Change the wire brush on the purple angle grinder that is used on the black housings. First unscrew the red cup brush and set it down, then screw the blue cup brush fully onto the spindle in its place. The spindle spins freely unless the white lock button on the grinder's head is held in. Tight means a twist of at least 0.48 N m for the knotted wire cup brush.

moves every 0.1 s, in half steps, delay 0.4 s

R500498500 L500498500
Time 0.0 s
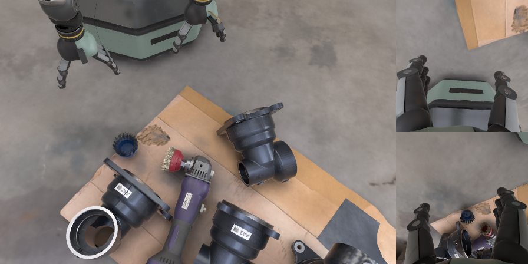C561 R433668386500600500587500549126t500425645i523574647m500574647r477574647e367568389 L511667421501600501413501451126t500576645i523426647m500426647r477426647e520635505

hold
L500498496498504500500
L498498490496510498500
L496496484494514496500
L495492478494520494500
L495490470492526494500
L493490464490532492500e509494480
L489488460488538490500e515494476
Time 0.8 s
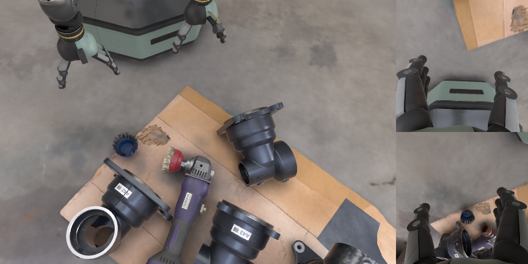C561 R433668386500600500587500549126t500425645i523574647m500574647r477574647e367568389 L511666419502600499411501455126t500576645i523426647m500426647r477426647e520635504

L489486454488544488500e513494474
L484482446486550486500e509492470
L482480443485554482500e509488470
L478478439483558478500e513488468
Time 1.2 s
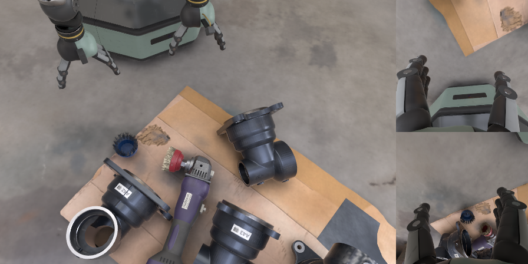C561 R433668386500600500587500549126t500425645i523574647m500574647r477574647e367568389 L509665412506599492403504475126t500576645i523426647m500426647r477426647e522634500

L474474437483564476500e515486466
L472474437485568474500e513484464
L468472433485570470500e513482462
L464470433485572466500e515482460
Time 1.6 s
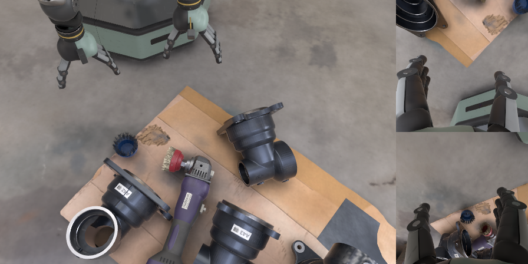C561 R433667386500600500587500549126t500425645i523574647m500574647r477574647e367568389 L506661399512597478402516514126t500576645i523426647m500426647r477426647e525632492

L460468433485578462500
L456468435485582456500
L452470437485582452500e519472457
L448472442484582448500e515470460
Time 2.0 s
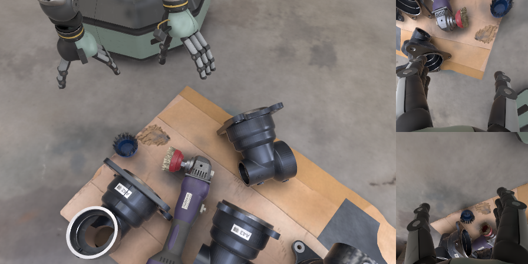C561 R433668386500600500587500549126t500425645i523574647m500574647r477574647e367568389 L499655384516590460427538557126t500576645i523426647m500426647r477426647e528627483

L446474446486584444500e513468460
L446476448486582442500e513466458
L443480452486584436500e513464458
L445484458486584432500e513464460
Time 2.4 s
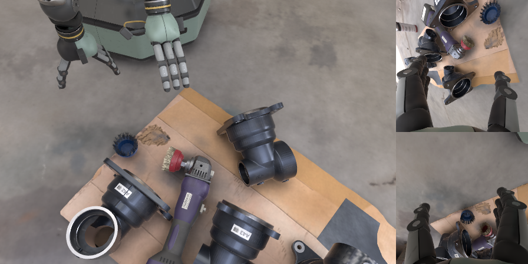C561 R433668386500600500587500549126t500425645i523574647m500574647r477574647e367568389 L489649369515579441490561579126t500576645i523426647m500426647r477426647e532621473

L447488462486584430500e513462462
L451494467486580428500e511460464
L455500471484580426500e511456464
L463504475484578424500e511454464
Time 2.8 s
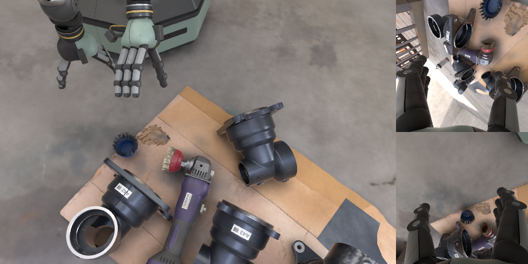C561 R433668386500600500587500549126t500425645i523574647m500574647r477574647e367568389 L476644358507567426564554555126t500576645i523426647m500426647r477426647e535613463

L471508477484576422500e511454466
L479514481484574420500e509454468
L489516482486572420500e507452470
L498518484486572420500e507450472
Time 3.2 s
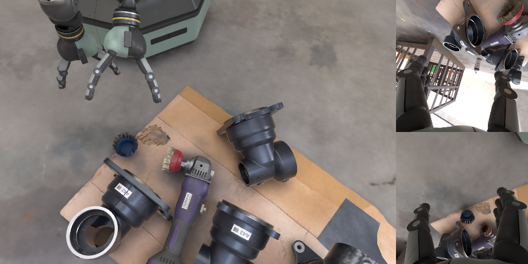C561 R433668386500600500587500549126t500425645i523574647m500574647r477574647e367568389 L466643350494558419600508498126t500576645i523426647m500426647r477426647e537603455

L506520484486570422500e505450474
L518520483486566426500e505452476
L528518485486562428500e505452478
L536516485488560428500e503452480
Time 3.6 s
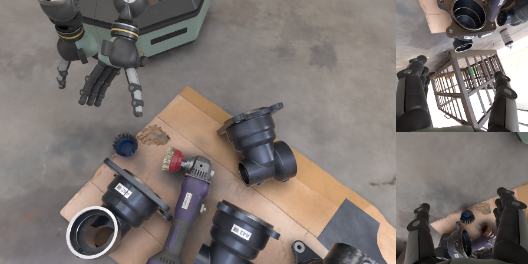C561 R433668386500600500587500549126t500425645i523574647m500574647r477574647e367568389 L461647345483556419571450450126t500576645i523426647m500426647r477426647e538592448

L541512483488560430500e501450480
L547510483490558432500e499452482
L554506484490554436500e502452486
L558502484492550440500e500456488
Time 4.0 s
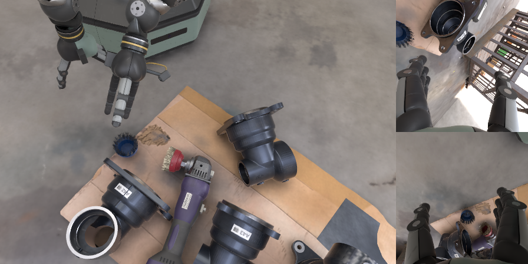C561 R433668386500600500587500549126t500425645i523574647m500574647r477574647e367568389 L466652342476560423503422438126t500576645i523426647m500426647r477426647e540581443

L561498482492546444500e498460490
L562494484494544448500e498462490
L562490486497540452500e498462492
L562486486497538454500e496468490
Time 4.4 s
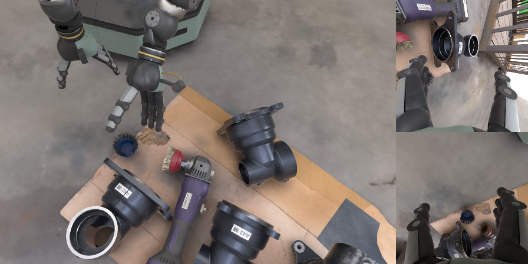C561 R433668386500600500587500549126t500425645i523574647m500574647r477574647e367568389 L476654338476566429441432457126t500576645i523426647m500426647r477426647e540571439

L560482486497536458500e496468492
L554484488499530462500e494470496
L550482488499526466500e492476494
L546482491501524470500e492476496
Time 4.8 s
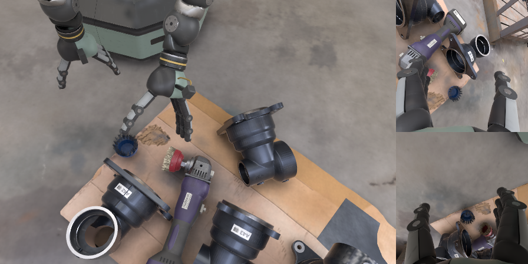C561 R433668386500600500587500549126t500425645i523574647m500574647r477574647e367568389 L490653334480572434409461485126t500576645i523426647m500426647r477426647e540562438

L542482493501520474500e496480500
L536482495499518478500
L532484495500514484500
L524486495500510486500
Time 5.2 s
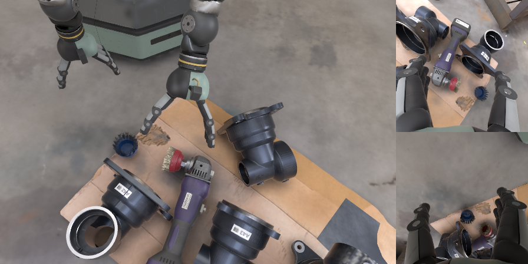C561 R433668386500600500587500549126t500425645i523574647m500574647r477574647e367568389 L502650331486576437401488507126t500576645i523426647m500426647r477426647e539556437

L516490498502508490500
L508494500
L504496502500502498500
hold
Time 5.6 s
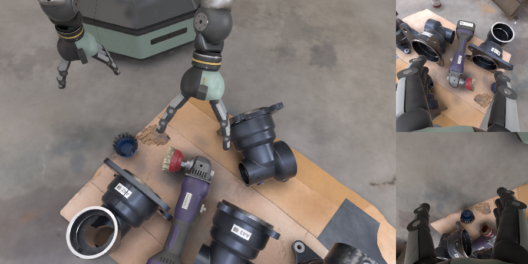C561 R433668386500600500587500549126t500425645i523574647m500574647r477574647e367568389 L510647330490578438402503520126t500576645i523426647m500426647r477426647e539552436

hold
hold
hold
hold
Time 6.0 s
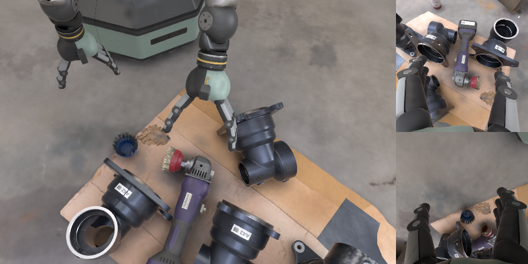C561 R433668386500600500587500549126t500425645i523574647m500574647r477574647e367568389 L511646330491579439403507523126t500576645i523426647m500426647r477426647e539551436

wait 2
R504486498500502494500 L500496502
R510474494502506486500
R518458487503510476500
R524448483505512470500
R525442481505512466500 L500498502
R527442481505512466500
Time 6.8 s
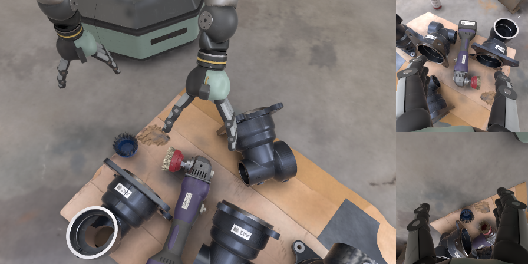C561 R435665385505600500588496547126t500425645i523574647m500574647r477574647e364566390 L511645330491579439403507523126t500576645i523426647m500426647r477426647e539551436

R525442481505512466500
R525442481505514464500
R525446483503512464500
R525450483503512464500
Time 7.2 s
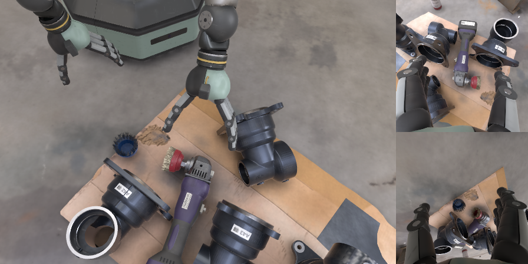C561 R440653381529596502588473539126t500425645i523574647m500574647r477574647e353561398 L511645330491579439403506523126t500576645i523426647m500426647r477426647e539551436

R525462483505512466500
R525472481505514466500
R527486483505514466500
R525494483505514464500
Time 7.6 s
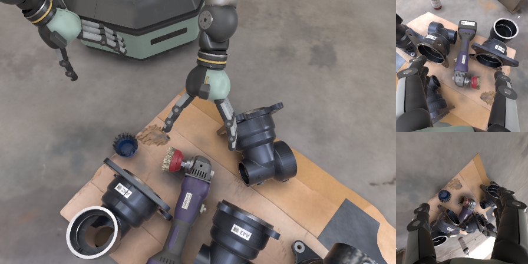C561 R447641377553585501581449529126t500425645i523574647m500574647r477574647e344556406 L511645330491579439403506523126t500576645i523426647m500426647r477426647e539551436

R526500485505512464500
R525502483503512466500
R525502483503514466500
R526502485505514466500
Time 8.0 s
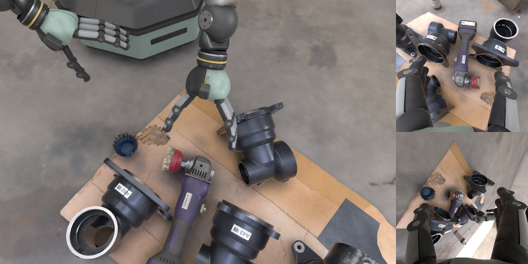C561 R453637373573568497567428519126t500425645i523574647m500574647r477574647e341555410 L511645330491579439403506523126t500576645i523426647m500426647r477426647e539551436

R526502485505512466500
R528502485503514464500
R530504485503514464500
R530502485505514466500
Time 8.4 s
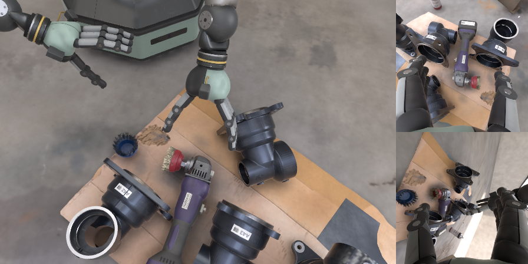C561 R459637369588547492548413511126t500425645i523574647m500574647r477574647e342559409 L511645330491579439403506523126t500576645i523426647m500426647r477426647e539551436

R528502485505514466500e535552479
R528502485503512466500
R526498485503512470500
R522500491509510476500
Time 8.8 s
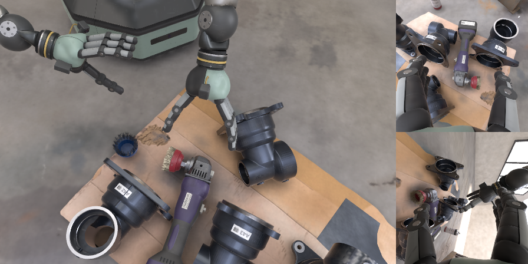C561 R466638365596523484524403504126t500425645i523574647m500574647r477574647e347569405 L511645330491579439403506523126t500576645i523426647m500426647r477426647e539551436

R512498496541508477500
R504498498575504476500
R500498500589502477500
R500498502591500477500
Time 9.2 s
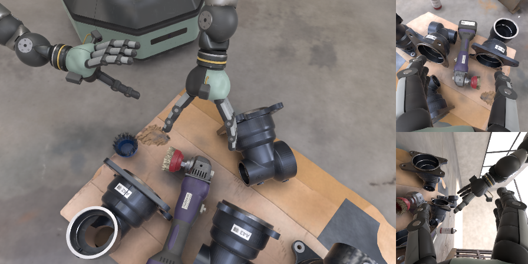C561 R471638362597502477502400498126t500425645i523574647m500574647r477574647e355580402 L511645330491579439403507523126t500576645i523426647m500426647r477426647e539551436

R500498502593500477500
R500500500593500477500e500504502
R500498500593500477500
R502498500593500477500
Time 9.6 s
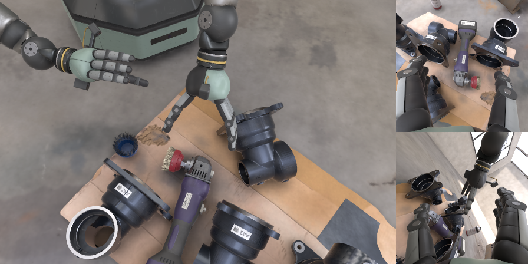C561 R471638361597500475485421440126t500425645i523574647m500574647r477574647e355582404 L511645330491579439403506523126t500576645i523426647m500426647r477426647e539551436

R500498502593500477500
R500498502585500479500
R500498500554500486500
hold
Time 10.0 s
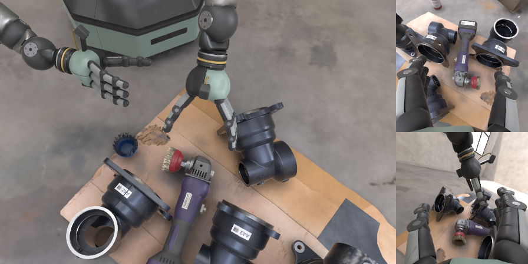C561 R472638361597500476476483404126t500425645i523574647m500574647r477574647e354583405 L511645330491579439403506523126t500576645i523426647m500426647r477426647e539551436

R500498502
hold
hold
hold
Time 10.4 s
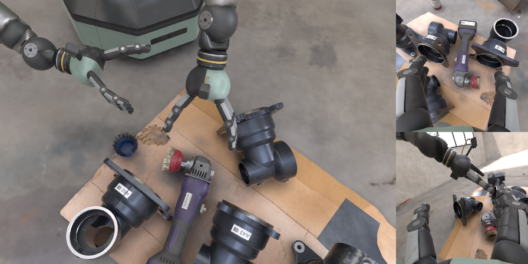C561 R472638361597500476477526406126t500425645i523574647m500574647r477574647e354584406 L511645330491579439403506523126t500576645i523426647m500426647r477426647e539551436

hold
R500496502
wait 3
R500500500 L500500502
R500510500e504510494 L500510502e500520500
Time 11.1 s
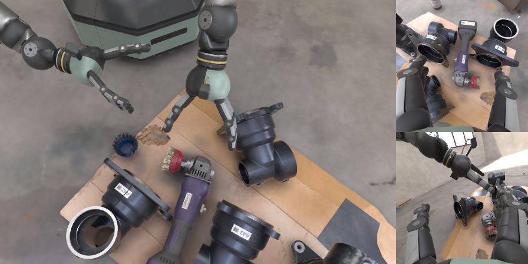C561 R472638362597500476477525406126t500425645i523574647m500574647r477574647e353584406 L511645330491579439403506523126t500576645i523426647m500426647r477426647e539551436

R500524500e504524494 L500524500e500534500
R500536500e500538498 L500538500e498542500
R500544502e502546502 L500542500e496548500
R500548502e504548502 L500546502e496550500
R500542500e504544500 L500542502e496546500
R500536500e502540500 L500538500e496542500
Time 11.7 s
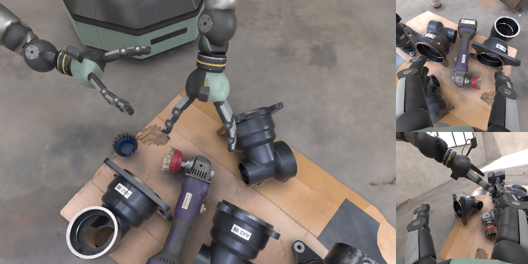C561 R472642361597500476477525406126t500425645i523574647m500574647r477574647e354589405 L511650330491579439403506523126t500576645i523426647m500426647r477426647e539557436

R502534502e500538500 L502534500e498540500
R502536502e500540500 L500534500e498540500
R500538500e500542500 L500536502e498542500
R500536500e500540500 L500536502e498542500
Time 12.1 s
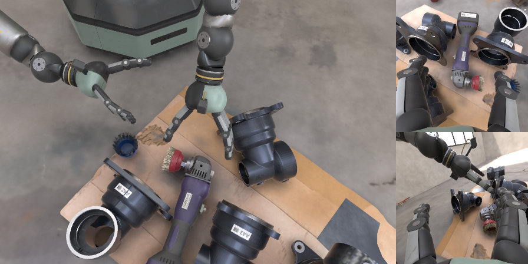C561 R471652361597500476476525406126t500425645i523574647m500574647r477574647e354598406 L511660330491579439403506523126t500576645i523426647m500426647r477426647e539567436

R500536502e500540500 L502536500e498542500
R500536502e500540500 L500536500e498542500
R500538500e502542500 L500538500e498544500
R500536500e502540500 L500538502e498542500
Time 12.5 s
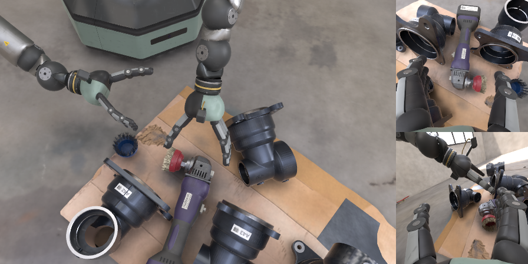C561 R472661361597500476477525406126t500425645i523574647m500574647r477574647e354607406 L511668330491579439403507523126t500576645i523426647m500426647r477426647e539575436

R500534500e500536498 L500534502e498538500
R500528500e496534498 L500526500e502534500
R500514500e496522500 L500514500e502524500
hold
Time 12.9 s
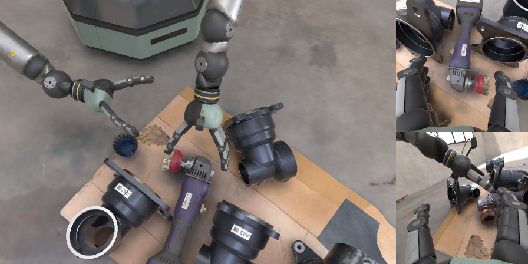C561 R472669362597500476477525406126t500425645i523574647m500574647r477574647e354616406 L511677330491579439403506523126t500576645i523426647m500426647r477426647e539584436

hold
hold
hold
hold
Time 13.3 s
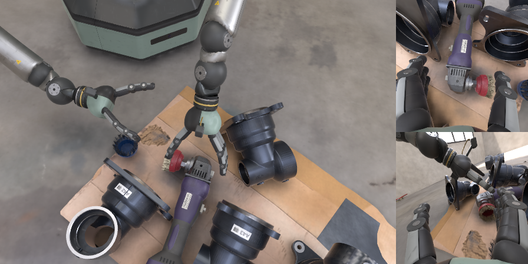C561 R471674361597500476477525406126t500425645i523574647m500574647r477574647e354620406 L511682330491579439403507523126t500576645i523426647m500426647r477426647e539588437

Rt500503500i500497500m500497500r500497500 L504508504t500497500i500503500m500503500r500503500
Rt500506500i500494500m500494500r500494500 L506520506502500500500t500493500i500507500m500507500r500507500
Rt500509500i500491500m500491500r500491500 L512532508504498500500t500491500i500509500m500509500r500509500
Rt500510500i500490500m500490500r500490500 L514540508506498500500t500490500i500510500m500510500r500510500
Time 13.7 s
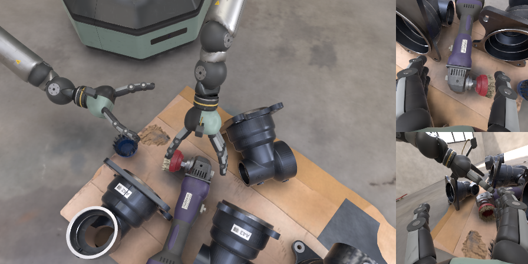C561 R472674362597500476477525406126t500425645i523574647m500574647r477574647e354620406 L511682330491579439403507523126t500576645i523426647m500426647r477426647e539588436

Rt500510500i500490500m500490500r500490500 L514548504t500491500i500510500m500510500r500510500
Rt500508500i500490500m500490500r500490500 L510546498504500500500t500492500i500510500m500510500r500510500
Rt500506499i500496499m500496499r500496499 L504544488t500494500i500511500m500511500r500511500
Rt500506499i500496499m500496499r500496499 L501540480t500494500i500504500m500504500r500504500
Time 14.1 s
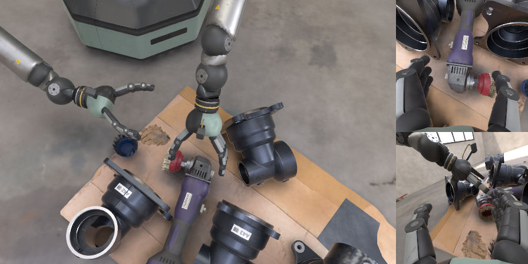C561 R472674362597500476477525406116t500432645i523565647m500565647r477565647e354620406 L513688331491580441403506522115t500568645i523435647m500435647r477435647e538593436

Rt500499500i500498500m500498500r500498500 L497528482t500493500i500504500m500504500r500504500
Rt500512502i500490501m500490501r500490501 L498514488t500499500
Rt500499499i500499500m500499500r500499500 Lt500489501i500509500m500509500r500509500
Rt500502499 Lt500501499i500501500m500501500r500501500
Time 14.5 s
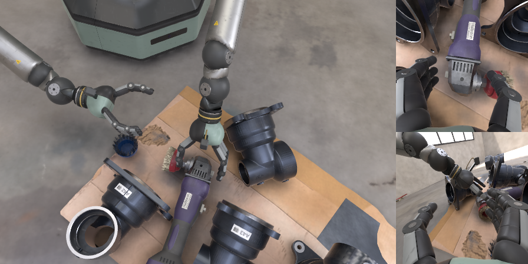C561 R472674361597500476476525406096t500442645i523555647m500555647r477555647e354620406 L515699329491582443403505522094t500559646i523447647m500447647r477447647e530604436

Lt500498499
Lt500500499
Li500502500m500502500r500502500
Lt500496500i500504500m500504500r500504500
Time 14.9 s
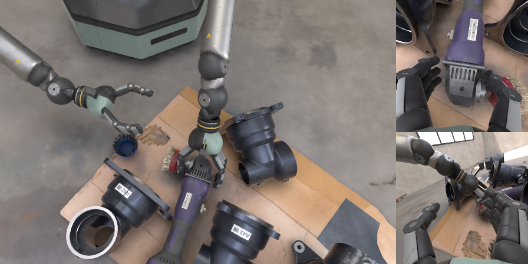C561 R472674361597500476477525406087t500446646i523550647m500550647r477550647e354620406 L515702327491582443403505522082t500552646i523453647m500453647r477453647e526608436

Lt500494500i500504500m500504500r500504500
Li500504500m500504500r500504500
Li500505500m500505500r500504500
Lt500498500i500505500m500505500r500505500
Lt500497500i500505500m500505500r500505500
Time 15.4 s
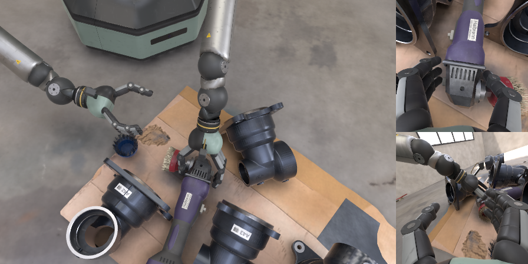C561 R472674361597500476477525406090t500446645i523553646m500553646r477553646e354620406 L515702327492582443403505522079t500550645i523454647m500454647r477454647e526608436

Li500505500m500505500r500499500
Lt500501500i500499500m500505500
Lm500505500
Lm500505500
Lt500494500i500503500m500503500r500503500
Lt500479497i500511499m500510498r500510499
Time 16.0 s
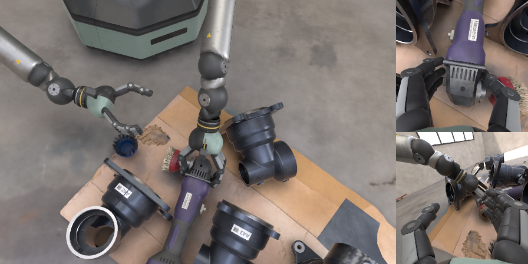C561 R472675361597500476477525406090t500446645i523553646m500553646r477553646e354620406 L515702327492582443403505522068t500547645i523459647m500461647r477456647e526608436

Lt500465493i500518498m500517497r500518498
Lt500464490i500520496m500521495r500520497
Lt500463489i500525495m500525494r500520497
Lt500463489m500526494
hold
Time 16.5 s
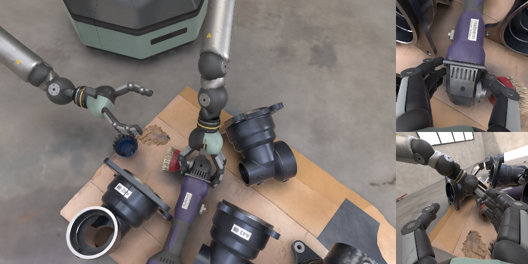C561 R472675361597500476477525406090t500446645i523553646m500553646r477553646e354620406 L515702327492582443403505522061t500543645i523459647m500464647r477458647e526608436

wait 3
L500496500
hold
hold
L500490502
L502484504502500500500
L504472508508500498500
L506458512510500496500
L506450514510500496500
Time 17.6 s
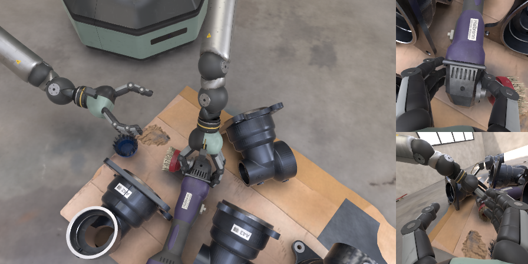C561 R472675361597500476477525406090t500446645i523553646m500553646r477553646e354620406 L515702327491582443403505522059t500541645i523460647m500465647r477462646e526608436

L506444516510498498500
R502498502 L504444516512498498500
R504498502498500500500 L503450518512498498500
R506498500496500502500 L501456518512496500500
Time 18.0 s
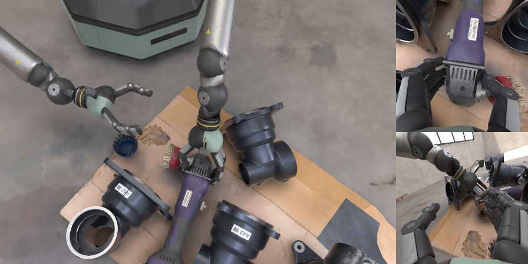C561 R471675361597500476476526406090t500446645i523553646m500553646r477553646e354620406 L515698329494585448403506523059t500542645i523460646m500465647r477462647e527601435

R508496500492500502500 L501454520512496500500
R510496502492500502500 L499452518512496500500
R510498502494500502500 L499456520512494500500
R510496502494500502500 L499456520512494500500
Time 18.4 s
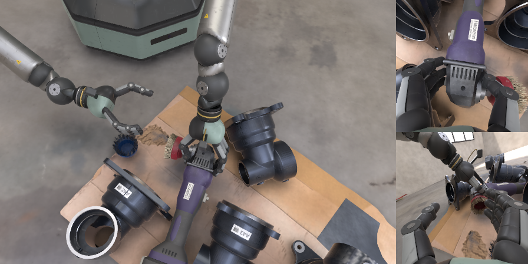C561 R472675362597500476477525406090t500446645i523553646m500553646r477553646e354621405 L516689333497590456403508523059t500542645i523460646m500465647r477462647e528592434

R510496502492500502500 L501456520512496500500
R510496502492500502500 L499456520510496498500
R510498500494498502500 L499458522510494498500
R510496500492498500500 L499460526510494498500
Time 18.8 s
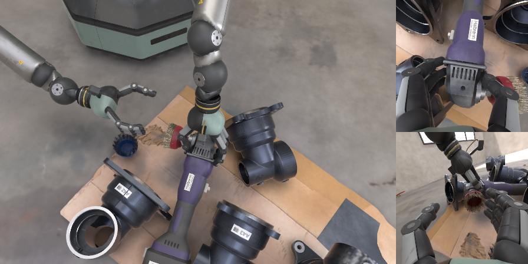C561 R474675362597500476476520405090t500446645i523553646m500553646r477553646e355621405 L515682337500593464403508521059t500542645i523460647m500465647r477462647e525586433

R510496502492500500500 L501462526508496498500
R510496502492500502500 L501470522508498500500
R510496500494500502500 L498476514504498500500
hold
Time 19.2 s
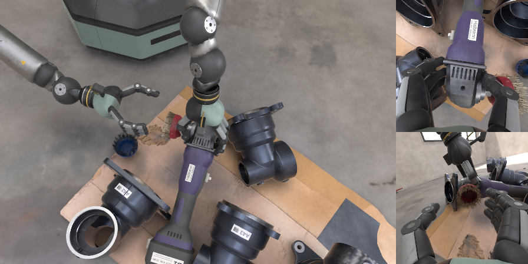C561 R476674362597500476477514404090t500446645i523553646m500553646r477553646e356622404 L515675341503596473402508518059t500542645i523460647m500465647r477462647e524580433

hold
R500498502
hold
Rt500502500i500498500m500498500r500498500
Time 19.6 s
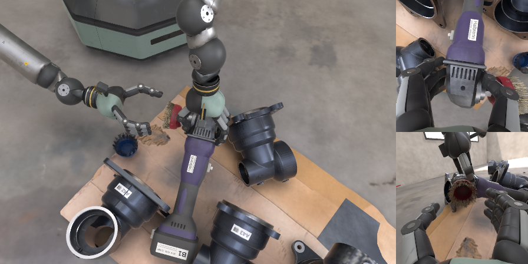C561 R479674362597500476477509403090t500445645i523553646m500553646r477553646e357623404 L514671345504597478402508517059t500542645i523460647m500465647r477462647e524577434

R508496498t500503500
R518494493t500510501i500494501m500494501r500494501
R528494491498500498500t500502500i500498500m500498500r500498500
R536494489498500496500t500505500i500496500m500496500r500496500
R542494489t500497500i500501500m500501500r500501500
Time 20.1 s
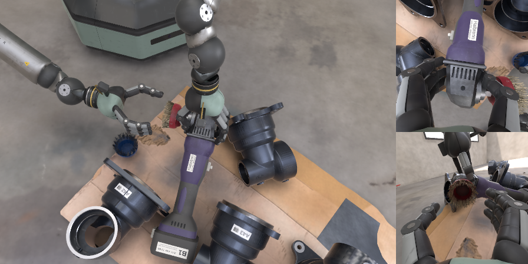C561 R479674362597500476477509403088t500447645i523552646m500552646r477552646e357623404 L514671345504597478402508517059t500542645i523460647m500465647r477462647e524577434

R540494491
R530496493
R518498495
hold
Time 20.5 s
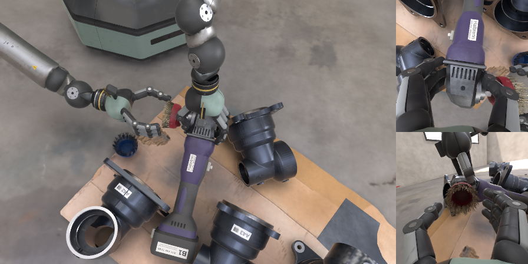C561 R487674359597498477477509403080t500451645i523548647m500548647r477548647e362627402 L514671345504597478402508517059t500542645i523460647m500465647r477462647e524577434

hold
hold
R500496502
hold
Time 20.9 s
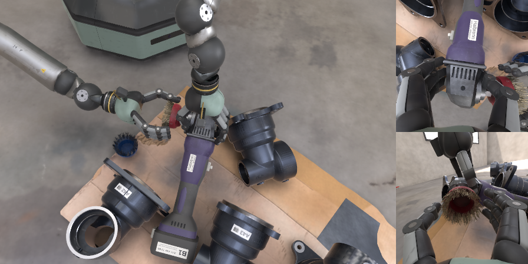C561 R491674358597498476477509403084t500448645i523550647m500550647r477550647e365629401 L514671345504597478402508517059t500542645i523460647m500465647r477462647e524577434

R500494500
Rt500502500i500499500m500499500r500499500
R500494500t500506500i500496500m500496500r500496500
hold
Rt500504500i500495500m500495500r500495500
Ri500495500m500495500r500495500
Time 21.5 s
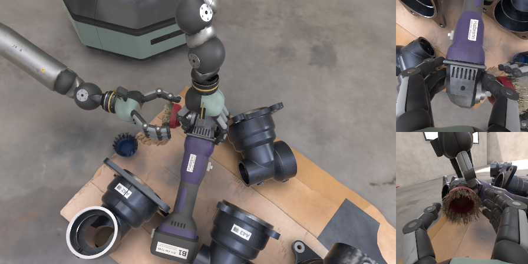C561 R491673358597498476477509403083t500449645i523550647m500550647r477550647e365628401 L514671345504597478402508517059t500542645i523460647m500465647r477462647e524577434

Ri500495500m500495500r500495500
Rt500502500i500495500m500495500r500495500
Rt500503500i500495500m500495500r500495500
Ri500495500m500495500r500495500
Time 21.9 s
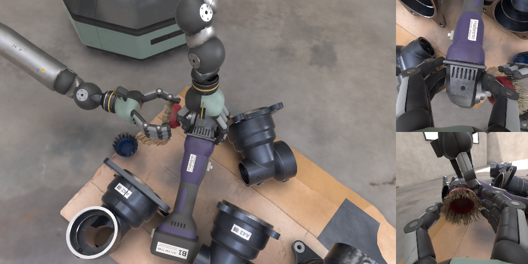C561 R491673358597498476477509403073t500453645i523544647m500544647r477544647e365628401 L514671345504597478402508517059t500542645i523460647m500465647r477462647e524577434

Rt500499500i500495500m500500499r500495500
Ri500495500m500501500r500495500
Ri500495500r500495500
Ri500495500r500495500
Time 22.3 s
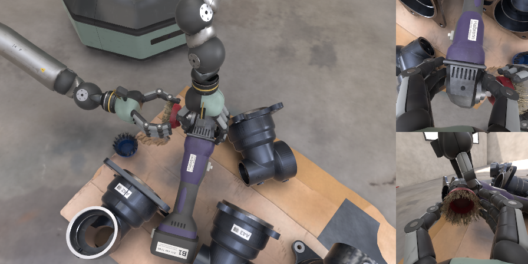C561 R491673358597498476477509403068t500455645i523538647m500540647r477538647e365628401 L514671345504597478402508517059t500542645i523460647m500465647r477462647e524577434

Ri500495500r500495500
Ri500495500r500500499
Rt500507499i500497499m500496499r500496499
Rt500522497i500490498m500489499r500489498
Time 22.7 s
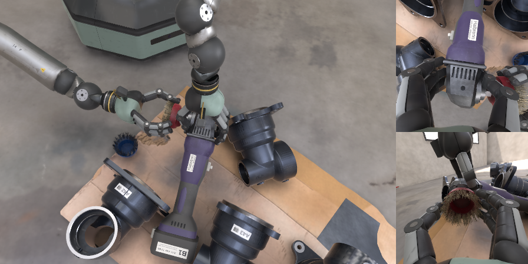C561 R491673358597498476477509403070t500453645i523532647m500541647r477533647e365628401 L514671345504597478402508517059t500542645i523460647m500465647r477462647e524577434

Rt500535492i500483496m500482498r500482496
Rt500535491i500480495m500481497r500479495
Rt500536490i500477494m500477496r500476494
R500498500496498500500
R500498500482498505500r500476494
R500498500466498507500
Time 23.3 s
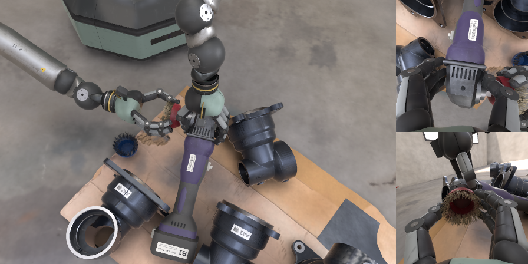C561 R491673358597498476476509403063t500459644i523531647m500540646r477532646e365628401 L514671345504597478402508517059t500542645i523460647m500465647r477462647e524577434

R500494498458498509500e506492490
R500496498454498509500
R500496500454498509500
R500498500454498511500
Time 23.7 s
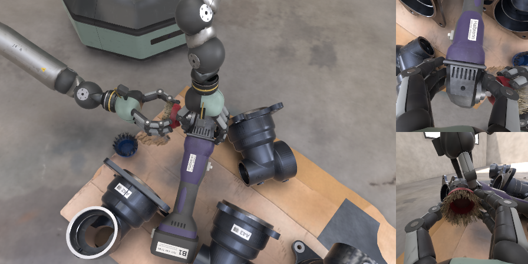C561 R491673358597498475475498403063t500459644i523531647m500539646r477532646e365628401 L514671346504597478402508517059t500542645i523460647m500465647r477462647e524577434

R500496500454498511500
R500498500458498509500
R500498500474498507500
hold
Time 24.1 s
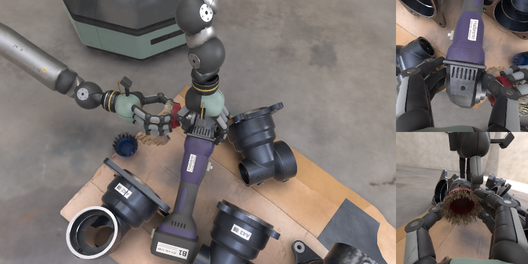C561 R491673358597498475476467409062t500459644i523531647m500539646r477532646e366627399 L514671345504597477402508516059t500542645i523460647m500465647r477462647e524577434

hold
hold
R500498500458498511500
R500498500417498521500e510488486
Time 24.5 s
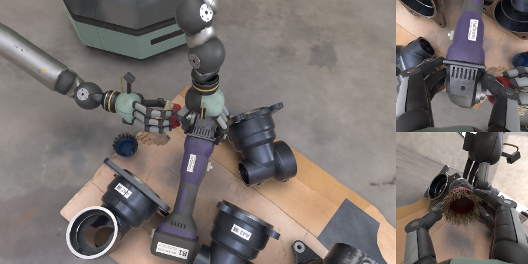C561 R491673358597498476478449417062t500459644i523530647m500539646r477532647e366627399 L514671345504597477402508516059t500542645i523460647m500465647r477462647e524577434

R500498500401500525500
R500496500399500525500
R500496500401500525500
R500496500401502525500
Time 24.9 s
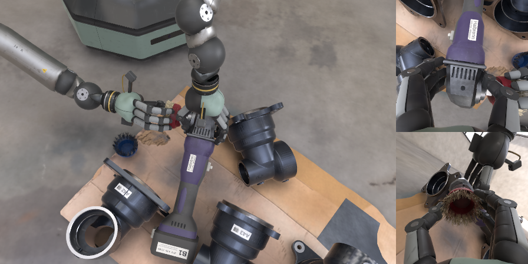C561 R491673358597497476483425436062t500459644i523530647m500539646r477532647e367626398 L514671345504597478402508516059t500542645i523460647m500465647r477462647e524577434

R500496500401502525500e510488488
R500496500403502525500
R500496500401502525500
R500496500399502525500
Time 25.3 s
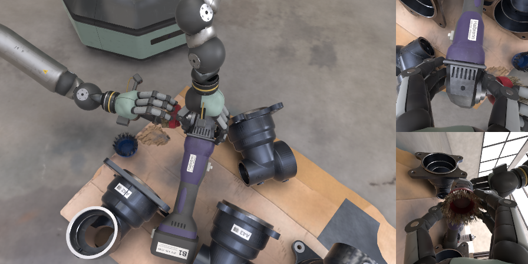C561 R491673358597497477499400507062t500459644i523530647m500539646r477532647e368624396 L514671345504597477402508516059t500542645i523460647m500465647r477462647e524577434

R500496500401502523500e512488488
R500496500399504523500
R500496500401504523500
R500496500401504523500
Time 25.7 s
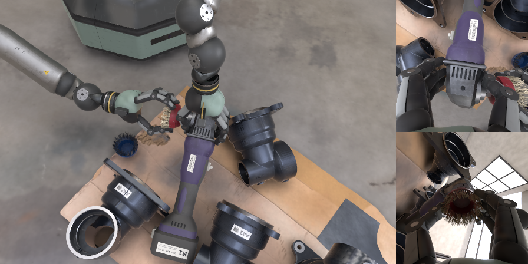C561 R491673358597498478515433572062t500459644i523531647m500539646r477532647e370622393 L514671345504597477402508516059t500542645i523460647m500465647r477462647e524577434

R498494500401504523500e512488488
R498494500399504523500
R500494500401504521500
R500496502399504521500
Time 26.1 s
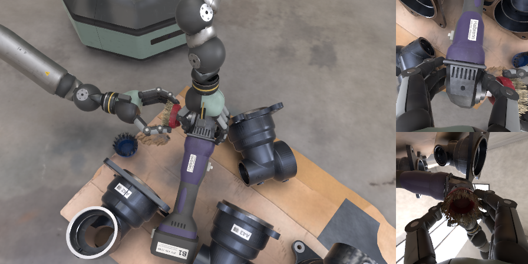C561 R491673358598498478522504597062t500459644i523531647m500539646r477532647e372619391 L515671345504597477402508517059t500542645i523460647m500465647r477462647e524577434

R500494502399504521500
R500494502399504521500
R500494502399504519500
R500494502401502519500
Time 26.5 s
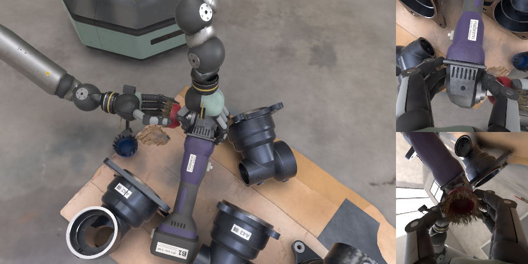C561 R491673358598499478516573567062t500459644i523531647m500539646r477532647e374617389 L514671345504597477402508517059t500542645i523460647m500465647r477462647e524577434

R500496500401502519500e500508504
R500494500399502519500
R500496502399500521500
R500496500407500519500t500527494i500482496m500482497r500482496
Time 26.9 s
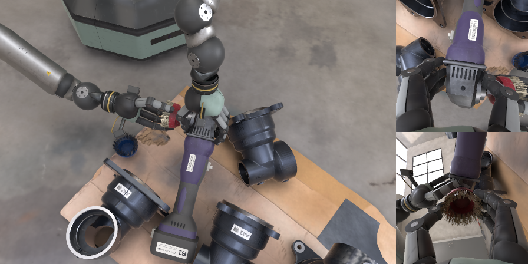C561 R491673358597500477500600498062t500459644i523531647m500539646r477532647e376615387 L514671345504597477402508517059t500542645i523460647m500465647r477462647e524577434

R500496500442498510500t500509499i500494499m500494500r500494499
R500496500478498501500t500499500i500501500m500501500r500501500
hold
Ri500501500m500501500
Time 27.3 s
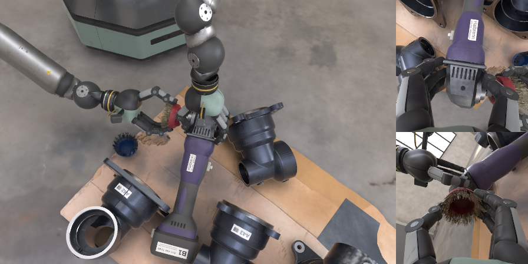C561 R491673358597500476483571432063t500459644i523531647m500539646r477532647e376614387 L514671345504597478402508517059t500542645i523460647m500465647r477462647e524577434

Rt500501500r500501500
Rt500498500i500503500m500502500r500502500
Rt500494500i500509500m500507500r500508500
Rt500491500i500515500m500509500r500515500
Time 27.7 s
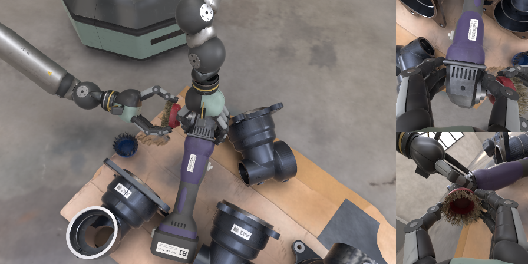C561 R491673358597498476483565426067t500457644i523533647m500541647r477534647e377615387 L515671345504597478402508517059t500542645i523460647m500465647r477462647e524577434

Ri500511500m500505500r500511500
Rt500498501m500501500r500505500
Rt500501501m500498500
Rt500503500
Rm500498500
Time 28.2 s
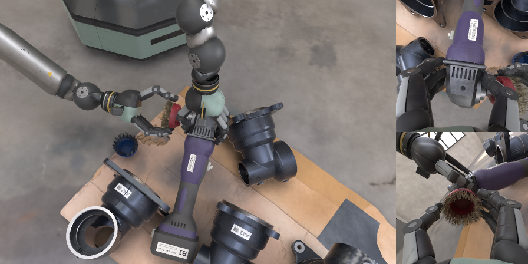C561 R491673358597498477483565426080t500451645i523543647m500549647r477545647e377615387 L515671345504597478402508517059t500542645i523460647m500465647r477462647e524577434

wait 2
R500496502544498491500
R500496502587498479500
R500498500601498477500
R500498500601498477500
R500498500603500477500e492508506
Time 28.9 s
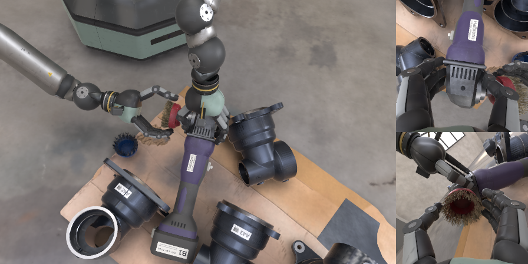C561 R491673358597498477484568429078t500452645i523546647m500547647r477547647e376615387 L514671345504597478402508517059t500542645i523460647m500465647r477462647e524577434

R500498502603498477500
R502496500603498477500
R500496500601498477500
R500496500603498477500
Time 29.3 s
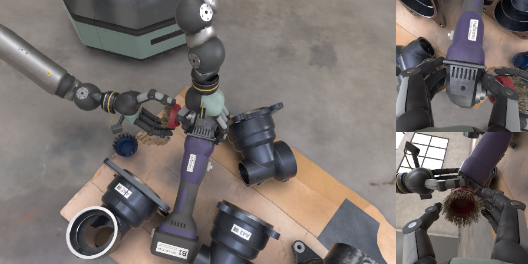C561 R491673358597498477501600496078t500452645i523547647m500547647r477547647e374618389 L514671345504597477402508517059t500542645i523460647m500465647r477462647e524577434

R500498500605498477500e494510508
R500496500603498477500
R500496500601498477500
R500498502601500477500
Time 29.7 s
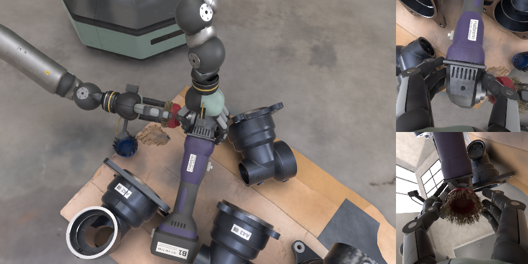C561 R491673358597498477517571568078t500452645i523547647m500547647r477547647e371620392 L514671345504597477402508517059t500542645i523460647m500465647r477462647e524577434

R500498502605500475500
R500498500605498475500e498508506
R500496498601498477500
R502496500603498477500
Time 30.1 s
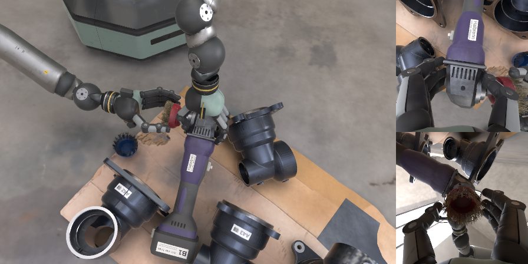C561 R491673358597498477523499597078t500452645i523547647m500547647r477547647e369622394 L514671345504597478402508517059t500542645i523460647m500465647r477462647e524577434

R500498502603498477500
R500496500601498477500
R500496500601498475500
R500498502603498475500e498512508
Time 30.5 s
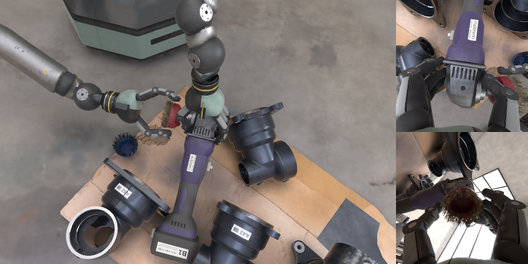C561 R491673358597498477514426566078t500452645i523547647m500547647r477547647e368624396 L514671345504597477402508517059t500542645i523460647m500465647r477462647e524577434

R500498500601498477500
R500496500601498477500
R500496500603498477500
R502498502603498477500
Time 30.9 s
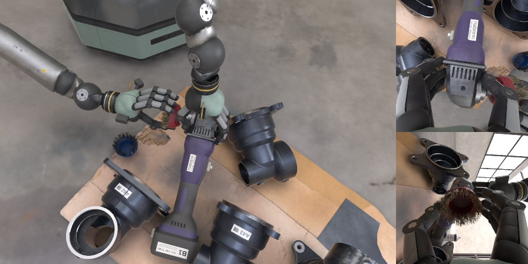C561 R491673358597498477496400493078t500452645i523547647m500547647r477547647e366626398 L514671345504597477402508517059t500542645i523460647m500465647r477462647e524577434

R502498502605498475500e498510508
R500496500603500475500
R500496500595500477500
R500498502558498486500
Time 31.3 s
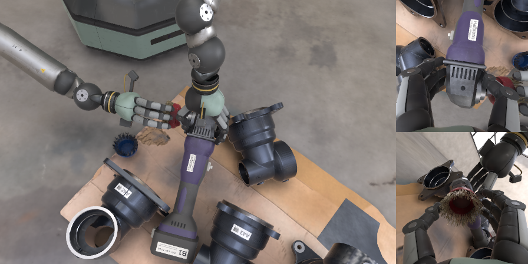C561 R491673358597498477481436425078t500452645i523547647m500547647r477547647e365629401 L514671345504597477402508517059t500542645i523460647m500465647r477462647e524577434

R500496500520498495500
R500496500
Rt500501500i500499500m500498500r500499500
Rt500504500i500495500m500495500r500496500
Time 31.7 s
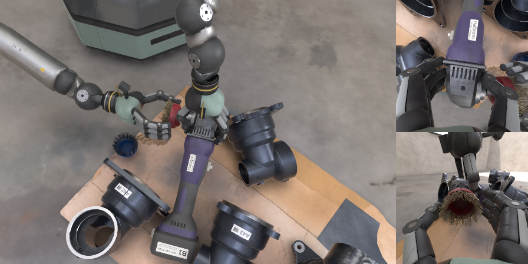C561 R491673358597498477477505403078t500452645i523547647m500547647r477547647e364631403 L514671345504597477402508517059t500542645i523460647m500465647r477462647e524577434

hold
Rt500504500i500495500m500495500r500496500
Rt500504500i500495500m500495500r500495500
Rt500505500i500495500m500495500r500495500
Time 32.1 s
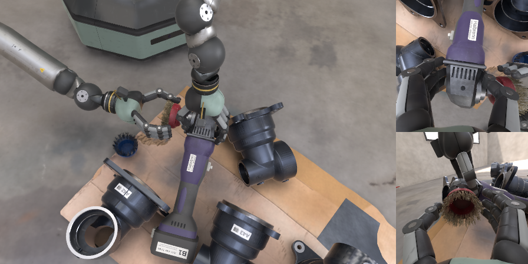C561 R491673358597498477477509403075t500453645i523545647m500545647r477546647e364631403 L514671345504597477402508517059t500542645i523460647m500465647r477462647e524577434

Rt500499500i500495500m500495500r500495500
Rt500499500i500495500m500500499r500495500
Ri500495500r500495500
Ri500495500r500495500
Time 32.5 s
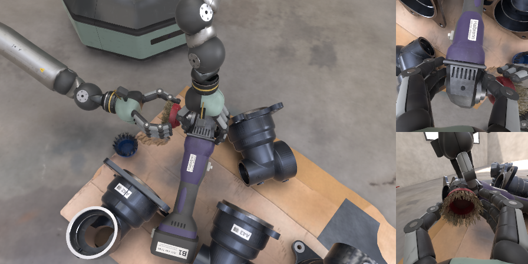C561 R491673358597498477477509403066t500456645i523539647m500540647r477540647e364631403 L514671345504597477402508517059t500542645i523460647m500465647r477462647e524577434

Ri500495499r500495499
Ri500495500m500500501r500495500
Rt500502500i500499500m500499501r500499500
Rt500516499i500493499m500492500r500493499
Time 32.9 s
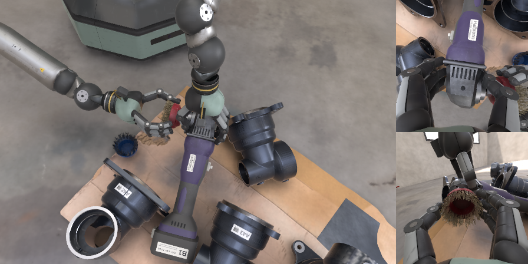C561 R491673358597498477477509403068t500455645i523533647m500540646r477534647e364631403 L514671345504597478402508517059t500542645i523460647m500465647r477462647e524577434

Rt500530494i500486497m500485498r500486497
Rt500538489i500480494m500480496r500480494
R498498500492500502500t500535490r500480495
R498498500456500509500t500536489i500477494m500477496r500478495
R498498498419500518500
R498498500401500523500
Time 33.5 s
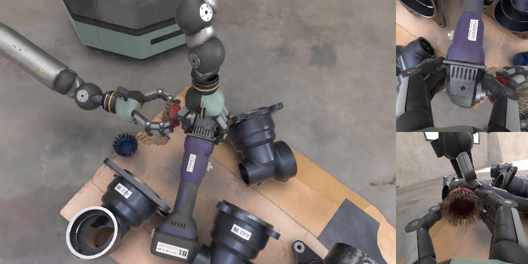C561 R492673358597498477477509403061t500460644i523531647m500539646r477532646e364631403 L514671345504597478402508517059t500542645i523460647m500465647r477462647e524577434

R498498500393502525500e510486484
R498498498395502525500
R498498498395500525500
R498498500397500525500
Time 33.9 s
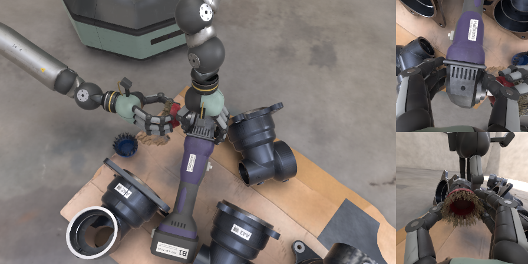C561 R491673358597498477478458412060t500461644i523531647m500539646r477532647e365630402 L514671345504597478402508516059t500542645i523460647m500465647r477463647e524577434

R498498500395502525500
R498496500395502525500
R498496500397502525500e510486486
R498496500395502525500
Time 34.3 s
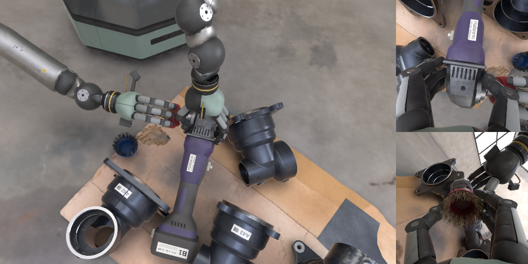C561 R491673358597498477491405470060t500461644i523531647m500539647r477532647e366627399 L514671345504597478402508516059t500542645i523460647m500465647r477463647e524577434

R498496500395502525500
R498496500397502525500
R498496500395502525500
R498496502393502525500
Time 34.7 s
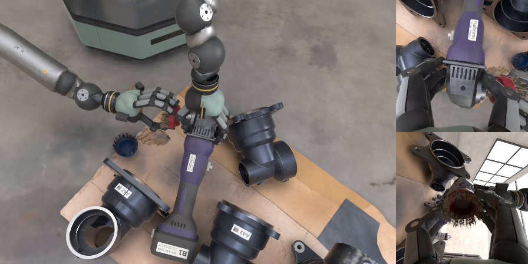C561 R491673358597498477509412547060t500461644i523531647m500539647r477532647e368625396 L514671345504597478402508516059t500542645i523460647m500465647r477463647e524577434

R500496502395504523500e512490488
R500496502397504523500
R498496502397504523500
R498496502397504523500
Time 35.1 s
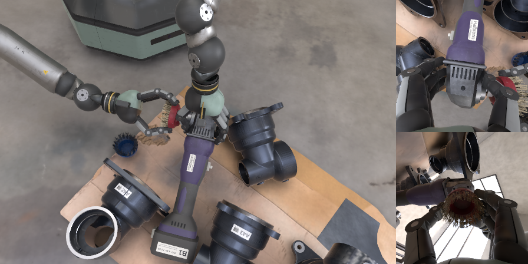C561 R491673358597498478521474594060t500461644i523531647m500539647r477532647e369623394 L514671345504597478402508516059t500542645i523460647m500465647r477463647e524577434

R500496502395504523500
R498496502397502523500e514490488
R498496502395502523500
R500496502397502521500
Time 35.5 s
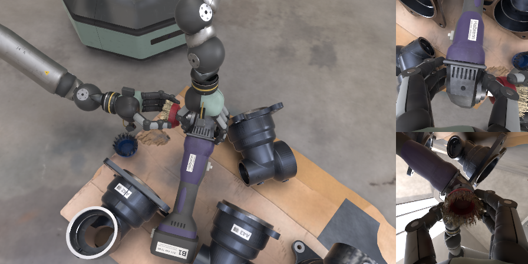C561 R491673358597498477520552583060t500461644i523531647m500539647r477532647e371620392 L514671345504597477402508517059t500542645i523460647m500465647r477463647e524577434

R500496502395502521500
R498496502395502523500
R498496500395502521500e520492487
R498496500397502521500
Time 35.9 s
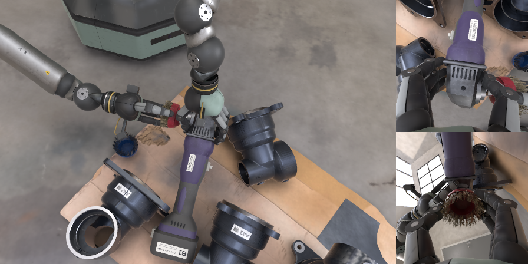C561 R491673358597499477506598521060t500461644i523531647m500539647r477532647e373618390 L514671345504597477402508517059t500542645i523460647m500465647r477463647e524577434

R500498500403500521500t500527494i500483496m500482497r500483496
R500498500440500512500t500509499i500494499m500494500r500494499
R498498500476498503500t500499500i500501500m500501500r500501500
R498498500496498498500
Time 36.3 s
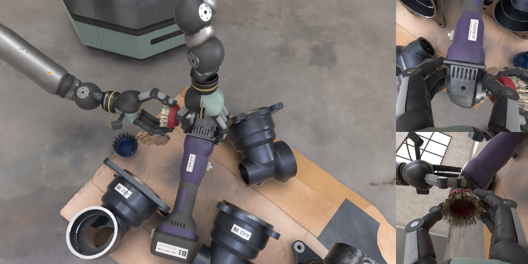C561 R491673358597499476487583445060t500461644i523531647m500539647r477532647e376615387 L514671345504597477402508517059t500542645i523460647m500466647r477463647e524577434

Rt500501500i500501500m500501500r500501500
Rt500501500i500501500m500501500r500501500
Rt500499500i500503500m500503500r500503500
Rt500495500i500509500m500506500r500509500
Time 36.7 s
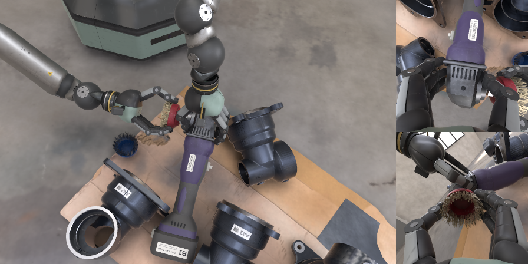C561 R491673358597499476483564425065t500457644i523532647m500540647r477533647e377615387 L514671345504597477402508517059t500542645i523460647m500466647r477463647e524577434

Rt500491500i500515500m500508500r500514500
Rt500491501i500511500m500506500r500510500
Rt500495501m500502500
Rt500500501m500499500
Rt500503500
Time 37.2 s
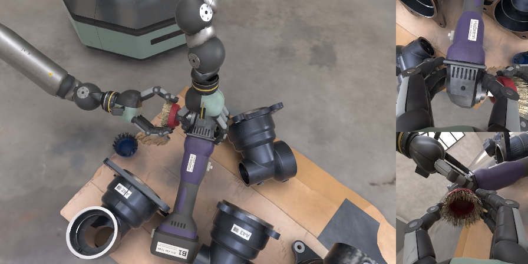C561 R491673358597498477483565426072t500454644i523538647m500544647r477539647e377615387 L515671345504597477402508517059t500542645i523460647m500466647r477463647e524577434

Rt500504500
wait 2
R500496502544500491500
R500496502587498479500
R500496500601498477500
R500498500601498477500e494508506
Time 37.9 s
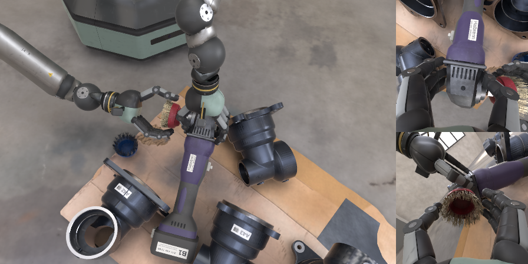C561 R491673358597498477484565426078t500451645i523546647m500547647r477546647e377615387 L515671345504597477402508517059t500542645i523460647m500466647r477463647e524577434

R500498500601498477500
R500496500603498477500
R500496502603498477500
R500496502603498477500
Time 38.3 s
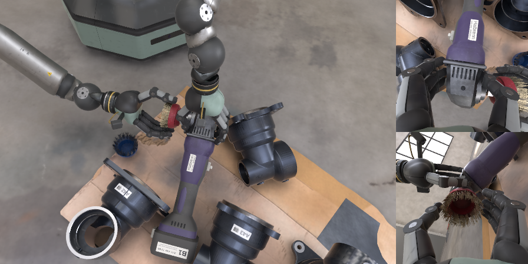C561 R491673358597498477496597478078t500452645i523546647m500547647r477546647e375617389 L514671345504597477402508517059t500542645i523460647m500466647r477463647e524577434

R500498500601500477500
R500498500603500477500e494510508
R500496500603498477500
R500496500603498475500
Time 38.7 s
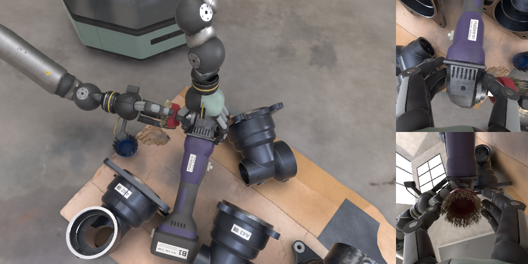C561 R491673358597498477514584553078t500452645i523546647m500547647r477546647e372619391 L514671345504597477402508517059t500542645i523460647m500466647r477463647e524577434

R500498502603498475500
R500498502603498477500e494508508
R500496500601498477500
R500496500601498477500
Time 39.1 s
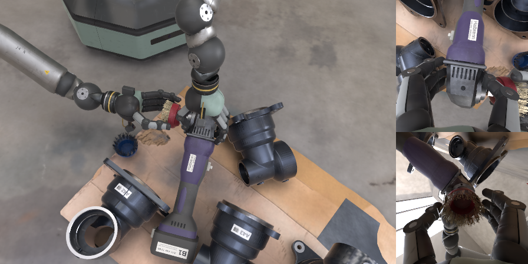C561 R491673358597498477523518596078t500452645i523546647m500547647r477546647e370622393 L514671345504597477402508517059t500542645i523460647m500466647r477463647e524577434

R498496500603498477500
R500496500603498475500
R500498500603498475500e498510506
R500498500603498477500
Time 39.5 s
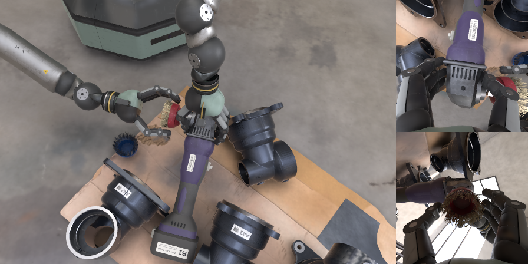C561 R491673358597498477518442579078t500452645i523546647m500547647r477546647e368624396 L514671345504597477402508517059t500542645i523460647m500466647r477463647e524577434

R500496500601498477500
R500496502603498477500
R500496502605498477500
R500496500605498475500e498510508
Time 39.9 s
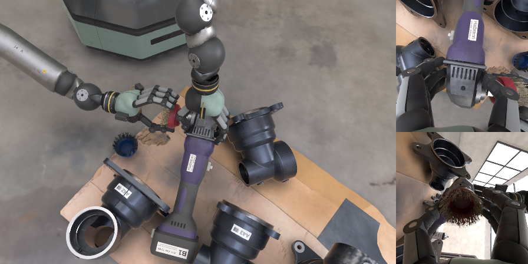C561 R491673358597498477501401514078t500452645i523546647m500547647r477546647e367626398 L514671345504597477402508517059t500542645i523460647m500466647r477463647e524577434

R500498500601500475500
R500498500603498477500
R500496500603498477500
R500496500597498477500
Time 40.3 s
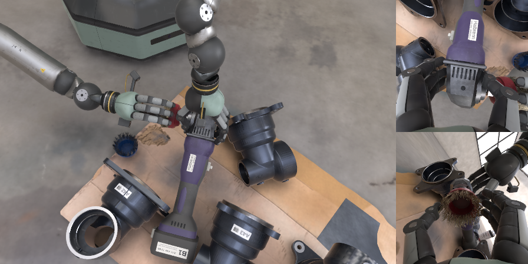C561 R491673358597498477484422439078t500452645i523546647m500547647r477547647e365628400 L514671345504597477402508517059t500542645i523460647m500466647r477463647e524577434

R500498502560500486500
hold
R500496500502500500500
Ri500499500m500499500r500499500
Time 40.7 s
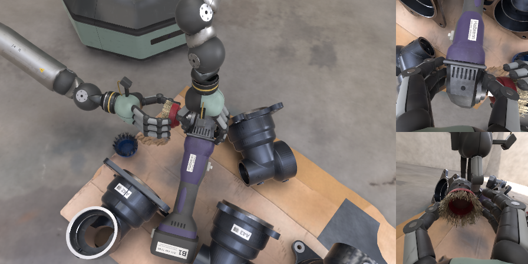C561 R491673358597498477477491403078t500452645i523546647m500547647r477547647e364630403 L514671345504597477402508517059t500542645i523460647m500466647r477463647e524577434

Rt500504500i500495500m500495500r500496500
hold
Ri500495500m500495500r500496500
Rt500503500i500495500m500495500r500496500
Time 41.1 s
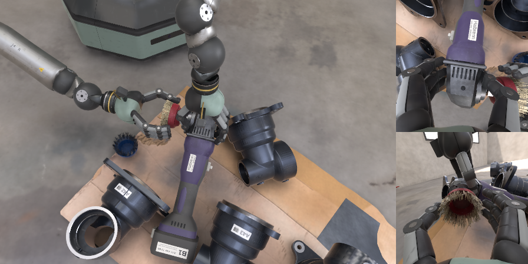C561 R491673358597499477477509403077t500452645i523546647m500546647r477546647e364631403 L514671345504597477402508517059t500542645i523460647m500466647r477463647e524577434

Rt500498500i500495500m500495500r500495500
Rt500497500i500495500m500495500r500495500
Ri500495500m500500499r500495500
Ri500495500r500495500
R500496502i500495500m500501500r500495500
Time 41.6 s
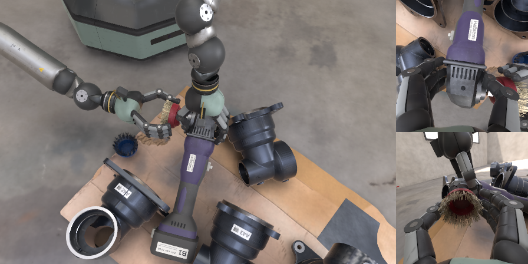C561 R491673358597499477477509403068t500455645i523540647m500540647r477541647e364631403 L514671345504597477402508517059t500542645i523460647m500466647r477463647e524577434

Ri500495500r500495500
Ri500495500r500495500
Ri500495500r500494500
Rt500501500i500499500r500499500
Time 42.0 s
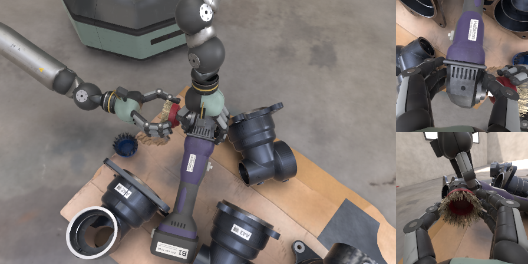C561 R491673358597499477477509403070t500452645i523533647m500540646r477535647e364631403 L514671345504597477402508517059t500542645i523460647m500466647r477463647e524577434

Rt500515499i500493498m500493499r500493498
Rt500529495i500486496m500485498r500486496
R500496502492500500500t500537490i500481494m500480496r500480494
R500498502456500509500t500534491i500481494r500479494e506494492
R500498500417500519500t500536490i500477494m500477496r500476494
R498498500399500523500t500535490r500476493
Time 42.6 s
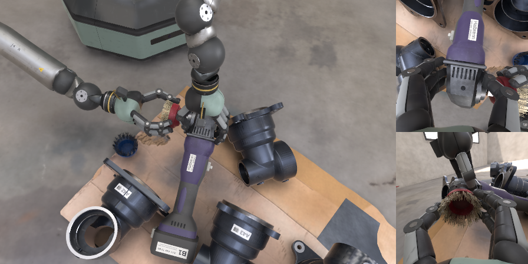C561 R491673358597499477477509403064t500457645i523529647m500538646r477531647e364631403 L514671345504597477402508517059t500542645i523460647m500466647r477463647e524577434

R498498500395500525500
R498498500395500525500
R498498498397502525500e510488484
R498500498397502525500
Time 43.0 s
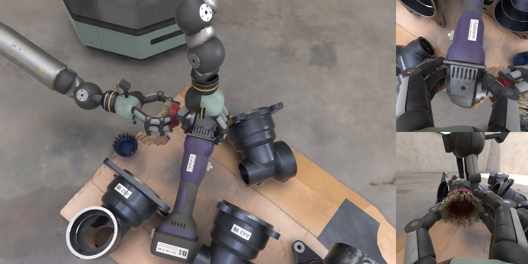C561 R491673358597498476477466409061t500459644i523528646m500538646r477530647e365629402 L514671345504597477402508517059t500542645i523460647m500466647r477463647e524577434

R498498498397500525500
R498498498397502525500
R498498498395502525500
R498498498395502525500e512488486
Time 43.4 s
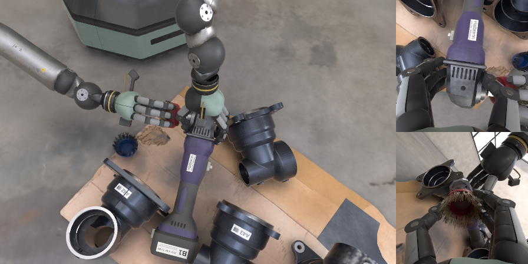C561 R491673358597498476488409461061t500459644i523528647m500538646r477530647e366627399 L514671345504597478402508516059t500542645i523460647m500466647r477463647e524577434

R498498498397502525500
R498496498397504525500 L502490502
R498496498395504525500
R498496498395502523500
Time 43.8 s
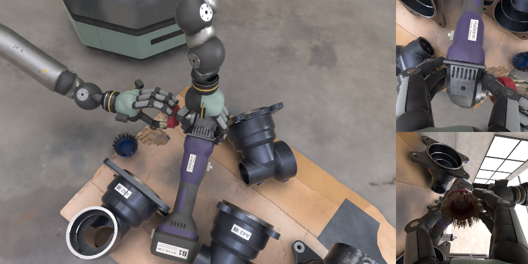C561 R491673358597498477507408538061t500459644i523528647m500538646r477530647e368625396 L514671345504597477402508516059t500542645i523460647m500466647r477463647e524577434

R498496498397504523500
R498494498397504523500e512488488
R498494500395504523500
R498494500397504523500
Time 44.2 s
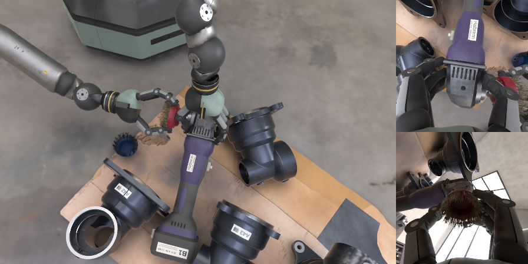C561 R491673358597498478520464591061t500459644i523528647m500538646r477531647e369623394 L514671345504597477402508516059t500542645i523460647m500466647r477463647e524577434

R500494500397504523500
R500494500397504521500
R498494502397502521500e514494490
R498494502395502521500
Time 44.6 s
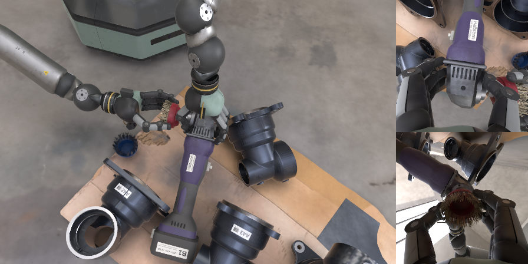C561 R491674358597499478521543588061t500459644i523528647m500538646r477531647e371620392 L514671345504597477402508517059t500542645i523461647m500466647r477463647e524577434

R500494502395502521500
R500494502395502521500
R500494502395502521500e520492487
R500494502395500521500
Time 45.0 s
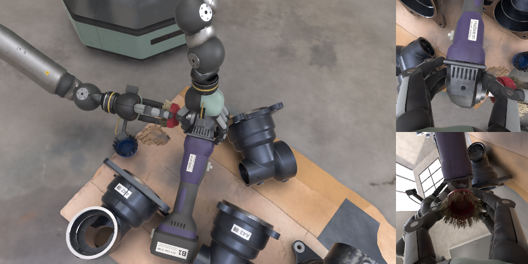C561 R491674358597499477508595531061t500459644i523528647m500538646r477531647e373618390 L514671345504597477402508517059t500542645i523461647m500466647r477463647e524577434

R500496502403500519500t500527494i500483495m500482497r500482496
R498496502438500512500t500509499i500494499m500494499r500494499
Rt500499500i500501500m500501500r500501500
R500496502
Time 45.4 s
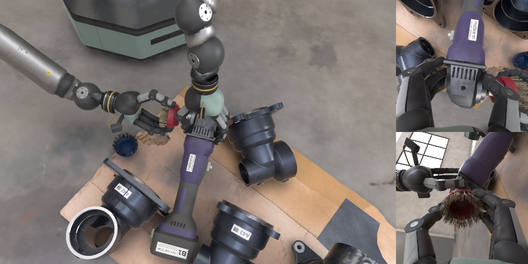C561 R491673358597499476489588454061t500459644i523528647m500538646r477531647e376615387 L514671345504597477402508517059t500542645i523461647m500466647r477463647e524577434

hold
Rt500501500i500501500m500501500r500501500
Rt500498500i500502500m500502500r500502500
Rt500494500i500508500m500506500r500509500
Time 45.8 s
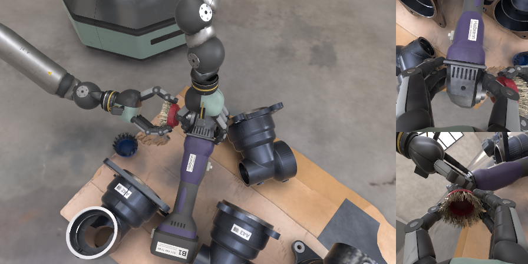C561 R491673358597499476482565426065t500457644i523530647m500539646r477532647e377615387 L514671345504597477402508517059t500542645i523461647m500466647r477463647e524577434

Rt500490500i500516499m500509500r500516499
Ri500515499m500506500r500512499
Rt500497500i500509500m500502500r500506500
Rt500501500i500503500m500499500r500501500
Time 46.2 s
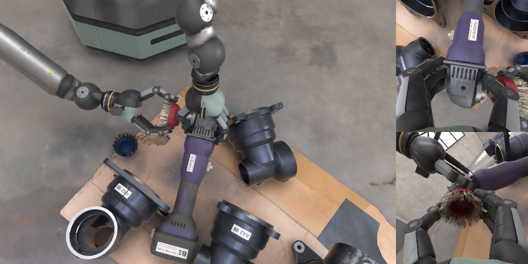C561 R491673358597498477483565426070t500455644i523533647m500542646r477536647e377615387 L515671345504597477402508517059t500542645i523461647m500466647r477463647e524577434

Rt500503500
Rt500503500
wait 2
R500496502542498491500
R500496502587498479500
R500498500603498477500
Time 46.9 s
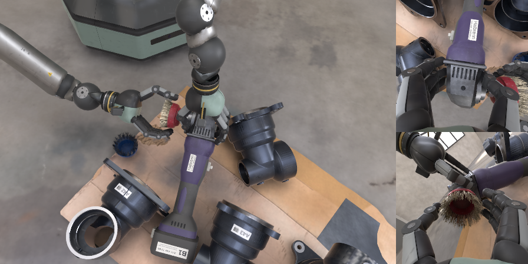C561 R491673358597498477483565426079t500451644i523547646m500547647r477547646e377615387 L515671345504597477402508517059t500542645i523461647m500466647r477463647e524577434

R500498500601498477500e492510508
R498496500603500477500
R500496500601500477500
R500498500601498477500
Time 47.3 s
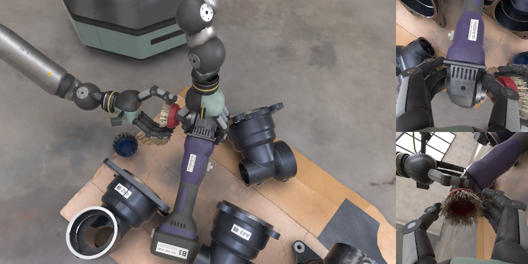C561 R491673358597498477494595468079t500451644i523547646m500547647r477547646e375617389 L515671345504597477402508517059t500542645i523461647m500466647r477463647e524577434

R500498500603498477500e492510508
R498496500603498477500
R500496502603498477500
R500498502603500475500
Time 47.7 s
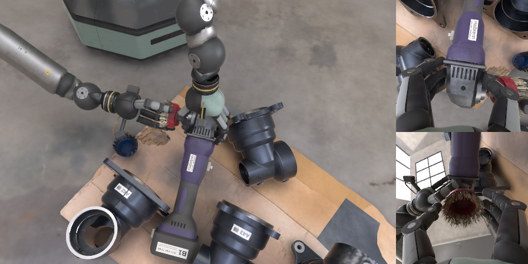C561 R491673358597498477512589544079t500451644i523547646m500547647r477547646e372619391 L515671345504597477402508517059t500542645i523461647m500466647r477463647e524577434

R500498502605500475500e496510508
R500496500603498477500
R500496500601498477500
R500498500603498475500
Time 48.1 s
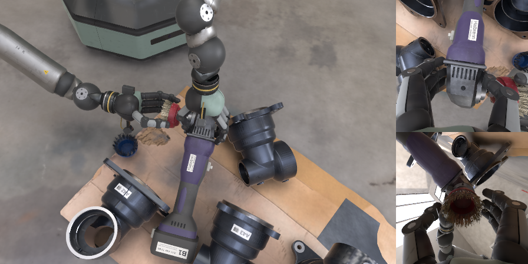C561 R491673358597498477523528593079t500451644i523547646m500547647r477547646e370621393 L515671345504597477402508517059t500542645i523461647m500466647r477463647e524577434

R500498500603498475500
R500496500601498477500e494508506
R500496502603498477500
R500496502603498477500
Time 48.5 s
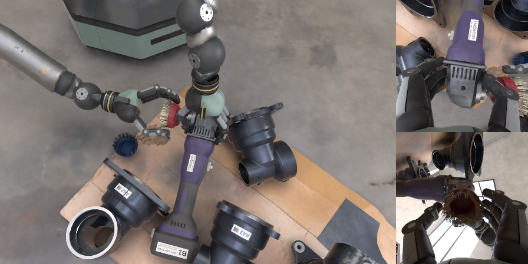C561 R491673358597498477519449584079t500451644i523547646m500547647r477547646e368623395 L515671345504597477402508517059t500542645i523461647m500466647r477463647e524577434

R500496500603498475500
R500496500603498475500e498510508
R500498500603498477500
R500498500603498477500
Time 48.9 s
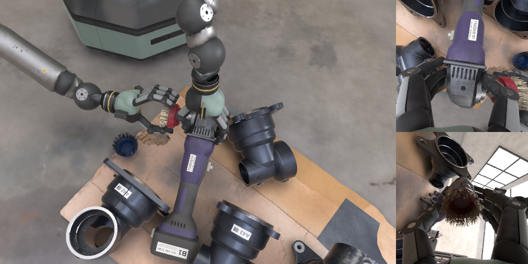C561 R491673358597499477504403523079t500451644i523547646m500547647r477547646e366625397 L515671345504597477402508517059t500542645i523461647m500466647r477463647e524577434

R500498502603500477500
R500496502601500477500
R500496500603498475500e498510508
R500496500603498475500
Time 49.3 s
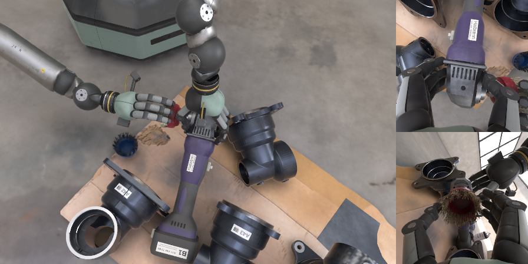C561 R491673358597498477486417447079t500451644i523547646m500547647r477547646e365627400 L515671345504597477402508517059t500542645i523461647m500466647r477463647e524577434

R500496502597498477500
R500498502560500486500
hold
R500496500
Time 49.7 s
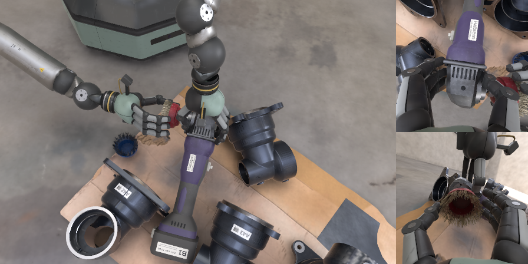C561 R491673358597498477477482404079t500451644i523547646m500547647r477547646e364629402 L515671345504597477402508517059t500542645i523461647m500466647r477463647e524577434

Rt500501500i500498500m500498500r500498500
Rt500505500i500495500m500495500r500495500
Ri500495500m500495500r500495500
Ri500495500m500495500r500495500
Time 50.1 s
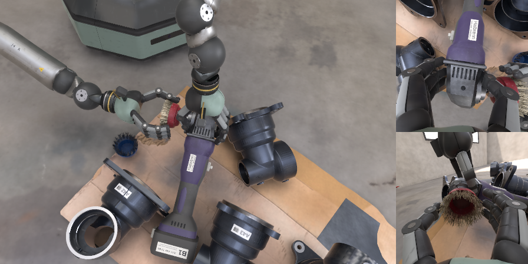C561 R491673358597499477477509403079t500451644i523547646m500547647r477547646e364630403 L515671345504597477402508517059t500542645i523461647m500466647r477463647e524577434

Rt500504500i500495500m500495500r500495500
Rt500505500i500495500m500495500r500495500
Rt500505500i500495500m500495500r500495500
Rt500500501i500495500m500499500r500495500
Ri500495500r500495500
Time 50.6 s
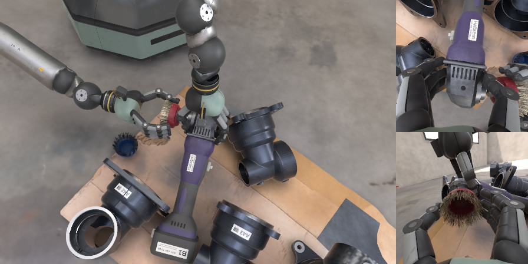C561 R491673358597499477477509403069t500455644i523541646m500542647r477541646e363630403 L515671345504597477402508517059t500542645i523461647m500466647r477463647e524577434

Rt500499500i500495500r500495500
Ri500495500r500495500
Ri500495500r500499500
Ri500495500r500501500
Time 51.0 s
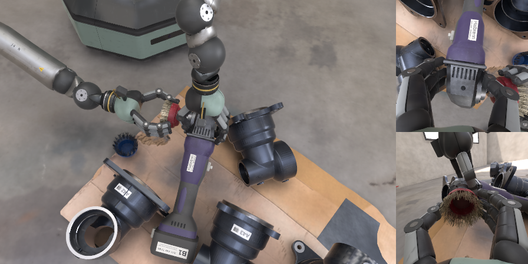C561 R491673358597499476477509403066t500456645i523536646m500540647r477536646e363630403 L515671345504597477402508517059t500542645i523461647m500466647r477463647e524577434

Rt500514499i500495499m500493499r500493499
Rt500528495i500488497m500486498r500486497
Rt500538489i500482495m500480496r500480495
R500498500492500500500i500481495
R498498500456500509500t500536489i500479494m500477495r500477494
R498498500417500521500
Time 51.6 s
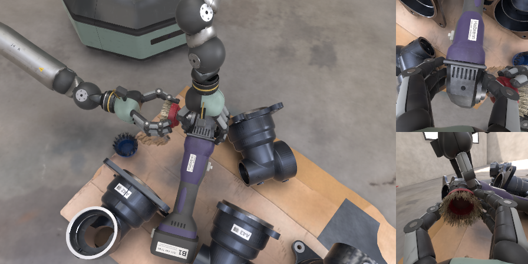C561 R491673358597499476477509403063t500458645i523531647m500538646r477532646e364630403 L515671345504597477402508517059t500542645i523461647m500466647r477463647e524577434

R498498500397500525500e508484484
R498498500395500525500
R498498500393500525500
R498498500395500525500
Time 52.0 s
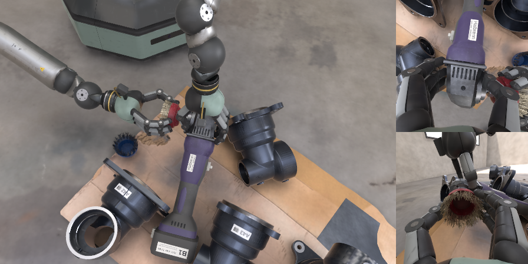C561 R491673358597498476476486404060t500461644i523530646m500538646r477532646e364630403 L514671345504597478402508516059t500542645i523461647m500466647r477463647e524577434

R498498500395500525500
R498498500395500525500
R498498500395502525500e508486486
R498496500395502525500
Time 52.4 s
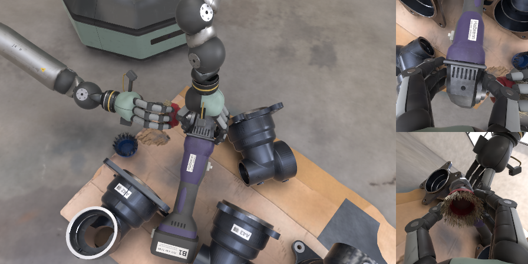C561 R491673358597498476485418445060t500461644i523530646m500538646r477532646e365627400 L514671345504597478402508516059t500542645i523461647m500466647r477463647e524577434

R496496500395502525500
R498496500395502525500
R500496500395502525500
R500496500393502525500e510488488
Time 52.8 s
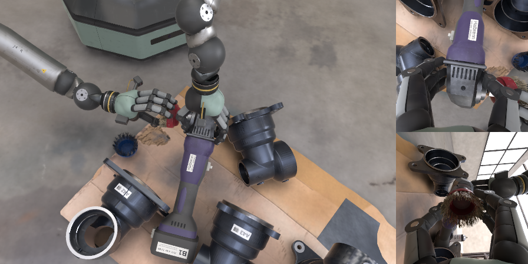C561 R491673358597498477503402521060t500461644i523530646m500538646r477532646e367625397 L514671345504597478402508516059t500542645i523461647m500466647r477463647e524577434

R500496500393502525500
R500496500395502525500
R500496500397502523500
R500496502395502523500e514490488
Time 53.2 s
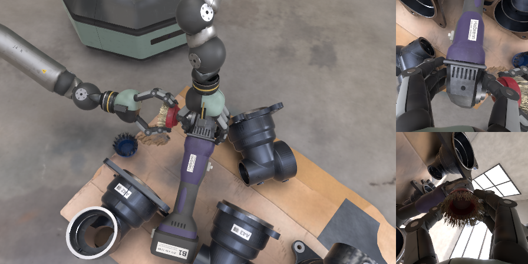C561 R490673358597498477519449584060t500461644i523530646m500538646r477532646e368623395 L515671345504597477402508517059t500542645i523461647m500466647r477463647e524577434

R500496502397502523500
R500494500403502523500
R496496502440502514500
R494496504478500505500
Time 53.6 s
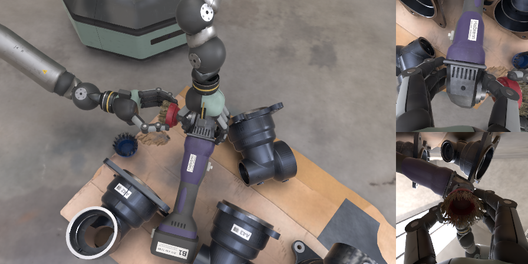C561 R490673358597498477523528593060t500461644i523530646m500538646r477532646e370620393 L515671345504597477402508517059t500542645i523461647m500466647r477463647e524577434

hold
R498496500
R500496500500500500500
hold
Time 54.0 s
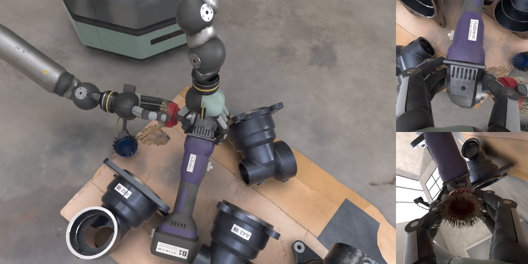C561 R489673358597498476517576563060t500461644i523530646m500538646r477532646e371619392 L515671345504597477402508517059t500542645i523460647m500466647r477463647e524577434

R500496502
R494498502 Lm500525492r500516497
R490498502506500498500
R490496502538500491500
R494496502574498484500
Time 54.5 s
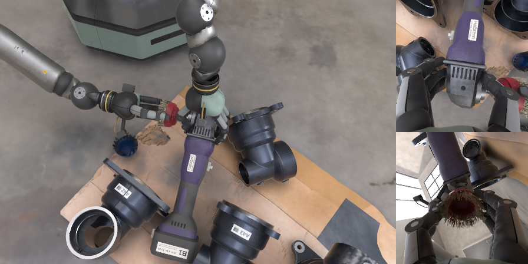C561 R489673358597498477516576562060t500461644i523530646m500538646r477532646e370619392 L515671345504597478402508517059t500542645i523460647m500466647r477463647e524577434

R496496502589498479500
R498496502591498479500e494506506
R496496500593498479500
R496496500591500479500
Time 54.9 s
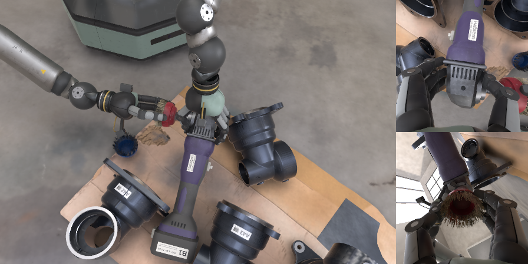C561 R487673359597498476520561576060t500461644i523530646m500538646r477532646e368619393 L515671345504597478402508517059t500542645i523461647m500466647r477463647e524577434

R496498502591500479500
R496496502591498477500
R496496500591498477500e496506506
R496496500585500481500
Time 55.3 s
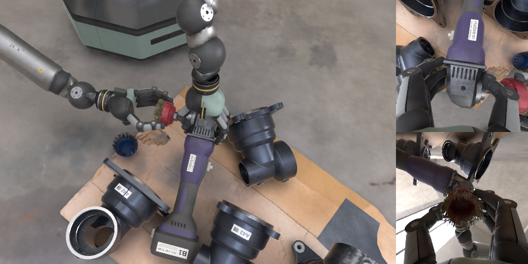C561 R487673359597499477523494597060t500461644i523530646m500538646r477532646e366621395 L515671345504597478402508517059t500542645i523461647m500466647r477463647e524577434

R494494504556500496500
R490494510522500513500
R486492512507500526500
R482492515507500534500
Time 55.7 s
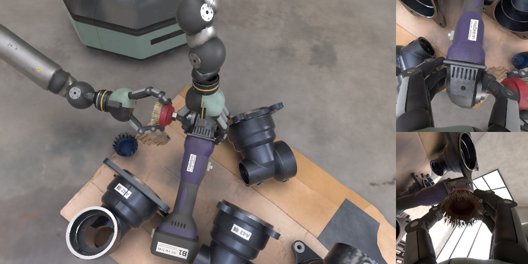C561 R486674359597498477515430570060t500461644i523530646m500538646r477532646e364622397 L515671345504597478402508517059t500542645i523461647m500466647r477463647e524577434

R480490517507498536500
R478492517507498536500
R480492517507498536500
R482492517507498536500
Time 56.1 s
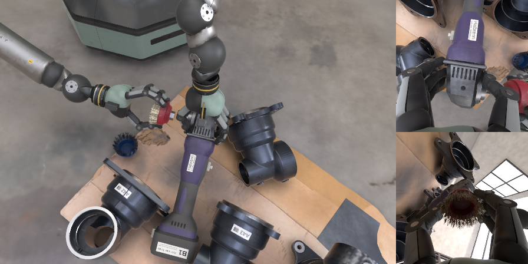C561 R483673361596514477525420554060t500461644i523530646m500538646r477532646e358613398 L515671345504597478402508517059t500542645i523461647m500466647r477463647e524577434

R480492517509500536500
R480492517509500536500
R482492517507498534500
R482492517507498536500
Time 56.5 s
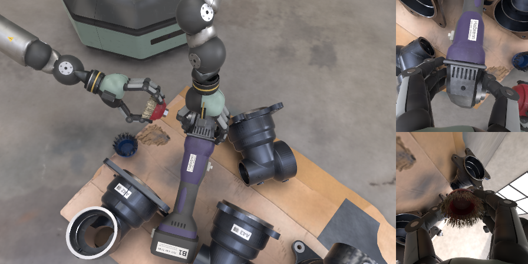C561 R479673365589541479546426550060t500461644i523530646m500538646r477532646e352603399 L515671345504597478402508517059t500542645i523461647m500466647r477463647e524577434

R482494517509500536500
R482498517509500536500
R481506519507498536500
R481512521507498536500e545486463
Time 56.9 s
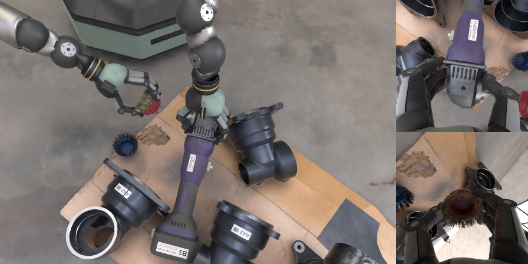C561 R474673369575564483564438546060t500461644i523530646m500538646r477532646e352598398 L515671345504597478402508517059t500542645i523461647m500466647r477463647e524577434

R477520525509500536500e553490462
R475526525509500538500
R473532527509500538500
R475532525507500536500
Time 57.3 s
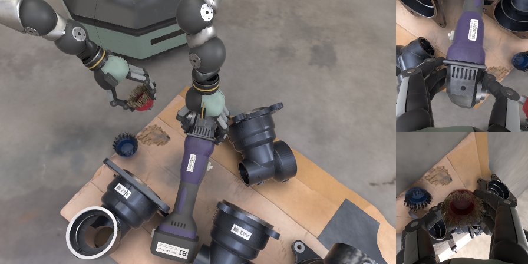C561 R469674373555582487578454543060t500461644i523530646m500538646r477532646e359595392 L515671345504597478402508517059t500542645i523461647m500466647r477463647e524577434

R475530525507500536500
R475530527509500536500
R477536523507500532500e567502474
R481546519505498526500e563496478
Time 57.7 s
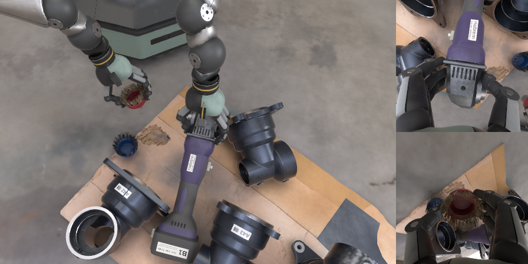C561 R462681378531595493588475540060t500461644i523530646m500538646r477532646e371595385 L515671345504597478402508517059t500542645i523461647m500466647r477463647e524577434

R488558512505498518500t500535491i500478494e550512486
R494564508502500510500e534530495
R496556506e518528499
R498538502
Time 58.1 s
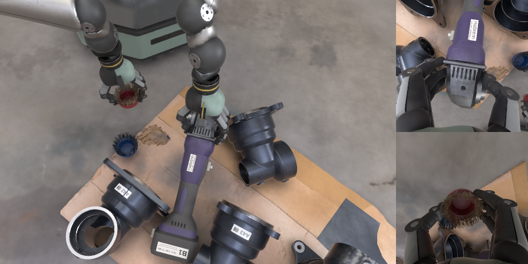C561 R457690383506600498592495539060t500461644i523530646m500538646r477532646e385595379 L515671345504597478402508517059t500542645i523461647m500466647r477463647e524577434

R500522500
R500514500
R500510500
R500508500
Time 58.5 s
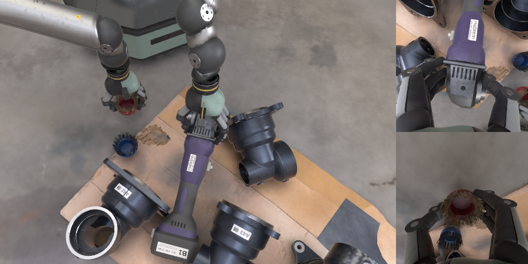C561 R455703384500600501592500540060t500461644i523530646m500538646r477532646e390600378 L515671345504597478402508517059t500542645i523461647m500466647r477463647e524577434

hold
hold
hold
hold
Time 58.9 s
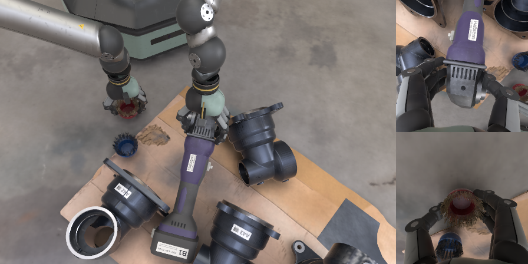C561 R455707384500600500592500540060t500461644i523530646m500538646r477532646e391602379 L515671345504597478402508517059t500542645i523461647m500466647r477463647e524577434

hold
R500494500
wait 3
R500500500
R500502500
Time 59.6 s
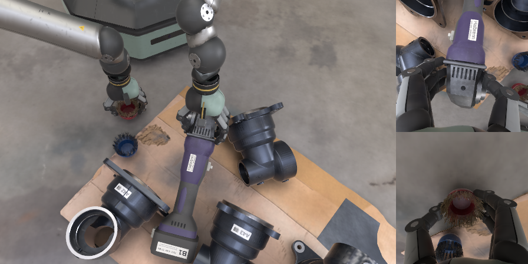C561 R455707384500600500592500540060t500461644i523530646m500538646r477532646e391602379 L515671345504597478402508517059t500542645i523461647m500466647r477463647e524577434

hold
hold
R500498500
R500494500t500527494i500483496m500482497r500483496
Rt500509499i500494499m500494500r500494499
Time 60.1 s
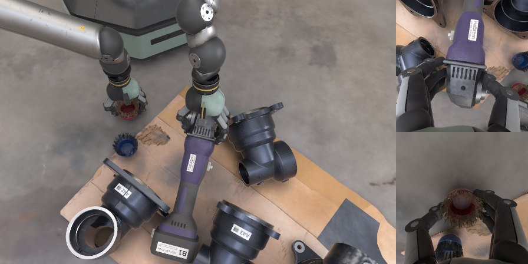C561 R455707384500600500592500540060t500461644i523530646m500538646r477532646e391602379 L515671345504597478402508517059t500542645i523461647m500466647r477463647e524577434

Rt500499500i500501500m500501500r500501500
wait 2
Rt500501500i500501500m500501500r500501500
Rt500498500i500502500m500503500r500502500
Rt500494500i500509500m500507500r500509500
Rt500489501i500518500m500509500r500515500
Rt500487501i500517500m500510500r500515500
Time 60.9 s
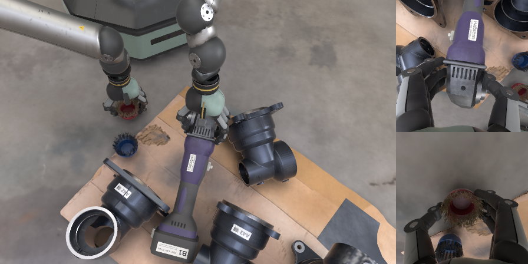C561 R455707384500600500592500540065t500458644i523532647m500540646r477534647e391602379 L515671345504597478402508517059t500542645i523461647m500466647r477463647e524577434

Rt500488501i500514500m500510500r500512500
Rt500491500i500509500m500509500r500509500
Rt500495500m500505500
Rt500499500
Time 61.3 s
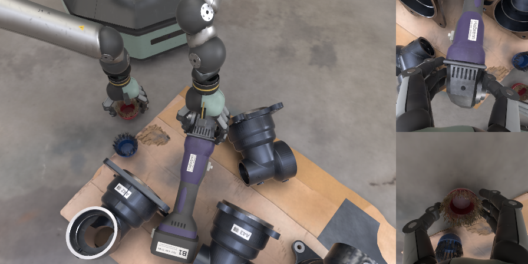C561 R455707384500600500592500540083t500449645i523547647m500549647r477547647e391602379 L515671345504597478402508517059t500542645i523461647m500466647r477463647e524577434

Rm500499500
hold
R500496502
R500488502
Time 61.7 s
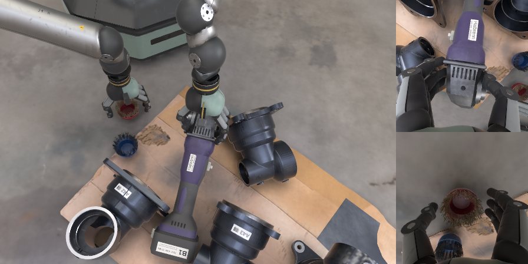C561 R455707384500600500592500540097t500442645i523556647m500557647r477556647e391602379 L515671345504597478402508517059t500542645i523461647m500466647r477463647e524577434

R500478500
R500468498
R502460498
R500442500
R502430496e500452494
R505440478e504450494
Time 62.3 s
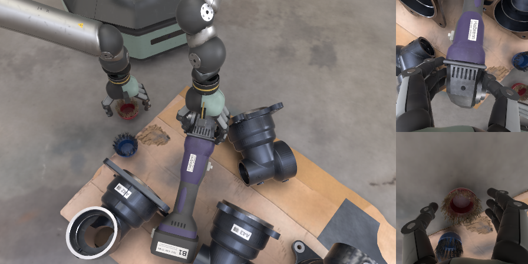C561 R455704384500600500592500540097t500442645i523556647m500556647r477556647e390600378 L515671345504597478402508517059t500542645i523461647m500466647r477463647e524577434

R505462458e508464496
R508482436e510484496 Le498496500
R512498426e518500495
R512502422e522500495
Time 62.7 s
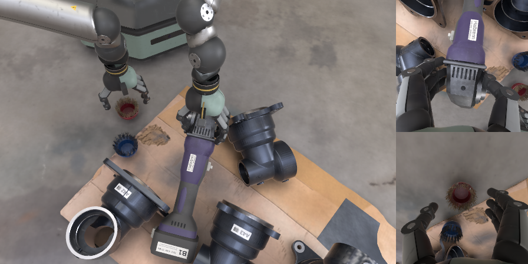C561 R456692383500600500592500540097t500442645i523556647m500556647r477556647e389592378 L515671345504597478402507517059t500542645i523461647m500466647r477463647e524577434

R512502422
R512502420
R512502424
R508500444
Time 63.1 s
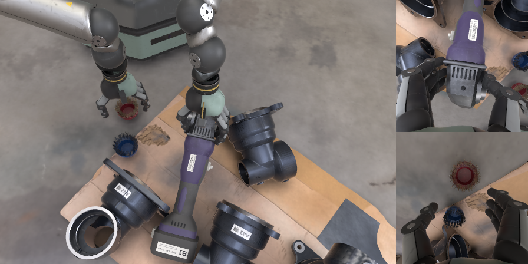C561 R457689369500600501592500540097t500442645i523556647m500556647r477556647e392589377 L515671345504597477402508517059t500542645i523460647m500466647r477463647e524577434

R505498466
R502498484
hold
hold
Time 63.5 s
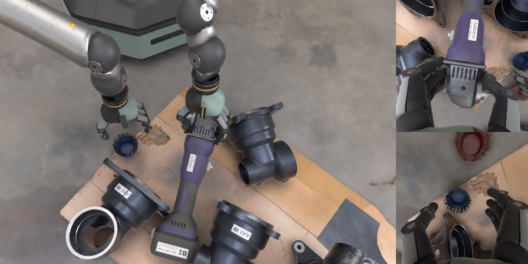C561 R460690352500600501592499539097t500442645i523556647m500556647r477556647e398590376 L515671345504597478402507517059t500542645i523461647m500466647r477463647e524577434

R500496500
hold
R498502502t500504500i500498500m500497500r500497500
R496512504t500505500i500496500m500495500r500496500
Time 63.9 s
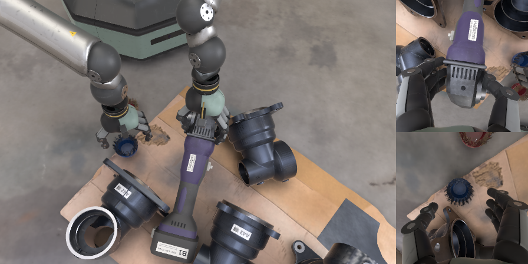C561 R460690349500600501592500539097t500442645i523556647m500556647r477556647e399590376 L515671345504597478402508517059t500542645i523461647m500466647r477463647e524577434

R492524504r500496500
R490536506i500496500m500496500r500496500
R490544506t500502500
R494546504t500501500i500501500m500500499r500501500
R498538502t500506500i500497500m500496500r500497500e512518500
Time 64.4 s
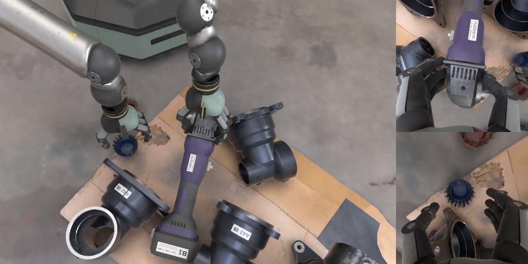C561 R459693349500600501592500540089t500446645i523553647m500552647r477553647e398591376 L515671345504597478402507517059t500542645i523461647m500466647r477463647e524577434

R500526502t500500499i500500499m500499500r500499500
R500510500t500502500m500498501
Rt500499500i500500499m500501500
Ri500499500
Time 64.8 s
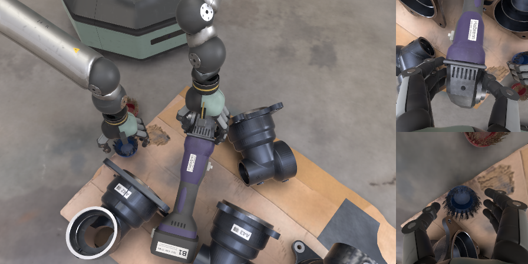C561 R458704350500600501592500539085t500448645i523551647m500550646r477551647e399596376 L515671345504597478402508517059t500542645i523461647m500466647r477463647e524577434

Rt500501500i500498501m500499500r500499500
Rt500505500i500494501m500495500r500496500
hold
Rt500504500m500495500r500495500
Ri500496500m500495500r500495500
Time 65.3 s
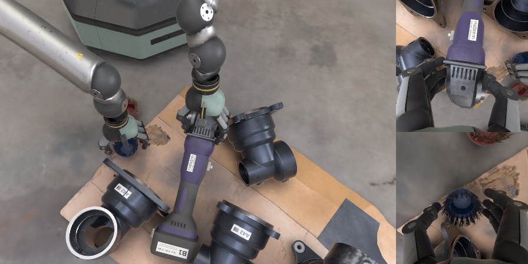C561 R458705350500600501592500539084t500448645i523550646m500549647r477550647e400597376 L515671345504597478402508517059t500542645i523461647m500466647r477463647e524577434

Rt500502500i500496500m500495500r500495500
Rt500503500i500496500m500495500r500495500
Rt500503500i500495500m500495500r500495500
Rt500504500i500495500m500500499r500495500
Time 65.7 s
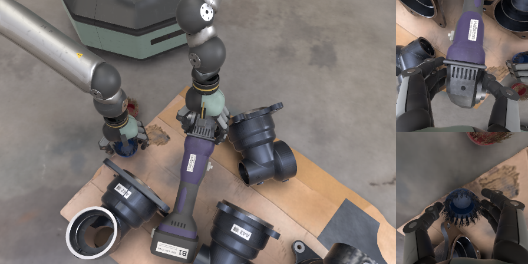C561 R458705350500600501592500539073t500453645i523544647m500543647r477544647e400597376 L515671345504597478402507517059t500542645i523461647m500466647r477463647e524577434

Rt500504500i500495500m500501500r500495500
Rt500505500i500495500r500495500
Rt500499500i500495500r500495500
Ri500494500r500495500
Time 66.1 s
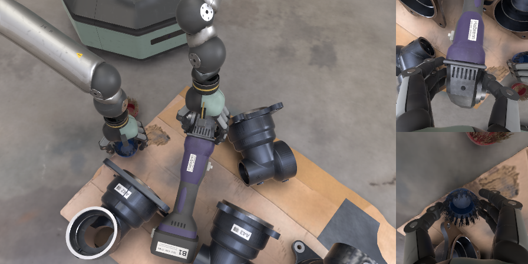C561 R458705350500600501592500539068t500455645i523539647m500541647r477539647e400597376 L515671345504597478402507517059t500542645i523461647m500466647r477463647e524577434

Ri500494500r500500499
Ri500498500r500501500
Rt500515498i500494498m500493499r500493498
Rt500529494i500487496m500486498r500485497
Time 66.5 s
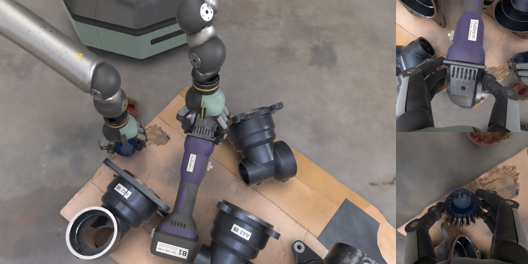C561 R458705350500600501592500540069t500456645i523533647m500542647r477534647e400597376 L515671345504597478402507517059t500542645i523461647m500466647r477463647e524577434

Rt500538489i500481495m500480497r500479496
Rt500535490i500480495m500480497r500479496
Rt500536489i500478494m500477496r500477495
Rt500535489
Rr500477494
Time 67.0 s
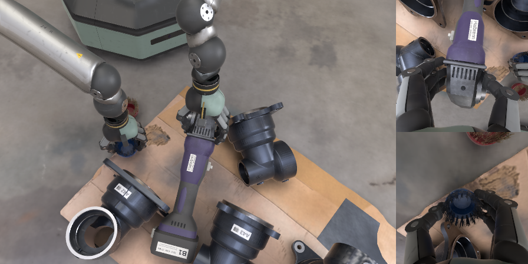C561 R458705350500600501592500539062t500461644i523531647m500540646r477534646e400597376 L515671345504597478402507517059t500542645i523461647m500466647r477463647e524577434

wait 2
R500484500
R500468500
R498442504
R496422512498500496500
R498424512496500488500
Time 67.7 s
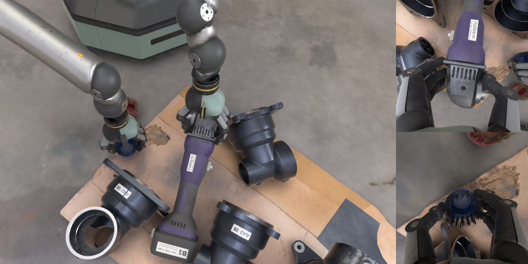C561 R458705351500600501592500540061t500461644i523531646m500540646r477533647e399597376 L515671345504597478402507517059t500542645i523461647m500466647r477463647e524577434

R500444512495500480500
R504460512495500472500
R510466510495500466500
R510470510493500464500
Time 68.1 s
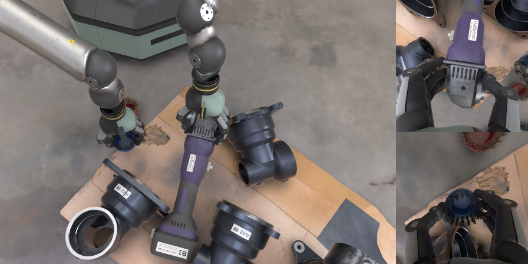C561 R457693352503600499592498540061t500461644i523531646m500540646r477533647e392591377 L515671345504597477402507517059t500542645i523461647m500466647r477463647e524577434

R510472510493500462500
R510472510493500462500e427504538
R512472510493498462500
R512472510493498462500
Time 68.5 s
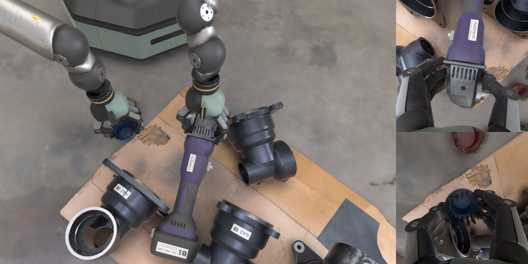C561 R459685354524597495589480540061t500461644i523531646m500540646r477533647e375591383 L515671345504597478402507517059t500542645i523461647m500466647r477463647e524577434

R510474510493500462500
R512478508491500462500
R516484508491500462500
R518490507493500462500
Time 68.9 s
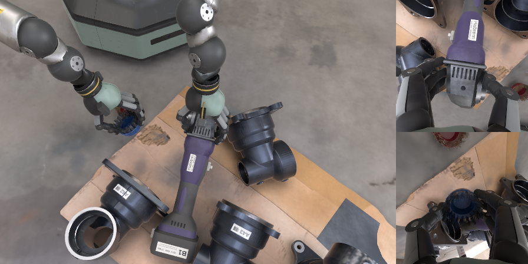C561 R463679356550586490580458543061t500461644i523531646m500540646r477533647e360592391 L515671345504597478402507517059t500542645i523461647m500466647r477463647e524577434

R518494505493498462500
R520496505491500460500
R520496505491500462500
R520496507493500462500
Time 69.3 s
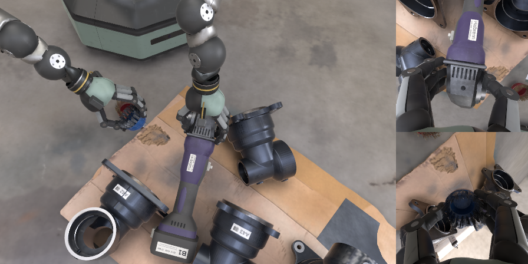C561 R466675358572568485566440546061t500461644i523531646m500540646r477533647e352595398 L515671345504597478402507517059t500542645i523461647m500466647r477463647e524577434

R522496507493500462500
R522496507491500462500
R522496505491500462500
R522494505491500462500
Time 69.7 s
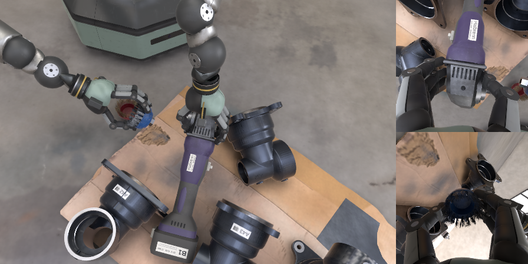C561 R471674358588544482546427550061t500461644i523531646m500540646r477533646e351600400 L515671345504597478402507517059t500542645i523461647m500466647r477463647e524577434

R524494507491500464500e544558487
R520496505493500468500
R514494504487500476500
R510494502456502493500
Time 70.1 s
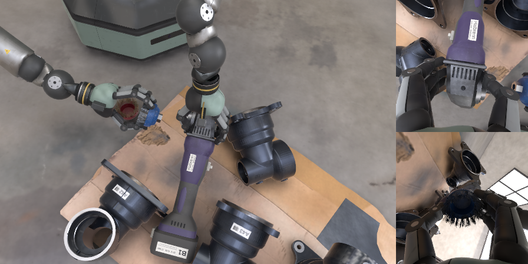C561 R476674359597516481525420555061t500461644i523531646m500540646r477533646e357611397 L515671345504597478402507517059t500542645i523461647m500466647r477463647e524577434

R506494500422504510500
R504496500404506517500
R504496500403506519500e516494488
R504496500405506519500
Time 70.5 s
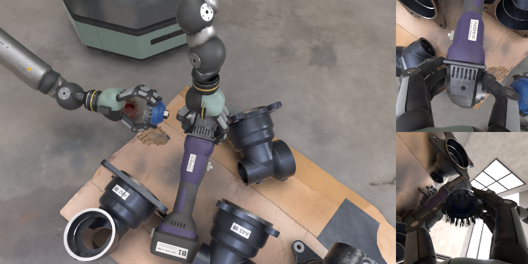C561 R480673360598495481508423563061t500461644i523531646m500540646r477533646e364620396 L515671345504597478402507517059t500542645i523461647m500466647r477463647e524577434

R504496498405506519500
R502498500405506519500
R504494498402506517500
R504496500404506517500e518496487
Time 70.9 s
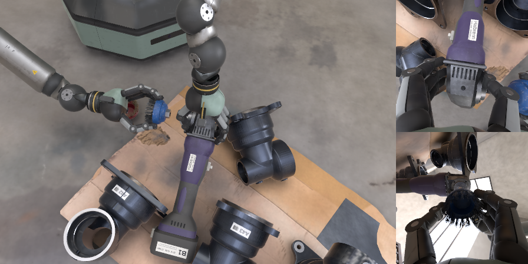C561 R481673360598494481518485597061t500461644i523531646m500540646r477533646e367618394 L515671345504597478402507517059t500542645i523461647m500466647r477463647e524577434

R504496500405506519500
R504496500405506519500
R502496500403506519500
R502496500403506519500
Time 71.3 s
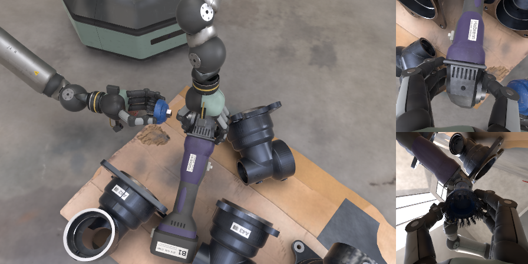C561 R482673360598494480520556581061t500461644i523531646m500540646r477533646e369617392 L515671345504597478402507517059t500542645i523461647m500466647r477463647e524577434

R504496500403504519500
R504496498402504517500e504506500
R504498498404506517500
R502498500405506519500
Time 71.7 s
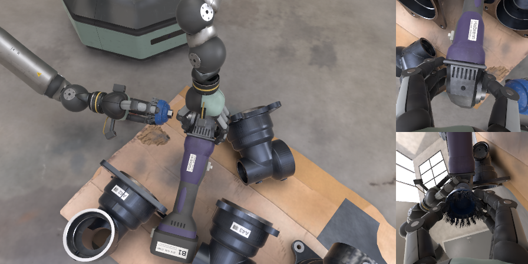C561 R482673360598494480510597522061t500461644i523531646m500540646r477533646e371616390 L515671345504597478402507517059t500542645i523461647m500466647r477463647e524577434

R504492500410506517500
R502496502444508516500
R502496502482510513500
R500494500498510510500
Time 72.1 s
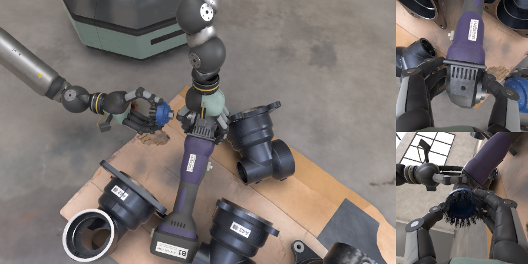C561 R483673359598494480495587451061t500461644i523531646m500540646r477533646e373616389 L515671345504597478402507517059t500542645i523461647m500466647r477463647e524577434

R500494502502508508500
R500496502502506506500
hold
hold
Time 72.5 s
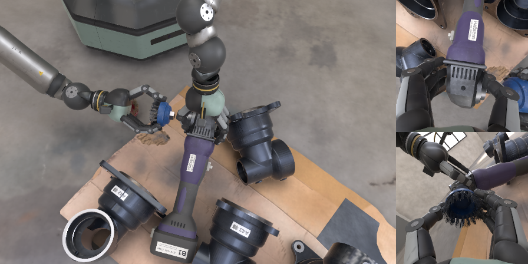C561 R484673359597498476483564426061t500461644i523531646m500540646r477533646e372613389 L515671345504597478402507517059t500542645i523461647m500466647r477463647e524577434

hold
R508494500
R514494500
R516494498
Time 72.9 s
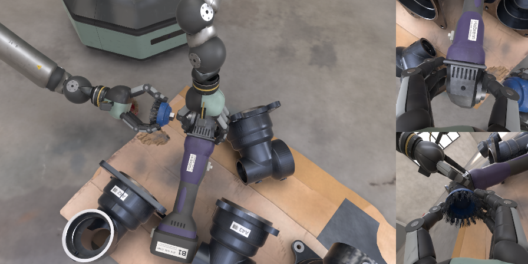C561 R484673359596502472478565427061t500461644i523531646m500540646r477533646e371612389 L515671345504597478402507517059t500542645i523461647m500466647r477463647e524577434

R516496498
R514496496
R510496496
R506494496
R504492500
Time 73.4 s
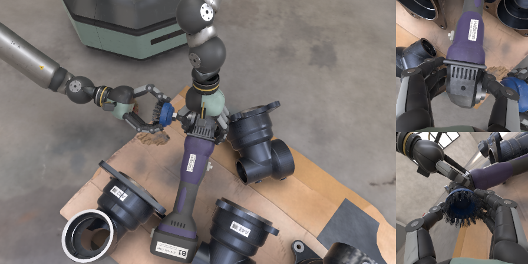C561 R486673359596502472478565427061t500461644i523531646m500540646r477533646e373613388 L515671345504597478402507517059t500542645i523461647m500466647r477463647e524577434

R502492504
R502494506
R502498504
R502500504t500535490r500476493
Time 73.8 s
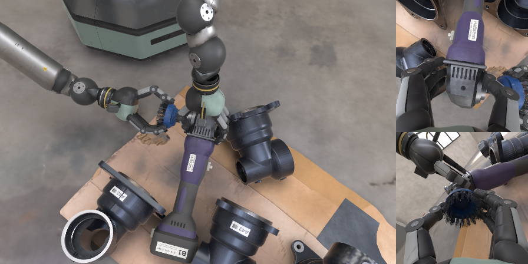C561 R488673358596502473478565427061t500461644i523531646m500540646r477533646e374613388 L515671345504597478402507517059t500542645i523461647m500466647r477463647e524577434

R502500500
R500500496
R500498494
hold
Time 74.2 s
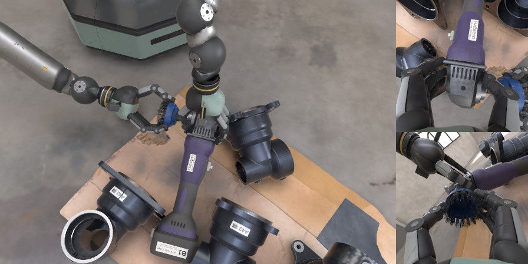C561 R489673359596502473478565427061t500461644i523531646m500540646r477533646e374613388 L515671345504597478402507517059t500542645i523461647m500466647r477463647e524577434

R500494496
R500492498
R500492500
R502494502
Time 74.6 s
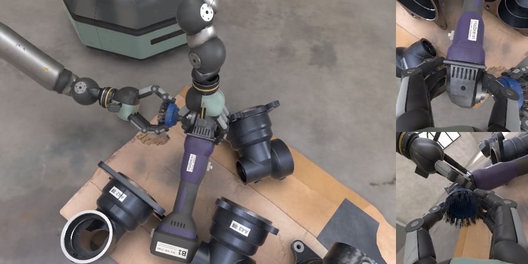C561 R489673358596501473479565427061t500461644i523530646m500540646r477533646e374613387 L515671345504597477402508517059t500542645i523461647m500466647r477463647e524577434

R502498504
R502500504
R500502500
R500500498
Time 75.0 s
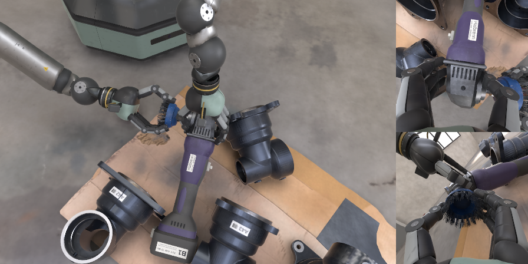C561 R489672358596502473478565427061t500461644i523531646m500540646r477533646e374613387 L515671345504597477402507517059t500542645i523461647m500466647r477463647e524577434

R500498496
R500496494
R502496496
R504496500
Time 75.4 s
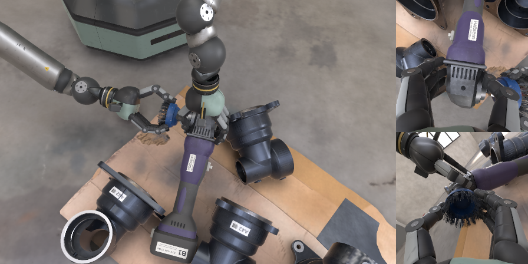C561 R489673358596502473478565427061t500461644i523530646m500540646r477533646e374614387 L515671345504597478402507517059t500542645i523461647m500466647r477463647e524577434

R506496500
R506496498
hold
hold
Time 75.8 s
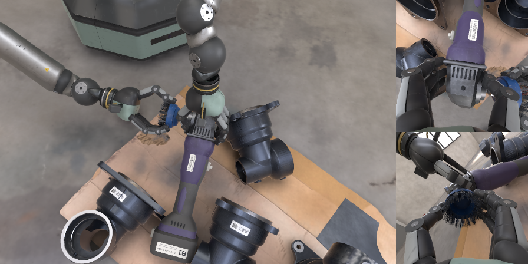C561 R490673358596501473479565427061t500461644i523530646m500540646r477533646e375614387 L515671345504597477402508517059t500542645i523461647m500466647r477463647e524577434

hold
R504496498
R506496498502500500500
R506496496522500493500
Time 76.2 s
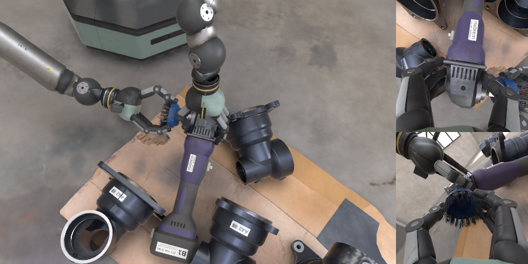C561 R490673358596502473478565427061t500461644i523530646m500539646r477533646e375614387 L515671345504597477402507517059t500542645i523461647m500466647r477463647e524577434

R504496496544498489500
R502498496566498484500
R502496496581498480500
R502496496589498477500
R502496496595498477500e498506504
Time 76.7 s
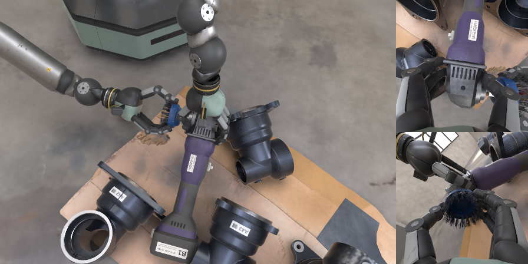C561 R491673358596502474482577439061t500461644i523530646m500539646r477533646e375614388 L515671345504597477402508517059t500542645i523460647m500466647r477463647e524577434

R502494496593498481500
R504494494595498481500
R502494494593498481500
R502494494595496481500
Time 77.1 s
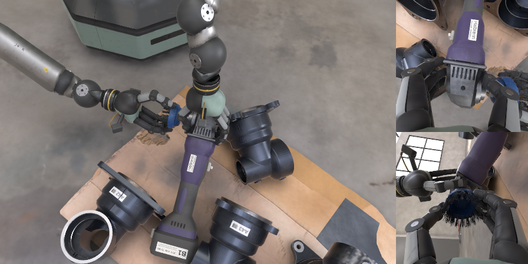C561 R491673358597503476497600499061t500461644i523530646m500539646r477533646e372615389 L515671345504597477402508517059t500542645i523460647m500466647r477463647e524577434

R502496494595496481500
R502496496595498479500e504514504 L498492504500500498500
R502496496593500479500
R502498496593500479500
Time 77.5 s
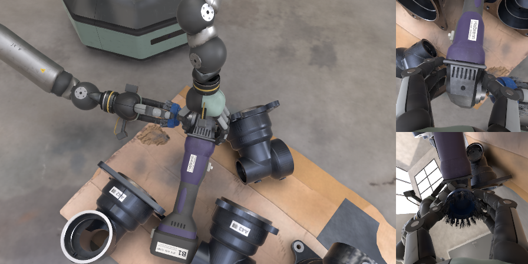C561 R491673357598503481510575565061t500461644i523530646m500539646r477533646e370617391 L515671345503597477402507517059t500542645i523460647m500466647r477463647e524577434

R502498496593500477500
R502498496595500477500
R502496496595498479500
R502496496593498479500
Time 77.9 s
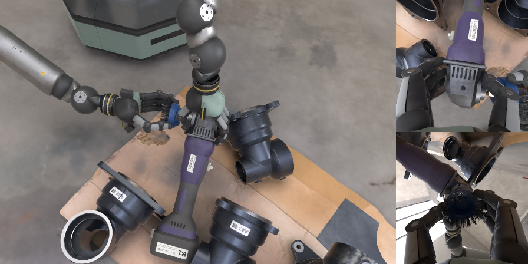C561 R491673357598500483517512598060t500462644i523530646m500540646r477533646e370620393 L515671345504597478402508517059t500542645i523460647m500466647r477463647e523577434

R502498496593498477500e502520510
R502498496593498477500
R500498496595498477500
R500496496593500479500
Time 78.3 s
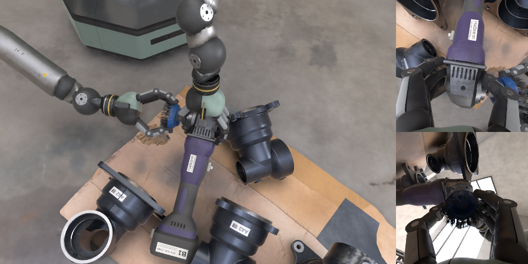C561 R491673358598496482513442580060t500462644i523530646m500539646r477533646e369625396 L515671345504597478402508517059t500542645i523460647m500466647r477463647e523577434

R500496496593498479500
R500496496595498477500e498514510
R500498496593500477500
R500498496595500477500
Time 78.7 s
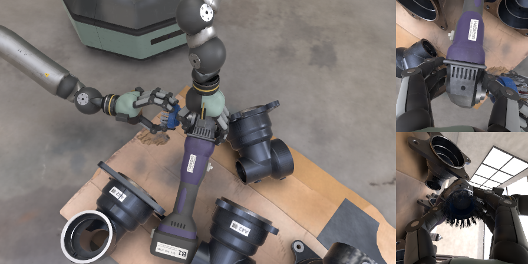C561 R491673358597493478499403524060t500461644i523530646m500539646r477533646e368629399 L515671345504597478402508517059t500542645i523460647m500466647r477463647e523577434

R500496496593498479500
R500496496593498479500
R500496498595500477500i500481495e496504508
R500496498595500477500
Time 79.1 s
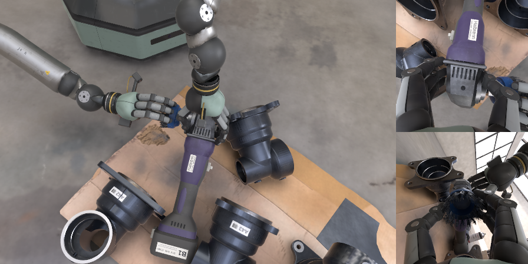C561 R491673358596493475482413454060t500461644i523530646m500539646r477532646e366631402 L515671345504597478402508517059t500542645i523460647m500466647r477463647e523577434

R502496498595498479500
R502496498589498479500
R500496498556498486500
hold
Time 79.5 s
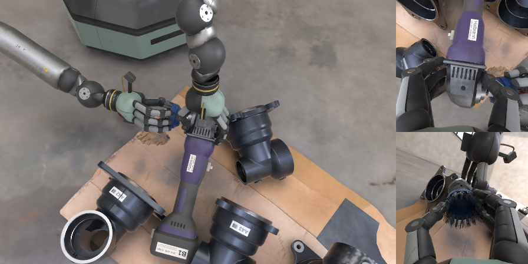C561 R491673358596496471472467410060t500461644i523529646m500539646r477532646e364632404 L515671345504597478402508517059t500542645i523460647m500466647r477463647e523577434

R494496500
R488496502500500500500
R490496502
Lt500461490m500524494
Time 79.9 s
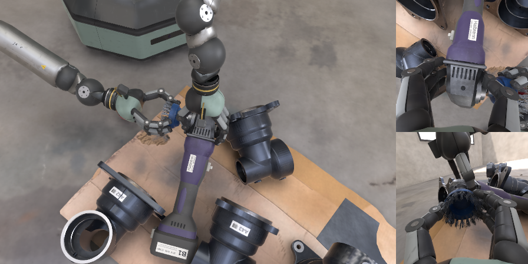C561 R491673358596499471472511405060t500461644i523529646m500539646r477532646e363633406 L515671345504597478402508517059t500542645i523460647m500466647r477463647e523577434

hold
hold
R502496500
R510498500t500527494i500486497m500484497r500482496
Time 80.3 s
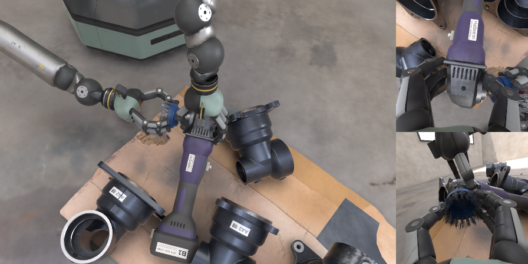C561 R490673358596499472472511405060t500461644i523529646m500539646r477532646e362632406 L514671345504597478402508516059t500543645i523461647m500466646r477464646e523577434

R508498500t500509499i500495499m500494499r500494499
Rt500499500i500501500m500501500r500501500
hold
R502496500i500501500m500501500r500501500
Rt500501500i500501500m500501500r500501500
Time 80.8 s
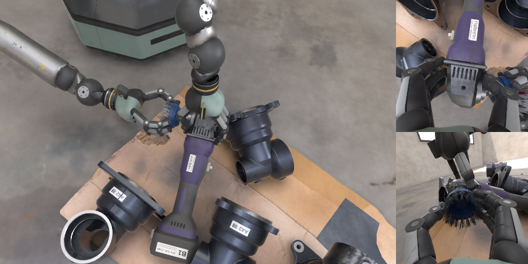C561 R491673358596499471471511405062t500460644i523529646m500539646r477532646e363633406 L515671345504597478402508517059t500543645i523461647m500466647r477463647e523577434

Rt500498500i500503500m500503500r500503500 L500488502
Rt500494500i500509500m500506500r500510500
Rt500490500i500514500m500508500r500512500
Rt500493500i500512500m500506500
Rt500497500i500508500m500502500r500504500
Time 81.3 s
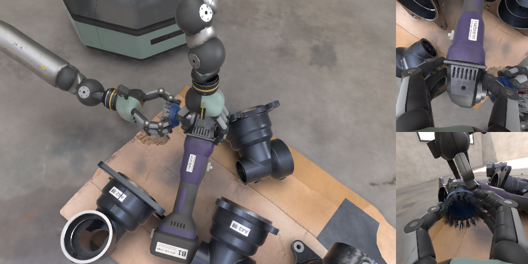C561 R491673358596499471472511405066t500457644i523532646m500541646r477535646e363633406 L514671345504597478402508517059t500543645i523461647m500466647r477463647e523577434

Rt500501500m500499500
R498496500500498500500
R492498500500492500500
R486498498492488500500
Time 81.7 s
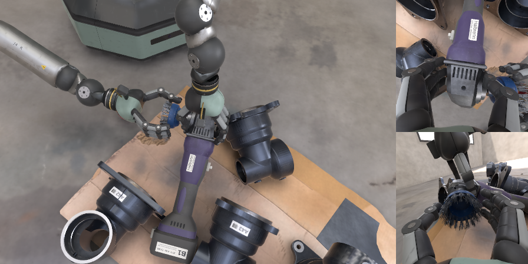C561 R491673358596499471472511405080t500450644i523545647m500548646r477546646e363633406 L514671345504597478402508517059t500543645i523461647m500466647r477463647e523577434

R488498498454490509500
R494496500417498519500
R498496500399502523500e506486484
R500498500397502523500t500501501
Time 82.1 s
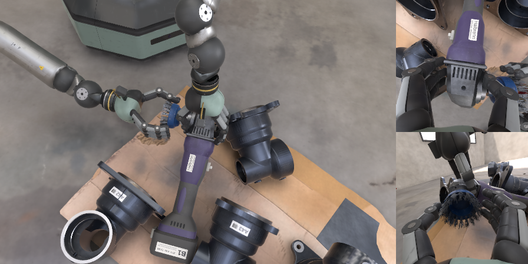C561 R490673358597498476477509403078t500451644i523546647m500547646r477546646e363632405 L514671345504597478402508517059t500543645i523461647m500466647r477463647e523577434

R500498500397502523500
R500496500395502523500t500502501
R502496500397500523500
R502496500397500523500e510488486
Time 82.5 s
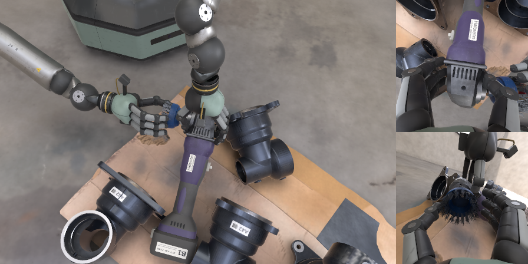C561 R489673358598498478481441421079t500451645i523546647m500547646r477546646e363629402 L514671345504597478402508517059t500543645i523461647m500466647r477463647e523577434

R500496502395502523500t500502500
R500496500395502523500
R500498502395502523500
R500498500397502521500t500500499
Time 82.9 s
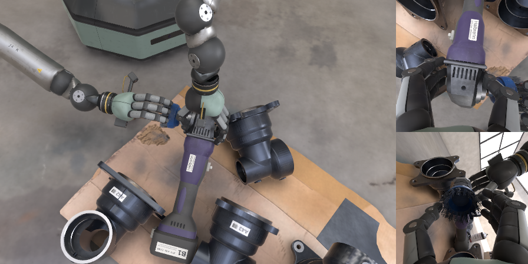C561 R489673358598498478496401488078t500452645i523546647m500547646r477546646e364626400 L514671345504597478402508517059t500543645i523461647m500466647r477463647e523577434

R500498502395502523500e512490486
R500496500395502523500t500499500
R500496500395500523500
R500498502399502523500
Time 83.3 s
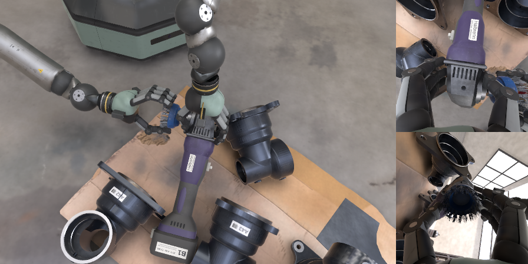C561 R489673358597498478513423562077t500453645i523546647m500547646r477546646e366625398 L514671345504597478402508517059t500543645i523461647m500466647r477463647e523577434

R502496502395502523500
R502498502397502523500
R500496500397502521500e514490488
R500496500397500521500
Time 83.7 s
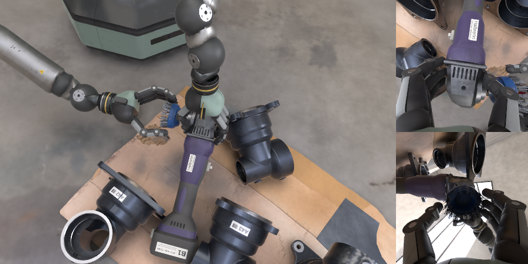C561 R489673357598498478522494597078t500452645i523546647m500547646r477546646e367622395 L514671345504597478402508517059t500543645i523461647m500466647r477463647e523577434

R500496500395500523500
R498498502395502523500
R500496502397502521500
R500498500397502521500
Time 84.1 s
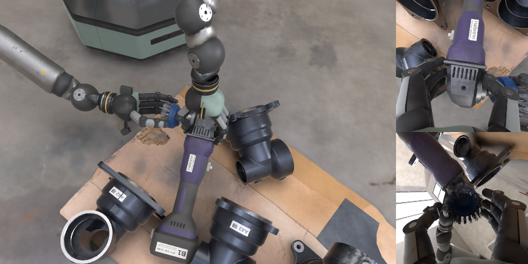C561 R489673358598498478517568572078t500452645i523546647m500547646r477546646e370620393 L514671345504597478402508517059t500543645i523461647m500466647r477463647e523577434

R500496500395502523500e514490488
R500496502395502523500
R502496500397502521500
R500498500405502521500
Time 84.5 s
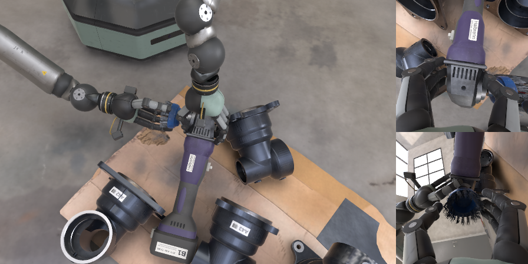C561 R489673358598498478502600501078t500452645i523546647m500547646r477546646e371618391 L514671345504597478402508517059t500543645i523461647m500466647r477463647e523577434

R500498500438500514500
hold
R500498502
Rt500501500i500498500m500498500r500498500
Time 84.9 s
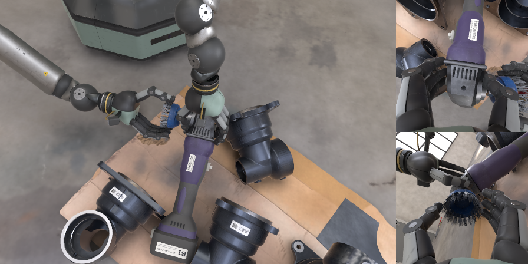C561 R489673358597499478485571431078t500452645i523546647m500547646r477546646e374616389 L515671345504597478402508517059t500543645i523461647m500466647r477463647e523577434

Rt500505500i500495500m500494500r500494500
hold
Ri500495500m500494500r500495500
Rt500499500i500495500m500495500r500495500
Ri500495500m500495500r500495500
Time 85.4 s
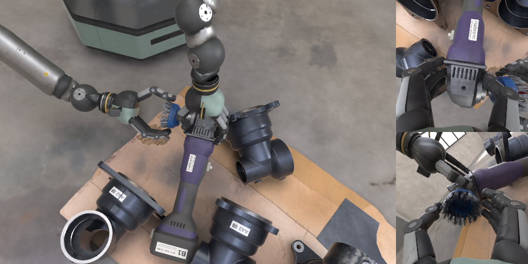C561 R489673358598498478485565425076t500452645i523546647m500546646r477545646e374616389 L514671345504597478402508517059t500543645i523461647m500466647r477463647e523577434

Ri500495500m500500501r500495500
Ri500495500r500495500
Ri500495500r500495500
Ri500495500r500500501
Ri500495500m500500499r500501500
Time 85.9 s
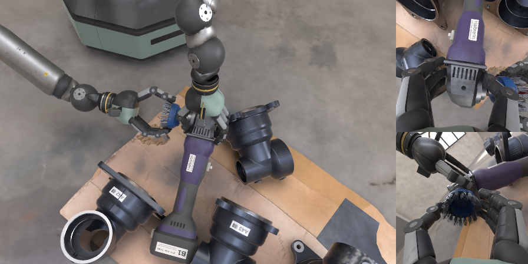C561 R489673358598498478485565425069t500454645i523537647m500540647r477536646e374616389 L514671345504597478402508517059t500543645i523461647m500466647r477463647e523577434

Ri500495500
Ri500495500
Ri500499500
Rt500514499i500494499m500493500r500493500
Rt500529495i500487497m500485499r500486498
R500496500506500498500t500538490i500481494m500480497r500480496
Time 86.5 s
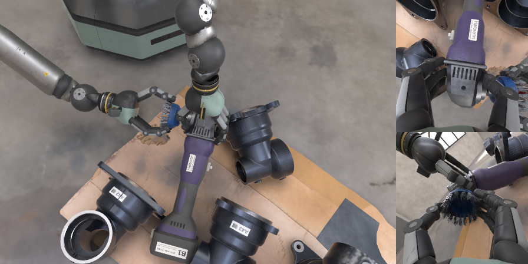C561 R489673358598498478485565425069t500454645i523530647m500540646r477536646e374616389 L515671345504597478402508517059t500543645i523461647m500466647r477463647e523577434

R500496500542500491500i500481494m500480496e502504500
R500498500581498482500t500537490i500479494m500477496r500477495
R500496500599498477500t500536490
R500496500605498477500m500476495
R500496502605498475500
R500496502601498475500e496510508
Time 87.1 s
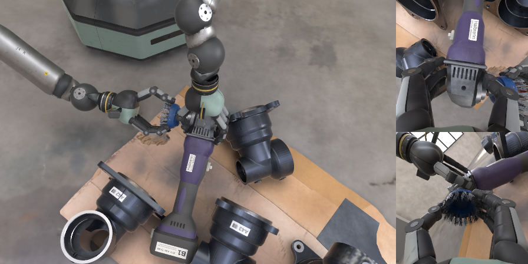C561 R489673358597499478487580441062t500459644i523528646m500539646r477534647e373617389 L514671345504597478402508517059t500543645i523461647m500466647r477463647e523577434

R500494502603498477500
R500492502605498477500
R500494502605498475500
R500492502601498477500
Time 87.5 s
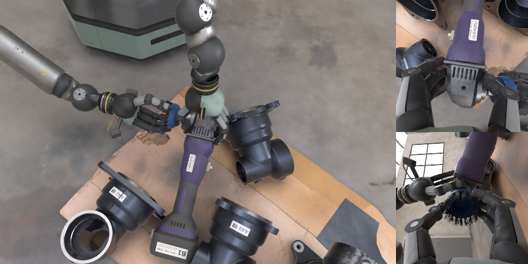C561 R489674357597498478505599516062t500460644i523528646m500539647r477535647e371619391 L514671345504597478402508517059t500543645i523461647m500466647r477463647e523577434

R500492502603498477500
R500492500603500477500e494508506
R500492500603500477500e496506504
R500492498603498477500
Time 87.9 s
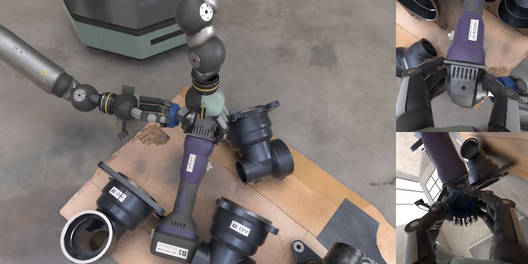C561 R489674358598498478519555581062t500460644i523528646m500539647r477535647e369621394 L514671345504597478402507517059t500543645i523461647m500466647r477463647e524577434

R500492496603498477500
R498494496605498477500
R498494494603498477500
R498496492603498479500t500534491i500478494r500476494
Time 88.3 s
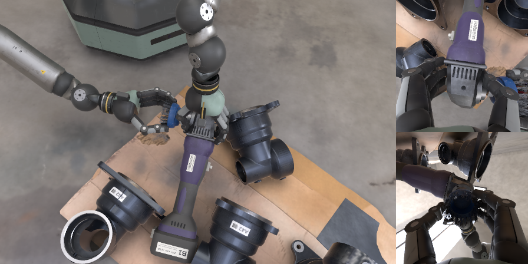C561 R489673358598498478521479595062t500460644i523528647m500539647r477535647e367623396 L514670345503597478402507516059t500543645i523461647m500466647r477463646e524577434

R498496492603500479500e496506506
R498496490601500479500e498506506
R498496492603498477500e498510508
R498498490603500479500
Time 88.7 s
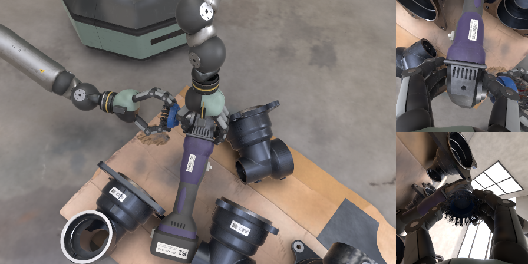C561 R490673359598498479509414550061t500460644i523528647m500539647r477535647e365626399 L514670345503597478402507516059t500543645i523461647m500466647r477463646e523577434

R498500492601500481500
R498498492605498479500
R498500492603498479500
R498500492603498479500e500508506
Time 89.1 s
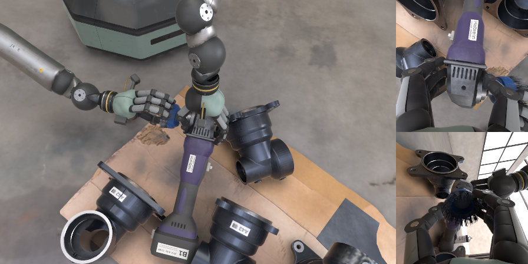C561 R490673359598497479492404475062t500460644i523528647m500539647r477534647e364627400 L514671345503597478402507516059t500543645i523461647m500466647r477463646e523577434

R500500494603498479500
R500502496597496481500
R500502496560496488500
R500500498
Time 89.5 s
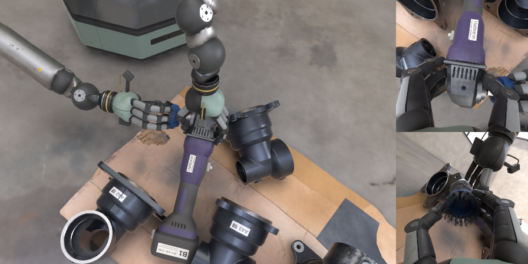C561 R490672358597497478479453414062t500459644i523527647m500538647r477534646e363630403 L514671345504597478402507516059t500543645i523461647m500466647r477463646e523577434

R500500498502498500500
hold
Rt500528494i500485495m500483497r500483496
Rt500510499i500495499m500494499r500494499
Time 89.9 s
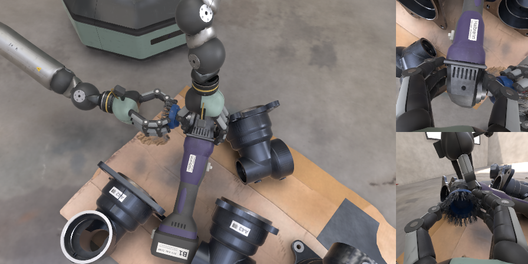C561 R490672358597498477477509403062t500459644i523527647m500538646r477534646e362631405 L514671345504597478402507516059t500543645i523461647m500466647r477463646e523577434

Rt500499500i500501500m500501500r500501500
hold
Rt500501500i500501500m500501500r500501500
R498498500t500501500i500501500m500501500r500501500
Rt500499500i500503500m500503500r500503500
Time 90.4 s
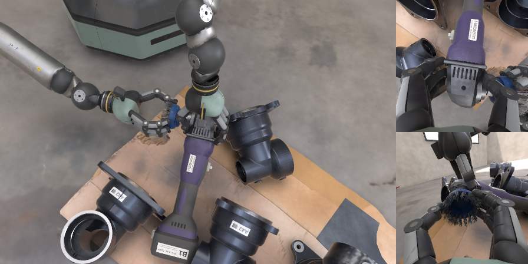C561 R490673358597498477477510403065t500456644i523527647m500539647r477534646e362631405 L514671345504597478402508516059t500543645i523461647m500466647r477463646e523577434

R500498500t500496500i500510500m500506500r500509500
Rt500493500i500515499m500508500r500511500
Rt500493500i500515499m500505500r500508500
Rt500496501i500510500m500502500
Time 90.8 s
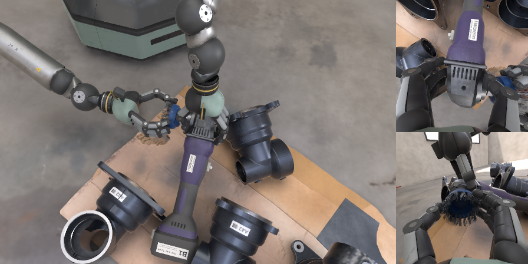C561 R489673358597498478478509403068t500454644i523529647m500540647r477536646e362631405 L514671345504597478402508517059t500543645i523461647m500466647r477463646e523577434

Rt500500501
R500498502492500502500t500503500
R500498502454500509500
R500496500417502519500t500503500
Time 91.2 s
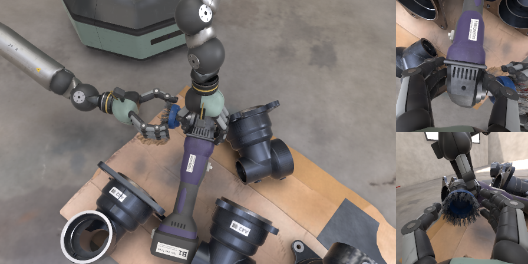C561 R490673357598498478478509403081t500448644i523545646m500547647r477546646e363631404 L514671345504597478402508517059t500543645i523461647m500466647r477463646e523577434

R500496500399502521500t500502500
R500498500397502523500e510488484
R502496500397502523500t500502500
R502496500395502523500
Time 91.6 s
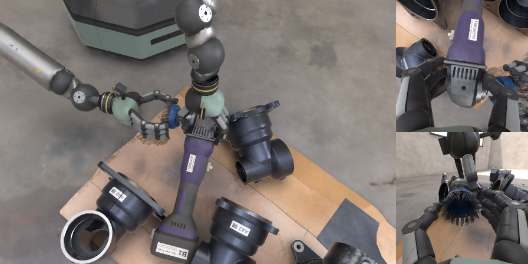C561 R490673357598498478478475406079t500450645i523546647m500547647r477546646e363630404 L515671345504597478402508517059t500543645i523461647m500466647r477463646e523577434

R500498500397502523500t500502500
R500496500397500523500
R500496500397500523500t500502500
R502496500395502523500e512490486
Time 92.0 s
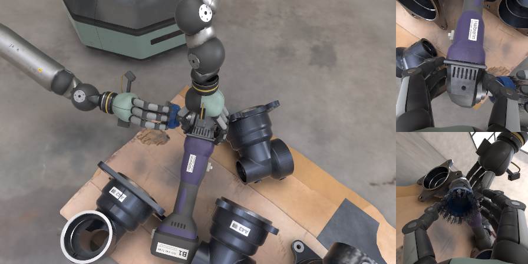C561 R490673358597498478487413452078t500451645i523546647m500547647r477546646e364628401 L514671345504597477402508517059t500543645i523461647m500466647r477463646e523577434

R502498502397502523500t500502501
R500498502397502523500t500500501
R500498502397502521500t500499500
R502496500397500521500
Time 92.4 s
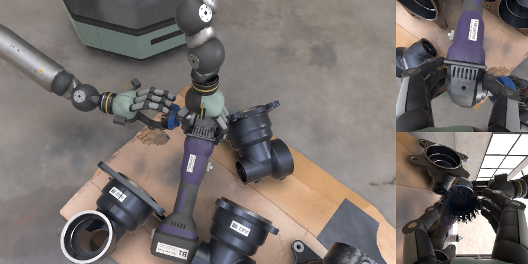C561 R490673357598498478505404529077t500452645i523546647m500546647r477546646e366625398 L514671345504597478402508517059t500543645i523461647m500466647r477463646e523577434

R502496500395502523500
R500496500397502523500e512488486
R500498502397502523500
R500498500395502523500
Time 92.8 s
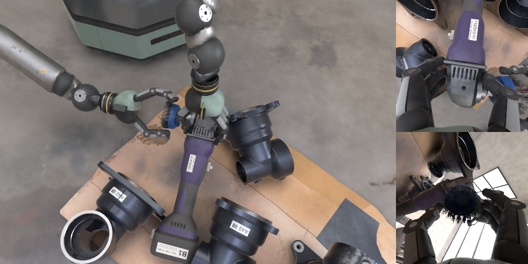C561 R490673357598498478519455587077t500452645i523546647m500547647r477546646e367624396 L515671345504597478402508517059t500543645i523461647m500466647r477463646e523577434

R500498502395502523500
R500496500397502523500
R500496500397502523500
R500496500395502523500e516490488
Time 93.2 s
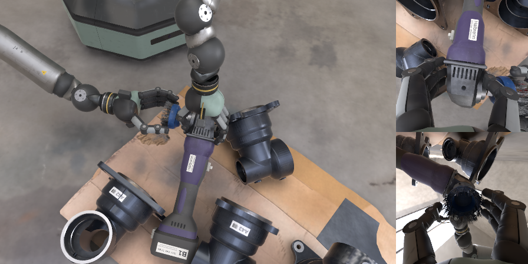C561 R490673357598498478521534592077t500452645i523546647m500547647r477546646e369622394 L514671345504597477402508517059t500543645i523461647m500466647r477463646e523577434

R500498502395502523500
R502498502397502523500
R502498500397500523500
R500496500397500523500
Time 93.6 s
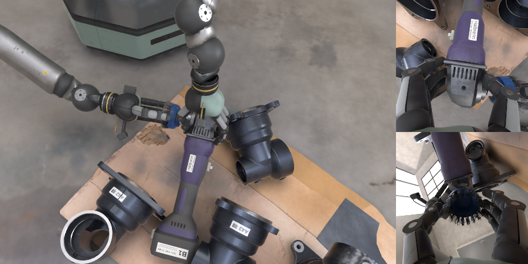C561 R490673357597498478510592538077t500452645i523546647m500547647r477546646e371619392 L514671345504597477402508517059t500543645i523461647m500466647r477463646e523577434

R500496500397502521500e518492487
R500496502403502521500
R500496502440500514500
R500498500478500505500
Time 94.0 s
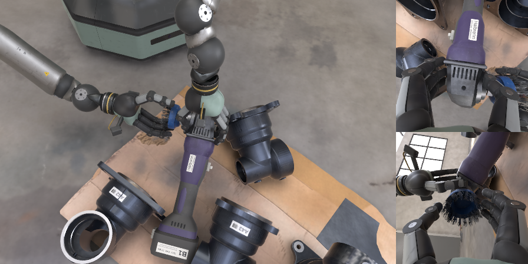C561 R490673357598499478493592462077t500452645i523546647m500547647r477546646e373617390 L514671345504597477402508517059t500543645i523461647m500466647r477463646e523577434

hold
Rt500502500i500499500m500498500r500498500
Rt500505500i500495500m500495500r500495500
Rr500495500
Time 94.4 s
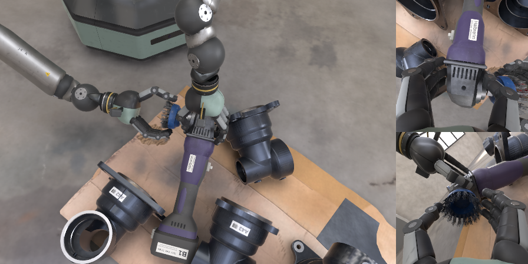C561 R490673357597499478484564425077t500452645i523546647m500547647r477546646e375616388 L514671345504597477402508517059t500543645i523461647m500466647r477463646e523577434

Ri500495500m500495500r500495500
Rt500498500i500495500m500495500r500495500
Ri500495500m500495500r500495500
Ri500495500m500495500r500495500
R500496502i500495500m500501500r500495500
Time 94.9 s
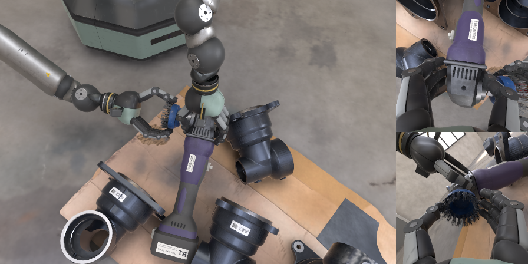C561 R490673357597498478484564425069t500455645i523541647m500541647r477540646e375616388 L514671345504597477402508517059t500543645i523461647m500466647r477463646e523577434

Ri500495500m500501500r500495500
Ri500495500r500495500
Ri500495500r500500501
Ri500495500r500501500
Ri500494500
Ri500498500
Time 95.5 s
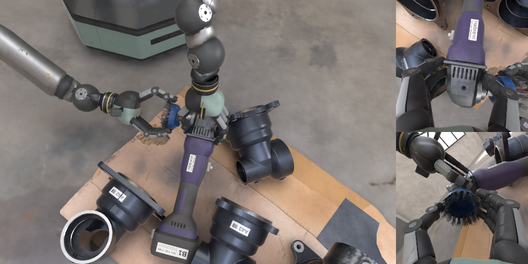C561 R490673357597498478484564425070t500453645i523533647m500540647r477534646e375616388 L514671345504597477402508517059t500543645i523461647m500466647r477463646e523577434

Rt500514499i500493498m500493499r500492499
Rt500529495i500486496m500486498r500485497
R500496500506500498500t500538490i500481494m500480496r500480495
R500496500544500491500i500481494m500480496r500480495
R500498500583498481500t500536490i500478493m500476495r500476494
R500498500599498475500
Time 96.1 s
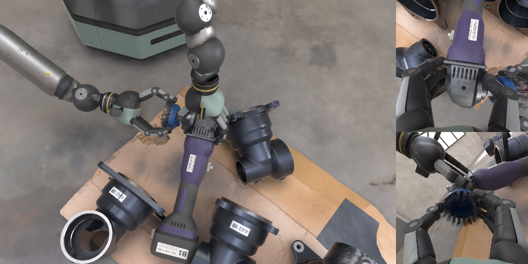C561 R490673357597498478484564425064t500458644i523529647m500539646r477534646e375616388 L514671345504597478402508517059t500543645i523461647m500466647r477463646e523577434

R500496502601498475500t500535491e494512508
R500494502603498475500
R500494502603498475500
R498494502603498475500
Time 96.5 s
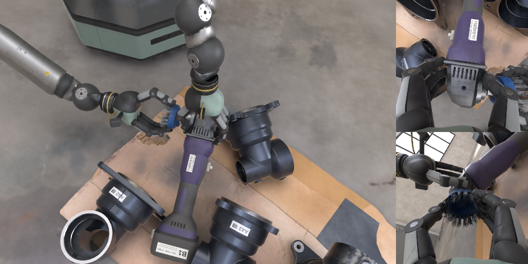C561 R490674357597499477493594468062t500459644i523528646m500539646r477533646e373618390 L514671345505597477402508517059t500543645i523461647m500466647r477463646e523577434

R498494502605498475500
R500494502603498475500e494510508
R500494500603500475500
R500494500601500477500
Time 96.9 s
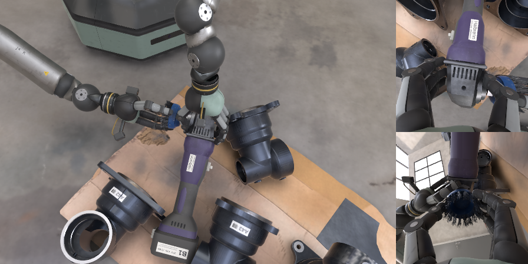C561 R490674357597499477511589544062t500460644i523528646m500539646r477533646e371620392 L514671345504597477402508517059t500543645i523461647m500466647r477463646e523577434

R498492500603500477500
R498492498603500477500
R498494498603500477500e496508506
R498494498603502477500
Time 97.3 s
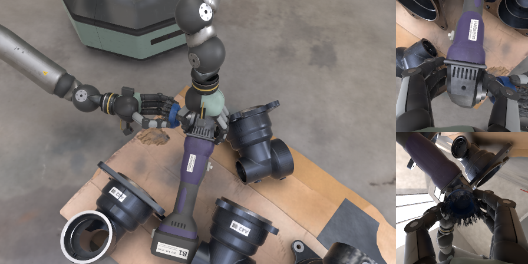C561 R490674358598499478521528594062t500460644i523528646m500539646r477533646e369622394 L514671345504597478402508517059t500543645i523461647m500466647r477463646e523577434

R498494496601502479500
R498496494601500479500
R498496494603500479500
R498498494605500479500
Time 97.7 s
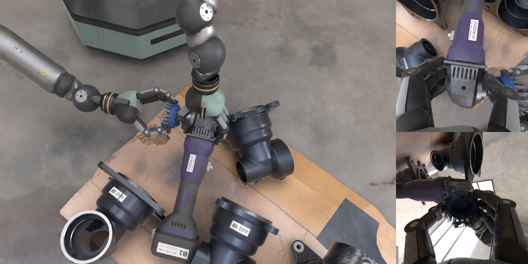C561 R491673358598498479517449584062t500460644i523528646m500539646r477533646e368624396 L514671345504597478402507516059t500543645i523461647m500466647r477463646e524577434

R498498492603500479500e496508508
R498498492603500479500e496506506
R498498492601500481500e496508508
R498500492603500479500e494508510
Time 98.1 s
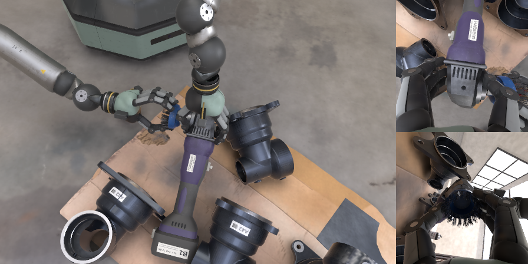C561 R491673358598498479503403523062t500460644i523528646m500539646r477534646e366627399 L514671345503597478402507516059t500543645i523461647m500466647r477463646e523577434

R496500492603498479500
R498502492603498479500
R498500492603498479500
R498502494603498479500
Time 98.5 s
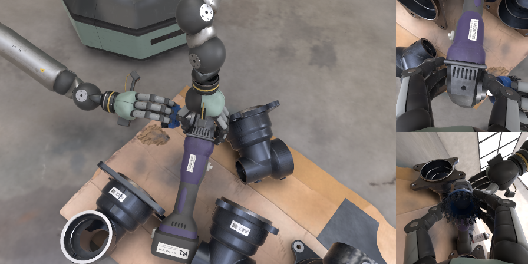C561 R491673358597497477485416447062t500460644i523528646m500539646r477533646e365629401 L514671345504597478402507516059t500543645i523461647m500466647r477463646e523577434

R498500494597496481500
R498500496560496488500e502502500
R498500496520498495500
hold
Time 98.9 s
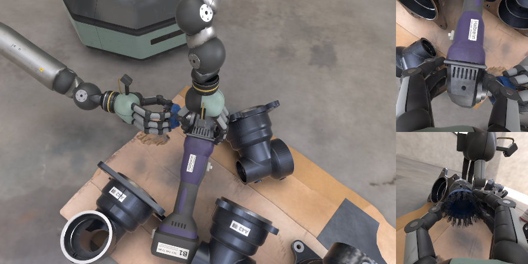C561 R491673358597498477477482405062t500459644i523528646m500539646r477533646e363631404 L514671345504597478402507516059t500543645i523461647m500466647r477464646e523577434

hold
Rt500518497i500489498m500488499r500488498
Rt500499500i500499500m500499500r500499500
Ri500501500m500501500r500501500
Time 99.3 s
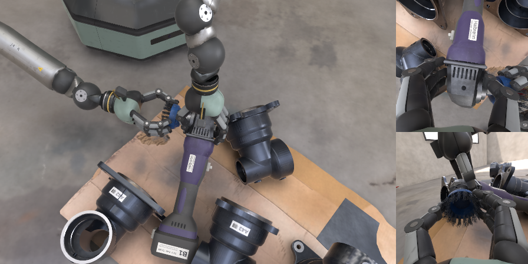C561 R491673358597498476477509403062t500459644i523528646m500539646r477533646e363632405 L514671345504597478402508516059t500543645i523461647m500466647r477464646e523577434

hold
Rt500502500i500501500m500501500r500501500
Rt500501500i500501500m500502500r500502500
Rt500498500i500506500m500505500r500506500
Rt500494500i500514499m500508500r500511500
Rt500493501i500516500r500510500
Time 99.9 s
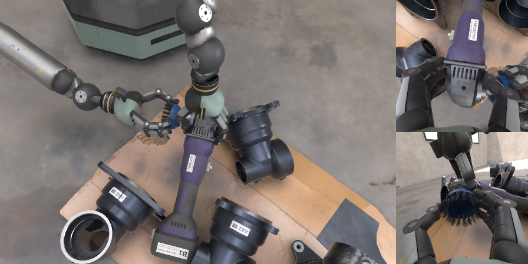C561 R491673357597498477477509403068t500455644i523530647m500540646r477535646e363632404 L514671345504597478402508516059t500543645i523461647m500466647r477463646e523577434

Rt500494501m500503500
Rt500497501m500500501
Rt500501500i500502500m500499500
R500496502478500505500t500504500
R500496502438500514500t500504500
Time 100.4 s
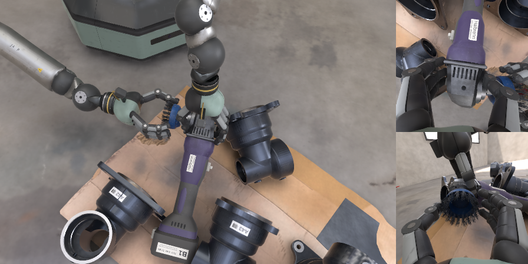C561 R490673357597498477478509403080t500449644i523543646m500547646r477545646e363631404 L515671345504597478402508517059t500543645i523461647m500466647r477463646e523577434

R500496500411500521500t500503500
R500498500403502521500
R500498500405502521500
R500498500403502521500t500502500e508488486
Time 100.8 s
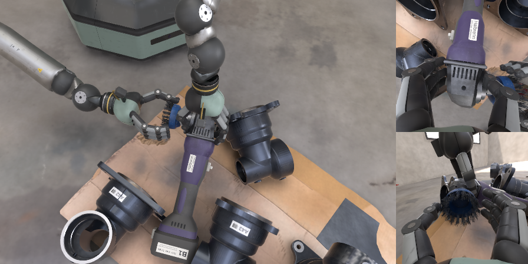C561 R490673357597498478478495403079t500449645i523547647m500546647r477546646e363631404 L515671345504597477402508517059t500543645i523461647m500466647r477463646e523577434

R500496500403500521500
R500496500401502523500
R500496502403502521500
R500498502403500521500
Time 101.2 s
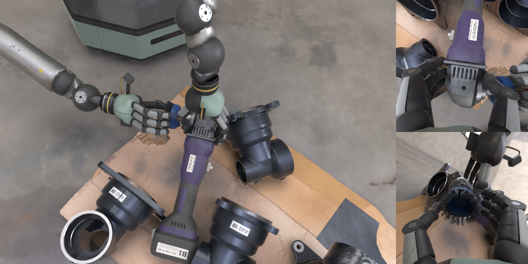C561 R490673357597498478483429431078t500451645i523547647m500546646r477546646e364629401 L514671345504597477402508517059t500543645i523461647m500466647r477463646e523577434

R502498500403502521500
R502496502405502521500
R500496502403502523500e510488486
R498498500403502523500
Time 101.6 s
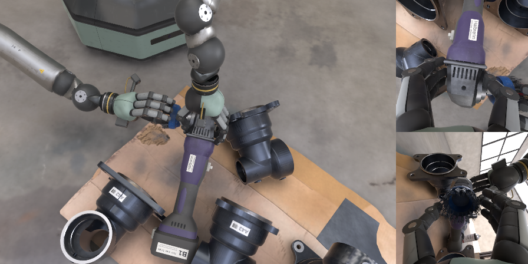C561 R490673357597498478498400499077t500452645i523547647m500546646r477546646e366627399 L514671345504597477402508517059t500543645i523461647m500466647r477463646e523577434

R500496500403502521500
R500496502403502521500
R500496502403502521500 Lt500461489i500523494m500523494r500514498
R500498500403500521500
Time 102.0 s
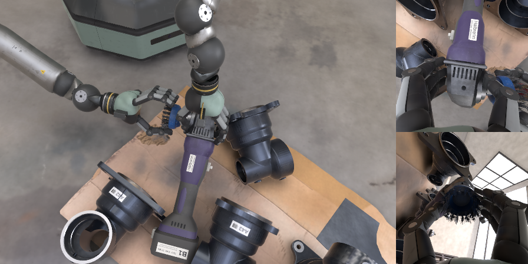C561 R490673357597498478514426566077t500452645i523547647m500546646r477546646e367624397 L515671345504597477402508517059t500543645i523461647m500466647r477463646e523577434

R500498500403500521500e514490486
R500496500405502521500
R500496500403504521500
R500496502403502521500
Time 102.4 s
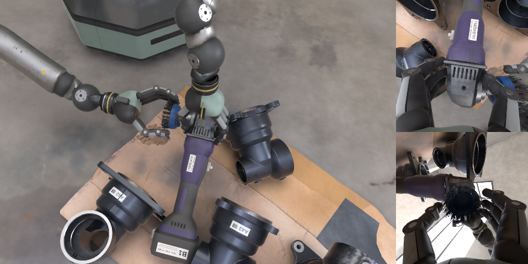C561 R490673358597498478522493597077t500452645i523547647m500546646r477546646e368623395 L515671345504597477402508517059t500543645i523461647m500466647r477463647e523577434

R500498502424500516500
R500498500464500507500
hold
hold
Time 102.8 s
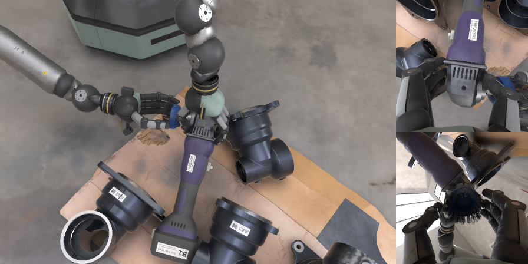C561 R490673357597498478518563575077t500452645i523547647m500546646r477546646e370621393 L515671345504597478402508517059t500543645i523461646m500466647r477463647e523577434

R500496502t500503500i500496500m500496500r500496500
Rt500504500i500495500m500495500r500495500
Rt500504500i500495500m500495500r500495500
Rt500504500i500495500m500500501r500495500
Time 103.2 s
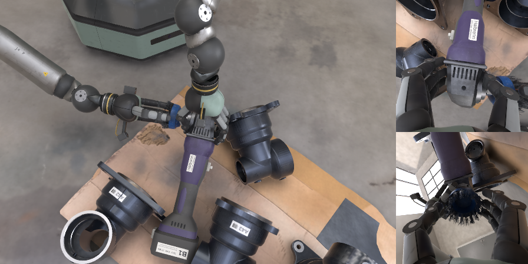C561 R490673357598498478515581557077t500452645i523546647m500546646r477546646e371621392 L514671345504597478402508517059t500543645i523461646m500466647r477463647e523577434

Rt500505500i500495500m500501500r500495500
Rt500505500i500495500r500495500
Rt500505500i500495500r500495500
Rt500505500i500495500r500499500
Rt500500501i500495500
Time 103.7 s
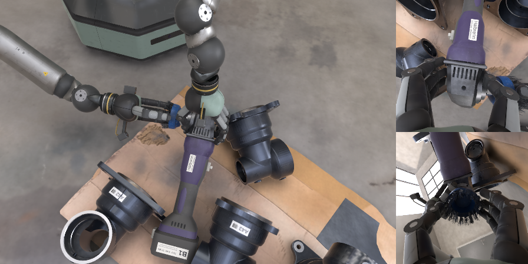C561 R490673357598498478515581557070t500456645i523540647m500544647r477540646e371621392 L514671345504597478402508517059t500543645i523461646m500466647r477463647e523577434

Rt500507500i500497500m500496500r500496500
Rt500521495i500490498m500489499r500488498
Rt500534489i500483496m500482498r500481496
R500496500522500495500t500536488i500480496m500480498r500479496
R500496500562500488500t500536487i500478495m500477497r500477495
R500496502587500481500e496508506
R500496502595498477500
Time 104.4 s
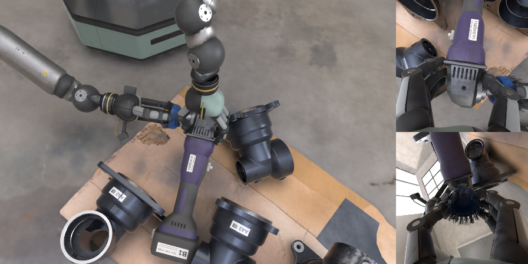C561 R490673357598498478515581557063t500463645i523535647m500544646r477537646e371620392 L514671345504597478402508517059t500543645i523461646m500466647r477463647e523577434

R500496502597498477500
R500496502597498479500
R500494502597500479500
R498494502597500479500e496508508
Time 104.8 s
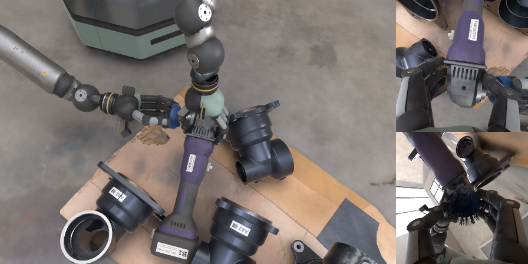C561 R490673357598499478521543588062t500464644i523535646m500543646r477536646e369622394 L514671345505597478402508517059t500543645i523461646m500466647r477463647e523577434

R498494502599500477500
R500494502595500479500
R500496502589500481500
R498494500576500484500
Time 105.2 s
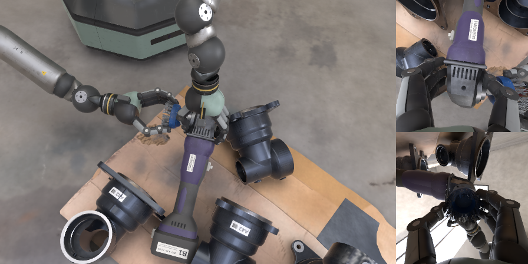C561 R490674357598498478520468593062t500464644i523535646m500543646r477536646e368624396 L515671345504597478402508517059t500543645i523461646m500466647r477463647e523577434

R498494500566500486500
R498494496562502488500i500484496r500475495
R498496492564502488500i500488497r500472494e498502502
R496496488564502488500
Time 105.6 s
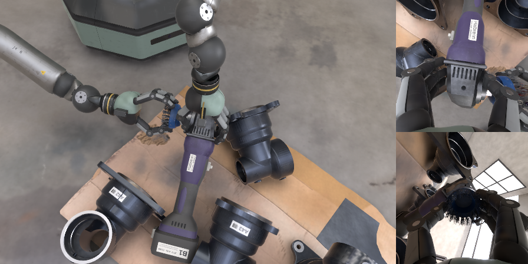C561 R491674358598498479509415552062t500464644i523533646m500543646r477537646e367626398 L514670345504597478402507516059t500543645i523461646m500466647r477463647e523577434

R496496484550502490500i500490497m500479497r500473495
R493498478528504497500
hold
hold
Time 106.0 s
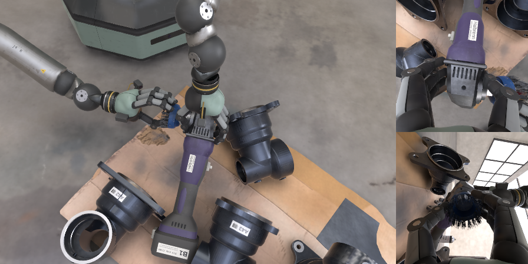C561 R491673360598497480499400510058t500467644i523524645m500542646r477543646e366627399 L514670345503597477401507516059t500543645i523461646m500466647r477464647e523577434

hold
R493498478532504495500
R493498478562502490500
R493500476572502488500
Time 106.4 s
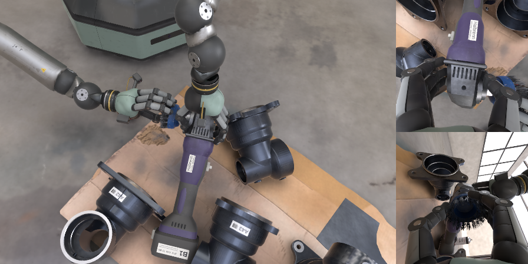C561 R491673360598497480496400494056t500468643i523520644m500542646r477544646e366627400 L514670345503597477401507516059t500543645i523461646m500466647r477464647e523577434

R491502474574504488500i500501500 Lt500461488i500521496m500521495r500517497
R491502474574504488500
R489506474570504488500t500528489i500511505e500502502
R487508476544504495500
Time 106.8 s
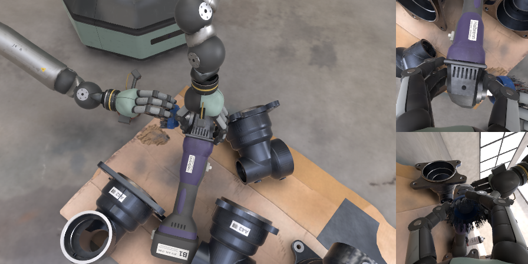C561 R491673361598497480489408462053t500470643i523510640m500541646r477545646e365629401 L513671344503597477401507516059t500543645i523461646m500467647r477464647e522578433

hold
R487508480508504502500i500505501
R487508480
hold
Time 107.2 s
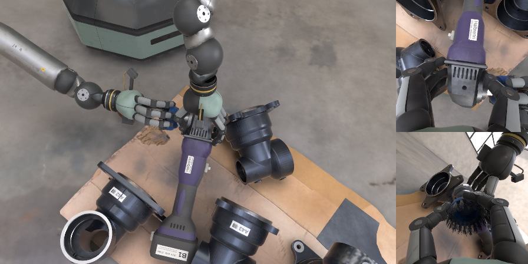C561 R492672360598497479482433428051t500471643i523511641m500540646r477543647e365629401 L513671345504597477401507515059t500544645i523462646m500467647r477465647e522578433

R487506482508504502500
R487506482532502495500
R487506482558502490500
R488508484570502488500
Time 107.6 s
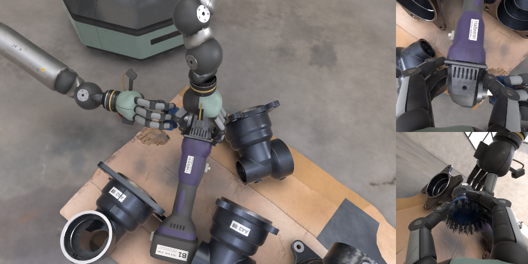C561 R492672360598497479482435426052t500470643i523516642m500540646r477542647e365629401 L513672345504597477401507515059t500544645i523462646m500467647r477465647e522578433

R488510486572502488500
R488510488572502488500
R488510490570502490500
R488514494546500495500t500533488i500496500m500482497r500472495
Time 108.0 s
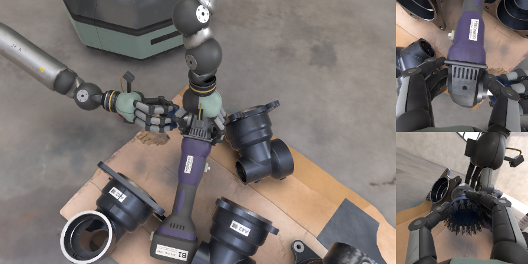C561 R492672359598496479480464409051t500470643i523516642m500538646r477540647e364630403 L513672345504597477401507515059t500545645i523462646m500468647r477465647e522578433

R488514496
Rt500532487i500495500r500471494
hold
Rt500525491i500499500m500490498r500477496
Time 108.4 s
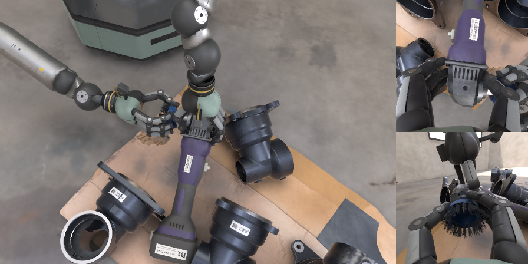C561 R492671358598496478479506403044t500471643i523516642m500532646r477538646e364632404 L513673346505597478402509516059t500545645i523463646m500468647r477466647e522578433

Rt500509498i500501500m500497500r500492500
Rt500499500i500502500m500501500r500501500
R490514498502500504500i500503500
Rt500501499m500501499
Rt500503499i500502500m500501500r500501500
R492508500t500502499i500504500m500503500r500503500
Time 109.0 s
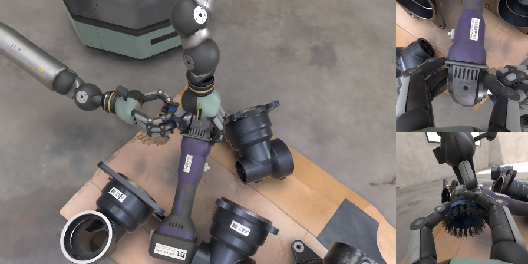C561 R492671358597496478478508403045t500470644i523512642m500532646r477539647e364632405 L513673346505597477402509517059t500545645i523463646m500468647r477466647e522578433

Rt500498499i500511502m500507500r500507500
Rt500493500i500520504m500510500r500509500
Rt500489500i500525504m500514500r500511500
Rt500489500i500522502m500510500
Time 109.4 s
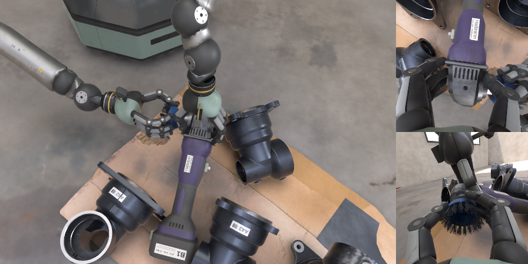C561 R491672357597497478478509403053t500464645i523514642m500535646r477540647e363632405 L513673345505597477402510517059t500545645i523463646m500468647r477466647e522578433

Rt500491500m500503500r500504499
R500498500492500502500t500494500m500498500r500500499
R500498500456500509500t500500501m500497500
R498498502417502519500t500503500r500498500e506490486
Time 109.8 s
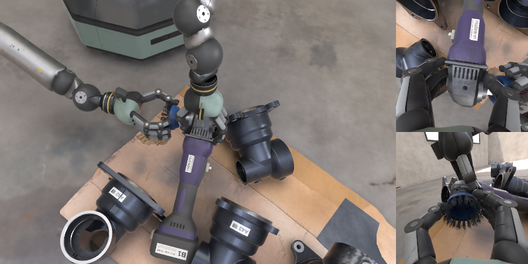C561 R490673357598498478478509403076t500454644i523537647m500548647r477551647e363632405 L514672345505597477402509517059t500545645i523463646m500468647r477465647e523577434

R498500502399502521500r500498500
R498498500397502521500r500497500
R498498500399502523500r500497500
R498496500395502523500r500497500
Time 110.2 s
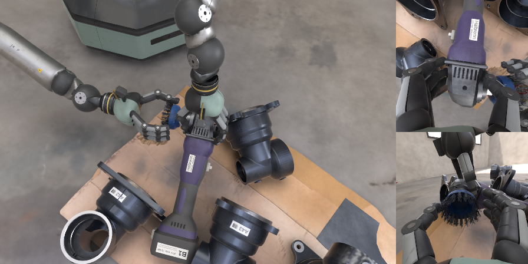C561 R490673357598498478478486403081t500449645i523546646m500548646r477552646e364631403 L514672345505597478402508517059t500544645i523463646m500468647r477465647e523577434

R500498502397502521500r500497500
R500498502397502521500e512490486
R500500502399502523500
R498498500405502521500t500501500i500498500m500498500r500498500
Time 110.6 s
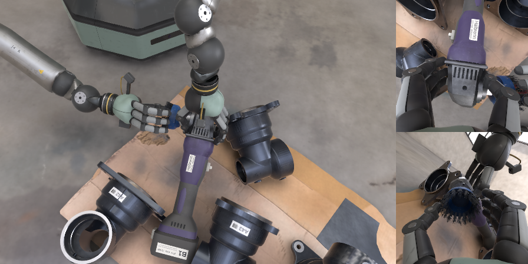C561 R490674357597498478485419443079t500451645i523546646m500547646r477549646e364629401 L514671345504597478402508517059t500544645i523463647m500468647r477465647e523577434

R498498502442502514500t500505500i500495500m500495500r500495500
R500496500480500505500i500495500m500495500r500495500
R500496500496500500500i500495500m500495500r500495500
Rt500504500i500495500m500495500r500495500
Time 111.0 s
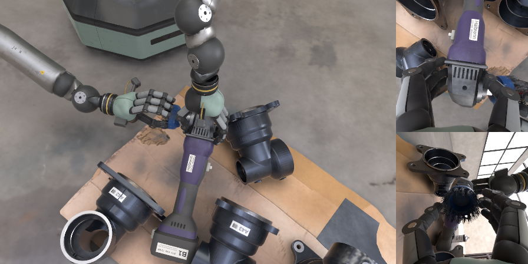C561 R490674357598497478501402517078t500451645i523546646m500547646r477547646e366627399 L514671345504597478402508517059t500544645i523463647m500468647r477465647e523577434

Rt500505500i500495500m500495500r500495500
Rt500500501i500495500m500500501r500495500
Ri500495500r500495500
Ri500495500r500495500
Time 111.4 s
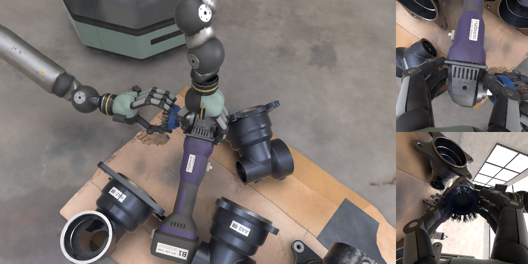C561 R489674357598497478505406534069t500456645i523541646m500542646r477541646e366626399 L514671345504597478402508517059t500544645i523463647m500468647r477465647e523577434

R500498500i500501500m500500499r500495500
Ri500501500r500495500
Rr500495500
Ri500499500r500500501
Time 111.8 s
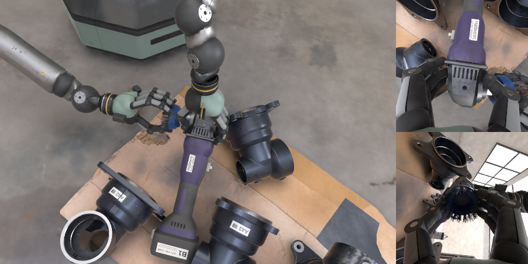C561 R489674357598497478505406534069t500456645i523536647m500542647r477536646e366626399 L514671345505597478402508517059t500544645i523463647m500468647r477465647e523577434

Rt500515498i500492499m500492500r500494499
Rt500529494i500485498m500485499r500487497
Rt500537489i500480496m500479497r500481495
R498498502504500500500i500480496
R494502504524498495500t500536489i500476495m500476496r500479494
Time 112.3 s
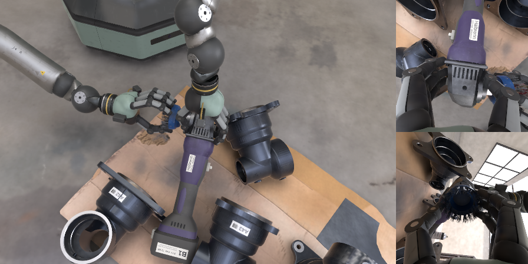C561 R489674357598497478505406534069t500456645i523537647m500542646r477532647e366626399 L514671345505597478402509517059t500544645i523463647m500468647r477465647e523577434

R490506504544498489500
R492506504556498488500
R494504508558498488500i500474494r500483496
R494502512538498493500t500535489i500472493r500491498
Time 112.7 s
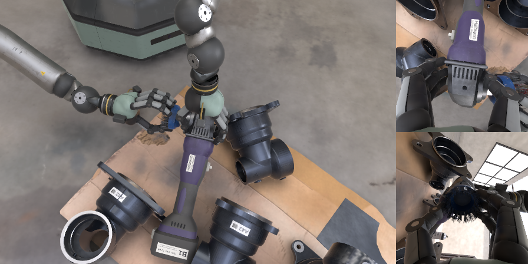C561 R489674357598497478504405531062t500461644i523536647m500541646r477530646e366627399 L514671345504597478402508517059t500544645i523463647m500468647r477465647e523577434

Ri500475494m500480496r500492497
R496502514
hold
Rt500527493i500481496m500485497r500494498
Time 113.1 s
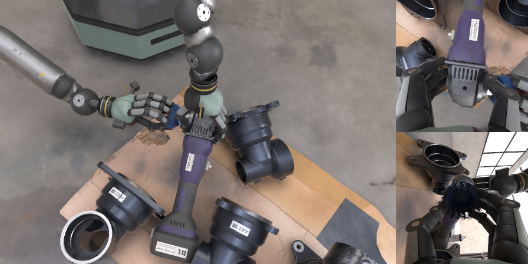C561 R489675356597495478494400497059t500462644i523538647m500538647r477519644e366629400 L514671346505597478402509517059t500544645i523463647m500468647r477465647e523577434

Rt500509498i500493499m500495499r500498499
Rt500499500i500500501m500501500r500501500
Ri500500501
Ri500500499
Rt500501500i500500499m500499500r500499499
Rt500499500i500502499m500501500r500500499
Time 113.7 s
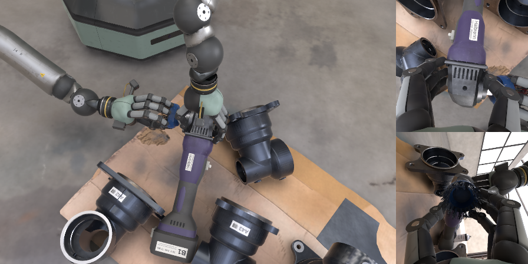C561 R489675356597495478494400495061t500461644i523539647m500539647r477520645e366629400 L514671346505597478402509517059t500544645i523463646m500468647r477465647e523577434

Rt500495500i500506500m500505500r500507500
Rt500491500i500510499m500510499r500517500
Rt500488500i500510499m500513499r500526500
Rt500490500i500508500m500510500r500530499
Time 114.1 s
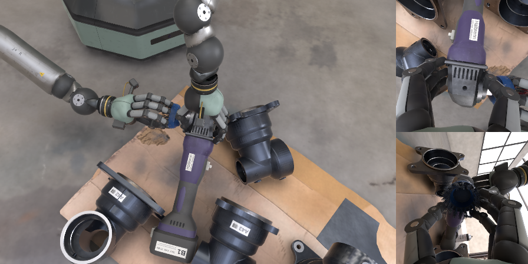C561 R488675357597496478494400493066t500458645i523541647m500541647r477524645e365629401 L514671346505597478402509518059t500544645i523463647m500468647r477465647e523577434

R500496500500500500500t500495500i500504500m500504500r500517499
Rt500499500i500501500m500499500r500503500
Ri500499500r500496501
R498496502m500498500r500495501
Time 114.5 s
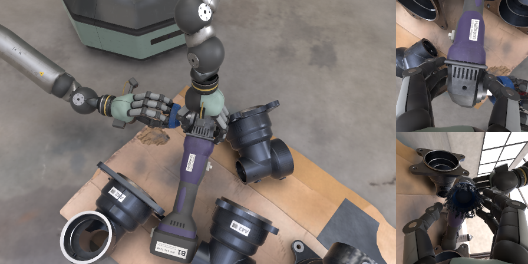C561 R488675358598496478494400492086t500449645i523551647m500552646r477545646e365629401 L515671345505597478402509518059t500544645i523462647m500467647r477464647e523577434

R486498504
R470498507
R450498512
R435498518e464474513
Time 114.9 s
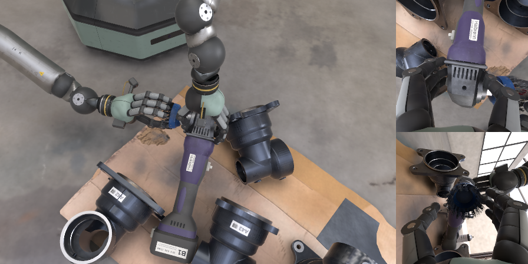C561 R488675358598496478494400492089t500447645i523553647m500553646r477554646e365629401 L515671345504597478402508517059t500544645i523462647m500467647r477464647e523577434

R429492524 L500494498498500500500
R429488530 L502498492496502502500
R431488534 L503508482492504502500t500461489i500522495m500522494r500517496
R435486530 L505516474488506502500
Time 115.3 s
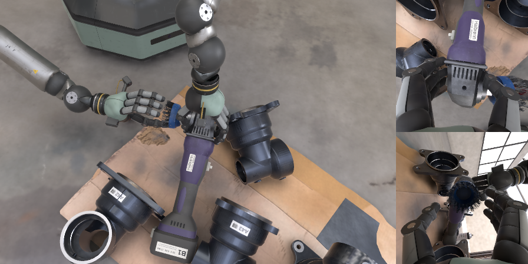C561 R480676360598496478495400492089t500446645i523552647m500553646r477552646e359624403 L515671345504597478402508517059t500544645i523462647m500467647r477464647e524577434

R451488522 L503522474486506504500
R470492515 L503522474486504504500
R486494508 L503524478486504502500
L501524478484502502500
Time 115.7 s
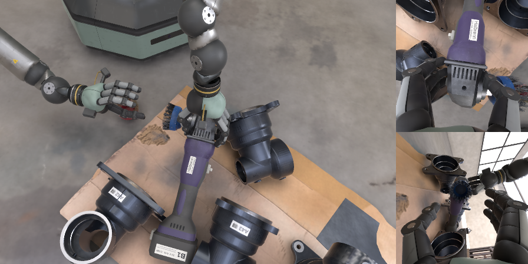C561 R464674366598497478495400492089t500446645i523552647m500553646r477552646e349616408 L515674343503597475402508519059t500544645i523462647m500467647r477464647e524580434

L501528480486502504500
L501528480486502504500
L503528482486502504500
L503526482486502506500
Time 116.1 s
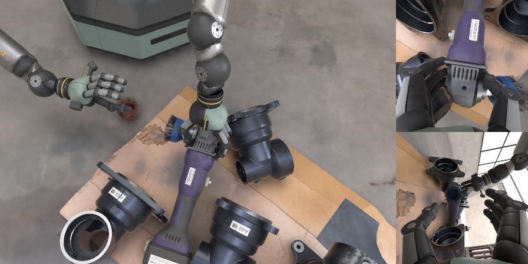C561 R458672369598496478495400492089t500446645i523552647m500553646r477552646e347614409 L516681337499594465403507523059t500544645i523462647m500467647r477464647e527586434

L501526482486500506500
R500498500 L498526484486498506500
L494526486486500506500
L496526486488500508500
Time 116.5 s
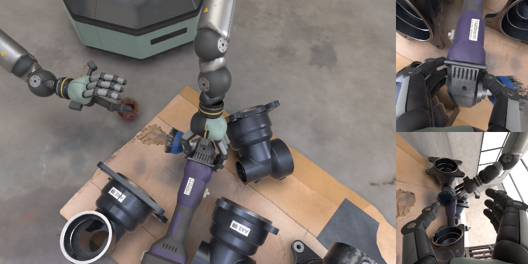C561 R458672369598496478494400492089t500446645i523552647m500553646r477552646e347614409 L517689333495590456403507525059t500544645i523462646m500467647r477464647e528594434

L496516490490498508500
L496506494
L496504496494500502500
L496510494t500470494i500516497m500516496r500513498
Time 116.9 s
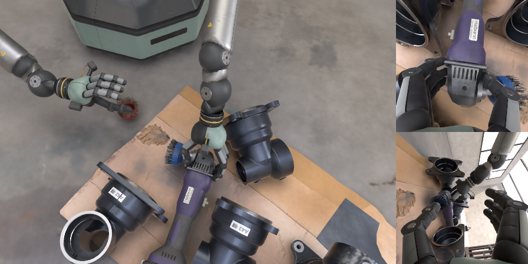C561 R458673369598496478494400492089t500446645i523552647m500553646r477552646e347614409 L516698329493585448403507525059t500544645i523462646m500467647r477464646e528603435

L498508498t500489499i500506499m500506499r500504499
L496498500498500500500t500501500i500501500m500500501r500499500
Li500500501m500500501
Lt500501500i500499500m500499500r500501500
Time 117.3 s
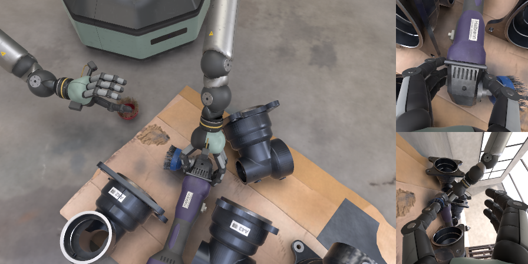C561 R458673369598496478494400492089t500446645i523552647m500553646r477552646e347614409 L516701327491582444403505524059t500544645i523462646m500467647r477464647e526608436

L496500502r500502500
Lt500502500i500498500m500498499r500500499
Lt500506501i500494500m500492500r500494500
Lt500511501i500491500m500486500r500489500
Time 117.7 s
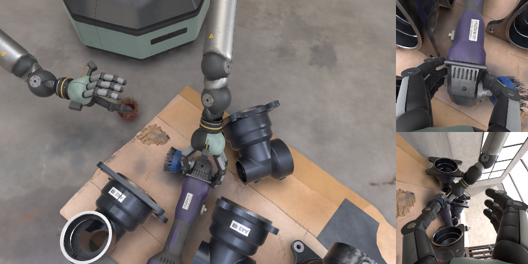C561 R458673369598496478494400492089t500446645i523552647m500553646r477552646e347614409 L516702327490581443403505524064t500546644i523460647m500465647r477460647e527608436

Lt500513500i500490500m500486500r500487500
L500504506502500500500t500507500r500493500
Lt500501500r500498500
Lt500497500r500501500
Lt500496500
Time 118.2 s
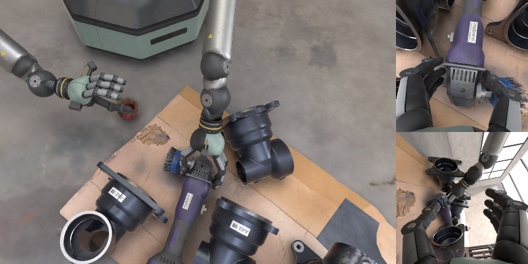C561 R458672369598496478494400492089t500446645i523552647m500553646r477552646e347614409 L515702326490581443403505524081t500553645i523453647m500455647r477452647e526608436

hold
hold
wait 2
R500500500 L500498502
hold
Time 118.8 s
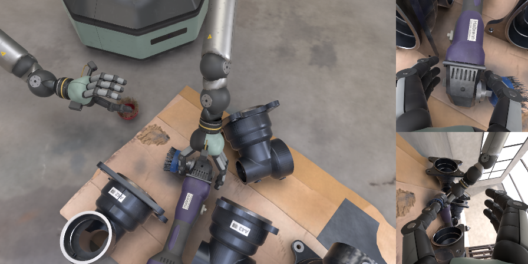C561 R458672369598496478494400492089t500446645i523552647m500553646r477552646e347614409 L515702327490582443403505524088t500554645i523448647m500449647r477448647e526609436

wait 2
R500498502 L502486506
L502470512
L502450516
L501436518
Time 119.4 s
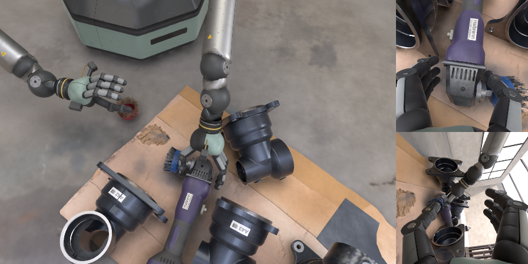C561 R458673369598496478494400492089t500446645i523552647m500553646r477552646e347615409 L515702327490582443403505524088t500554645i523448647m500449647r477448647e526609436

L498430512e538444503
L494428506
L492432504
L492430502
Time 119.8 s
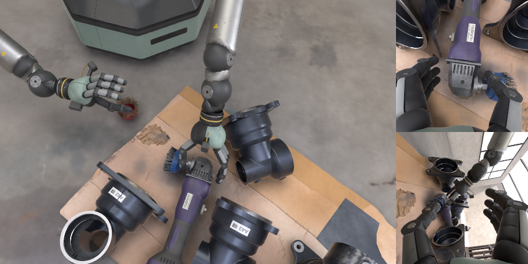C561 R458673369598496478494400492089t500446645i523552647m500553646r477552646e347615409 L516693330490582443403505524088t500554645i523448647m500449647r477448647e536596436

L494448502
L496466500
R500498500 L498484500
hold
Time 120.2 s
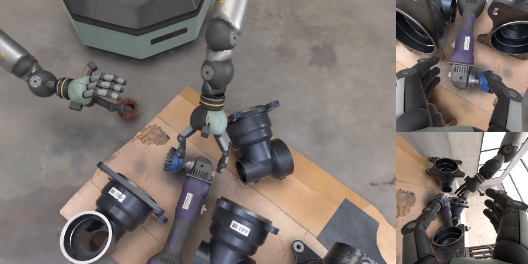C561 R458673369598496478494400492089t500446645i523552647m500553646r477552646e347615409 L514678331490582443403505524088t500554645i523448647m500449647r477448647e541585437

hold
hold
hold
hold
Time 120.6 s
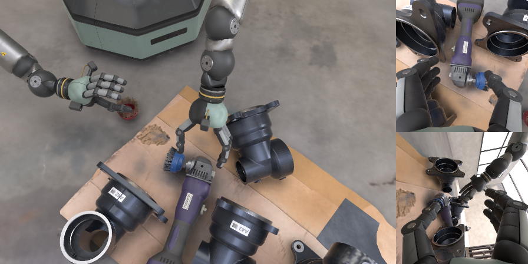C561 R458673369598496478494400492089t500446645i523552647m500553646r477552646e347615409 L514674331490582443403505524088t500554645i523448647m500449647r477448647e541582437

hold
hold
hold
hold
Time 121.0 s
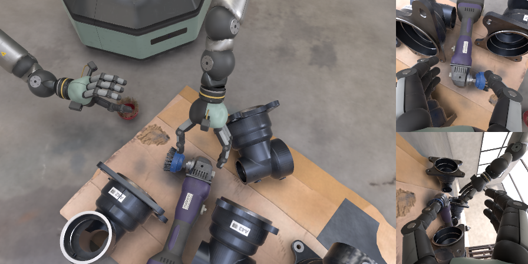C561 R458673369598496478494400492089t500446645i523552647m500553646r477552646e347615409 L514674331490582443403505524088t500554645i523448647m500449647r477448647e541582437

hold
hold
hold
hold
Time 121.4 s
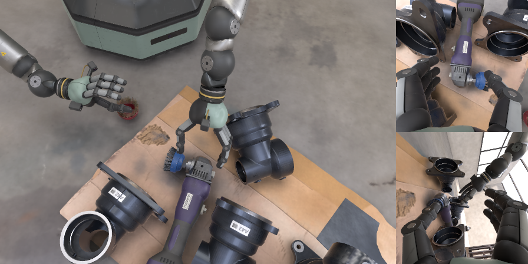C561 R458673369598496478494400492089t500446645i523552647m500553646r477552646e347615409 L514674331490582443403505524088t500554645i523448647m500449647r477448647e541582437

done
